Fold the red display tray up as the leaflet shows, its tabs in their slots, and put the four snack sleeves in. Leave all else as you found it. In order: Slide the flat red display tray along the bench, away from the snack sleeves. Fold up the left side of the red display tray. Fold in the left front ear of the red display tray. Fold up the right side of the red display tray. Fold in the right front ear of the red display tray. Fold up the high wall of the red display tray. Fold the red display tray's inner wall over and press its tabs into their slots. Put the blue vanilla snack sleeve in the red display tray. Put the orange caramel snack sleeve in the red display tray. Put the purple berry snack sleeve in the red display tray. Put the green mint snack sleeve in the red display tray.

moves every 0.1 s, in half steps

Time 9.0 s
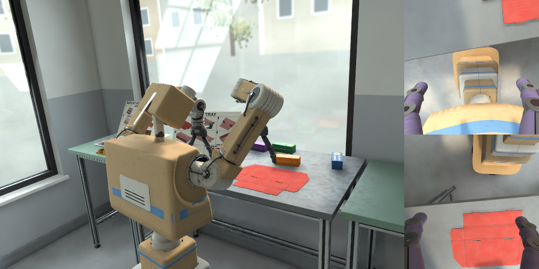C516 R549615551500600500428500569126t500426646i500574647e546548496 L489624594500600500572500431126t500575646i500426647e443554621

R496498499 L496498499
R496494499 L496494499
R496486499e499488504 L496486501e500490500
R496474501e499476504 L496476501e500478500
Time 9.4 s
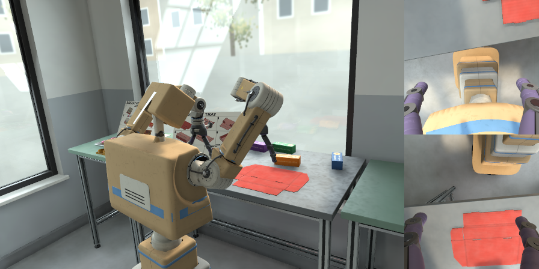C516 R549613551500600500428500569126t500426646i500574647e546547496 L489622594500600500572500431126t500575646i500426647e442553621

R496464501e499466504 L496464499e501466498
R498454499e497460503 L498456499e499460496
R498446499e492456504 L498448499e496454492
R496446499e492454506 L496446499e496454492
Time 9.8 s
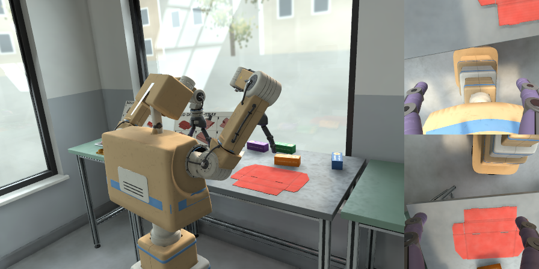C516 R549603551500600500428500569126t500426646i500574647e545538496 L489612594500600500572500431126t500575646i500426647e442544620

R496452501e496458505 L496452501e499458496
R496456501e499458504 L497456501e501460498
R497458501e499460504 L498458499e501460498
R498454499e497458503 L496456499e499458497
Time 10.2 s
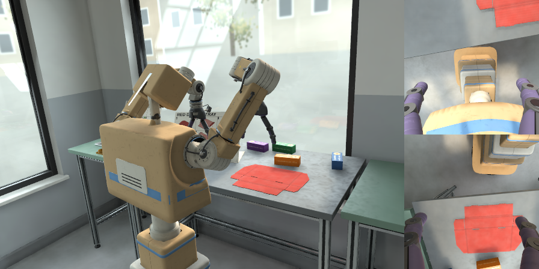C516 R549594551500600500428500569126t500426646i500574647e544529497 L489603594500600500572500431126t500575646i500426647e441535619

R496456499e499458502 L496458499e500460500
R496456499e501458503 L496456501e500460500
R496456501e501458504 L497456501e501458498
R496454501e499458504 L498456499e501458498
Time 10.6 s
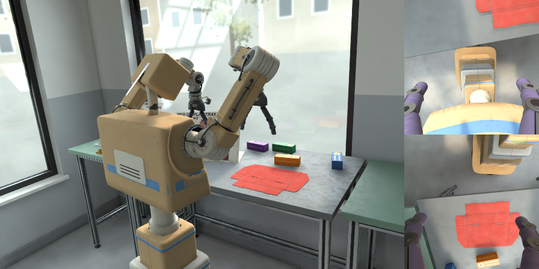C516 R549584551500600500428500569126t500426646i500574647e544520497 L489594594500600500572500431126t500575646i500426647e441526618

R496456501e499458504 L496456499e501460498
R498456499e499458504 L496456501e500460500
R496456499e499458504 L496456501e500460500
R496454501e499458504 L496456499e501458498
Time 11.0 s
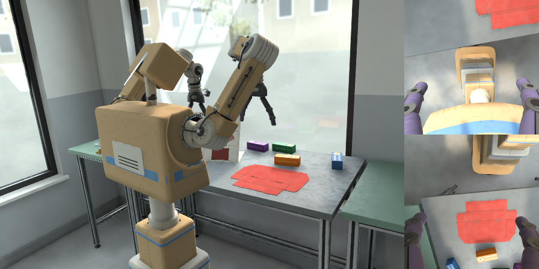C516 R549575551500600500428500569126t500426646i500574647e543510497 L489585594500600500572500431126t500575646i500426647e441517618

R496454501e501458504 L496456499e501458498
R496456499e501458504 L496456499e500458500
R496460499e501460503 L497460501e502462501
R498464499e505462504 L497464501e503464505
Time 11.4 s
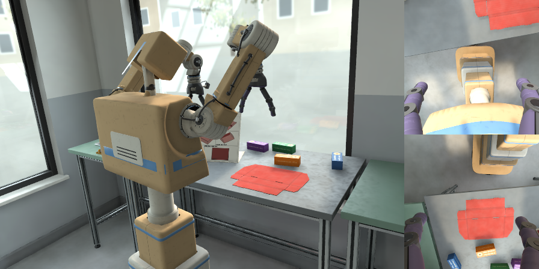C516 R549567551500600500428500569126t500426646i500574647e543501497 L489576594500600500572500431126t500575646i500426647e441508618

R497474501e508472502 L496474499e505474506
R496486501e505486504 Le503486503
L496496501
R496496499
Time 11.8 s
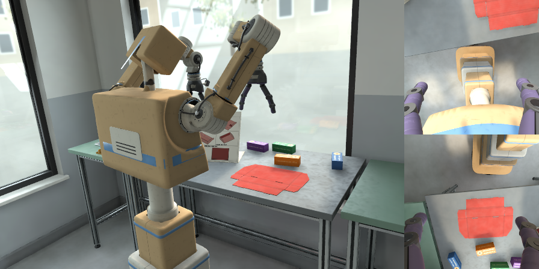C516 R549565551500600500428500569126t500426646i500574647e545498497 L490574594500600500572500431126t500575646i500426647e441504619

hold
hold
B500499500
B500492503
B499481507
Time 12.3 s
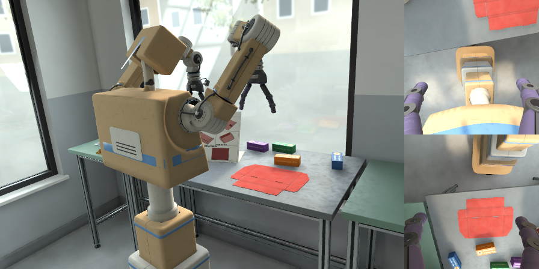C516 R549564551500600500428500569126t500426646i500574647e546498496 L490574594500600500573500431126t500575646i500426647e442504618

B499469511
B499459514
B499451517
B499446519
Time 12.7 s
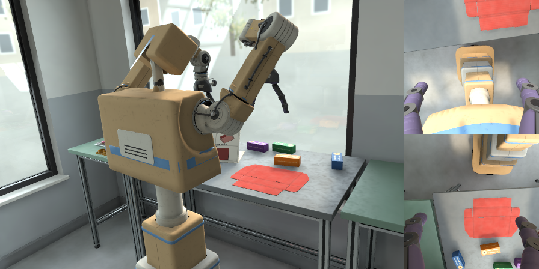C516 R561564543500600500425500566126t500426646i500574647e559498488 L500574583500600500575500434126t500575646i500426647e451504605

B499443520
B499443520
B499445519
L496498499 B499451516
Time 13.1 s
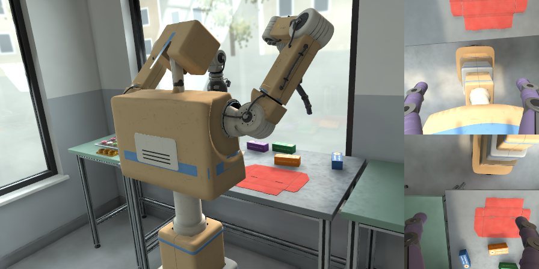C516 R578565533500600500421500561126t500426646i500574647e579498478 L515574569500600500579500439126t500575646i500426647e464504589

B499457514
B499468511
B500479507
hold
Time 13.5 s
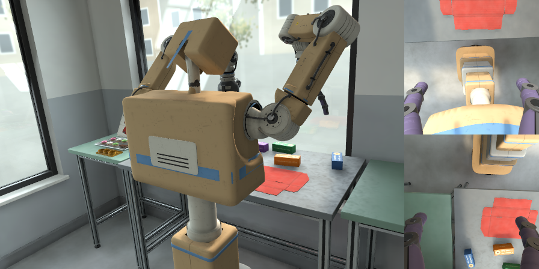C516 R589565527500600500419500559126t500426646i500574647e591497473 L524574561500600500581500441126t500575646i500426647e472504580

hold
hold
hold
hold
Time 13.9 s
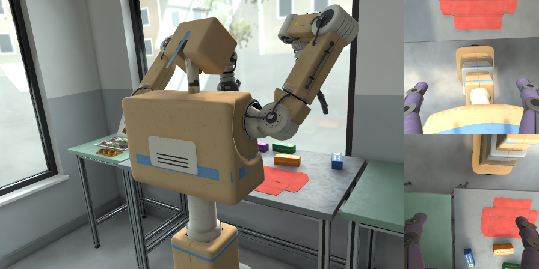C516 R588564527500600500419500559126t500426646i500574647e591497472 L523574562500600500581500441126t500575646i500426647e472504579

hold
hold
hold
R495506509503500499500e498500506 L492506504498496499500t500499500i500501500
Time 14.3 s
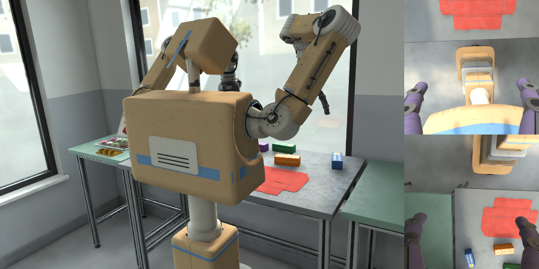C516 R589564527500600500419500559126t500426646i500574647e592497472 L524574561500600500581500441126t500575646i500426647e473504579

R498520520505498497500e498500508 L490514505499488497500t500493502i500511503e492506518
R498540539506496495500e504506520 L486528512497480495500t500496500i500505500e481510532
R497556556510494495500e516520536 L480542517495472494500t500490500i500509500e476516543
R498566566512492495500 L474550521493466496500t500493501i500509502e471520545
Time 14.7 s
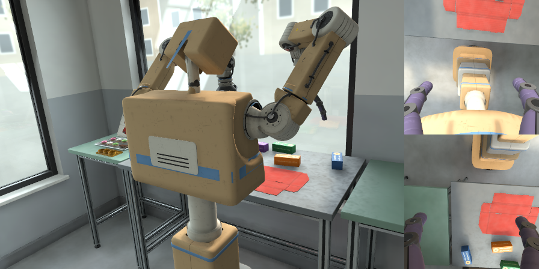C516 R589573535502600504417500556126t500426646i500574647e592499477 L521580564502600498589497454118t500568647i500434648e469506586

R497570568513492494500 L474552521494464494500t500483503i500526503e467520544
R497572570514492494500 L474554521494462494500t500495499i500506499e468526547
R497570568514492494500 L473552519494464494500t500495498i500503497
R499572569515492492500 L473552519494464494500t500499497i500499496
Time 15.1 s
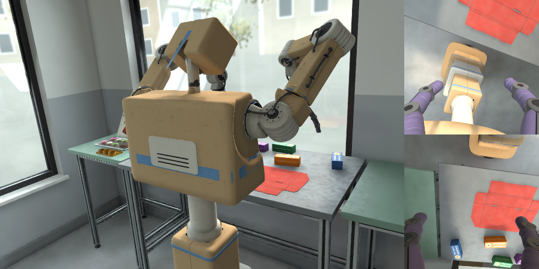C516 R589589551506599512414499551126t500426646i500574647e596506489 L517593569507600494598492480094t500557647i500447648e463512596

R498572571515492492500 L474552521494464494500t500494499i500506498
R500572571514492494500 L476554522494464494500t500491500i500510500
R501572570514492494500 L477554520494464494500t500489500i500509500
R501574570515492492500e494550559 L475554519494464494500t500491500i500505500
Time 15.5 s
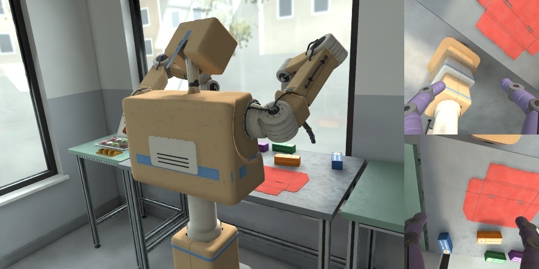C516 R590605567509597522411498546126t500426646i500574647e596516502 L512605573514599492599487508078t500548646i500455647e457521605

R498574571515492492500e488554559 L475554519494464494500t500493500i500510500
R498572571515492492500e489560555 L475554519494464494500t500495500i500511500
R500574571515492492500e491574554 L475554519494462494500t500494500i500512500
R501572570515492492500 L477552520495464494500t500489500i500512500
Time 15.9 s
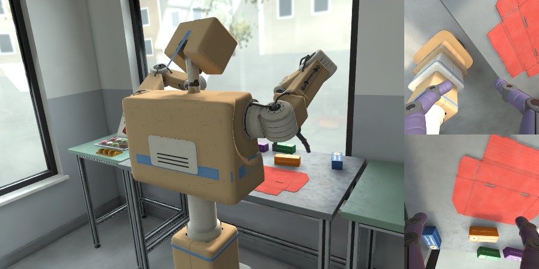C516 R590622583513594531409499540126t500426646i500574647e594529514 L507617578520598492592484535059t500541646i500465647e450532611

R501574570515492492500e488586544 L477554520495464494500t500488500i500509500
R501574570515492492500e485592539 L477554518494462494500t500488500i500511500
R501574570514492494500e480598536 L476554517494462494500t500488500i500510500
R501572561514494494500e478598531 L475554519495464494500t500488500i500511500
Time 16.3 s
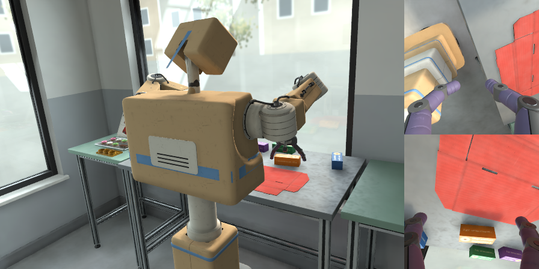C516 R590638599514591540406499535126t500426646i500574647e590547523 L502629583526596494578482560033t500526646i500477647e443542615

R501572549513496494500e470590522 L477552518495464494500t500495500i500505500
R502570528508496496500e472582514 L480550517494466494500t500494500i500505500
R501564511505498497500e479572506 L481546515494468494500t500495500i500505500
R502546501 L484534512497476497500i500505500
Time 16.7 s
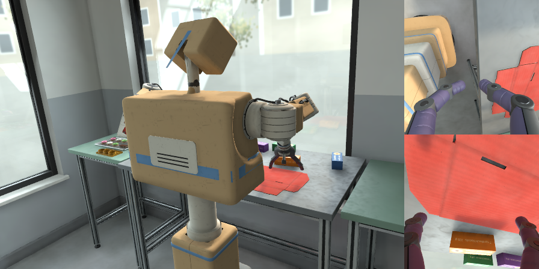C516 R590653606516588545405500532126t500426646i500574647e585564526 L498641587532595497559483579017t500517646i500484647e435553617

R501526496 L492518506499486497500t500494500i500505500
R502512494 L497508501t500494500i500506500
R501502496 L499500497500498500500t500494500i500505500
Lt500494500i500506500
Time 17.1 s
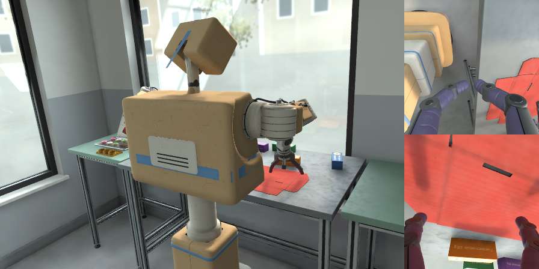C516 R591657607516588546405501532126t500426646i500574647e584568526 L497644589533595498554483583004t500510646i500490647e433556617

Lt500494500i500506500
Lt500493497i500511495
Lt500483491i500526486
R500496494 L502496494t500472482i500539471
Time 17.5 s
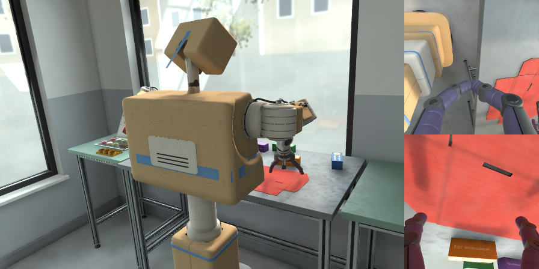C516 R591657607516587546405501532126t500426646i500574647e584568526 L497644589533595498554483583000t500506646i500495646e433556617

R501494492 L502494492t500468478i500543464
Li500543465
hold
Lt500470479
hold
R499500496
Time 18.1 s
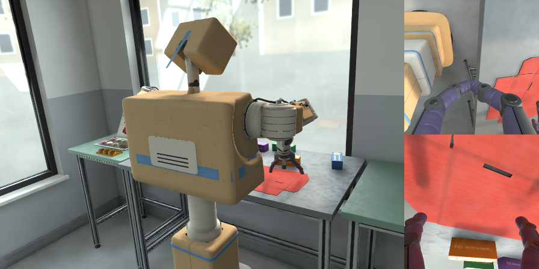C516 R591657606516587546405501532126t500426646i500574647e584567526 L497644588533595498554483583000t500504645i500495646e433555617

R499510496
R501522496
R499528496
R497524495
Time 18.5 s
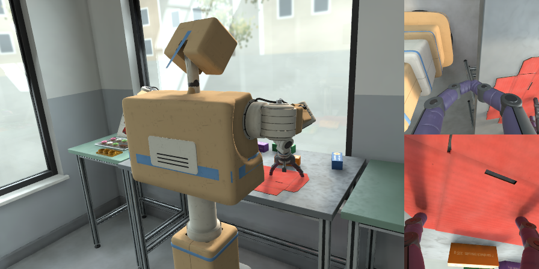C516 R591661606516588546405500532126t500426646i500574647e583571526 L497644588533595498554483583000t500504645i500495646e433555617

R495514490499500502500
R488512477e509514492
R477512461493498502500e521506486 L503498499
R468510450492498504500i500498501e522494490
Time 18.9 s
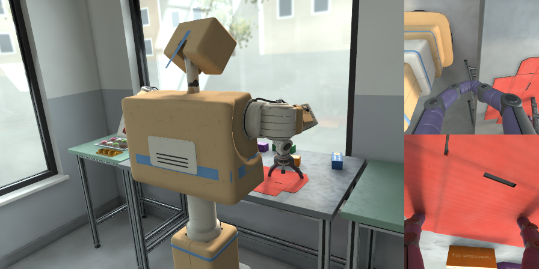C516 R588662604515588545405500532126t500423645i500576646e586571524 L497644588533595498554483583000t500504645i500495646e433555617

R464510442491498503500t500503501e520492490
R459510437491498503500
R459510439491498503500t500504502i500497501
R459510439491498503500t500505502
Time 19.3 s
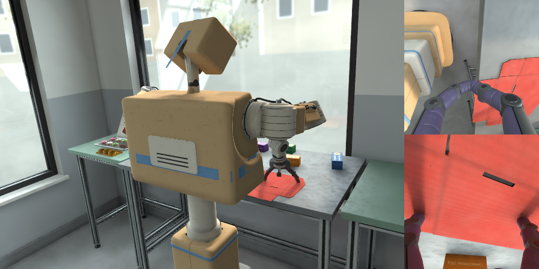C516 R581662593513590542405500531126t500423645i500576646e591569521 L497644588533595498554483583000t500504645i500495646e433555617

R461510439491498503500
R461510439489498503500t500506503i500496502
R461510439489498503500t500507503
R461510439491498503500i500495502e500500500
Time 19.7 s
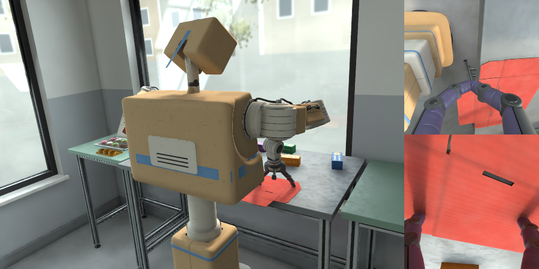C516 R573662582512592537405500530126t500423646i500576646e594568520 L497644588533595498554483583000t500504645i500495646e433555617

R461510439491498503500t500507502
R461510439489498503500i500494502
R463510440489498503500t500508503
R466508447491498503500t500508503i500493503
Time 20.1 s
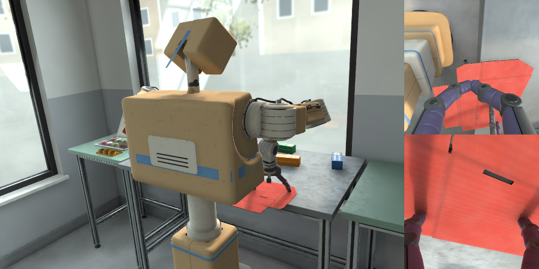C516 R565662571510594533404500529126t500424645i500577645e594567519 L497644588533595498554483583000t500504645i500495646e433555617

R475508459i500492503
R482510471495500503500t500508503
R489510482t500508503i500491503
Rt500509503
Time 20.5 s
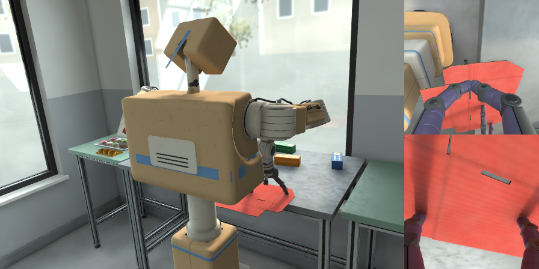C516 R561662566509595531404500529126t500424645i500575646e594568520 L497644588533595498554483583000t500504645i500495646e433555617

Ri500492503
R499510491
Ri500491504
Rt500510504 L499502497499500496500
L498510499495498490500
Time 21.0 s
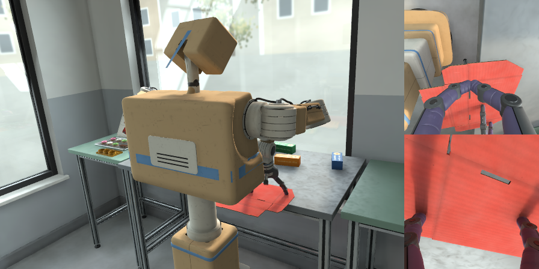C516 R561662566509595530404500529126t500424646i500575646e594568520 L497644588535594497553483583000t500504645i500495646e432556617

L496522501492496481500
Rt500510503i500490503 L494530505488496473500
L493536508487496469500
L493538508488494467500
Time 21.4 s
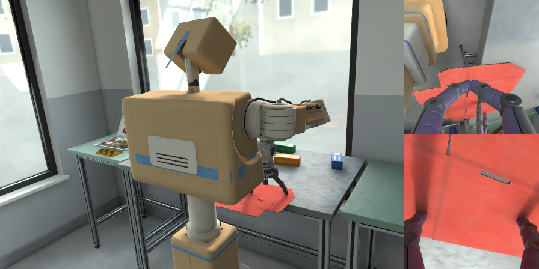C516 R561662566509595530404500529126t500424646i500575646e594568520 L496651589552585490547481586000t500504645i500495646e415566614

Rt500511504i500490504 L493540508486494464500
L495540509486494464500
Ri500489504 L496542507486494464500
L499546504488494465500
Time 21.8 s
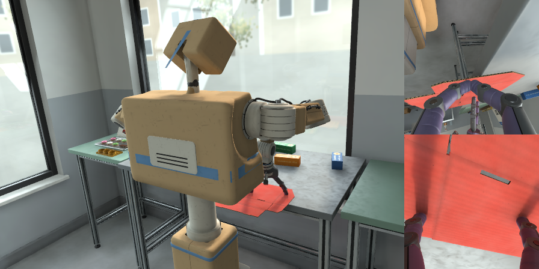C516 R561662566509595530404500529126t500425646i500575646e594567519 L496661591571568485539480590000t500504645i500495646e403575607

L507548498489494469500e508548488
Rt500511503 L516542488490494474500e523552493
L525522481493496481500
Ri500489503 L528500477497498491500
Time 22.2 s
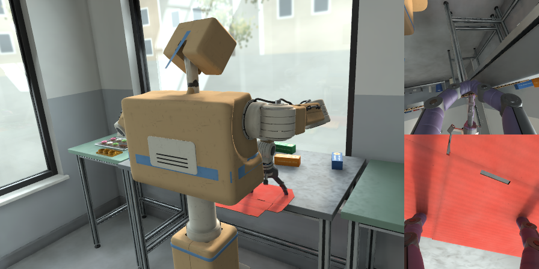C516 R561662566509595530404500529126t500425646i500575646e594568519 L500667589582555483533480592000t500504645i500495646e406585605

Ri500488504 L525476481
Rt500511504 L520458483499502502500
Rt500512504i500488504 L519450485501504509500
L526450483505506516500
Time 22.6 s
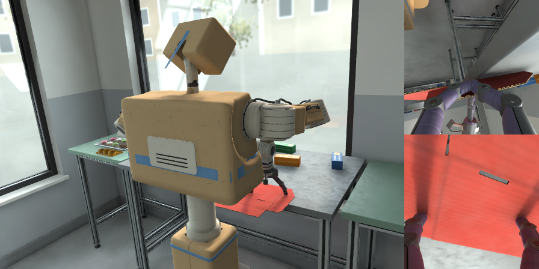C516 R561662566509595530404500529126t500426646i500574647e594568519 L504660586579558482534481592000t500504645i500495646e407582606

L529456480510508522500
L533462477512508527500
L535470475515506532500
L536476474516506535500
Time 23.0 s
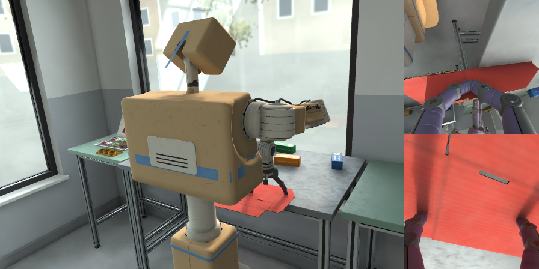C516 R561662566509595530404500529126t500426646i500574647e594568519 L509654582564575485543481588000t500504645i500495646e416576612

L536486474517506533500e622460533
Rt500510504 L538492474517506533500e640460522
L535500475517504533500e645464506
L532504479516500528500
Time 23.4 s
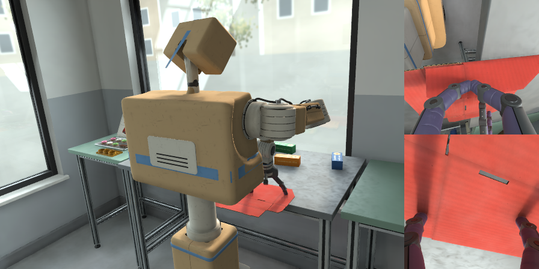C516 R561662566509595530404500529126t500426647i500574647e594567520 L516654578545589493550481585000t500504645i500495646e443569616

L524506483515500519500
Rt500510503 L516504488510500514500
hold
hold
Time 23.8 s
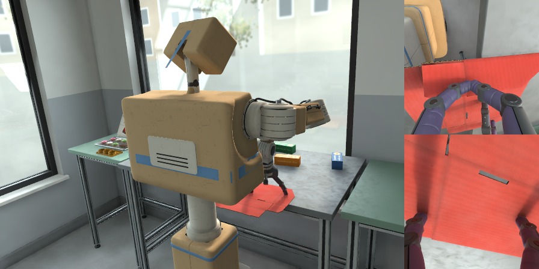C516 R561662566509595530404500529126t500426646i500574647e594567520 L518655577538593498551480584000t500504645i500495646e457566614

hold
L496496499501500498500
Rt500509503 L485494501499498496500
L463494505500498494500
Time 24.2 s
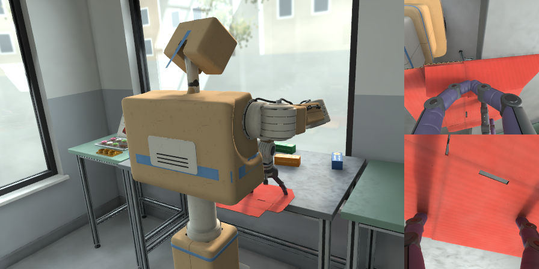C516 R561662566509595530404500529126t500426646i500574647e594567520 L515654577540592498550479584000t500504645i500495646e455566614

L446496506502496492500
L444500493502496492500
Rt500508502 L450504478504496495500
L474504462502492501500
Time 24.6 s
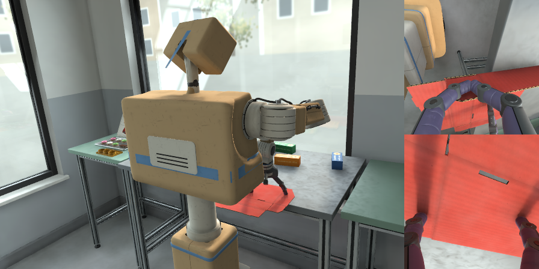C516 R561662566509595530404500529126t500426646i500574647e594567520 L504655575544590502547476585000t500504645i500495646e443570616

L502498454501486504500t500472481i500541468
L529494461498480506500t500477486i500535476e617480476
Rt500508503 L546492473494474505500t500474483i500539471
L552492489489468503500t500471480i500542467
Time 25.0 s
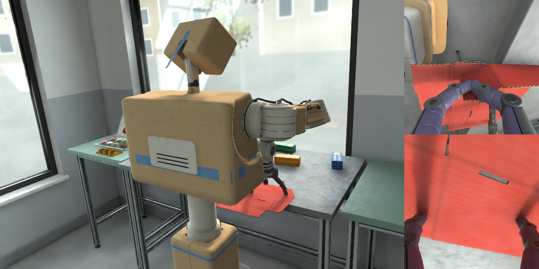C516 R561662566509595530404500529126t500426646i500574647e594567520 L511654568541591505533480592000t500504645i500495646e462568612

L549492503487466500500t500470479i500543465
L543494516486466498500
L538494527486466498500
L528496532486470498500
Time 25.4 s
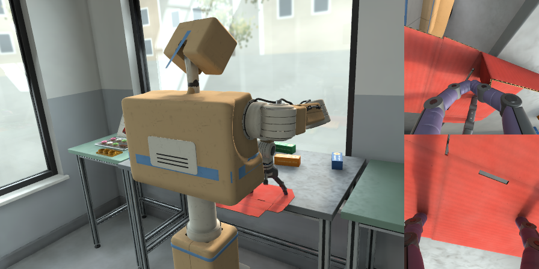C516 R561662566509595530404500529126t500426646i500574647e594567520 L519653573540591506508490599000t500504645i500495646e466566610

L517496531488474498500
L503498509
Rt500507503 L493496483497498501500
L484484465499504504500
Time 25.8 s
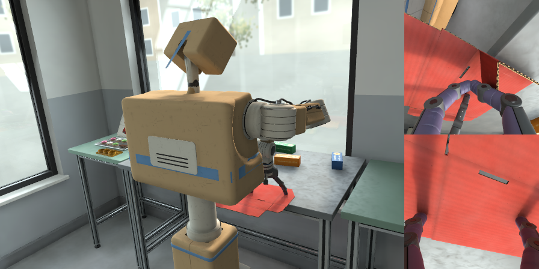C516 R561662566509595530404500529126t500426646i500574647e594567520 L520653573539592505500495600000t500504645i500495646e464567611

L481470460501502504500t500471480
L491458476496492505500t500479487i500533477e531454489
L505454497491480508500t500495496i500513493e519448492
Ri500490503 L525464521489472509500t500518501i500484500
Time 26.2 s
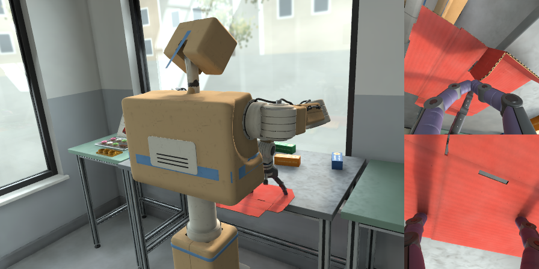C516 R561662566509595530404500529126t500426646i500573647e594567520 L519645570535594504491499600000t500506645i500495646e470558609

L544478539489468509500t500511501i500492500
Rt500506502 L557492552491468510500t500517501i500482501
Ri500491504 L564502556492466512500t500504500i500493501
L567510559495466515500t500514500i500484500
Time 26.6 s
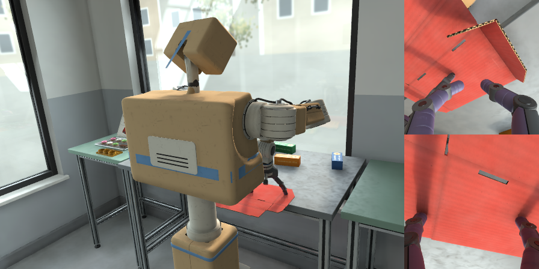C516 R561662566509595530404500529126t500426646i500573647e594567520 L531644582525597505466504594024t500521646i500481646e473556608

L568518557497468516500t500504500i500494500
Rt500505502i500491503 L566526550499472516500t500515500i500484500
L559534540500476515500t500504500i500495500
L545544518502484507500t500515500i500484500
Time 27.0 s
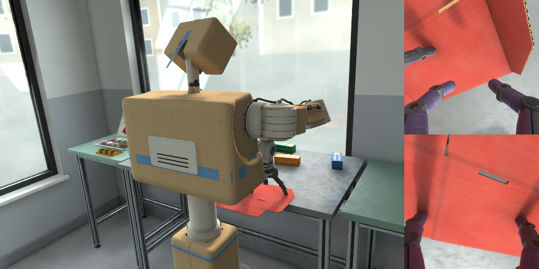C516 R561662566509595530404500529126t500426646i500573647e594567520 L544651592512599507448501585048t500533646i500469647e486559598

L529554501501492503500t500522500i500477500
Rt500505502 L514552494t500534500i500466500
L504544493503500499500t500531501i500466500
Rt500504501 L499528496t500520500i500476499
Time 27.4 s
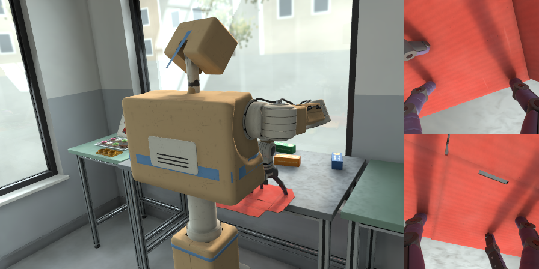C516 R561662566509595530404500529126t500426646i500573647e594567520 L548661591512599507446500584120t500568647i500432647e492567591

R500510494i500492502 L499516497
R500502494 Lt500507498i500496499
R502492494 Lt500506498
R502470494 Lt500505497i500499500
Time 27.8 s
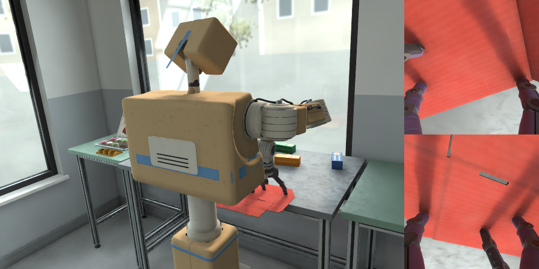C516 R561661565509595530404500529122t500429647i500567648e594567519 L548662591512599508446500584126t500575646i500425646e492568591

R500450494500496500500t500504501i500495500
R502450488501488498500t500512503i500483503e513460494
R506462481499480496500t500502499i500501498
R513474473499472496500t500504498i500502498 Li500501501
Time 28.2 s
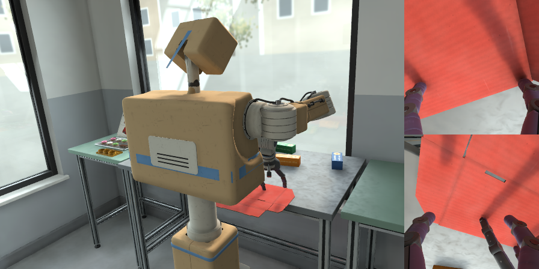C516 R562651562507595531402501518107t500436648i500559649e597560518 L548662591512599507447500584126t500576644i500425646e492568591

R515484467499468496500t500503497i500500496 Lt500500501
R515488465502466494500t500509499i500494498 Li500502501
R513488466502464494500t500510499i500491499 Lt500499501
R513490466499464496500t500510500i500489500
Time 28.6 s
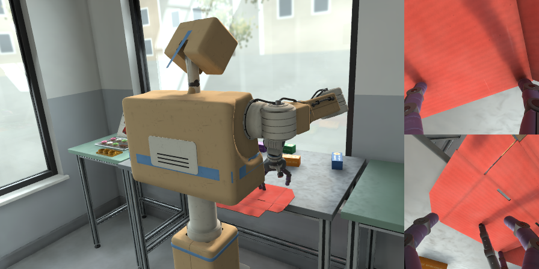C516 R566649555502594533400505492094t500445646i500555647e605557511 L548662591512599507446501584126t500577645i500425646e491568591

R515490465499464496500t500507500i500488500 Lt500498501
R515488467500464494500t500505500i500488500 Li500502501
R515488467500464494500t500505500i500488500 Lt500497502
R513488466499464496500t500506500i500488500e528488459 Li500503501
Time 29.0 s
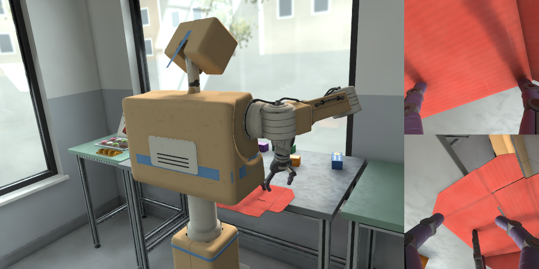C516 R569647548497594533407509466073t500452646i500541647e611555502 L548662591512599507446500584126t500576646i500425646e492568591

R513490466501466496500t500507500i500488500e527488456
R515490467502466494500t500508500i500488500 Lt500496501
R515488467500464494500t500508500i500488500
R513488466499464496500t500511500i500488500
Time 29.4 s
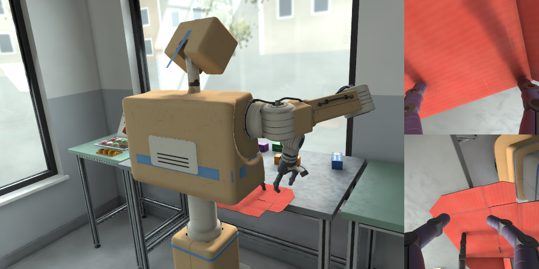C516 R573645541492594532419513443050t500461646i500527647e617553492 L548662591512599508446500584126t500576645i500425646e492568591

R513488466499464496500t500512500i500488500 Li500504501
R512490468502466494500t500512500i500488500 Lt500496502
R511490472502470494500t500505500i500494500 Lt500495502i500505502
R509492480499476496500t500505500i500494500
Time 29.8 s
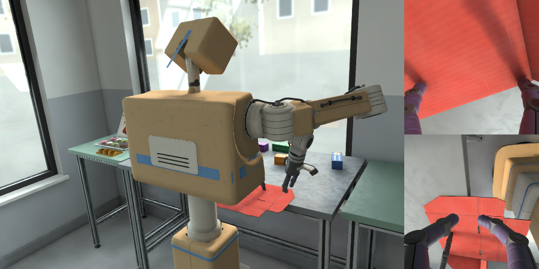C516 R576643534488594531436517425027t500473646i500516647e620552482 L548662591512599508446500584126t500576645i500425646e492568591

R504494487499486497500t500505500i500494500
R500496494500494500500
R499496497500498500500t500505500i500494500 Lt500494502i500506502
Rt500505500i500494500
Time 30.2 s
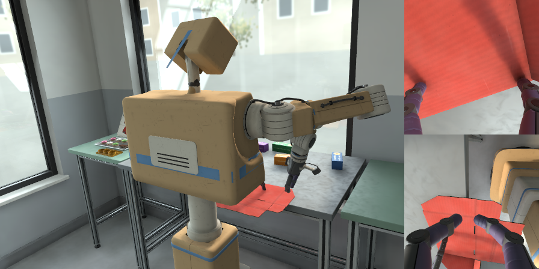C516 R576643533487594530439517422015t500479646i500510647e621552479 L548662591512599508446500584126t500576646i500424646e492568591

Rt500505500i500494500
Rt500505500i500495500 Li500507503
R496498499t500505500
Rt500505500 Lt500494503
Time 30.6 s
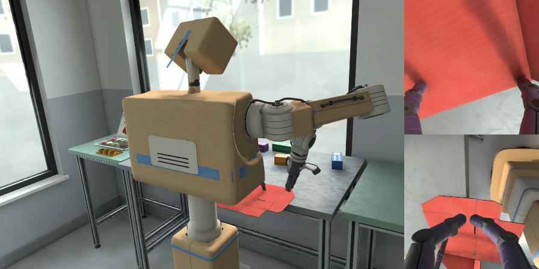C516 R576643533487595530439517422003t500485646i500505647e621552480 L548662591512599508446500584126t500575645i500424646e492568591

R498502499501500503500t500505500 Li500508504
R499506497505500504500t500505500 Lt500493503i500508503
R501514496512502510500t500505500 L497508497i500508503
R502526494518504516500t500505500
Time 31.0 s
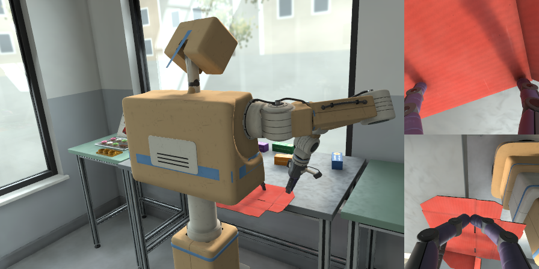C516 R576646533482592535438517424000t500490646i500505647e622555474 L548662591512599508446500584126t500575646i500425646e492568591

R504534495522504522500t500506500 Li500509503
R506538494526504523500t500509496i500487493
R508540494528506524500t500516491i500475485
R508540494529506526500t500518489i500471482 L494510498i500509503
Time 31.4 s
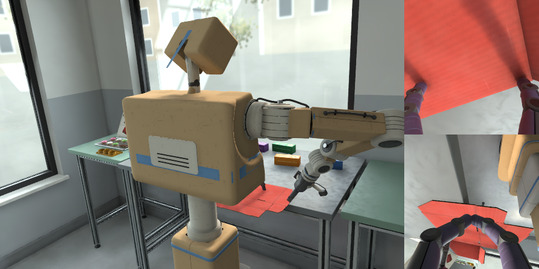C516 R578654532469580552432519429000t500494646i500505647e622566457 L548662591512599508446500584126t500576646i500425646e492568591

R508542496529506526500t500531478i500456463
R508544496528506524500t500530479
R500548500527506521500i500457464
R489548507525506521500 Li500510503
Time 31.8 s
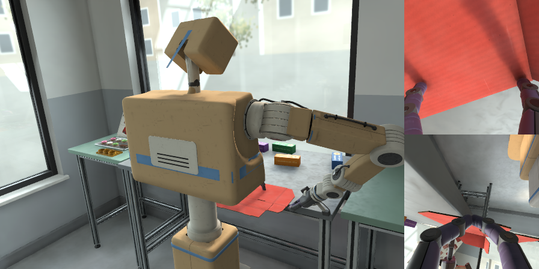C516 R578664532459562567426520436000t500495645i500504646e620576450 L548662591512599508446500584126t500575646i500425646e492568591

R479536514520506517500e487552521
R469514519512504510500e492534525 Li500510504
R469490519
R477468514
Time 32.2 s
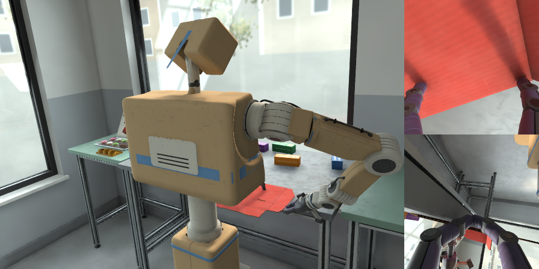C516 R573666536457555572423519439000t500495645i500504646e618583454 L548662591512599508446500584126t500575646i500425646e492568591

R481454513496496499500t500527482i500459467 Li500511504
R479450514491494495500i500458466
R475452519485494487500t500529480i500457464 Lt500493502
R470458522479492481500
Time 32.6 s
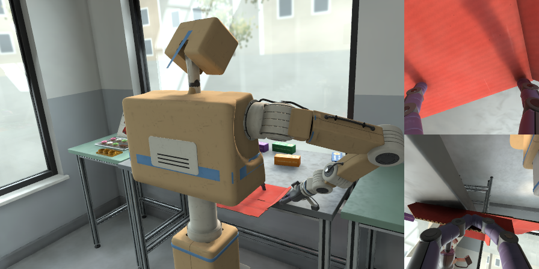C516 R570657538458563565427519435000t500495645i500504646e620577455 L548662591512599507447500585126t500576646i500425646e491568591

R465466525476492478500 Li500511504
R465474525474492475500
R462480526475494473500
R462488526475494473500e487462626 Lt500492503
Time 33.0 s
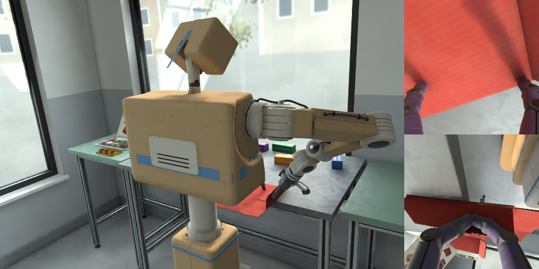C516 R563654543469581550433519428000t500495645i500504646e621571470 L548662591512599507447500585126t500576645i500425647e491568591

R462496526475496473500
R465504525477498474500
R471506520483498476500 Li500512503
R481504513488500484500 Lt500491503
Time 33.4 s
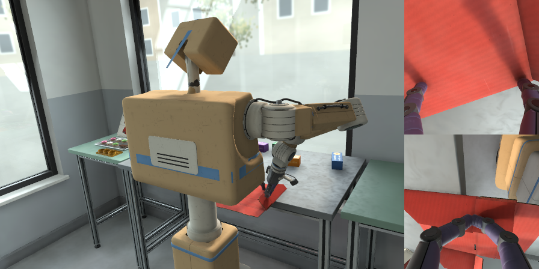C516 R558655547483591537438520424000t500495645i500504646e614564497 L548662591512599507447500585126t500576645i500425646e492568591

R489502507492500491500
R492500504497500495500 Li500512504
Lt500491504
hold
hold
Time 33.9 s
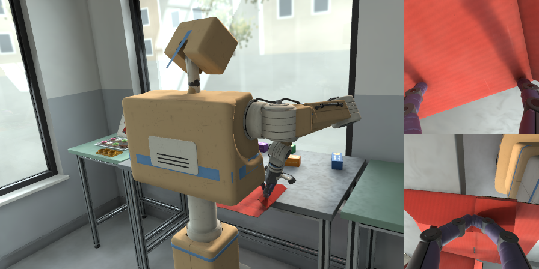C516 R557655547486592536438520424000t500495645i500504646e611563502 L548662591512599507447500585126t500576646i500426646e492568591

R501496496 Li500512505
R508492488503502503500 Lt500491503
R519494468506502502500 Lt500491503
R526496452508504501500
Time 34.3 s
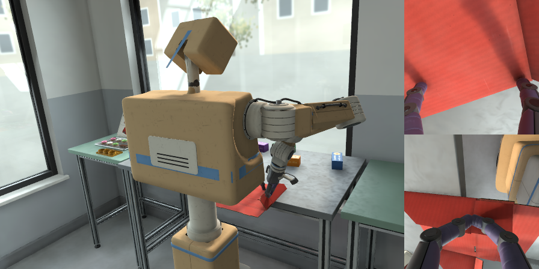C516 R560654544485591538438521425000t500495645i500504646e614563497 L548662591512599508447500585126t500575646i500425647e492568591

R514500444508504501500 Li500513504
R494504446506506500500
R472502468501510498500e489508522
R458498493497514497500t500527482i500459467 Lt500492503i500513504
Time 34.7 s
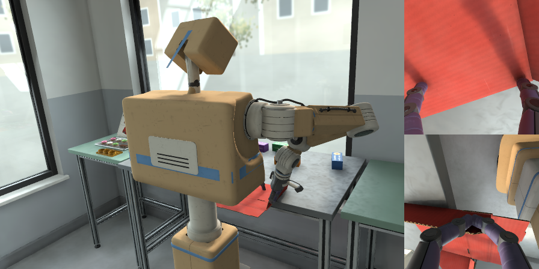C516 R560655534487590542434524429000t500495645i500504646e617567490 L548662591512599507447500585126t500575646i500426647e491568591

R456494520494520500500i500458466
R461492536492528506500t500529480i500457464
R475492547493532510500
R489492549496534513500
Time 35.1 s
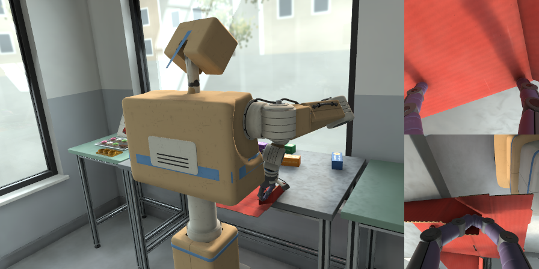C516 R552654540492591540421518442000t500495645i500504646e607564508 L548662591512599507447500585126t500575646i500426647e492568591

R506494548498536514500 Lt500492502
R517494545498534514500
R523496534496530511500 Lt500493502
R519498521497522510500
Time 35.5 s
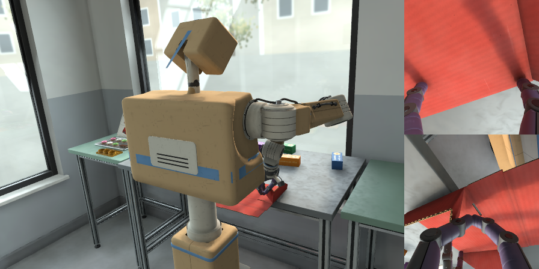C516 R555653549492592539407508463000t500495645i500504646e607563508 L548662591512599507447500585126t500575646i500426647e492568591

R500498500
R481496481499496502500
R470496461502484501500e506500495
R473496447506476502500t500528481i500457465 Lt500492503
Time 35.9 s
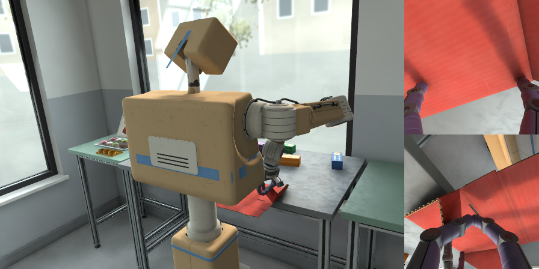C516 R553653546490591539407506463000t500495645i500504646e608563507 L548662591512599507447500585126t500575646i500426647e492568591

R485498441508470507500t500521487i500466476
R499500439512470514500t500506496i500488492
R509500440515472518500t500492501i500508500
R513502445517474518500t500493501
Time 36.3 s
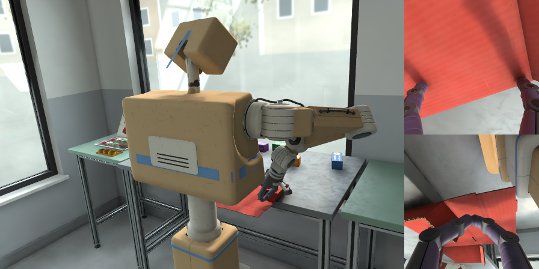C516 R552653533474587543417502444000t500493645i500505646e619570484 L548662591512599507447500585126t500575646i500426647e492568591

R511504457523480514500t500489501i500512501
R512508470532486506500t500494501i500508501
R511510478536492499500t500492500i500509500
R511512485537496495500t500495500i500506500
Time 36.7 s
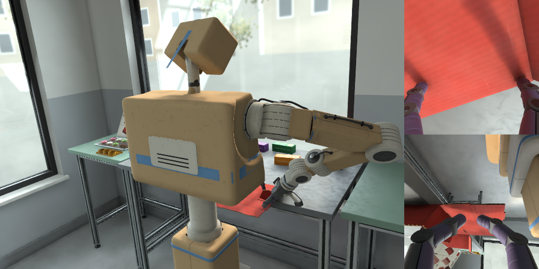C516 R554655526464575555424511436016t500483646i500516647e620578456 L548662591512599507447500585126t500575646i500426647e491568591

R511514487539498496500t500493500i500507500
R512516487542498494500t500495500i500506500
R512516487540498494500t500494500i500506500
R511516487540498494500t500495500i500506500
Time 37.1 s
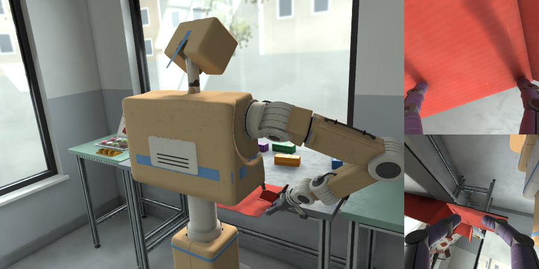C516 R557658524466559573426531440031t500476646i500523646e616584443 L548662591512599507447500585126t500575646i500426647e491568591

R508514488537496495500t500495500i500505500 Lt500491504
R503514490533492496500i500504500
R497514495524484497500t500498500
R493516502515476500500e504508527
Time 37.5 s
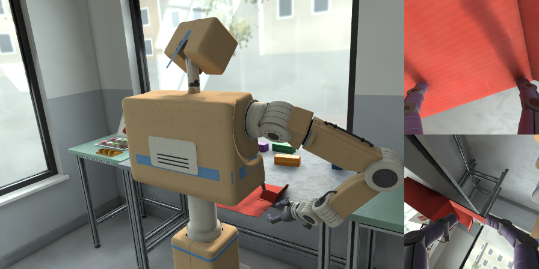C516 R559661522461541582431547444041t500471646i500528646e613589442 L548662591512599508447500585126t500575646i500426647e492568591

R489516507503470503500
R486512510499468504500 Lt500492503
R489508507497474501500
R494504505497484501500
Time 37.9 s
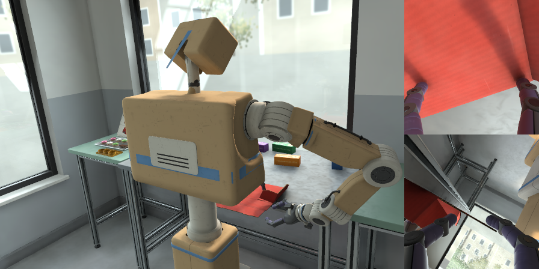C516 R556664524444539573443547432042t500471646i500529647e615589449 L548662591512599507447500585126t500575647i500426647e492568591

R496502501498492499500
Lt500493502i500512503
hold
hold
Lt500493502i500512504
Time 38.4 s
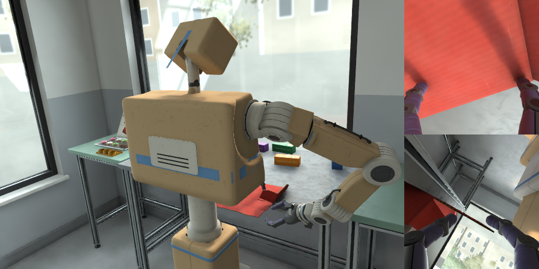C516 R556665524442540571446546430042t500471646i500529647e615588450 L548662591512599508447500585126t500575646i500426646e492568591

hold
R497498503
R494498505
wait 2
Lt500493503i500512505
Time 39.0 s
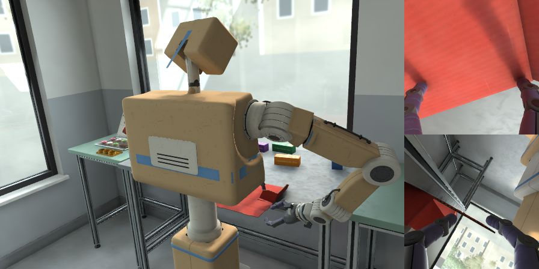C516 R555665524442540571446546430042t500471646i500529647e615589451 L548662591512599507447500585126t500575646i500426646e492568591

R492498504
R484498510500498500500
R473496519498496499500
R467494523496498501500
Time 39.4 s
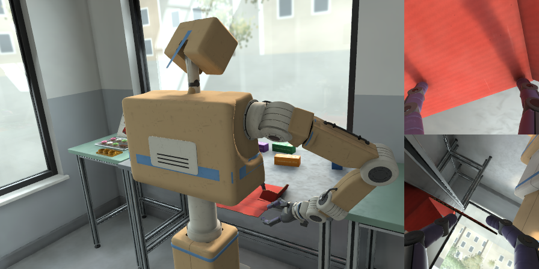C516 R551665527440540569447545428042t500471646i500529647e615590453 L548662591512599507447500585126t500575646i500426647e492568591

R472494521488500505500
R481494515478502510500 L494510498
R489492509472502514500 Lt500494502
R496490505468504515500 Li500512503
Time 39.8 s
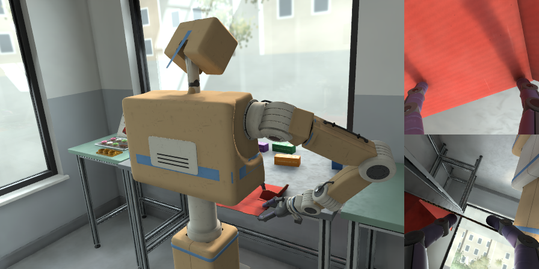C516 R548664530438546563443528423042t500471646i500529647e616589457 L548662591512599507447500585126t500575646i500426647e492568591

R499490502467506517500
R499492502467506517500
R499492504467506517500 Li500511503
R499492504467508519500
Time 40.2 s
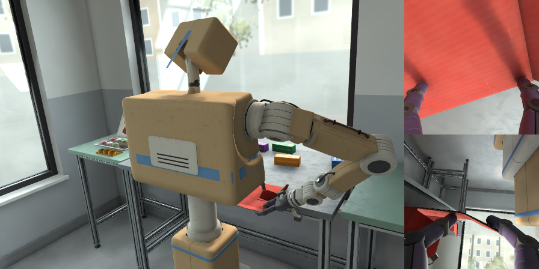C516 R548662530434552555437502422042t500471646i500529646e617585459 L548662591512599507447500585126t500575646i500427646e492568591

R499492504468512521500
R499494504467512523500e505490518 Li500511504
R501494504467514523500
R501496504468514521500t500499501
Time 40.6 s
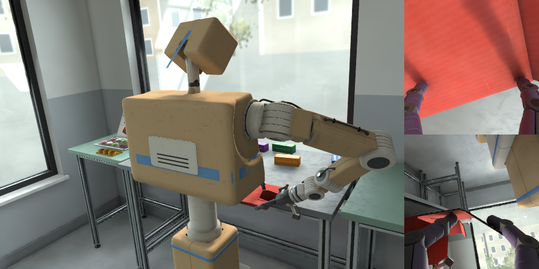C516 R549660532430552550433476430043t500471646i500530647e618583462 L548662591512599507447500585126t500575646i500426646e492568591

R503496505470516522500 Li500511504
R503496505470518522500t500498501i500498500
R503494505472520523500
R502494507472522523500t500496501i500497500
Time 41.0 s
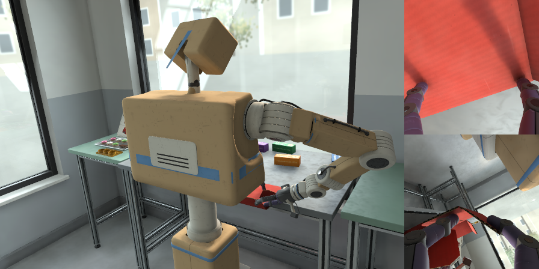C516 R549658533428550549431452446040t500473646i500530647e618583462 L548662591512599507447500585126t500575646i500426647e492568591

R503494509472524521500t500495501
R503496511473524519500t500494501
R505496510477526514500t500493501
R508496509484526505500
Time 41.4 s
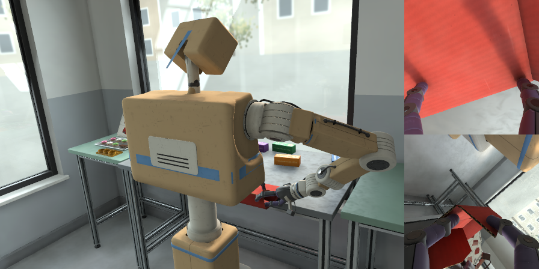C516 R550657534431550552430437467039t500474646i500529647e618584461 L548662591512599507447500585126t500575646i500426647e492568591

R508498501495524494500t500492501 Li500510504
R509500492505524483500t500491501
R509502484512522476500i500497500
R509504480514522477500
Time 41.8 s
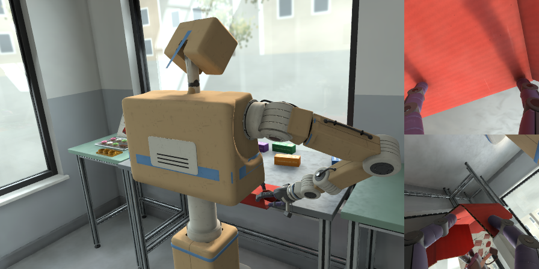C516 R552657533446554564418447477048t500468646i500532647e617584454 L548662591512599508446500584126t500575646i500426647e492568591

R507510479509520486500t500497501i500495499
R502514482504516499500t500510498i500487497 Li500510503
R498518487500510515500t500521495i500473492
R494520492498502527500t500529490i500461484 Lt500493503
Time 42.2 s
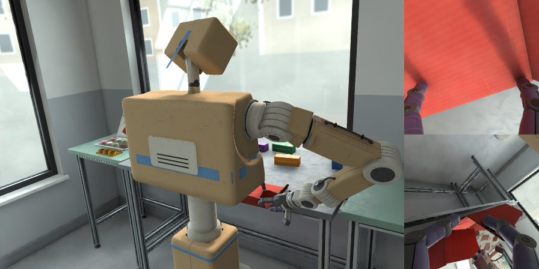C516 R553661529450551570419444483023t500480644i500519644e615587448 L548662591512599508446500584126t500575646i500426647e492568591

R492516499501490530500t500495501i500505501e499512523
R490512505504482528500t500486504i500518505
R486504512507478523500i500531509
R481498515511476518500i500524504
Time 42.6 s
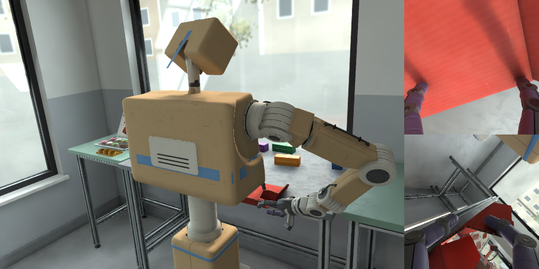C516 R550663531433538564434431471041t500471646i500529647e615591454 L548662591512599508446500584126t500575646i500426647e492568591

R484496512511482512500i500515501 Lt500494502
R487496508508488507500
R490496505503494503500i500503499
Ri500499499
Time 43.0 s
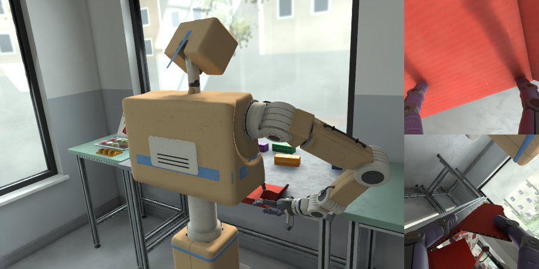C516 R548663532426531560440429463053t500471646i500540648e614593458 L548662591512599508446500584126t500575646i500426647e492568591

R498496499500500500500i500496499
Ri500494500
Ri500493500 Li500509503
Ri500493500 Lt500495502
Ri500493499
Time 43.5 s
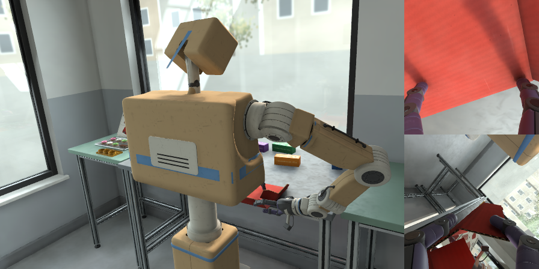C516 R548662532426531560440430462047t500471646i500534647e614593458 L548662591512599508446500584126t500575646i500426647e492568591

Ri500493499
R499496504497500501500i500493499
R500486506492498506500i500494499
R501476511484496512500i500495500
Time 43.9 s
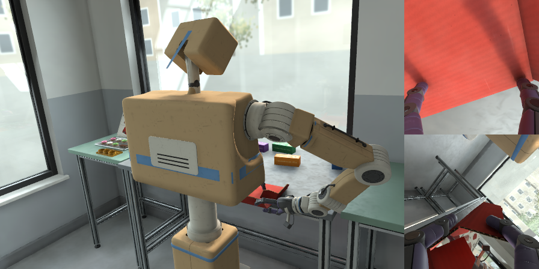C516 R548661533425531559442426465041t500471646i500528646e614592459 L548662591512599508446500584126t500575646i500426647e492568591

R504468514477496518500
R505466516475496526500 Li500509502
R507468517476496528500
R507470517476500528500 Li500508502
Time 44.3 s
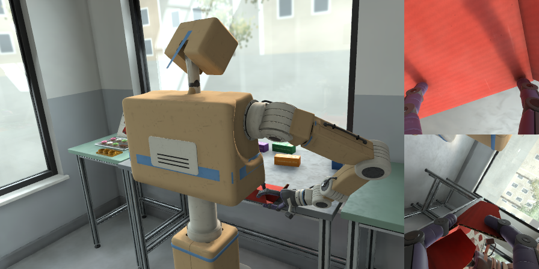C516 R550655535419527552457412478040t500470646i500527647e615590461 L548662591512599508446500584126t500575646i500427646e492568591

R506476514476506528500i500501500 Lt500495502i500508503
R504480514478510529500
R502482513479512527500
R503484511479512527500i500502500
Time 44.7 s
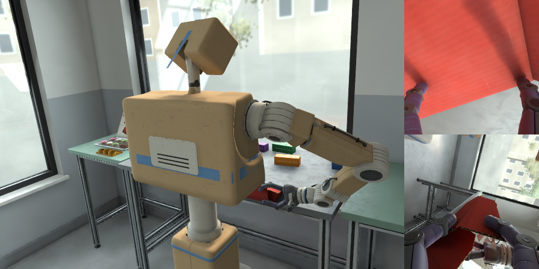C516 R551651538418519554476403497040t500469646i500526646e615592461 L548662591512599508446500584126t500575646i500426646e492568591

R503484509477514526500 Lt500496501
R503484509477514526500t500502500i500503500
R506484514478516524500i500503500
R510484520478520522500i500504500 Li500508504
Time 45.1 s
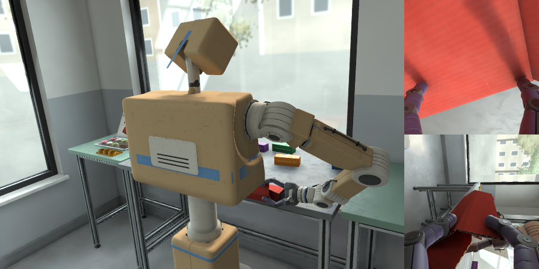C516 R553648541421514560495401516042t500470646i500528646e613594458 L548662591512599508446500584126t500575646i500426646e492568591

R514484523478522522500
R512486523479522519500e499500491
R508488519484518512500e501496496
R506492514489512507500t500502499e499500496
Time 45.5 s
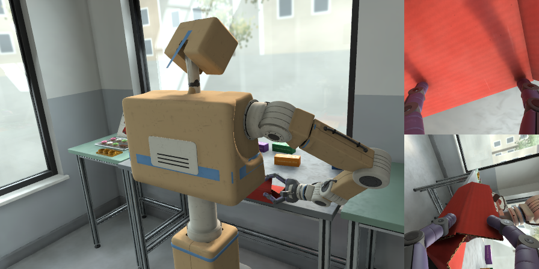C516 R556646545429514569510405529045t500469647i500530646e613594456 L548662592513599507446501584126t500575646i500427647e491568591

Lt500495502i500507502
R499496504t500503499i500500501
Rt500504499
R496498499501498496500i500499500
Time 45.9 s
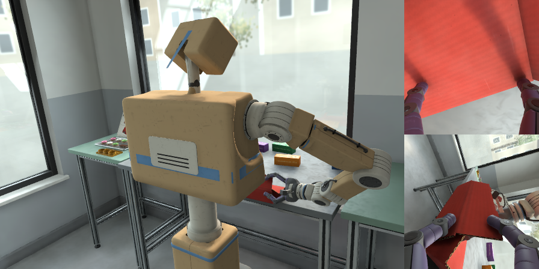C516 R557646546430514570511405531045t500469646i500531647e613594455 L548662592512599507446500584126t500575646i500426647e491568591

R494500492503492490500
R492502485505486483500 Lt500494502i500507502
R490502478506480475500t500504500i500499500 Lt500494503
R490504472505478470500t500501500i500501500
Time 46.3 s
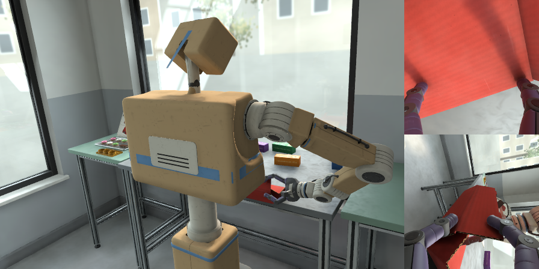C516 R555647542425522563495404527042t500472646i500530647e615591456 L548662591512599508446500584126t500575646i500426646e492568591

R492506472504480468500t500499500
R491506474503482463500t500495500i500503500 Lt500494502
R495506475502484461500t500494501i500503500
R497504476501486463500t500492501i500506500
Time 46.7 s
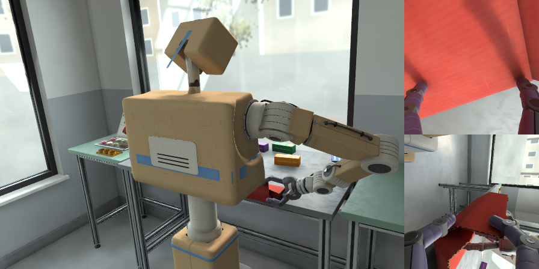C516 R554649537426540554467408523050t500467646i500534647e618584456 L548662592512599508446500584126t500575646i500426646e492568591

R499506477501486463500 Li500507503
R498504479501488463500t500494500i500508500
R498504480503488463500i500507499 Lt500495502
R500502485505488464500t500493499i500508499 L494510498
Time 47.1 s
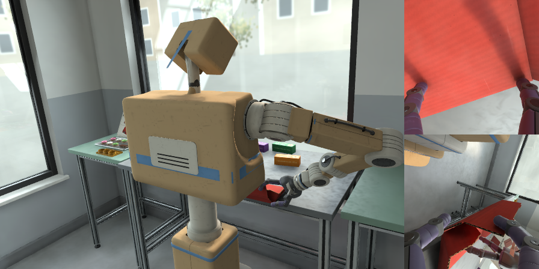C516 R555651532435558550442421517064t500461646i500541647e619579455 L548662592512599508446500584126t500575646i500426647e492568591

R506500495509486465500i500504500 L499510504503502499500
R514498509511486466500t500490500i500507500 L505510512504502495500
R526498525515486467500 L515510526507500492500
R533498536515488467500t500492500i500508500 L519510538507500490500t500496502
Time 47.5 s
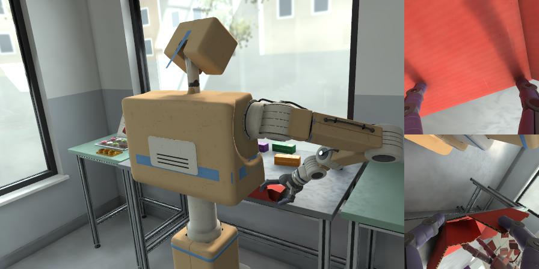C516 R560651535447568550422437503081t500451646i500548646e620577457 L551662595516598511446500584126t500574647i500425646e492568591

R534498538515488467500t500493500i500507500e506484527 L523510541508500488500t500497501
R532498538516486469500t500492500i500508500 L519510538507502490500i500509503
R525498533518480476500t500491500i500509500 L512510527505502491500
R518500529519476485500t500494500i500506500 L505502516
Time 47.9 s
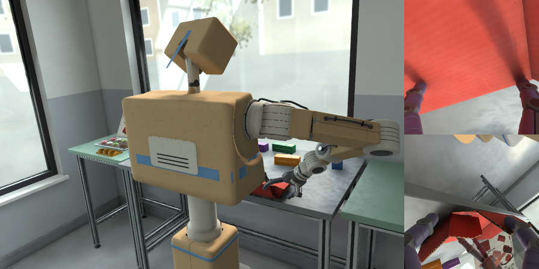C516 R567651543454571552412454485100t500441646i500558647e621574462 L555662601522596514447500585126t500574646i500425646e491569591

R512500527520472490500t500489500i500511500 L499482508t500498501
R507498523517472493500t500495500i500505500 L495456503501500498500t500499500i500505501e496464513
R505496518514476494500t500491500i500510500 L485428500499500497500t500501499i500499499
R501498511512482495500 L467418504490502497500t500497499i500499498
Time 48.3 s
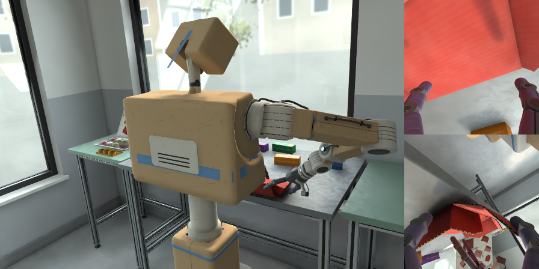C516 R569652548447568551415462463119t500432646i500567647e621575466 L554651603524596514447501585125t500573647i500431648e489562595

R499498504 L434432515478504495500t500499500i500501500
L407450521471506493500t500489503i500516503
L395458525465508491500t500496499i500503499
L400464523467508492500t500497499
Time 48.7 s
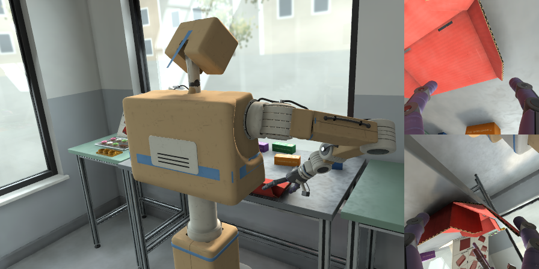C516 R569652548446567551416463461125t500429646i500571647e621575466 L536641607530595493451522584109t500565647i500439649e467556611

L421472517473506493500t500501498i500497497
L446480510482504496500t500498499i500501499
L473490504490502499500t500496500
Lt500492501i500512502
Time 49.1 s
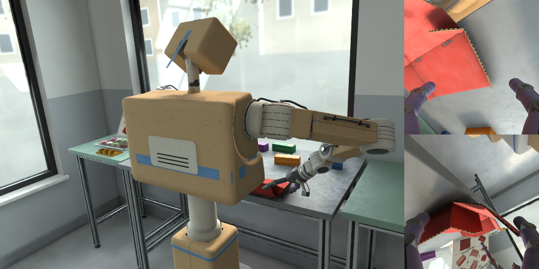C516 R569652548446567551416463461125t500429646i500571647e621575466 L527638609532593482453532582108t500563646i500438647e452556616

Lt500498500i500501500
Lt500493501i500511501
Lt500502499i500495499
hold
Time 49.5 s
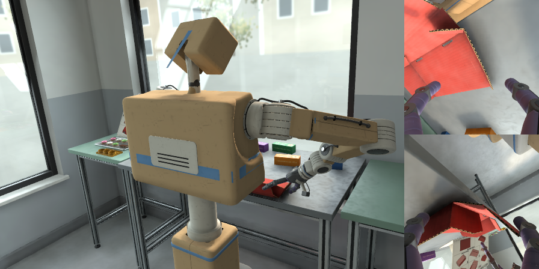C516 R569652548446567551416463461125t500429646i500571647e621575466 L527638609532593481453532582098t500559647i500444648e452556616

L496498501
R499498497 L493498502
hold
hold
L497498497
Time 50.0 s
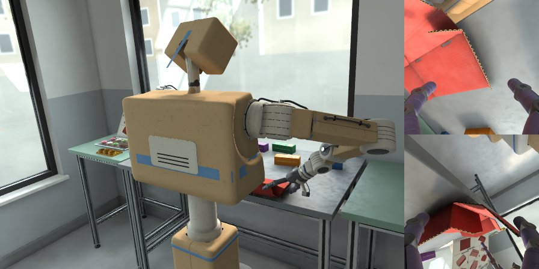C516 R569652548446567551416463461125t500429646i500571647e621575466 L526638609532593481453532582106t500562646i500439647e452556616

L492502493501504496500
L483506488502510488500t500501500i500499500
L470510482502518480500
L461514477502524475500t500502500i500498500
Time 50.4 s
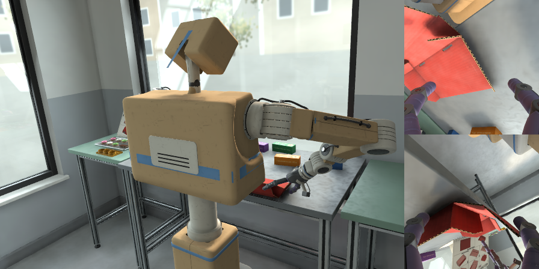C516 R569652548446567551416463461125t500429646i500571647e621575466 L523640607538590480462535586108t500562646i500438647e444558617

L458516474503526471500e425524504
L457516471501526471500
L457516471501526471500
L459516472503526471500t500501500i500499500
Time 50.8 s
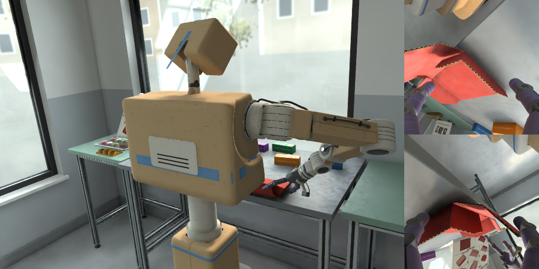C516 R569652548446567551416463461125t500429646i500571647e621575466 L515643601551582473487538592110t500564646i500437647e428563617

L459518472503526471500
L461520471501526471500t500505501i500495500
L472524464501522471500i500495500
R498498499500498500500t500499500i500501500 L488526458500514475500t500505500i500495500
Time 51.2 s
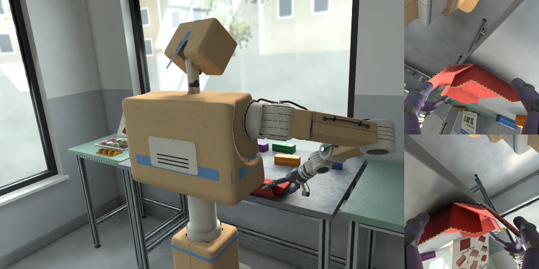C516 R569652548447567551416463461125t500429646i500571647e621575466 L508648594561571464512537592119t500568646i500433647e416570613

R497498501499494502500 L512522456499502485500t500505500i500495500
R496496505499490502500t500499500 L532516460497492495500
R494496511501484504500 L539508470496496501500t500502500
R491498514502478507500t500501500i500499500 L538502481493506502500t500499500i500501500
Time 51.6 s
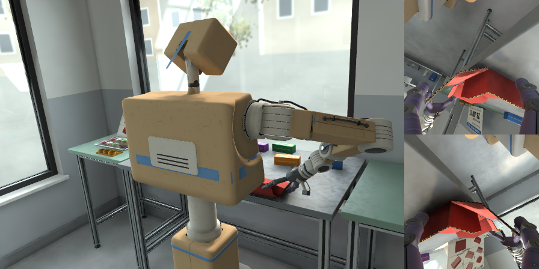C516 R568651550442566547420461455126t500428646i500572647e621575469 L513652586565566463514538592126t500573646i500428647e419575613

R487498515501478509500 L533498489492516498500i500501500
R487498515501480509500 L528498492491522495500t500499500e550500508
R489498513501484509500t500505501i500493502 L519498493491520495500t500494502i500508503
R491498508502490507500t500502500i500499500 L513496494493512496500t500486503i500518504
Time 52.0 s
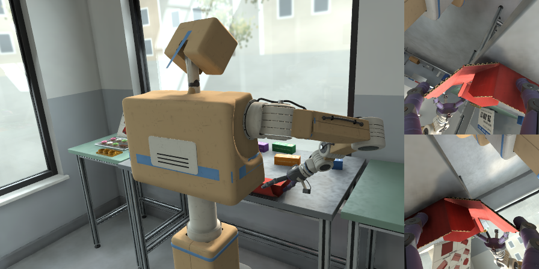C516 R566652553431562539430457444126t500427645i500570647e619576477 L519652585561562451526543586126t500573646i500430647e428576614

R491498503 L506498494497508497500t500479505i500527505
Rt500503501 Li500524504
L505498491t500483503i500515502
Rt500507503 Lt500492500i500500499
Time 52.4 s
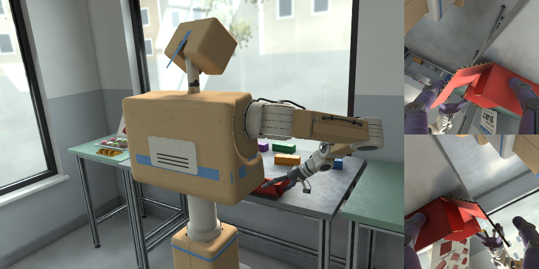C516 R566652553431561539430457444126t500425644i500569647e619576478 L519652585561561449528543586094t500563648i500453652e429576614

Rt500508503 Lt500496500i500492498
Rt500509503 Lt500496499i500491497
Rt500509503 Li500494497
Rt500510504 Lt500503500i500489498
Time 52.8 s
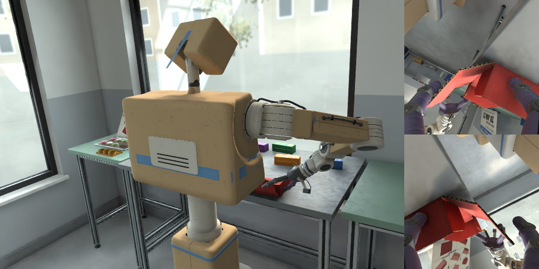C516 R566652553431561539430457444126t500426645i500570647e619576478 L519652585560561449528544586102t500564646i500445649e429576614

Rt500510504 Lt500504501i500489499
Rt500510504 Lt500503501
Rt500509503 Li500494499
Rt500509502 Lt500498501
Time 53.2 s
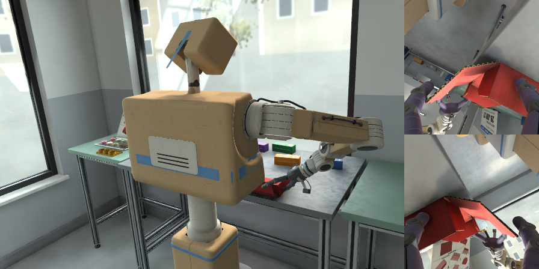C516 R566652553431561539430457444124t500429646i500570647e619576478 L520652585561561449528543586121t500572646i500435648e429576614

R491498501t500507501
R492496504498496506500t500509502i500487503 L505498497494502500500t500496501
R494496506493498508500t500521504i500468504 L508498501489500503500t500491501i500503499
R500494515487502515500t500535504i500447500 L510496507481498507500t500492501
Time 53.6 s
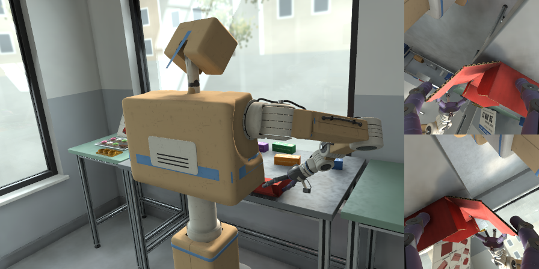C516 R567651554430561538430454445113t500431646i500561649e619576479 L520651586561560448526546585122t500572645i500433647e430576614

R502494520481506521500t500541503i500445495 L515494513474494510500t500487501i500508499
R502492521479510525500t500535500i500458491 L517494512469492513500t500490502i500504501
R500490521481512526500t500532496i500463481 L517494507467492511500t500483504i500519503
R496492518481512527500t500520496i500484490 L515496505468490509500t500471503i500536500
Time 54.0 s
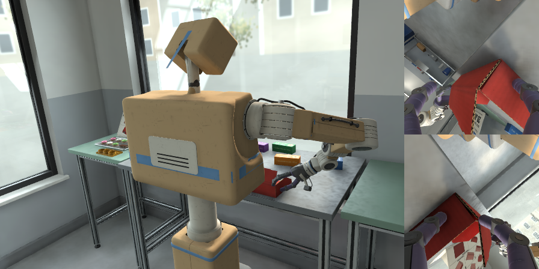C516 R570651557425556536433436461043t500456650i500515646e617578483 L522650590560556443514563576109t500567645i500442648e434578614

R496492518483514528500t500508497i500511499 L516496503466488508500t500467502i500542497
R496492518483516528500t500491497i500537504 L515496500466486508500t500461498i500542490
R495494517483516526500t500504498i500525504 L515494499468484507500t500490499i500484499
R493498517482516524500t500494499i500528502 L516494497468482507500t500494498i500473500
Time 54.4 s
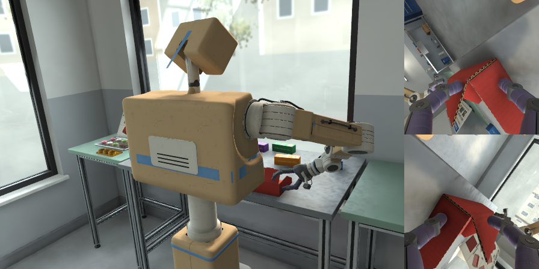C516 R572650560422549539441421481067t500453646i500536647e615582484 L524650594563549440497578562050t500546647i500479645e435582613

R495498515482518524500t500501500i500509500 L516496501470482507500t500498498i500468500
R495498515482520524500 L514498502472480510500i500480498
R498502514481522521500t500502501i500498500 L512500502474478510500t500495500i500494499
R498502512479524519500t500511500i500485499 L512502502475476513500t500486500i500522499
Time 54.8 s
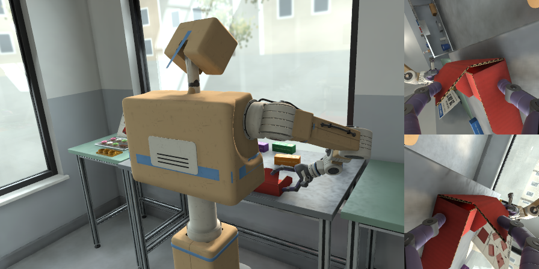C516 R573649563422544544452412502075t500454645i500546647e614585483 L527650596569544442481588544082t500546644i500447646e434586611

R496502511478524516500t500522498i500468494 L510502501479478514500t500473497i500545492
R496504511477526514500t500534493i500453485 L510502501480476517500t500463492i500557482
R494502511478524510500t500535491i500457483 L513502500482476517500i500544484
R490502512477522505500t500531492i500472489 L514502494485478520500t500466490i500530488
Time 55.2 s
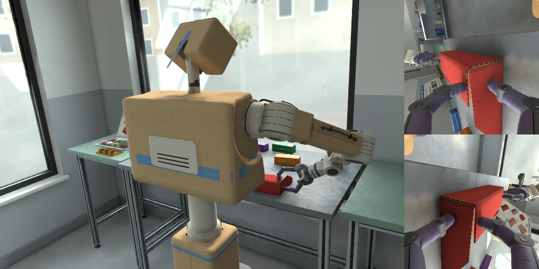C516 R575651565428547550461412527025t500469644i500511639e614587480 L528651599573547450462588528021t500527643i500490638e431587611

R488504513474520502500t500526493i500485495 L516504490488482524500t500477493i500515495
R486506512473516500500t500516497i500497501 L516506490492484525500t500487497i500504501
R486510512476514497500t500503501i500511507 L516508490495486523500t500499502i500489507
R484510512482510496500t500494503i500522508e495494522 L516510490496490518500t500509503i500478509
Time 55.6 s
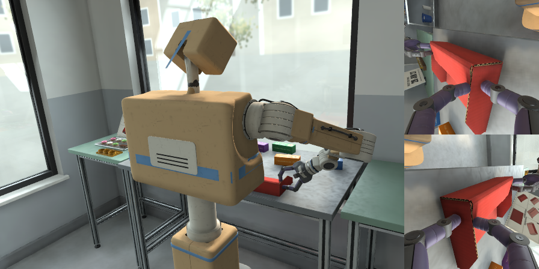C516 R576652566436559549463421548017t500477643i500510640e615586481 L528652599568559457442580518015t500521642i500490640e433585611

R484508512488506498500t500491503i500522507 L516508488498494512500t500512505i500478507
R484508510t500489504i500520504 Lt500514505i500479505
Rt500493502i500513502 Lt500508503i500486502
Ri500509501 L501502490i500491501
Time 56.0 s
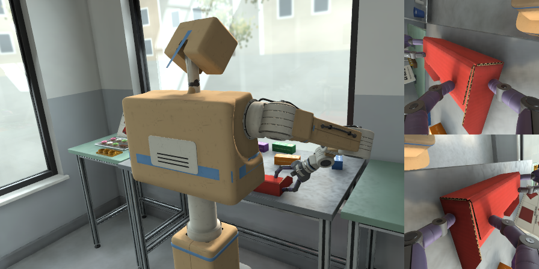C516 R575653567438563546463424554051t500467646i500535647e614584483 L530653599565563458437576517051t500533646i500465648e435585612

Rt500499501i500499500 Lt500501500i500501499
R490502499t500505499i500487497 Lt500494499i500514498
Rt500506499i500485497 Li500516497
R492500498500502500500i500488498 L500502494i500514498
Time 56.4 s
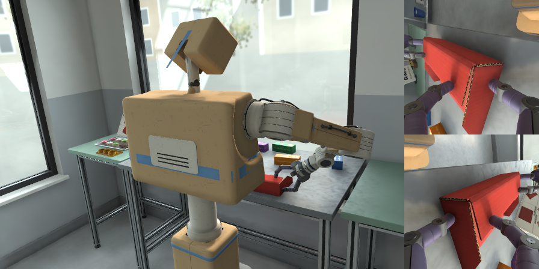C516 R575653567438563547463424554047t500468645i500531646e614584483 L530653599565563458437576517048t500533646i500469647e435585612

R495492496496504501500i500494499 L499504496t500493499i500507499
R499484491487508500500t500503500i500499500 L497506495t500494499i500504499
R502476486480512502500t500501500i500502500
R502476480473516504500t500499500i500503500 Li500505499
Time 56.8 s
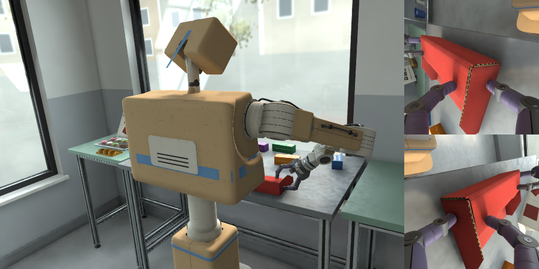C516 R575651566440567544466429562041t500469645i500527645e616582482 L530654599566562458438577517043t500529645i500470646e435586611

R499480477470520507500 Lt500495500i500508499
R497486478472522510500t500501500i500498500 Lt500496500
R493488481473522512500t500508499i500489499
R490490484475524513500t500502500i500498500 Lt500498500i500507499
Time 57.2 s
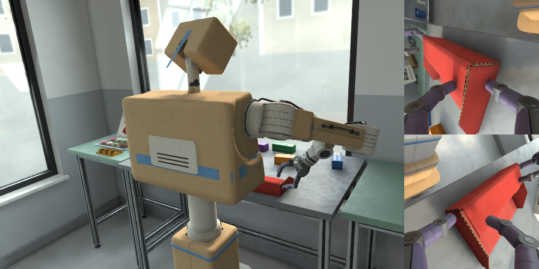C516 R575648561442572539482443580040t500470645i500527645e617581481 L530654599566562458438577516041t500528646i500470646e435586611

R486494491479526514500t500500501i500503501 Lt500499500i500505499
R484498497482528517500 Li500504500
R485500500484530518500i500504501 Lt500499500i500503500
R485498501486532517500 Lt500501500
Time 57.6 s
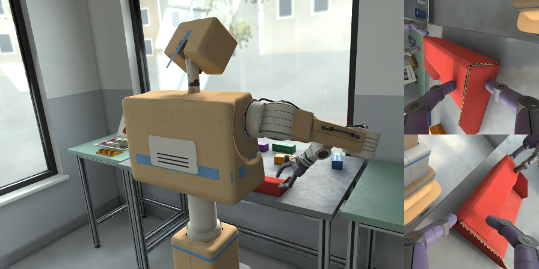C516 R572648561441570540507455589042t500470646i500529646e616583479 L530654599566562458438577516042t500528646i500470647e435586611

R486500504489532515500
R487502506491532516500 Li500503500
R489502509493534517500
R491502508496530513500
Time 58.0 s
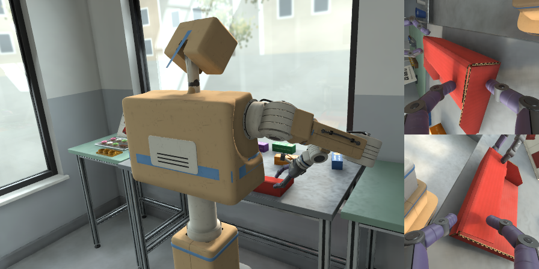C516 R570648563444567549533464587042t500470646i500529646e615588475 L530654599566562458438577516044t500529646i500469647e435586611

R494502506498522508500
R495500503499512504500 Li500503499
R498498499499506502500
R499498497
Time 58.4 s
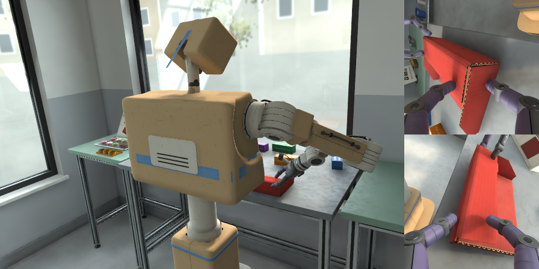C516 R569649564447566554544467583042t500470646i500529646e614590473 L530654599566562458438577516044t500529646i500469647e435586611

hold
Li500503500
R498498499497500501500
R498498499494502500500e502492513
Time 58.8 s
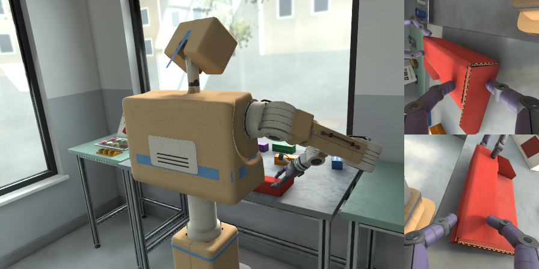C516 R569649564447566553545469584042t500470646i500529646e614590473 L530654599566562458438577516044t500529646i500468647e435586611

R500500500489504501500e502488520
R500502500479506500500
R499504502471508499500 L496498499501500503500i500502500
R499508504467506498500 L496486501503502505500i500499500
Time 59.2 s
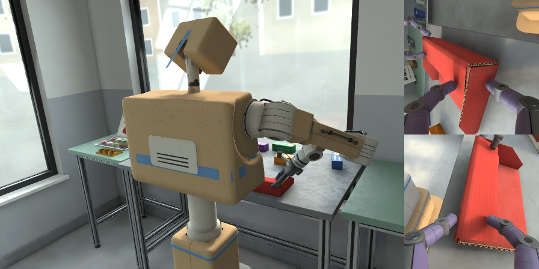C516 R569650564449574544549482585042t500470646i500529646e614587479 L529654599565563458437576517043t500529646i500470647e435585611

R499512504466500495500 L496472501507504511500t500501500i500497500
R496512505465494491500 L494460498514506517500t500503500e517454518
R494510505468490490500 L494456494518508523500t500501500i500501500
R493510502470486488500 L497460489523510526500
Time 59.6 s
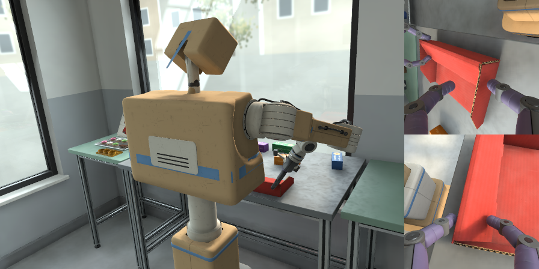C516 R569653565453585523544501590042t500470646i500529646e610582495 L528646599554575463429565528046t500531646i500468647e437577614

R492510499477486486500t500503499i500498500 L502466482525510527500t500496500i500505500
R490512497487494488500t500507498i500491498 L504470480526510529500t500499500i500503499
R489516496497504489500 L504472480526510529500t500493499i500511498
R487520494504516493500i500492499 L507476479524510529500t500496500i500505500
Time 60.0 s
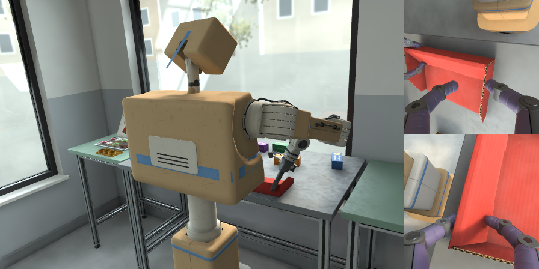C516 R568656565460590516544504590036t500474645i500526645e606580504 L528641596535590475421543543035t500527645i500475646e449567615

R487518496508526496500 L510482476524510529500t500489501i500511501
R489516494507526498500 L514494475524510531500t500496499i500505499
R489514494504520499500 L517504474524510531500t500499500i500501500e611456455
R493512496t500504500i500495500 L519510474524510531500t500495500i500505500e611458441
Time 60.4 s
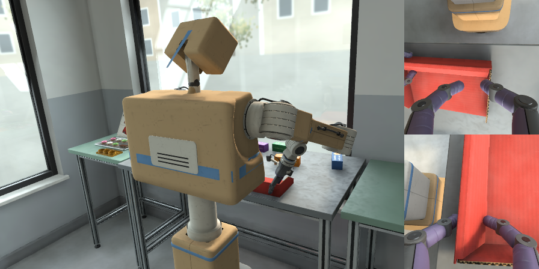C516 R566659565465590525558500582031t500476645i500524645e607585498 L531641591513599490418516555024t500521645i500481646e469558609

R492508498499504502500 L515510480523508526500t500497501i500503501e597466439
Rt500505499i500494499 L510506482517506518500e569480448
R496502499t500506499i500492499 L506500489509504511500t500495500i500505500e543488463
Rt500507498i500491498 Li500505500e520494483
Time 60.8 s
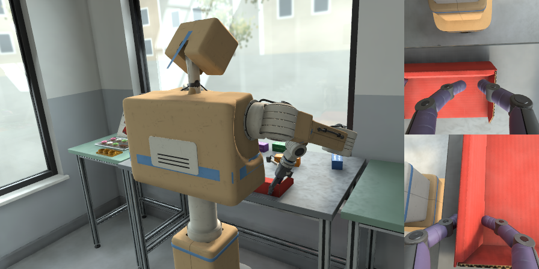C516 R566660565464590525558501581026t500478645i500521645e607586498 L533643589500600500419500559014t500516646i500485647e485553599

Rt500507499i500490498 L498498499502500501500t500495500i500505500
Rt500509498i500489497 Lt500495500i500505500
Rt500510498i500489497 Lt500495500i500505500
Rt500511497i500487496 Lt500495500i500505500
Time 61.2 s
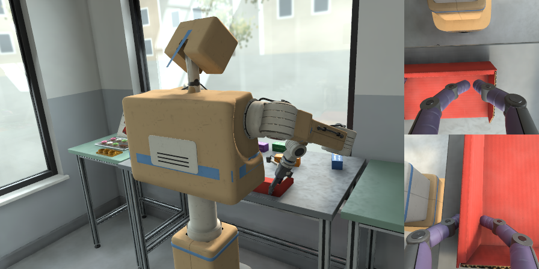C516 R566660565464590525558501581021t500481645i500519645e607586498 L533643589500600500419499559002t500509646i500491647e485553598

Rt500511497i500485495 Lt500495500i500505500
Rt500511496i500484494 Lt500497499i500505498
Rt500512496i500482494 Lt500490496i500515493
Rt500513495i500481493 Lt500483490i500526485
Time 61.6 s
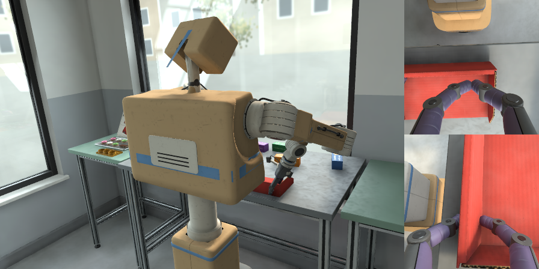C516 R566660565464590525558501581019t500482645i500518645e607586498 L533643589500600500419500559000t500506646i500494646e485553598

R496498499t500514495i500480492 Lt500479488i500530481
Rt500515495i500479492
R494498498t500515494i500478491
Rt500516494i500477490
R494498498t500516493i500475489
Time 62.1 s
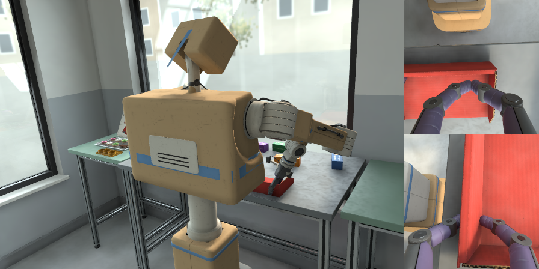C516 R565660565464590525558501581019t500483645i500518645e607586497 L534643589500600500419500559000t500505645i500495646e485553598

Rt500517493i500474488
R494496498t500518492i500473487
hold
Rt500519491i500471486
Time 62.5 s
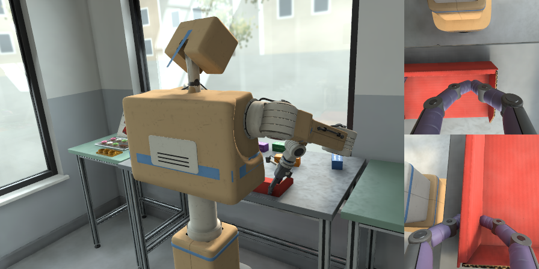C516 R565660564464590525558500581019t500483645i500518645e607586497 L533643589500600500419500559000t500505645i500495646e485553598

R497496497t500516493i500475489
Rt500513495i500480492
R496496499
hold
L496498499
hold
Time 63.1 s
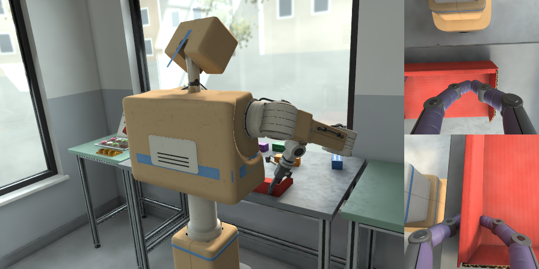C516 R565660564464590525558500581019t500482645i500518645e607586497 L533643589500600500419500559000t500505645i500495646e485553598

L496498499500516500500t500484491i500525485e503490497
L496498499500538500500t500493496i500513493
L499496497500564500500t500513501i500489500e507476490
L499496497500586500500t500511501i500490501
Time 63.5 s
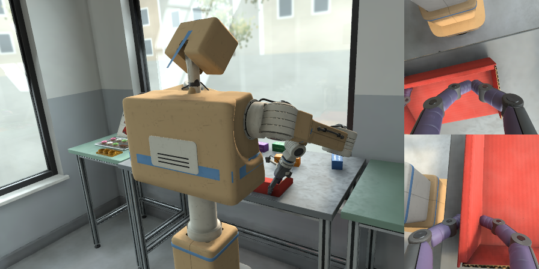C516 R565660564464590525558500581019t500482645i500518645e607586497 L533643589500600501438499578000t500507645i500494646e486549598

L496498499500600500500t500514501i500485501
L496498499500606500500t500517500i500480501
L498496499500604500500t500514500
L496496499500604500500
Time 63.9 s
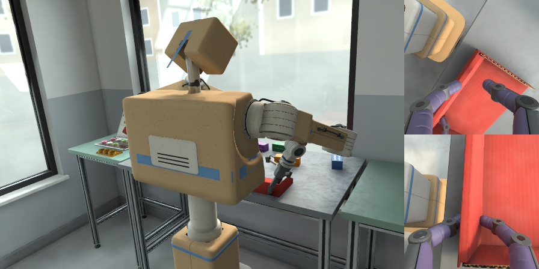C516 R565660564464590525558501581019t500482645i500518645e607586497 L534643589500600500510500600036t500527646i500475647e487545596

L496498499500588500500e509480486
L496498499500568500500i500499500
L494502500497544495500
L492508499493518489500t500499500i500501500
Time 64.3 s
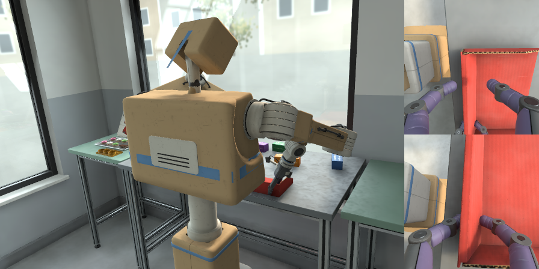C516 R565660564464590525558500581019t500482645i500518645e607586497 L533643589501600500558500581043t500530646i500470647e487541595

L490524499486504483500t500496499i500505499
L488540498483500476500t500498500i500502500
L490554499484498476500t500496499i500505499
L494558500488498484500t500500501i500500501
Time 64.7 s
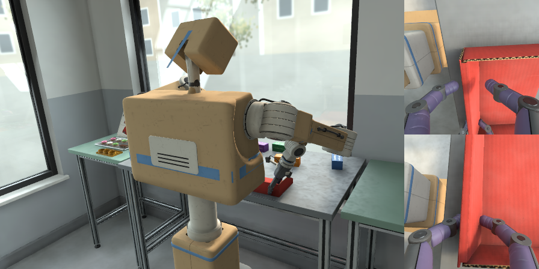C516 R565660564464590525558500581019t500482645i500518645e607586497 L532652588515598489559500580038t500528646i500473646e478548604

L496552501493500489500
L496536499t500499501i500501501
L497518497t500495500i500505500
Lt500494500i500506500
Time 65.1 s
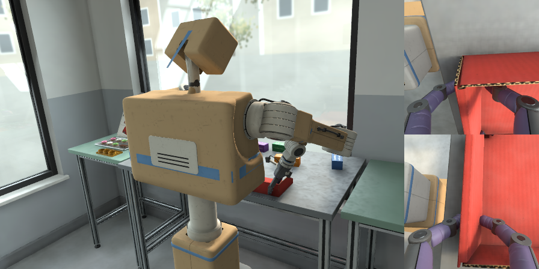C516 R565660564464590525558500581019t500482645i500518645e607586497 L532661588519597486560500580035t500526646i500475647e476556606

L497498497t500494500i500506500
L495496496t500494500i500506500
Lt500494500i500506500
Lt500499500i500503500
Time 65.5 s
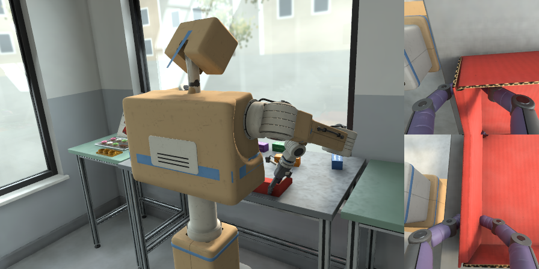C516 R565660564464590525558500581019t500482645i500518645e607586497 L531660588520597486559500580023t500520647i500480648e476556606

Rt500517493i500475489 L499498497t500490496i500515494
Rt500520491i500470485 Lt500478489i500532483
Rt500523488i500466481 Lt500467481i500545470
Rt500526486i500463478 Lt500468481i500544470
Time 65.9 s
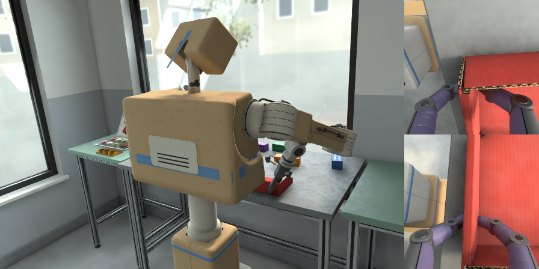C516 R565660564464590525558500581003t500489642i500509642e607586497 L532661587520597486559500580003t500511643i500491643e476556606

Rt500520489i500470483 Lt500471483i500540473
Rt500510496i500485493 Lt500476486i500535477
Rt500506498i500490496
Ri500488495 Lt500476487i500535477
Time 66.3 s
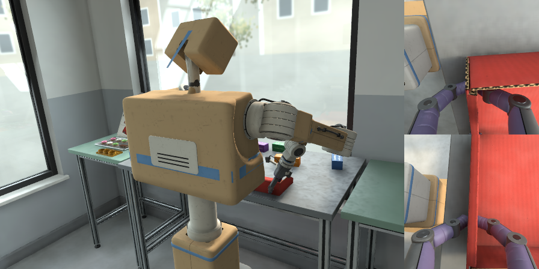C516 R565660564464590525558501581004t500489643i500510643e607586497 L532661588520597486559500580003t500510643i500491643e476556606

R499498497t500503499i500495498 L498500499t500480490i500529482
R499500497t500505499i500494498 L498502499t500485493i500523487
R499502497i500495499 L496502499t500493497i500511495
R499502497t500505499i500496499 Lt500500499i500501500
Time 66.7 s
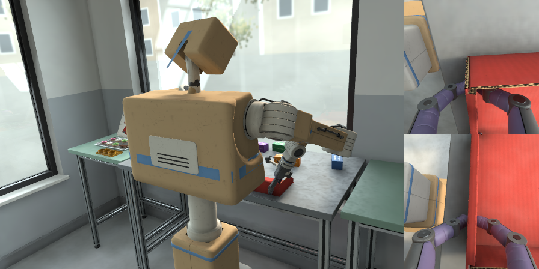C516 R565661564464590525558501581005t500489644i500511644e607587497 L532661588520597486559499580004t500511643i500491644e476556606

R499502497i500495499 L498478499501498503500t500502500i500498500
R499504497i500494498 L501450498503496505500t500504500i500497500
Rt500506498i500492497 L501428496507498511500t500508500i500491500
Rt500507498i500489496 L501418496513500519500t500506502i500494502
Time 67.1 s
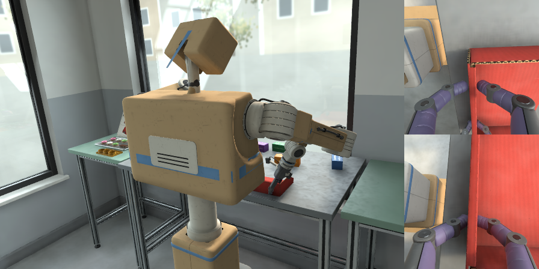C516 R565661564464590525558500581005t500489644i500511644e607587497 L532651588515598490558500581016t500517644i500485644e477550604

Rt500508497i500487495 L503438499513500519500t500501503i500499503
Rt500509496i500486494 L504468499508500513500t500500502i500500502
Rt500510496i500484493 L504492501t500497501i500503501
L501496504503500503500t500495500i500505500
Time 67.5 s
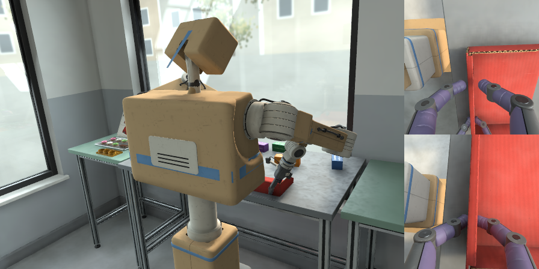C516 R565661564464590525558500581004t500490644i500510644e607587497 L533645588507600495558500581016t500517646i500485647e483543599

Rt500511496i500483493 Li500505500
Rt500511495 Lt500495500i500506500
L499498497t500495500i500506500
Lt500495500i500506500
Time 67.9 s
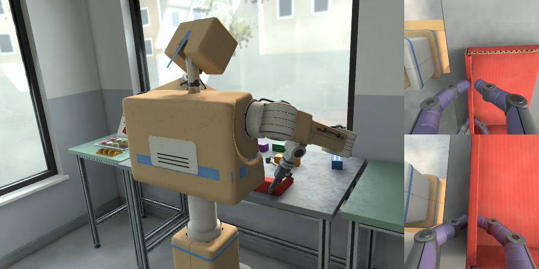C516 R565661564464590525558500581004t500490644i500510644e607587497 L533645588506600496558499581003t500511646i500491647e483543599

Lt500495500i500506500
L498504499t500495500
L498514499t500493497i500511495
L500518500t500481490i500528483
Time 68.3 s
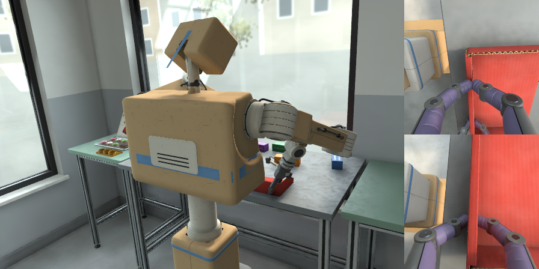C516 R565661564464590525558500581004t500490644i500510645e607587497 L533646588506600496558500581000t500507646i500495646e484544598

L499516502500500500500t500471481i500540469
R496502499 L499514502t500468478i500543465
hold
L499512502t500469479i500542467
L499514502
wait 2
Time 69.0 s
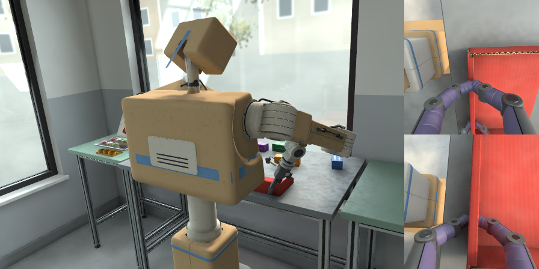C516 R565661564464590525559500581004t500490644i500510645e607587497 L533647588505600496558500581000t500506645i500496644e484545598

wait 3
R496498499t500507497i500489495 L499500502t500471480i500541469
R497494501t500502499i500497499 L499486502t500480488i500528482
R497492501t500498500i500501500 L499472502t500503498i500500497
R494490500t500497500i500504500 L496464499t500515501i500484501
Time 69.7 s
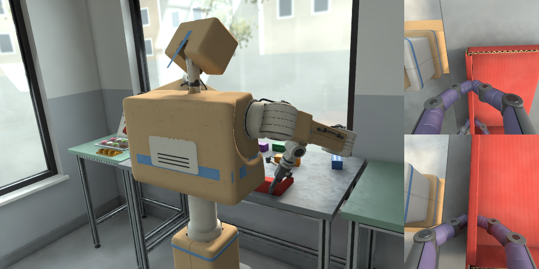C516 R565661565464590525558501581006t500489644i500511645e607587497 L533645589505600496558500581000t500506645i500496645e484543598

R494490498t500493500i500507500 L495476496t500515501i500483502
Rt500488501i500512501 L497490497i500485503
Rt500490501
Ri500507501 Li500497500
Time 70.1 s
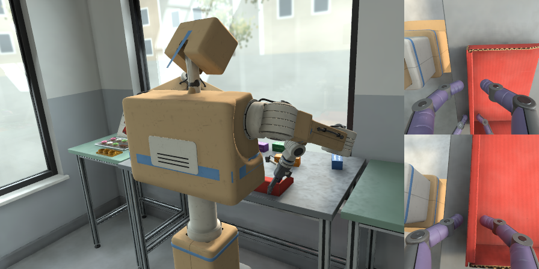C516 R565660565464590525558500581027t500478645i500521646e607586498 L533642589506600496558500581025t500521646i500480647e483541598

Rt500497501 L496498499t500505500i500495500
R498492499501496498500i500502501 L486492504500502500500t500504500
R498486499499490497500t500497501i500503501 L473486512502504501500t500505500i500495500
R500478500497478497500 L452482525504512501500t500508500i500491500
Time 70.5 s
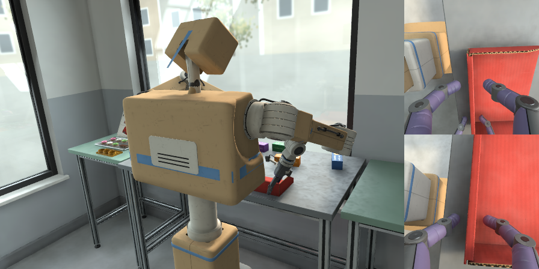C516 R565659565464590524555500583033t500475646i500525647e607585499 L531640590506600497559499580033t500525646i500476647e481540600

R502472501497470495500t500497500i500503500 L432484535508522502500t500505500i500495500
R503466499498466493500e494452538 L420488540510530501500t500510500i500489500
R501462496497464491500t500498500i500502500e493436542 L417494537510534501500t500504500i500495500
R504460495495464488500i500502500e488430544 L414496538511536504500t500511500i500488500e438494531
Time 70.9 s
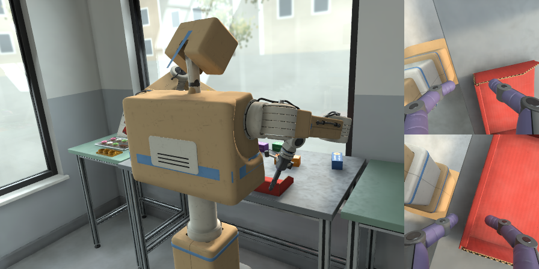C516 R566652565464592513533500594039t500472646i500527647e606575506 L515638598505600502575495566052t500535646i500466647e469534606

R504462493496464486500t500499500e483434539 L417496537511536504500t500504500i500495500e433504531
R509462486497466484500e486436531 L414496538511536504500t500512500i500488500e422516534
R512462475497468484500e492440518 L414494538512536502500t500505500i500495500e417522530
R519466454499474485500e510446495 L418496535512536502500t500512500i500488500e412524525
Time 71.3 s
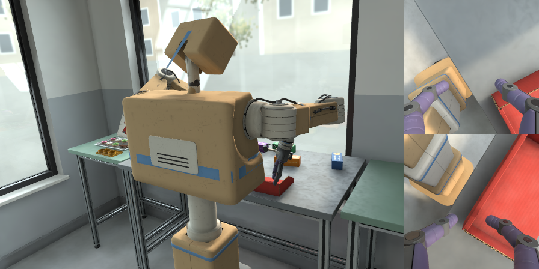C516 R568645562472596503509499600041t500471646i500529647e604562511 L497638607505599509590491543071t500544646i500457647e452536613

R531470430499476485500e526450471 L415496536513536504500t500505500i500495500e412522518
R541474412500480487500e539458451 L415494536513536504500t500512500i500487500e404524511
R546474403500482487500e541456437 L417494537513536504500t500505500i500494500e402522504
R544476401500484487500e536462434 L420496535512536502500t500512499i500487499e399518493
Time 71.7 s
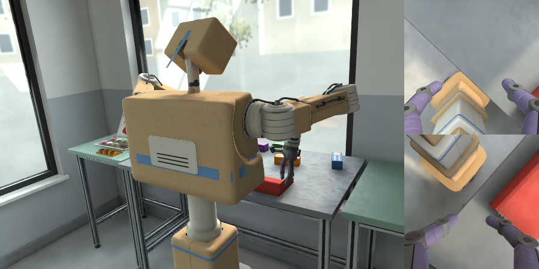C516 R576639545483598500493499600041t500471646i500529647e612552500 L479637615507598517598490517092t500555647i500446647e430541615

R547476398500484487500e534466427 L416496538512538502500t500504499i500496499
R544476401500484487500e527462427 L417496537514536502500t500512500i500488500e391530474
R547476399500484485500e522464423 L415494536513536504500t500502500i500497500e386538464
R543478405500486487500e519476422 L420494535511534504500t500509501i500488500e397536455
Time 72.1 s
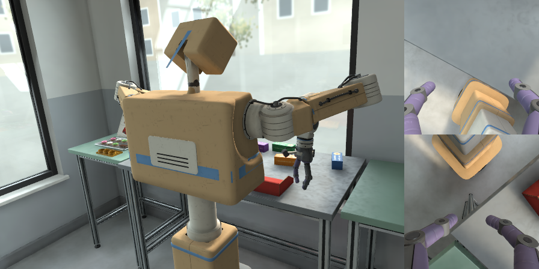C516 R586634524493600500481499598041t500471646i500529647e619544483 L461637624511597523599491489112t500565646i500436647e405547609

R541480412499486489500e514480425 L424496535511534504500t500502500i500497500e408532447
R531486436499490491500e507486446 L444498524510526503500t500509500i500491500
R520490458498494493500 L466496514506516502500t500507500
R510494480 L485496508
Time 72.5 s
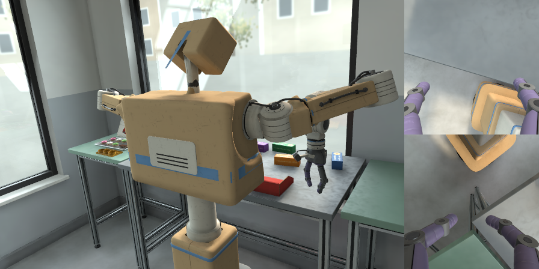C516 R593631509500600500474500596041t500471646i500529647e621541470 L449636630515595526595494469126t500572646i500428647e390553600

L496498501502502501500t500502500
R501498498500500500500
hold
hold
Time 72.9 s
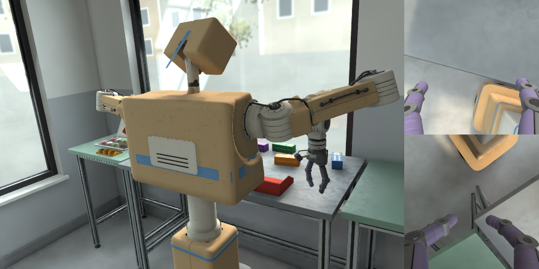C516 R594631509500600500473500596041t500471646i500529647e621541469 L448636630515595527595494468126t500574647i500426647e389553599

hold
L501496498
R501500498 L503496499
L503494497
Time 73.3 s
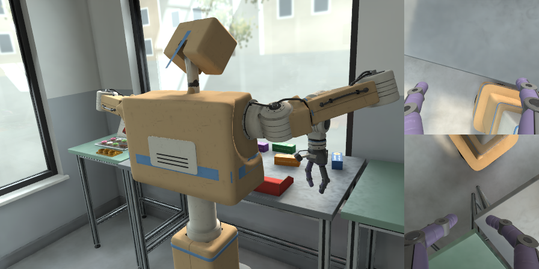C516 R594631509500600500473500596041t500471646i500529647e621541469 L449636630515595527595494469126t500574647i500426647e389553600

R501498496
L501496498
hold
hold
B500500499
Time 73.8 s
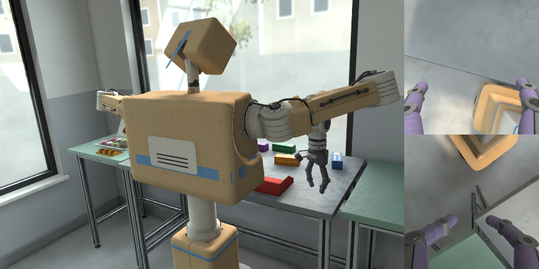C516 R594631509500600500473500596041t500471646i500529647e621541469 L449636630515595527595494469126t500574647i500426647e389553600

B501501494
B501502486
B502503478
B503504470
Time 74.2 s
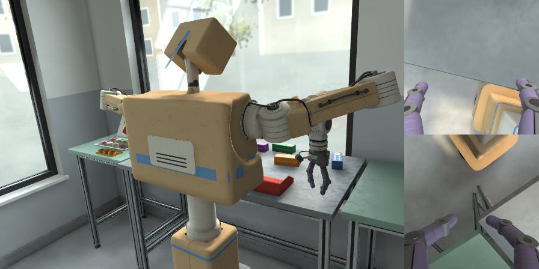C516 R594631505500600500477500597041t500471646i500529647e620541464 L454636633516595526593494465126t500574647i500426647e393553605

B504506463
B505507456
B505507449
B506508444
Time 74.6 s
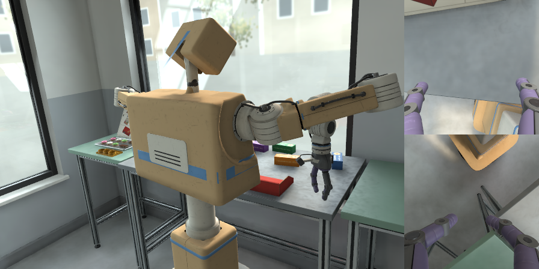C516 R593631496500600500490500599041t500471646i500529647e613541451 L470636640519595524588494453126t500574647i500426647e406553619

B507510436
B507510432
B508511427
B509511423
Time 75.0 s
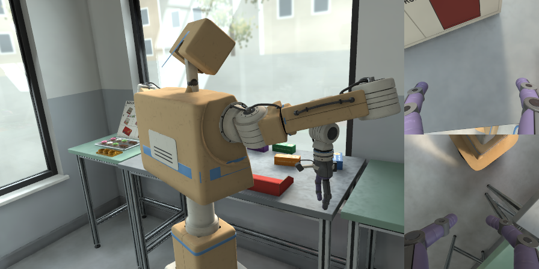C516 R589631480500600500510500600041t500471646i500529647e600541433 L497636646523595520577494437126t500574647i500426647e431553639

B509512420
B509512419
B509512415
B509512414
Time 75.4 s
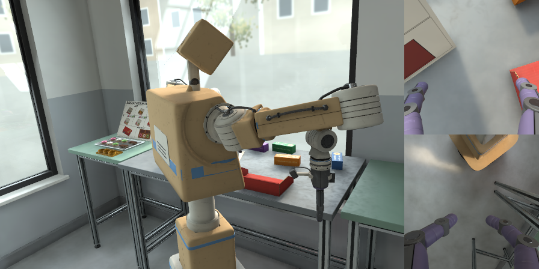C516 R580631463500600500534500594041t500471646i500529647e579541414 L531636646527595513559494420126t500574647i500426647e465553655

B509512415
B509512417
B509512418
B509512420
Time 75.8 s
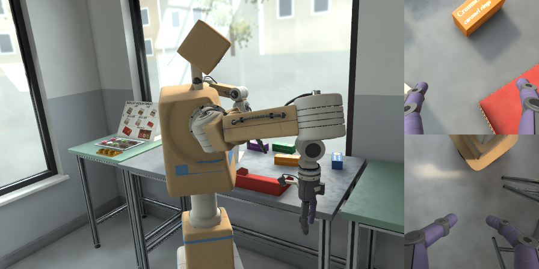C516 R566631448500600500556500583041t500471646i500529647e553541401 L565636637530595506538494408126t500574647i500426647e503553663

B509512423
B508511428
B507510431
B507509437
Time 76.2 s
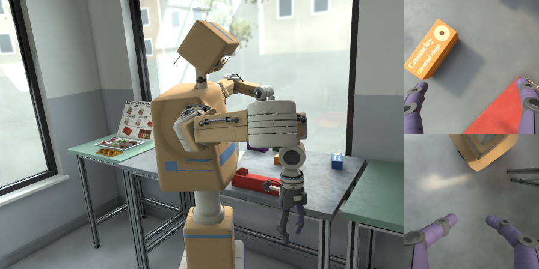C516 R552631438500600500573500568041t500471646i500529647e529541395 L592636623530595499516494402126t500574647i500426647e537553662

B506508442
B505507449
B505507455
R498498499 B504506463
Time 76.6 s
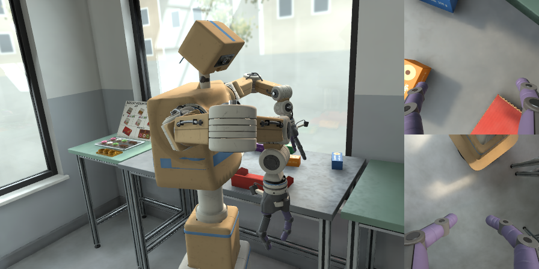C516 R540631433500600500583500556041t500471646i500529647e511541394 L609636609530595495501494400126t500574647i500426647e561553656

B503505469
B502503478
B502502485
B501501493
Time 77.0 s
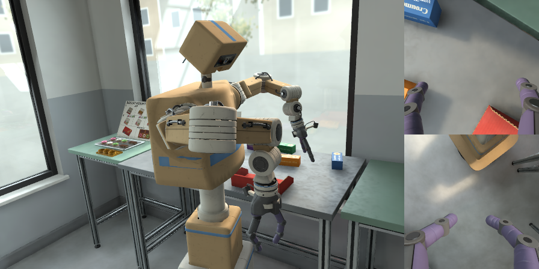C516 R535631431500600500587500550041t500471646i500529647e503541395 L616636602530595492493494400126t500574647i500426647e572553652

hold
hold
hold
Lt500504498i500496498
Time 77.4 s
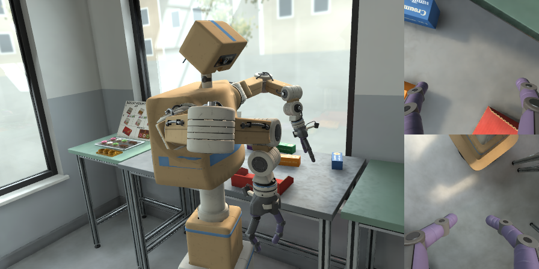C516 R535631431500600500587500550041t500471646i500529647e502541395 L617636602530595492493494400126t500574647i500426647e572553652

Lt500512493i500487494
Lt500521486i500478487
Lt500524482i500476484
Li500482486
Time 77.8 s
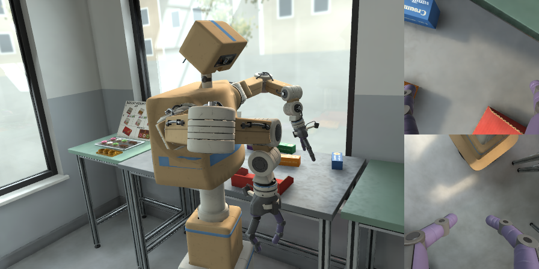C516 R535631431500600500587500550041t500471646i500529647e503541395 L617636602530595492493494400126t500593634i500408637e572553652

Lt500508492
hold
hold
L508498507501502498500t500499500i500499499
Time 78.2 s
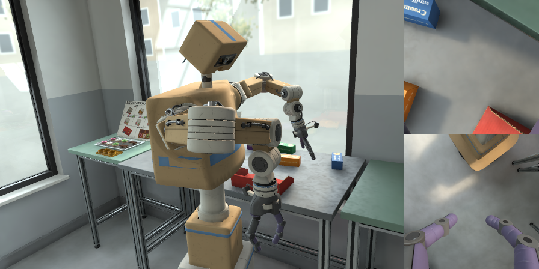C516 R535631431500600500587500550041t500471646i500529647e503541395 L617636602530595492493494400126t500601627i500400630e572553652

L522502516501506498500t500500499i500501500
L541506530501512496500t500496503i500508505
L558508544502516494500t500496504i500503502
L569508553502516494500t500492506i500511507
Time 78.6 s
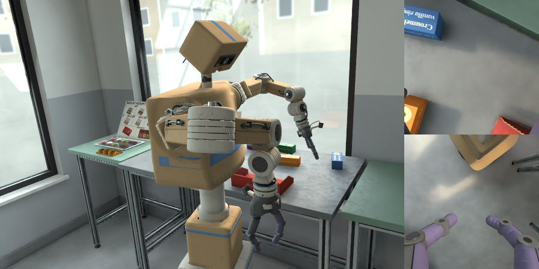C516 R535631431500600500587500550041t500471646i500529647e503541395 L626638608531595491485495401126t500598629i500405633e571555653

L575508555504516495500t500496504i500501501
L577508556504516495500t500495504i500511507
L577506556502514494500t500499502i500499499
L577504556502512494500
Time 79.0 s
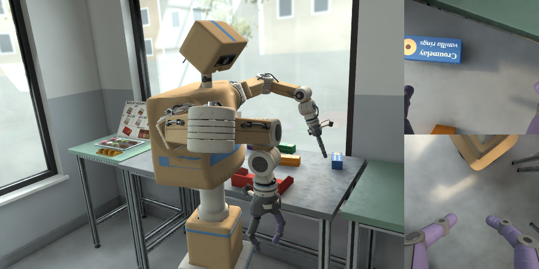C516 R535631431500600500587500550041t500471646i500529647e503541395 L642640620532594488474497404126t500593634i500412638e574554651

L575504553502512494500t500499501i500497497
L574506551502510494500i500499499
L567504547502510494500
L548500534504508495500
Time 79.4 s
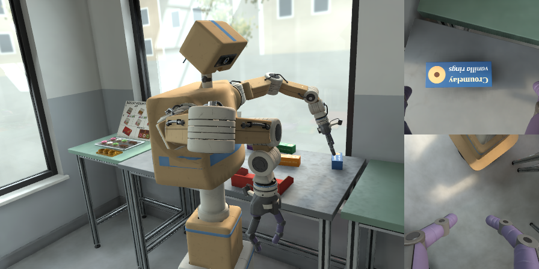C516 R535631432500600500587500550041t500471646i500529647e503541395 L658642631533593486465498406126t500592635i500409635e583554643

L531494522
L512496510
L501496503501500498500
L498496499
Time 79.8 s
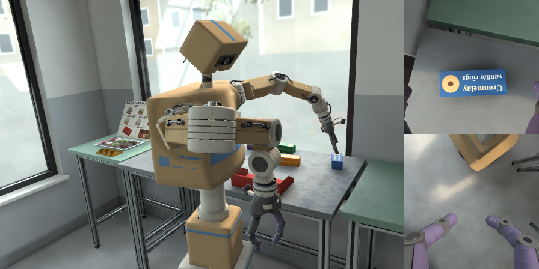C516 R535631431500600500587500550041t500471646i500529647e502541395 L663642634534593486464500407126t500592635i500409635e587554639

hold
L496500499i500501501
L495512496t500496502i500507504
L495530496500498500500t500497502i500503502
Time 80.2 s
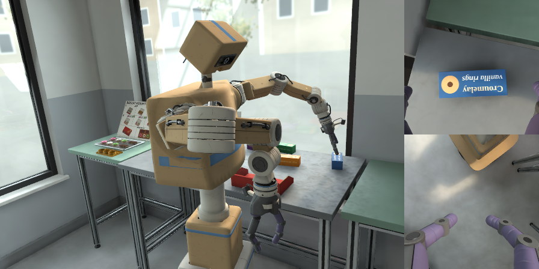C516 R535631431500600500587500550041t500471646i500529647e502541395 L663644634535593486464500407126t500591635i500410636e587554639

L494548498t500496503i500508504
L494558498t500499501i500499500
L496546499t500498502i500507504
L496526499t500501499i500497499
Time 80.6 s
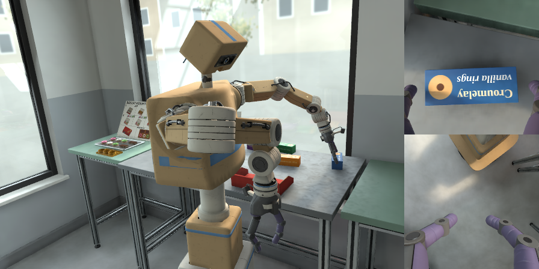C516 R535631431500600500587500550041t500471646i500529647e502541395 L663655634534593487464500407126t500588637i500414639e589561636

L496510499t500501500
hold
hold
Lt500494504i500507504
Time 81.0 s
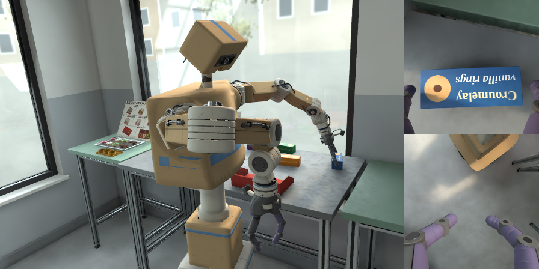C516 R535631431500600500587500550041t500471646i500529647e502541395 L663657634535593487464500407126t500589637i500412638e589562636

Lt500487508i500513508
Lt500487508
Lt500489505i500511505
Lt500492502i500512502
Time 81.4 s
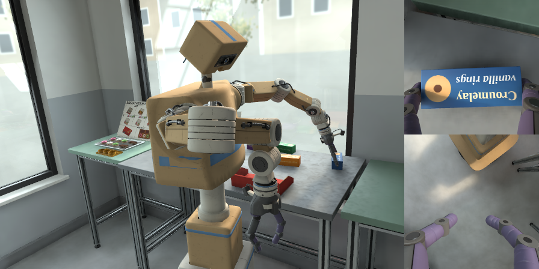C516 R535631431500600500587500550041t500471646i500529647e503541395 L663657634535593487464500407126t500575645i500425646e589562636

Li500499500
Lt500501500i500507503
Lt500494503i500518506
Lt500488504i500532507
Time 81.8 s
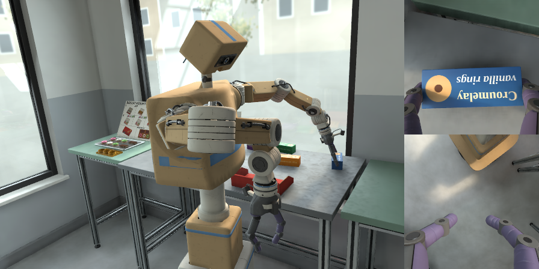C516 R535631431500600500587500550041t500471646i500529647e503541395 L663657634535593487464500407126t500574645i500429647e589562636

Lt500485504i500527506
Lt500478506i500530504
Li500530504
hold
L498494499
L498482499
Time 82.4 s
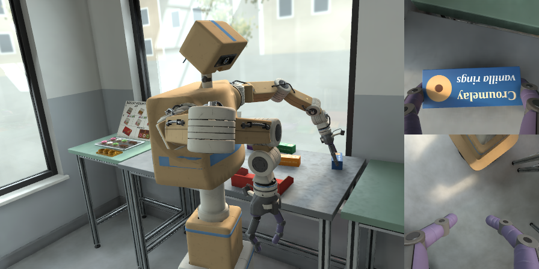C516 R535631431500600500587500550041t500471646i500529647e503541395 L663657634535593486464500407125t500572646i500431647e589562636

L498466499
L494440498501498498500
L487420494500494500500
L469426480500486500500
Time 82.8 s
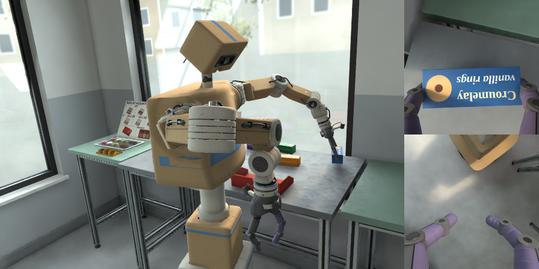C516 R535631432500600500587500550041t500471646i500529647e502541395 L662646634536593487466500406125t500571646i500430647e586555640

L446448466500478500500
L427470454499470502500e454502546
L413486443499462502500e459514537
L407494441500458500500e471514524
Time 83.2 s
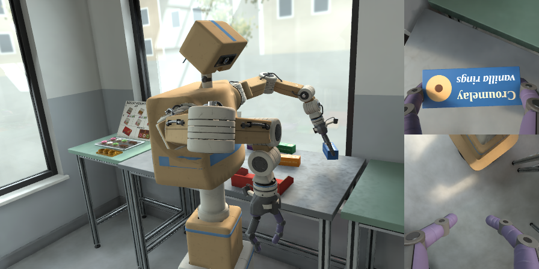C516 R535631432500600500587500550041t500471646i500529647e502541395 L648639625537593495487500401125t500571647i500430647e576554650

L406494441500456500500
L411494442499456502500
L415496444499452502500
L420498447499450502500
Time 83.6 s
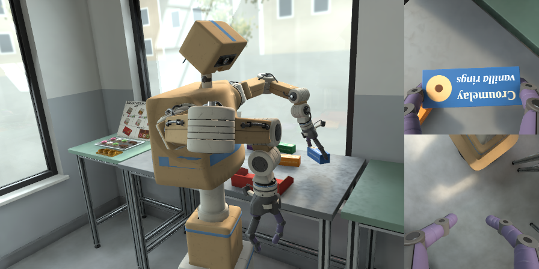C516 R535631431500600500587500550041t500471646i500529647e503541395 L629639613538592508521500402125t500571647i500430647e576554649

L425498451499448502500e564476437
L429496452499446502500e572466418
L434496456501446503500e573458402
L441496462501444503500e564456392
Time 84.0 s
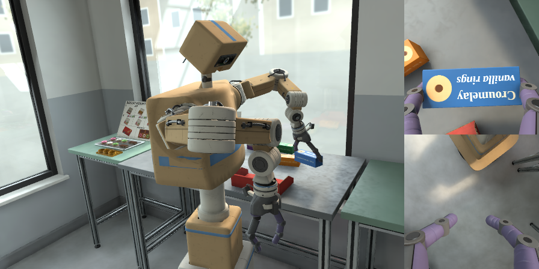C516 R535631431500600500587500550041t500471646i500529647e503541395 L615638604532592521556499417125t500571647i500430647e590548634

L446496466501444503500e550454394
L453496468501444503500e536458400
L460496468499444502500e525468409
L471496472500444500500
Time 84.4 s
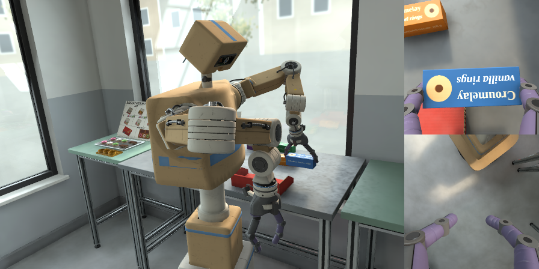C516 R535631431500600500587500550041t500471646i500529647e503541395 L605638597521593532584499446124t500571647i500430647e598539613

L481496473499444502500
L491496474499444502500e506490454
L497498476499446502500e503486457
L493496477500446500500
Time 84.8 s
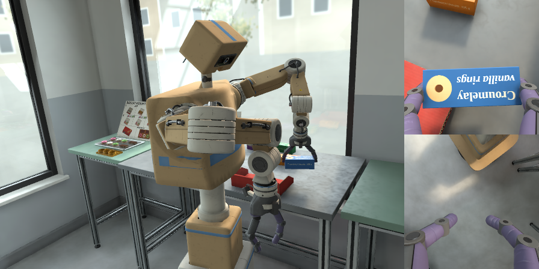C516 R535631431500600500587500550041t500471646i500529647e503541395 L602638591506593537599500485124t500571647i500430647e600537604

L486496479500448500500
L479496481500446500500
L474496481500446500500
L468496483500448500500
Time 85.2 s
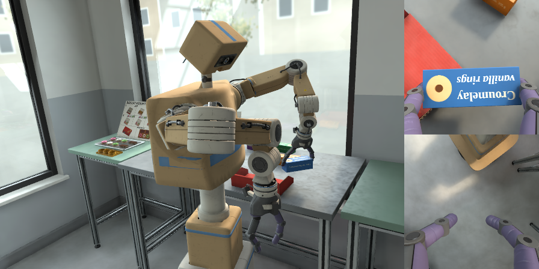C516 R535631431500600500587500550041t500471646i500529647e502541395 L598638587491592537597499525124t500571647i500430647e600539601

L462496486498448499500
L454496487498446499500
L446496491499448502500
L446496493499450502500e497504524
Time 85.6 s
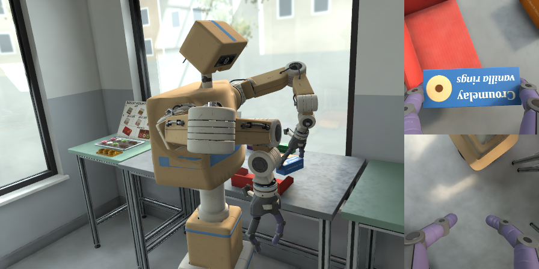C516 R535631431500600500587500550041t500471646i500529647e502541395 L588637583478593530579499561124t500571647i500430647e600541605

L449496494500454500500
L459496495500464500500
L473496498499478502500
L487496500499490502500
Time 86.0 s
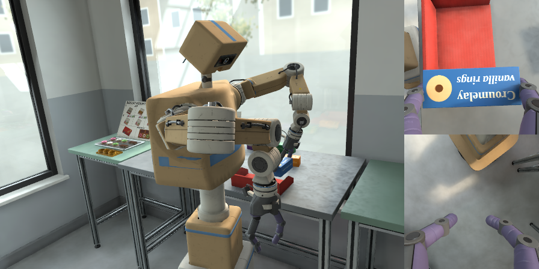C516 R535631431500600500587500550041t500471646i500529647e502541395 L580637582471593523561499580124t500571647i500430647e599542610

L496498501
hold
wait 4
L499498504
hold
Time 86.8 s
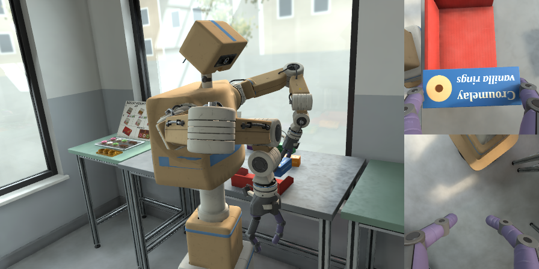C516 R535631431500600500587500550041t500471646i500529647e503541395 L580637582470593523560500580124t500571647i500430647e599542611

L497498501
hold
hold
L497512501
L497530501
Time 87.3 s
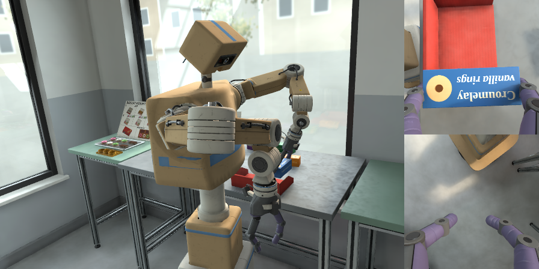C516 R535631431500600500587500550041t500471646i500529647e502541395 L579640582470592523560500580124t500571647i500430647e600543610

L497550501
L499564502
L499560502
L497546501
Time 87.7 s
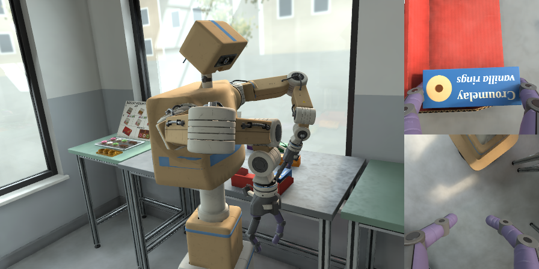C516 R535631431500600500587500550041t500471646i500529647e503541395 L580652582469592523560500580124t500571647i500430647e601552607

L497532501499498497500
L497520501t500486504i500523504
L497508501t500495501i500508502
Lt500501500i500499500
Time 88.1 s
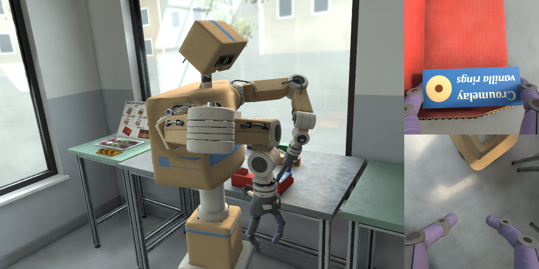C516 R534631431500600500587500550041t500471646i500529647e502541395 L579656582470593523559499581126t500572646i500430646e602555607

Lt500503500i500497501
Lt500504499i500495500
Lt500504499i500495499
Lt500503498i500497499
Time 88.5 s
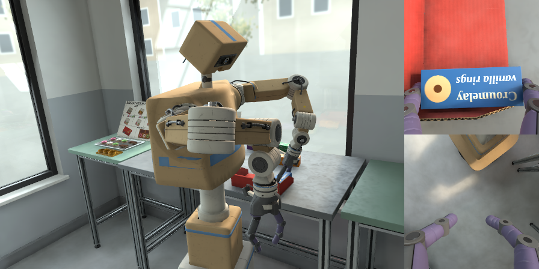C516 R535631431500600500587500550041t500471646i500529647e503541395 L580656582470593522559499581126t500579644i500422645e602556607

hold
Li500499499
Lt500499501i500501500
hold
hold
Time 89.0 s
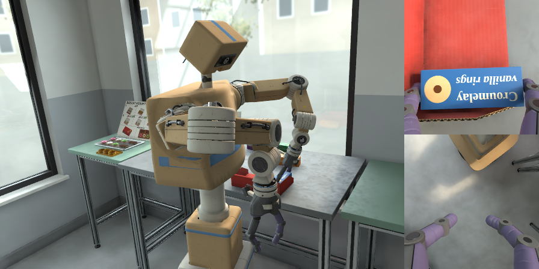C516 R535631431500600500587500550041t500471646i500529647e502541395 L579656582470593522559500581126t500579644i500422645e602556607

Lt500499500
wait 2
L499486502
L499470502
L501448503500502500500
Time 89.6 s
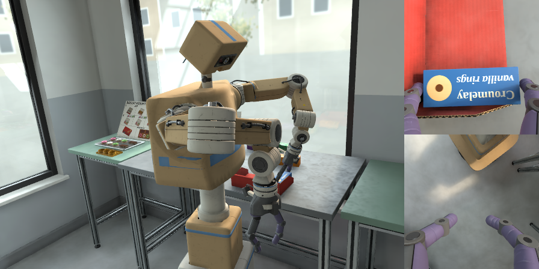C516 R535631431500600500587500550041t500471646i500529647e502541395 L580654582470593522559500581126t500578644i500422645e601554608

L508432502498506499500t500501499i500499499e493450510
L525440508496518499500e493450510
L541460515492530499500t500503498i500497498e491464514
L556480522488540498500e491476514
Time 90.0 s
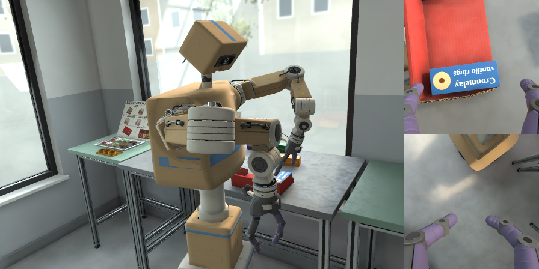C516 R535631431500600500587500550041t500471646i500529647e502541395 L585642584474594522569502572126t500579643i500421644e600544611

L562492528486548498500t500504498i500496498
L559498533487550496500
L549498537487550496500t500504498i500496498
L542498541487552496500
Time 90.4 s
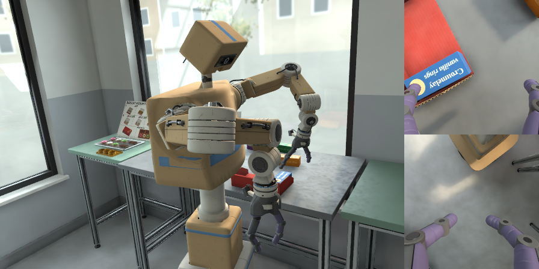C516 R535631431500600500587500550041t500471646i500529647e502541395 L598642591483597520590507543126t500584641i500418642e597542618

L539498544485552493500t500503498i500496497
L539498548485550493500e474508557
L542498551485550495500t500503498i500497498e470516560
L551498556487548496500t500502498i500497498e470516555
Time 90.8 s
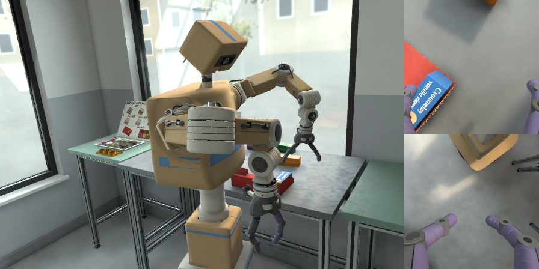C516 R535631431500600500587500550041t500471646i500529647e502541395 L608642600493599513600507505126t500587639i500414639e591543631

L560498557489546496500t500503498i500497498e477522541
L568498555489542494500t500502498e483520528
L576496558491538495500t500503498i500497498e490518518
L578496558491536495500i500498498
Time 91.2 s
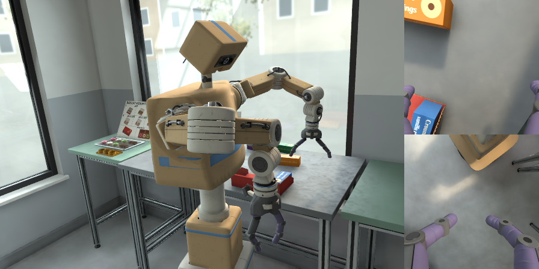C516 R535631431500600500587500550041t500471646i500529647e502541395 L623642613498600505596504474126t500589636i500411637e587548638

L571496554491532495500
L554496540495524496500e513512485
L534496524497516497500
L514498509
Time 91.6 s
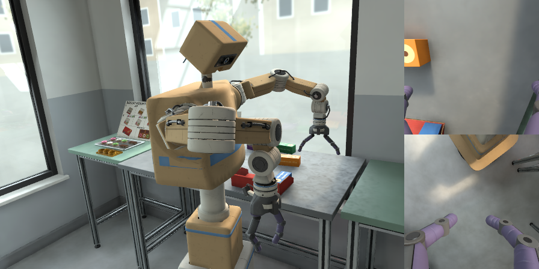C516 R535631431500600500587500550041t500471646i500529647e502541395 L635642622499600500590501456126t500591636i500410636e588550636

hold
L498496499
hold
B499500499
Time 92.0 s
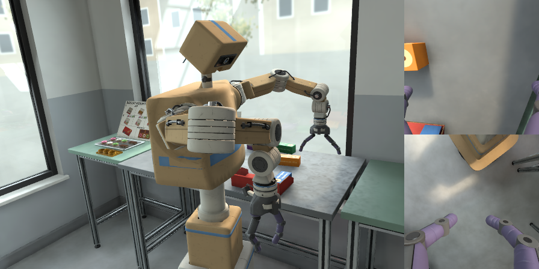C516 R535631431500600500587500550041t500471646i500529647e503541395 L636642622500600500590500456126t500591636i500410636e588550636

B492503499
B480507500
B466511500
B455515500
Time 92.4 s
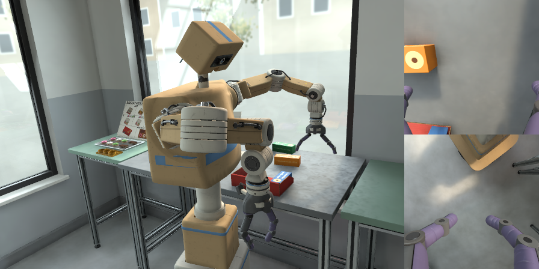C516 R528632436500600500587500550041t500471646i500529647e495541400 L630642627500600501590500456126t500591636i500410636e581550642

B447518500
B445518500
B448517500
B455515500
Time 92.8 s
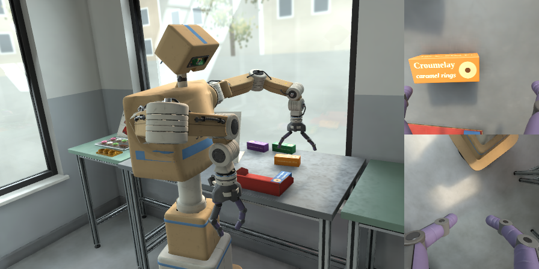C516 R509631453500600500587500550041t500471646i500529647e478541416 L611642643500600500590500456126t500591636i500410636e564550657

B466511500
B480507500
hold
hold
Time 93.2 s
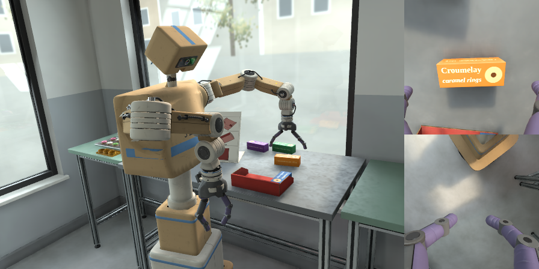C516 R502631459500600500587500550041t500471646i500529647e470541422 L603642649500600500590500456126t500591636i500410636e557550663

hold
hold
hold
hold
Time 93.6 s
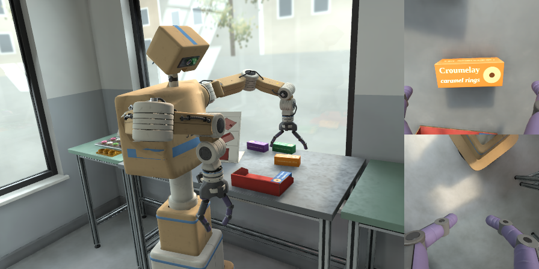C516 R502631459500600500587500550041t500471646i500529647e470541422 L604642649500600500590500456126t500591636i500410636e556550663

hold
hold
L496512499t500497502i500503502
L492532498500502500500t500494504i500508505
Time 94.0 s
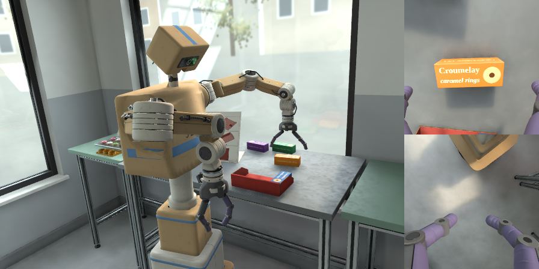C516 R502631459500600500587500550041t500471646i500529647e470541422 L604643649500600500590500456126t500590636i500410636e556550663

L492552498t500496502i500504502e509536492
L494560498t500500499i500500501e509544490
L496548499t500502499
L498528499t500502499i500498499
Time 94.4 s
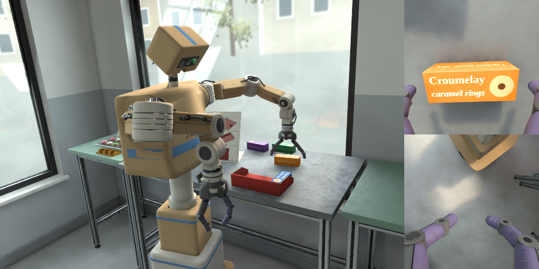C516 R502631459500600500587500550041t500471646i500529647e470541422 L603655649500600500589500455126t500588637i500412638e558558662

L496510499
L496500499
hold
Lt500494504i500506504
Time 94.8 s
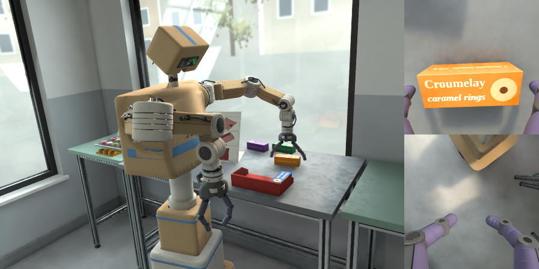C516 R502631459500600500587500550041t500471646i500529647e470541422 L603657649500600500589500455126t500588637i500412638e558558661

Lt500488508i500511508
Li500511507
Lt500490506i500512506
Lt500491502i500514503
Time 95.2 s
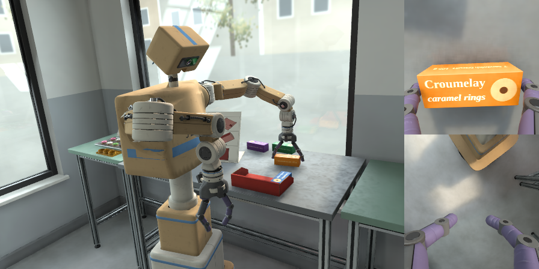C516 R502631459500600500587500550041t500471646i500529647e470541422 L603657649500600500589500455126t500577645i500423645e558558662

Lt500492501
Lt500499499i500503501
Lt500499501i500511504
Lt500491504i500523507
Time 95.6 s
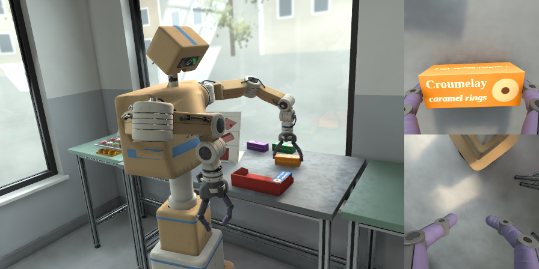C516 R502631459500600500587500550041t500471646i500529647e470541422 L603657649500600500589500455126t500574645i500428646e558558662

Lt500485505i500531506
Lt500483505i500528505
Lt500479506i500531502
Lt500479506
Lt500480506
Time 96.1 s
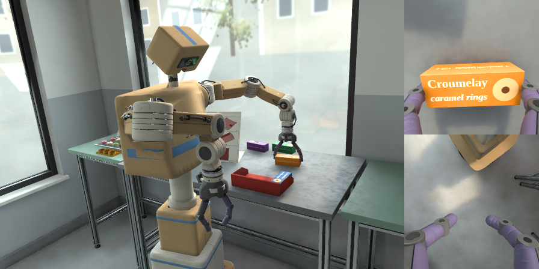C516 R502631459500600500587500550041t500471646i500529647e470541422 L603656649500600500589500455124t500573646i500432647e558558661

hold
hold
hold
hold
L494496500
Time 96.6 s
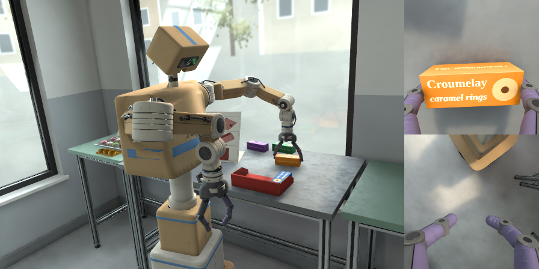C516 R502631459500600500587500550041t500471646i500529647e470541422 L603656649501600500589499455125t500573646i500432646e558558662

hold
hold
hold
L498484499
L496464499
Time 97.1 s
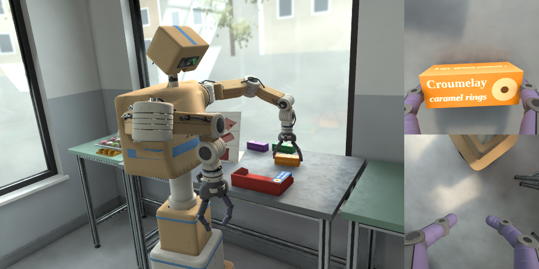C516 R502631459500600500587500550041t500471646i500529647e470541422 L603656649500600500589500455125t500572647i500431646e557558662

L495438494500498500500
L491420489500494500500
L479426468500484500500
L464448447499472502500
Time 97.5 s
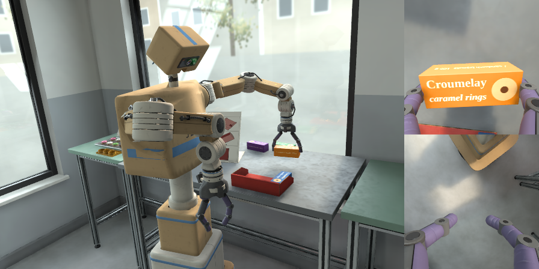C516 R502631459500600500587500550041t500471646i500529647e470541422 L601642646501600500592499460125t500572647i500431646e555552666

L452470426499460502500
L446486412499452502500e512488483
L442494410499448502500e516482476
L444494413499446502500
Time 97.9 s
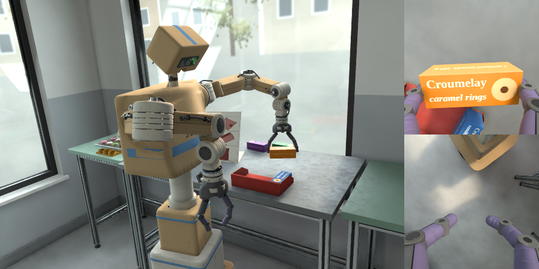C516 R502631459500600500587500550041t500471646i500529647e470541422 L591638629501600500600499492125t500572647i500431646e556549664

L445494415499444502500e524488464
L448494418497446501500e526486458
L451494423497446501500e526492458
L453494429499444502500e527494456
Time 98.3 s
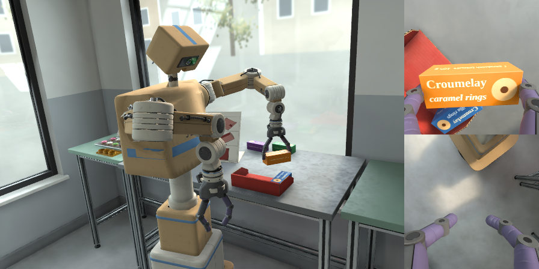C516 R502631458500600500587500550041t500471646i500529647e470541422 L580638611501600500594499533125t500572647i500431646e561547656

L456494434499444502500e525488449
L457494436497446501500e521484442
L461494439498446499500
L464494447500450500500
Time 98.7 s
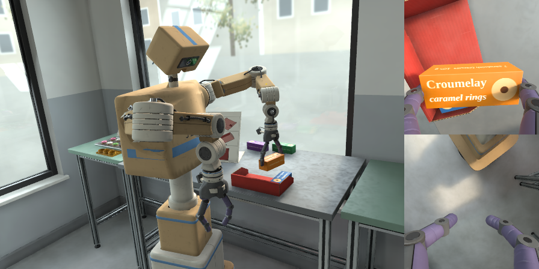C516 R502631458500600500587500550041t500471646i500529647e470541422 L571637597501600500573499568125t500572647i500431646e565544645

L472494462499464502500
L482496477497478501500t500482505i500533504
L490498491
hold
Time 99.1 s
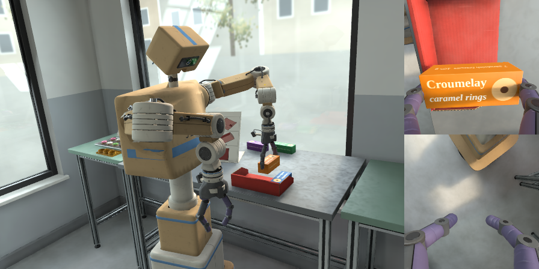C516 R502631458500600500587500550041t500471646i500529647e470541422 L567637591500600500559500581125t500572647i500431646e567545639

hold
hold
hold
L500496500500498500500
hold
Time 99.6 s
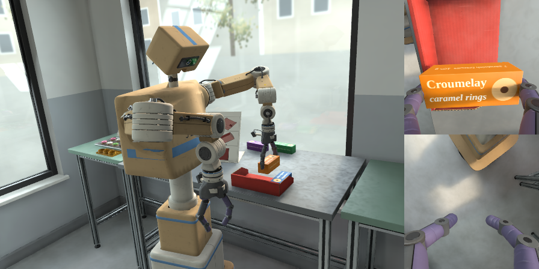C516 R502631458500600500587500550041t500471646i500529647e470541422 L568637591500600500559500581125t500572647i500431646e567545640

L499496502500500500500
hold
hold
hold
L497512501
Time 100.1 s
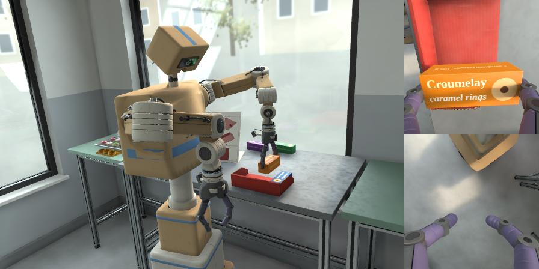C516 R502631458500600500587500550041t500471646i500529647e470541422 L568637591500600500559500581125t500572647i500431646e567545640

L497530501
L499550502
L499562502
L497560501
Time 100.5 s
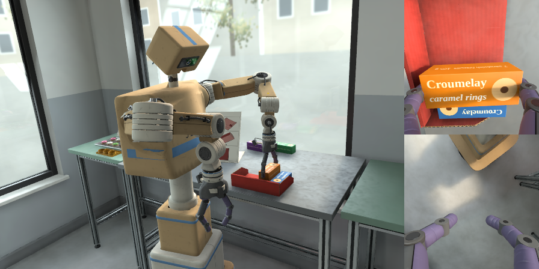C516 R502631458500600500587500550041t500471646i500529647e470541422 L568649591499600500559500581125t500572647i500431646e568552638

L497546501e504530489
L497532501e503518490
L497520501t500487504i500525504e502510492
L497508501t500496501i500508502e502506494
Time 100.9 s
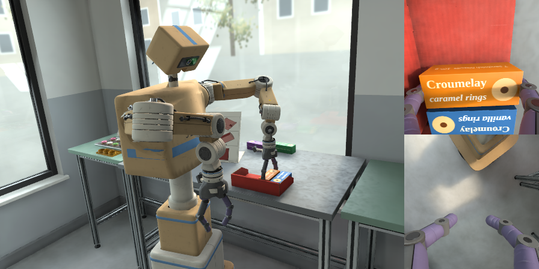C516 R502631458500600500587500550041t500471646i500529647e470541422 L568656591500600500559500581125t500572647i500431646e569556636

Lt500501500i500499500
Lt500503499i500497500
Lt500504498i500495500
Lt500506497i500492498
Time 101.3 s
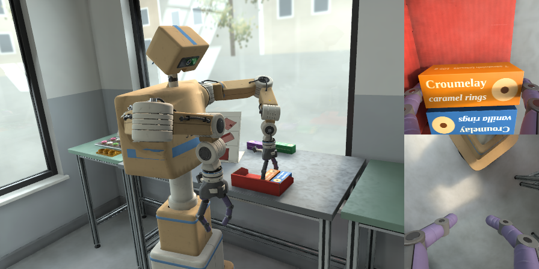C516 R502631458500600500587500550041t500471646i500529647e470541422 L568656591500600500559500581126t500577645i500425645e569556636

Lt500506497
Lt500501500i500497499
Lt500498501i500500501
Li500501501
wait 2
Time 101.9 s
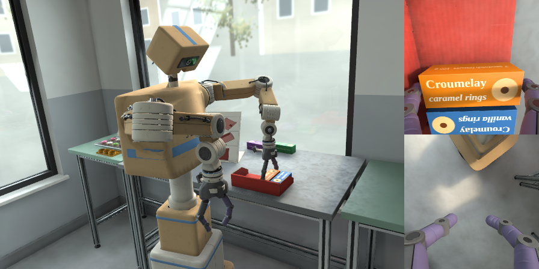C516 R502631458500600500587500550041t500471646i500529647e470541422 L568656591500600500559500581126t500578644i500422645e569556636

L497486501i500501500
L499470504
L500446506500498500500
L500432515502496501500t500502499i500498499
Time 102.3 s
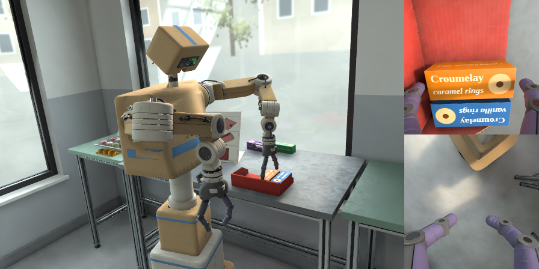C516 R502631458500600500587500550041t500471646i500529647e470541422 L568650592500600500558500581126t500578644i500423645e569553638

L507442536502488501500
L516462562502480501500t500504497i500496497
L523480585502472501500t500503498
L529492601504468501500t500503498i500496498
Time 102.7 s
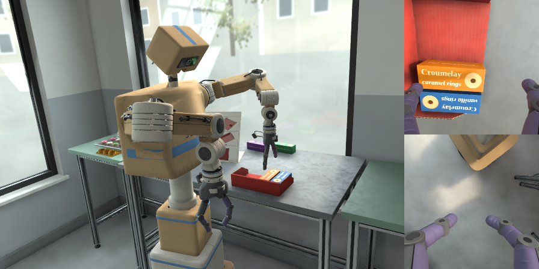C516 R502631458500600500587500550041t500471646i500529647e470541422 L572641604500600501546499589126t500581642i500420643e564548651

L529500606504466501500t500503498i500496497e462502568
L527500605504466499500t500504497i500495497
L529498601504466499500t500504497i500496497
L529498601504466499500t500504497i500495497
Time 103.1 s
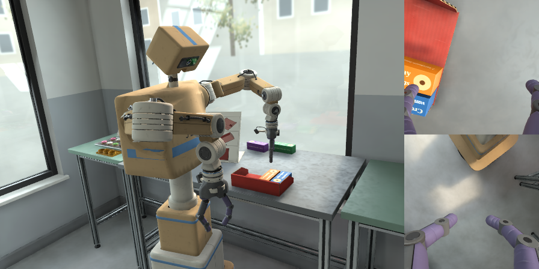C516 R502631459500600500587500550041t500471646i500529647e470541422 L578641627499600503522498597126t500586639i500415640e554550666

L528498603506466500500t500504497i500496497
L528498603506466500500t500504497i500495497
L522498603504466499500
L511498604505466497500t500502499
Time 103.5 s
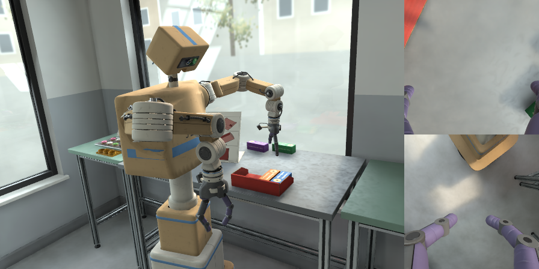C516 R502631459500600500587500550041t500471646i500529647e470541422 L584641649497600505497495600126t500590636i500410637e546553674

L498498604505466497500
L488498605506466500500
L481498605506466500500
L479496605506466500500
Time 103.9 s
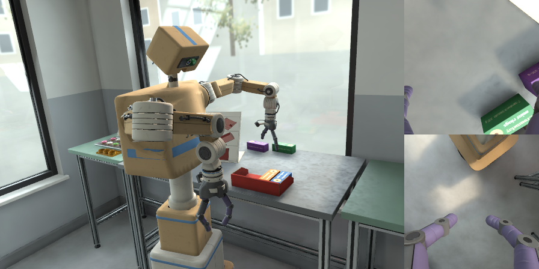C516 R502631459500600500587500550041t500471646i500529647e470541422 L583642672495600506472493596126t500591635i500409636e538556681

L479496607504466499500
L479498605504466499500
L479498607506464500500
L479498605506466500500
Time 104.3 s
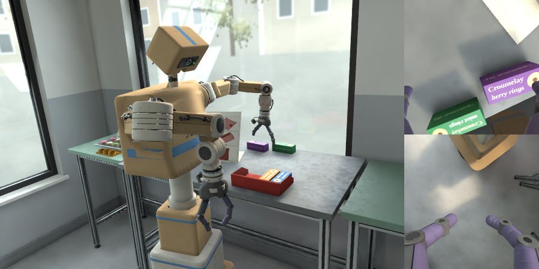C516 R502631459500600500587500550041t500471646i500529647e470541422 L578642695493600507448491585126t500591635i500409636e534558684

L480498601506468500500
L481496593506470500500
L489494568506478500500
L493496542504488499500
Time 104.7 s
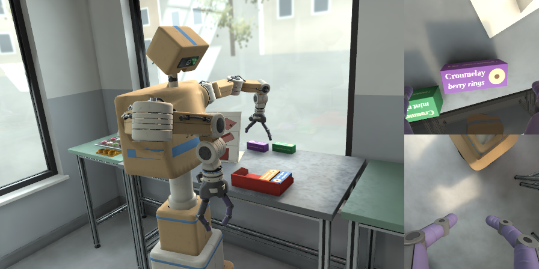C516 R502631459500600500587500550041t500471646i500529647e470541422 L574642714491599507431489572126t500591635i500409636e539558680

L498496518504494499500
L499496504
hold
hold
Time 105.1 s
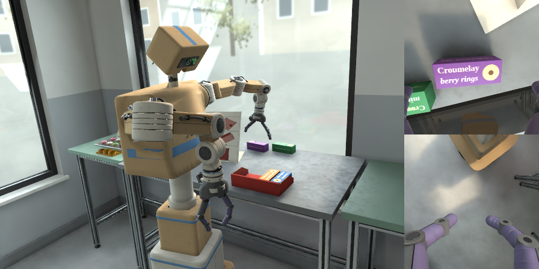C516 R502631459500600500587500550041t500471646i500529647e470541422 L574642717491599509429488570126t500591635i500409636e541558679

hold
hold
L497496497
hold
L497494497
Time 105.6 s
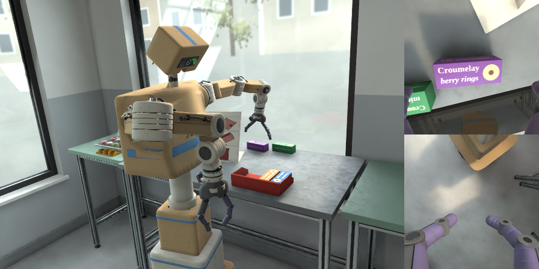C516 R502631459500600500587500550041t500471646i500529647e470541422 L575642717491599509429488570126t500591635i500409636e540558679

hold
L497496497
L497500497t500498501i500502501
L494514498
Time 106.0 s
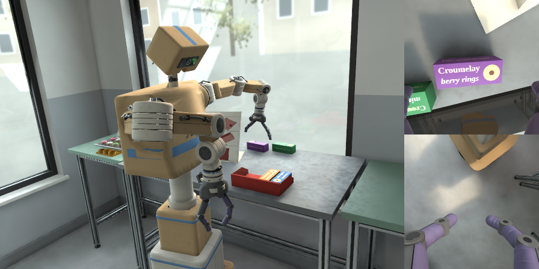C516 R502631459500600500587500550041t500471646i500529647e470541422 L575643717491599509429488570126t500590636i500410637e540558679

L494530500t500499501i500503502
L494548500t500497502i500508504
L496558499t500499501i500501501
L496548499
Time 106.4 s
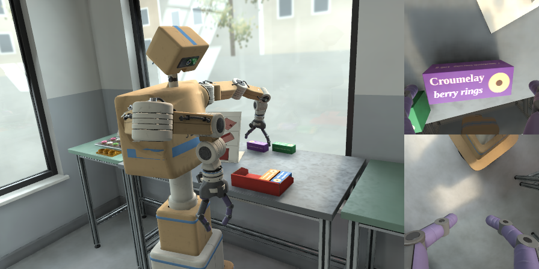C516 R502631459500600500587500550041t500471646i500529647e470541422 L574654717491599509429487570126t500588637i500414639e542562678

L496528499
L498510499
L498500499
hold
Lt500495504i500508505
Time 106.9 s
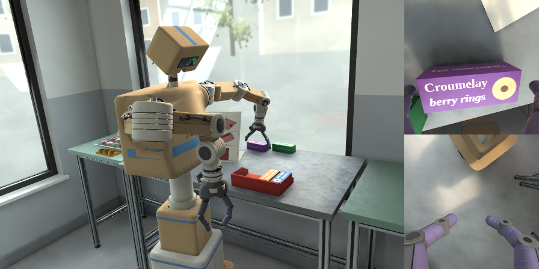C516 R502631459500600500587500550041t500471646i500529647e470541422 L574657717491599509429488570126t500588637i500412638e542564677

Lt500489507i500514508
Lt500488508
Lt500488506i500512505
Lt500491503i500511502
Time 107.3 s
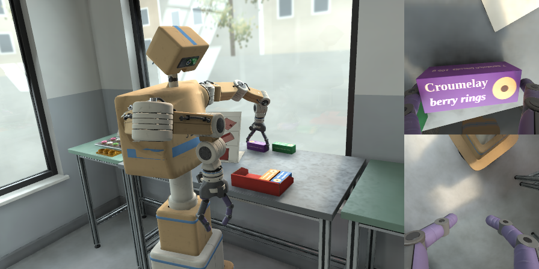C516 R502631459500600500587500550041t500471646i500529647e470541422 L574657717491599509429488570126t500576645i500425646e542564677

Lt500492501i500498499
Lt500502499i500507503
Lt500496502i500519506
Lt500490503i500535507
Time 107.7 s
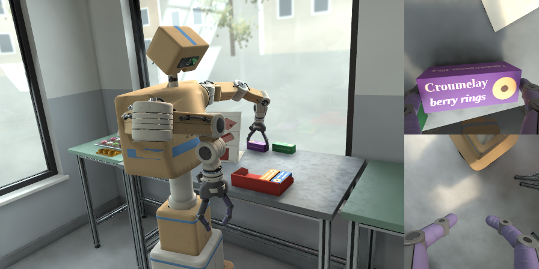C516 R502631459500600500587500550041t500471646i500529647e470541422 L574657717491599509429488570126t500575645i500429647e542564677

Lt500483505i500530506
Lt500477507i500530503
hold
hold
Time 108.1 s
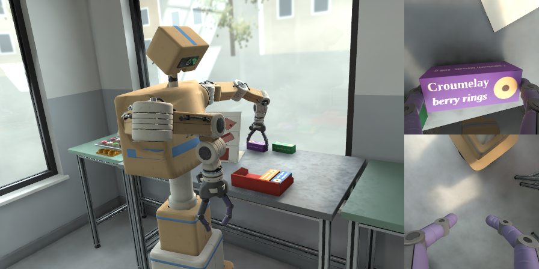C516 R502631459500600500587500550041t500471646i500529647e470541422 L574656717491599509429488570126t500574646i500432647e542564678

Lt500480506
hold
L497496497
L497484497
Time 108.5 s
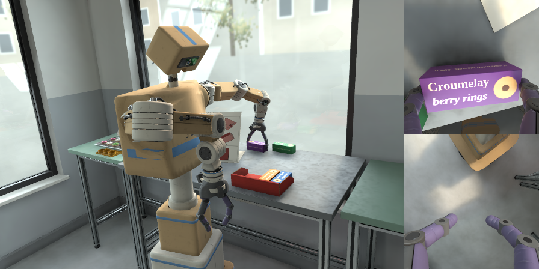C516 R502631459500600500587500550041t500471646i500529647e470541422 L574656717491599509430487570126t500574646i500432647e542564677

L496466499
L499440497
L499422489498504499500
L504428468498510499500
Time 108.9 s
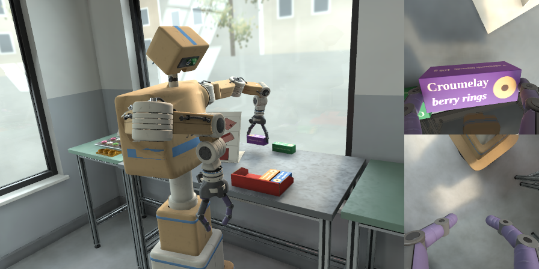C516 R502631459500600500587500550041t500471646i500529647e470541422 L575644715492599508431489571126t500574646i500431647e540559680

L511448445500516500500
L520468423502524501500
L526484405499530502500
L526492397499532502500
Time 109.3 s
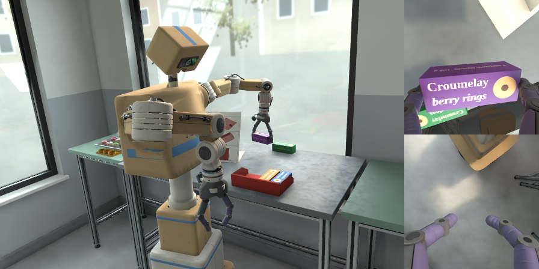C516 R502631459500600500587500550041t500471646i500529647e470541422 L580639698493599511445487583126t500574646i500431647e535556683

L523494396500534500500t500479505
L507496397498534499500
L491494396497534501500
L475494400497534501500
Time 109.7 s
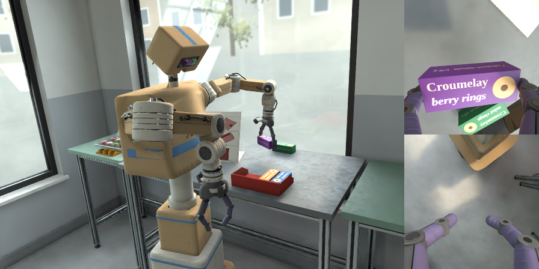C516 R502631459500600500587500550041t500471646i500529647e470541422 L581638677496599513468487594126t500573646i500431647e536554682

L468494397496536501500e501484498
L463496400496534501500e511484491
L463494400497534501500e521484486
L461494397499536502500e536482474
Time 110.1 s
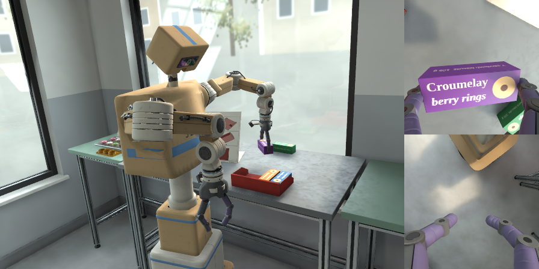C516 R502631459500600500587500550041t500471646i500529647e470541422 L574638655500599513494487599126t500573646i500431647e538551680

L463496398497536501500e543476463
L463496398497536501500
L461496397497536503500
L461496399497536503500
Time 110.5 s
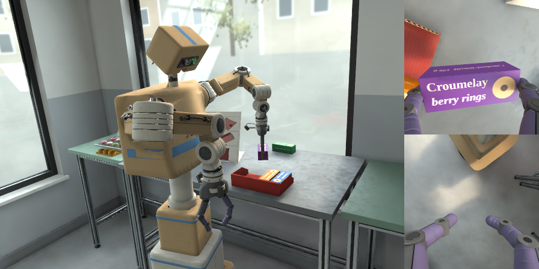C516 R502631459500600500587500550041t500471646i500529647e470541422 L567637634503599513520487597126t500573646i500431647e549545671

L462496396497536501500
L462496396497536501500e562470398
L461496397499536504500
L462496402499534504500
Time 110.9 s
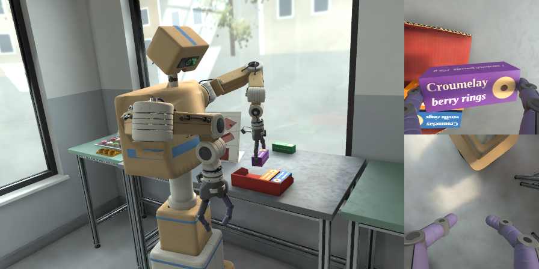C516 R502631458500600500587500550041t500471646i500529647e470541422 L560636612507599512545486588126t500573646i500431647e562539651

L463498411497532503500
L471498434497524501500
L482498459497514501500
L492498481497506501500
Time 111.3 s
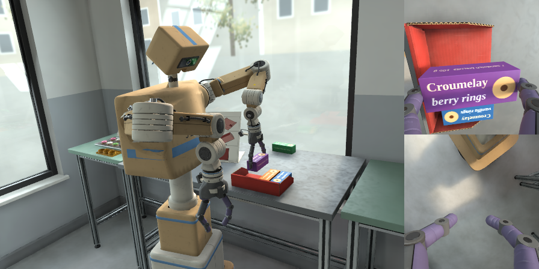C516 R502631458500600500587500550041t500471646i500529647e470541422 L556636600508599510558487580126t500573646i500431647e567537634

hold
hold
hold
hold
hold
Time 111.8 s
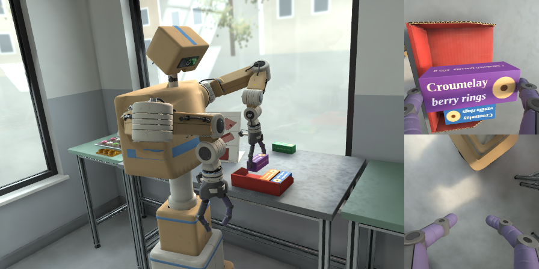C516 R502631458500600500587500550041t500471646i500529647e470541422 L556637599507599509558488580126t500573646i500431647e567537633

L499498504
L498498506
hold
L497498501t500482505i500532504
hold
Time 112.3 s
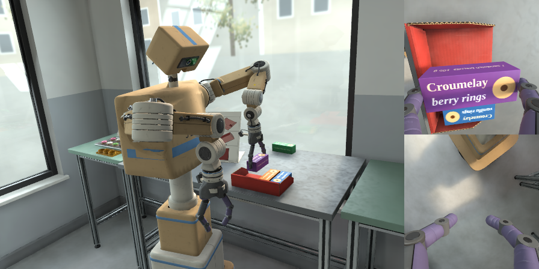C516 R502631458500600500587500550041t500471646i500529647e470541422 L556637600507599509558488580126t500573646i500431647e567538634

L497500501
L497512501
L497528501500502500500
L497548501
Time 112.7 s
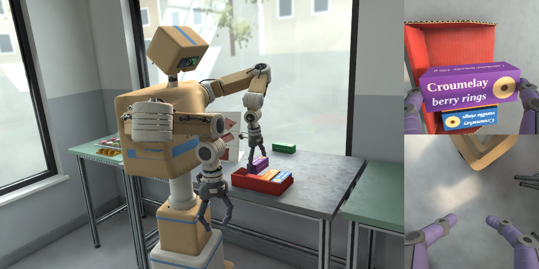C516 R502631458500600500587500550041t500471646i500529647e470541422 L556641600507599509559488580126t500573646i500431647e568540633

L497564501e512550481
L499560502
L499548502e506548495
L497532501e503542503
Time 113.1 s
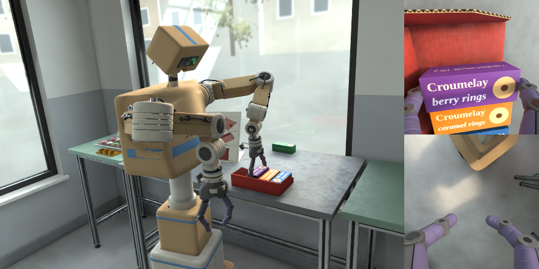C516 R502631458500600500587500550041t500471646i500529647e470541422 L556654600507599510559488580126t500573646i500431647e570551630

L497520503t500485504i500523503e502530507
Lt500495502i500508502e501516504
L497502501500500500500t500501500i500499500
Lt500503499i500497501
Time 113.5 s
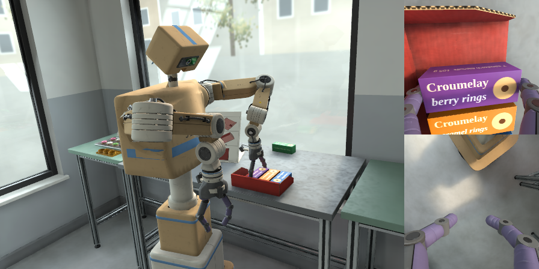C516 R502631458500600500587500550041t500471646i500529647e470541422 L556656600508599510559487580126t500576645i500429646e570555631

Lt500504498i500495500
Lt500504497i500494498
Li500495498
Lt500499500i500496498
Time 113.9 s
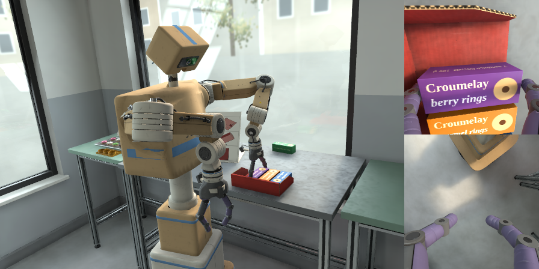C516 R502631458500600500587500550041t500471646i500529647e470541422 L556656600507599510559488580126t500580643i500423645e570555631

Li500499499
hold
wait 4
L497484501
L499468502
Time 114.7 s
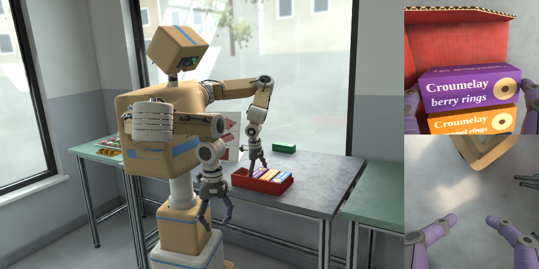C516 R502631458500600500587500550041t500471646i500529647e470541422 L556655600507599510559488580126t500578644i500422644e570554631

L503448503500502500500
L508434507502506501500t500501500i500499500
L530442518506518502500
L549460530510530503500t500503499i500498499
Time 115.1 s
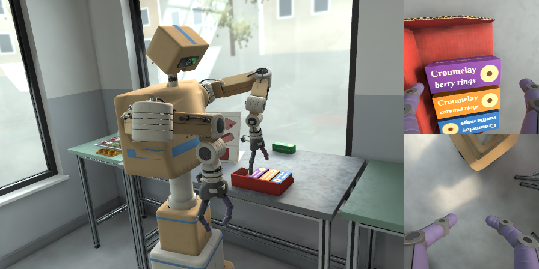C516 R502631458500600500587500550041t500471646i500529647e470541422 L559643602508599511564487576126t500579644i500421644e568545636

L556480543511540506500
L549494558513546506500t500503498i500497498
L531500569513550504500
L512500573513552504500t500503498i500496498
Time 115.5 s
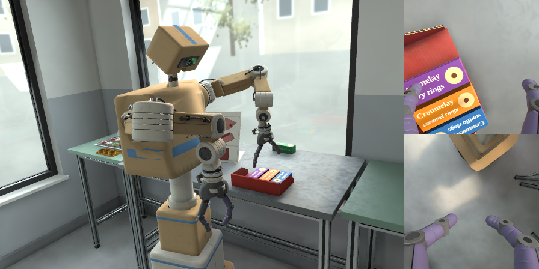C516 R502631458500600500587500550041t500471646i500529647e470541422 L569641613508598517586485550126t500581642i500419643e565544646

L509498578513554504500e479498548
L513498578513552504500t500504498i500496498
L524500581513550504500
L535500587515550505500t500503498i500497498
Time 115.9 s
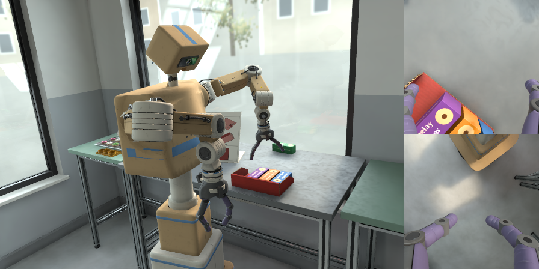C516 R502631458500600500587500550041t500471646i500529647e470541422 L573642630511597522598486511126t500585640i500416641e559545658

L543498589513548504500i500498498
L547498595513546504500t500502498i500498498
L549498595512542502500i500498498
L550498594510540501500t500502498i500498498
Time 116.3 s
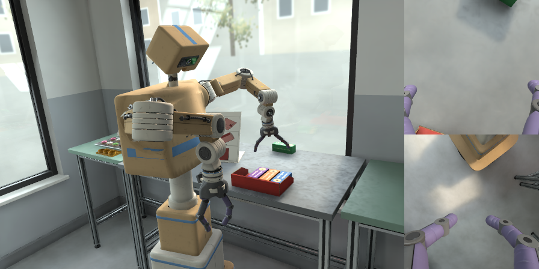C516 R502631459500600500587500550041t500471646i500529647e470541422 L583642650516595526597490477126t500587638i500413639e549548671

L549498591510534501500e463530538
L550498594510532501500t500502498i500498498e464530533
L548498593510530501500i500498499e473524525
L551496592508526501500t500502499i500498499e482516515
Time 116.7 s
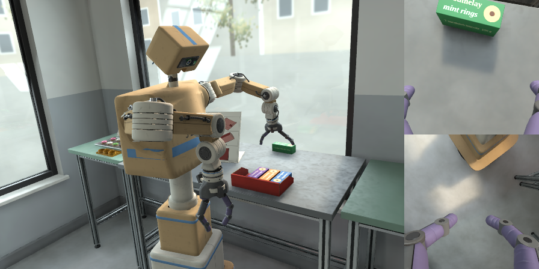C516 R502631459500600500587500550041t500471646i500529647e470541422 L594642671520594527588495454126t500589636i500412637e541554679

L551496592506522500500
L551496592506522500500t500501499i500499499
L547496589506522500500
L546494580507520498500
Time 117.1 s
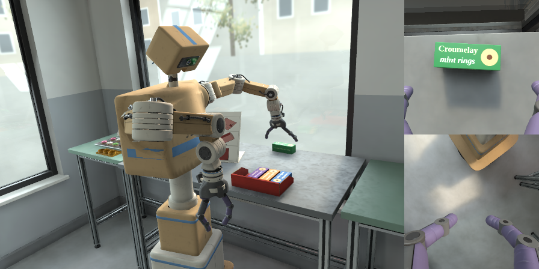C516 R502631459500600500587500550041t500471646i500529647e470541422 L605643691522594527580499440126t500591635i500410636e541556679

L534494557505514497500
Re502498501 L522494536505510497500e514510490
L510494514
L501496504
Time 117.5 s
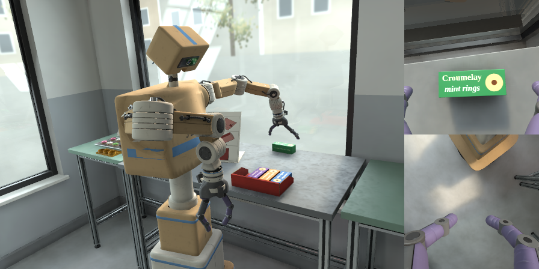C516 R502631459500600500587500550041t500471646i500529647e470541422 L611642700524593528575500434126t500591635i500410636e543557677

hold
hold
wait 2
L497496497
L495494494
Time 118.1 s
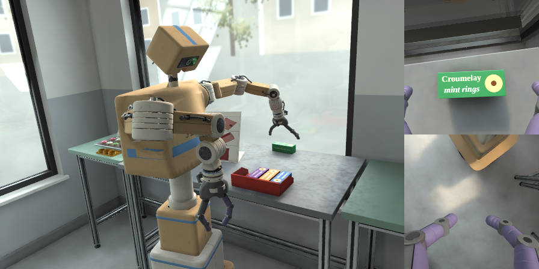C516 R502631459500600500587500550041t500471646i500529647e470541422 L611642700525593528575500434126t500591635i500410636e543557677

hold
hold
hold
L496514499i500502501
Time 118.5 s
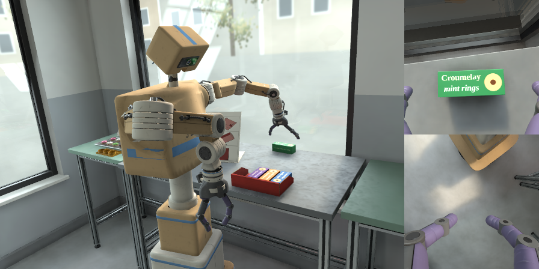C516 R502631459500600500587500550041t500471646i500529647e470541422 L611642700525593528575500434126t500591635i500410636e543557678

L496532501499498502500t500495503i500509505
L496550501t500499500i500502501
L496556499t500494503i500510505
L496546499t500500501i500497499
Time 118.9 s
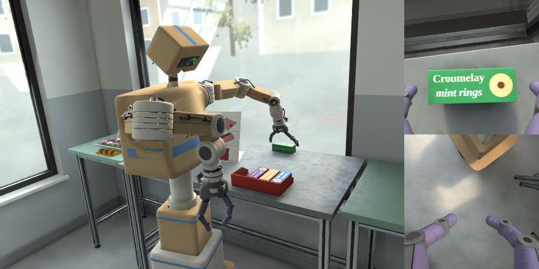C516 R502631459500600500587500550041t500471646i500529647e470541422 L610654700523593528576501435126t500587637i500416639e546560675

L496526499t500498502i500505503
L497508497t500492504i500514506
Lt500501500i500497499
L498496499
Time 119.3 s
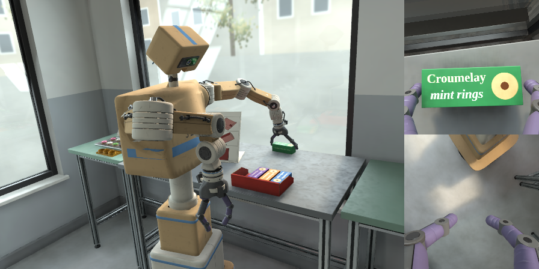C516 R502631459500600500587500550041t500471646i500529647e470541422 L610657700524593528576500435126t500584639i500420642e547562674

Lt500501501i500511504
Lt500490507i500509506
Lt500487508
Lt500486505i500508502
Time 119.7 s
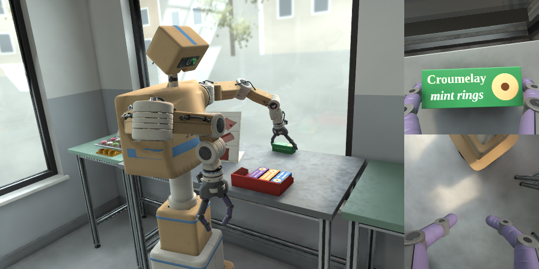C516 R502631459500600500587500550041t500471646i500529647e470541422 L610657700524593528576500435126t500577645i500425646e547562674

Lt500490502i500503501
Lt500500499i500504502
Lt500501500i500508503
Lt500496503i500518505
Lt500491504i500517504
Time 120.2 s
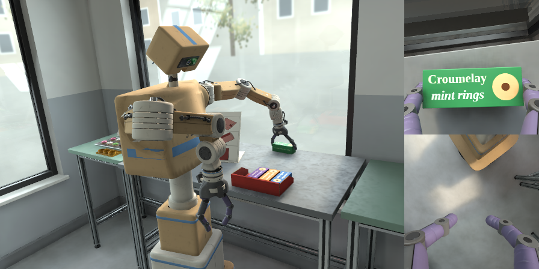C516 R502631459500600500587500550041t500471646i500529647e470541422 L610657700524593528576501435126t500575645i500430647e547562674

Lt500489504i500513503
Lt500488504i500514503
L498494499t500488504i500516503
L496482499t500488504i500518504
L496466499t500487504i500520504
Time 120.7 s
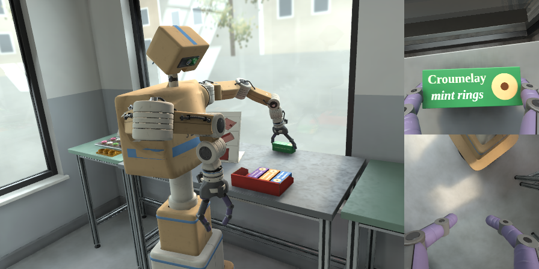C516 R502631459500600500587500550041t500471646i500529647e470541422 L610655700524593528575500434126t500573646i500430646e546562674

L495440494t500486504i500522504
L489420488500498500500i500523504
L476426469500492500500t500485505i500525505
L462450448500488500500t500484505i500527505
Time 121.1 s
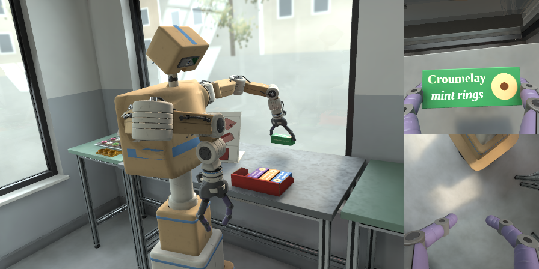C516 R502631459500600500587500550041t500471646i500529647e470541422 L607641695524593529578500437126t500572647i500430646e541557679

L448470427500484500500t500483505i500528505
L439486415500482500500t500482505i500530505
L434496410499480502500t500481505i500532505
L433498407499478504500
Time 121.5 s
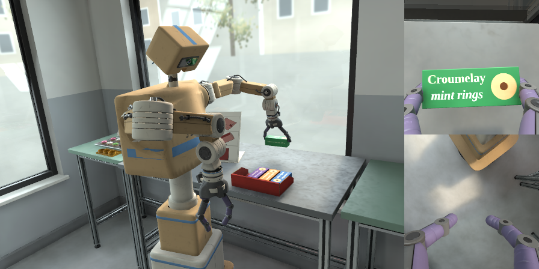C516 R502631459500600500587500550041t500471646i500529647e470541422 L595639678520593532585499448125t500571647i500430646e538557681

Re502500501 L435498406499478502500e536476474
L437496409499476502500e546458462
L434494412499470502500e556446449
L432494411499466504500e563450434
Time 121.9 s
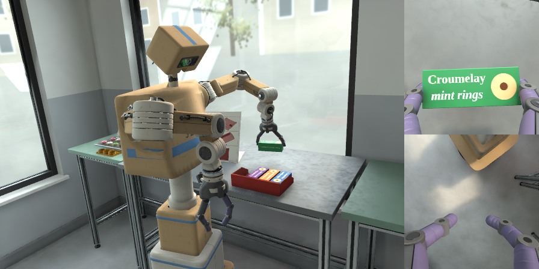C516 R502631459500600500587500550041t500471646i500529647e470540422 L581638658514593535594499465125t500571647i500430646e546550674

L435494408499460504500e568458417
L439494407499456504500e566464406
L452494407499450502500e561472402
L465496411499446502500e551474401
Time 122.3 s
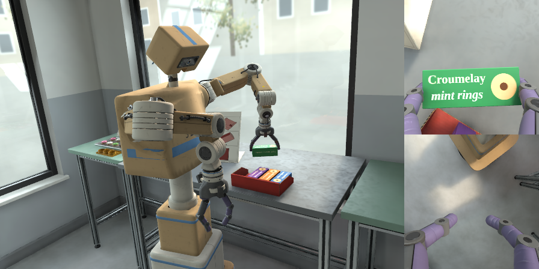C516 R502631458500600500587500550041t500471646i500529647e470540422 L571638639502593538600499498125t500571647i500430646e560542656

L484496419499444504500i500533505e537482411
L497496424499442504500e528494425
L494496427499442502500
L481496429500444500500
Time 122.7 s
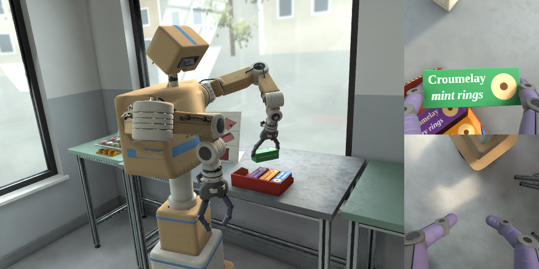C516 R502631458500600500587500550041t500471646i500529647e470540422 L569637623485592535592500539125t500571647i500430646e566540639

L455494437498446499500e507494464
L430494444497446501500e502492480
L414494454497448501500e501502498
L410496465499452502500
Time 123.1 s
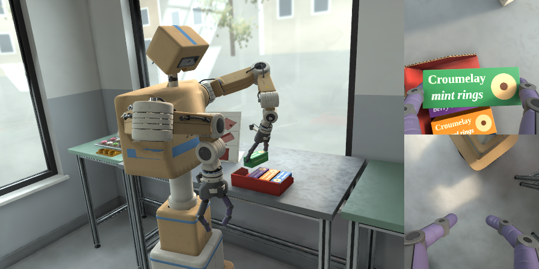C516 R502631458500600500587500550041t500471646i500529647e470540422 L554637611474593527570499571125t500571647i500430646e567539635

L429496478499464502500
L454496487499478502500
L475496494497490501500
hold
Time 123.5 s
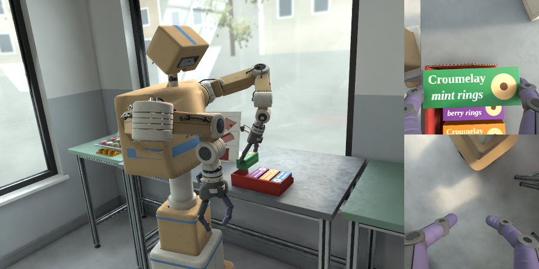C516 R502631458500600500587500550041t500471646i500529647e470540422 L545636608470593522559500581125t500571647i500430646e567541637

L497498501
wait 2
Lt500482504i500534504
L497498503
L499498504
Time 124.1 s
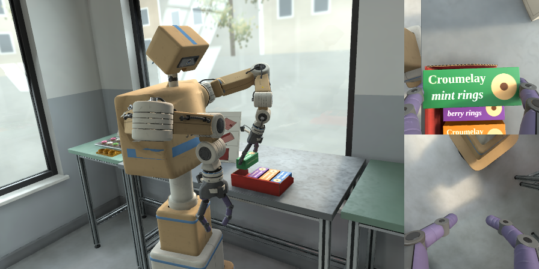C516 R502631458500600500587500550041t500471646i500529647e470540422 L545637608470593522559501580124t500571647i500431646e567541637

L499498504
hold
hold
L497512501
L497530503
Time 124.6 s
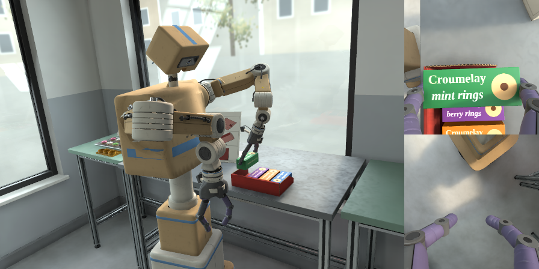C516 R502631458500600500587500550041t500471646i500529647e470540422 L545638608470593522559501580124t500571646i500431647e567542637

L497550503
L497564501
L497560501
L497546501
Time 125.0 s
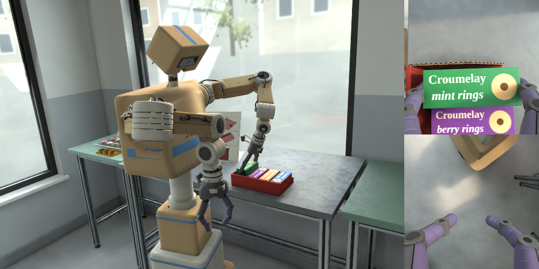C516 R502631458500600500587500550041t500471646i500529647e470540422 L545650609469593522559501580124t500571646i500431647e569551635

L497532501
L499522502t500487504i500525505
Lt500496501i500508502
Lt500501500i500499500
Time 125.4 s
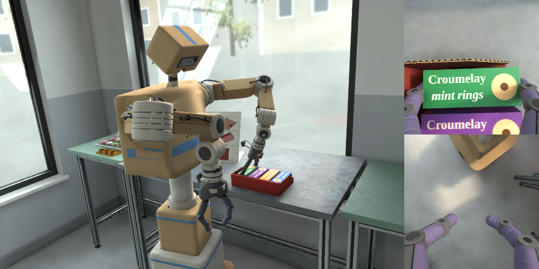C516 R502631458500600500587500550041t500471646i500529647e470540422 L545655609470593522559500581125t500572646i500430646e570555633

L497500501t500503500i500497500
Lt500504499i500496500
Lt500505498i500494499
Lt500504497i500494498
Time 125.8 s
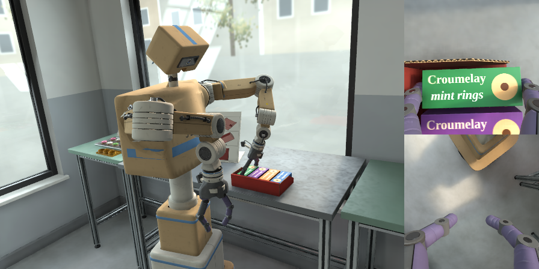C516 R502631458500600500587500550041t500471646i500529647e470540422 L545656609470593522559500580126t500578644i500423645e570555633

L497498501500500500500i500496499
Lt500499500i500499499
Li500501500
hold
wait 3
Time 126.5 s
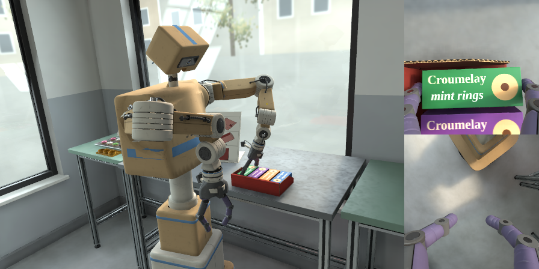C516 R502631458500600500587500550041t500471646i500529647e470540422 L545656609470593522559500580126t500578644i500422645e570555633

L497486501
L499470502
L501446503
L503426503
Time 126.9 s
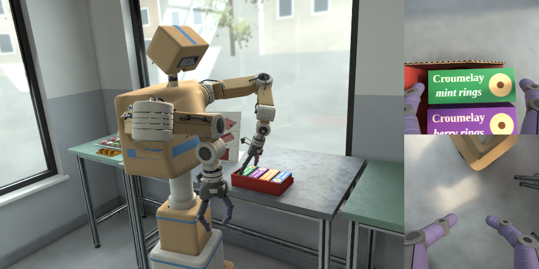C516 R502631458500600500587500550041t500471646i500529647e470540422 L545650609470593522559500581126t500578644i500422645e569551635

L518420510
L536422520
L557430531
L572442538e482446511
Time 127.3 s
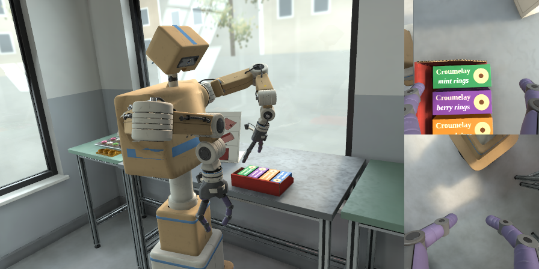C516 R502631458500600500587500550041t500471646i500529647e470540422 L553634613470593522559500581126t500578644i500422645e565541642

L578444539e483446501
L578444539e487452489
L574448538e492460481
L569452534e496468473
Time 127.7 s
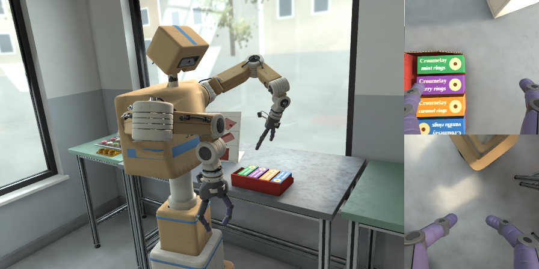C516 R502631458500600500587500550041t500471646i500529647e470540422 L570622621469593521559501581126t500578644i500422645e562530642

L554462528
L532476519
L512488510
hold
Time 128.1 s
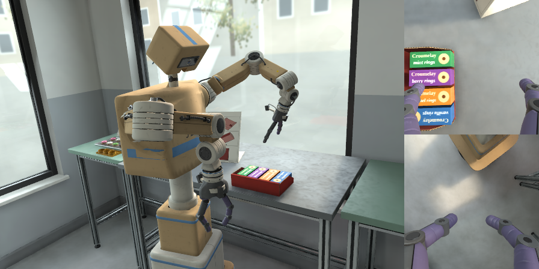C516 R502631458500600500587500550041t500471646i500529647e470540422 L578617625469593522559501581126t500578644i500422645e561527640

hold
L498498499
hold
hold
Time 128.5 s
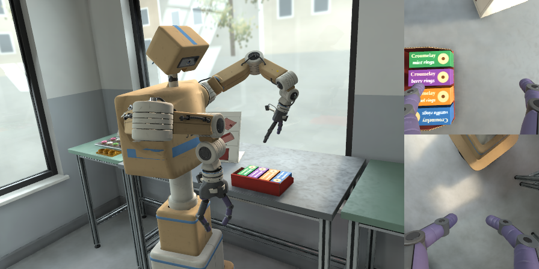C516 R502631458500600500587500550041t500471646i500529647e470540422 L578617625470593522559500580126t500578644i500422645e562527639

hold
hold
hold
hold
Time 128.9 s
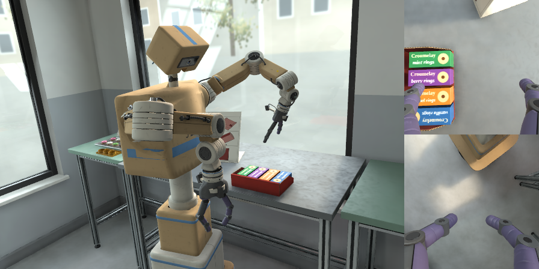C516 R502631458500600500587500550041t500471646i500529647e470540422 L578617625470593522559500580126t500578644i500422645e562527639

hold
hold
hold
hold
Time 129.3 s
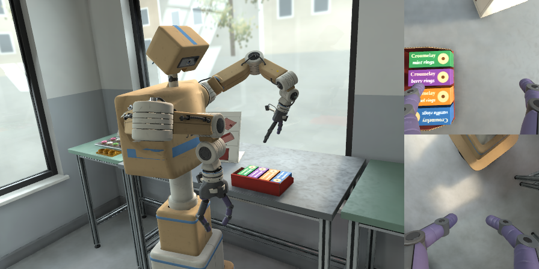C516 R502631458500600500587500550041t500471646i500529647e470540422 L578617625470593522559500580126t500578644i500422645e562527639

done
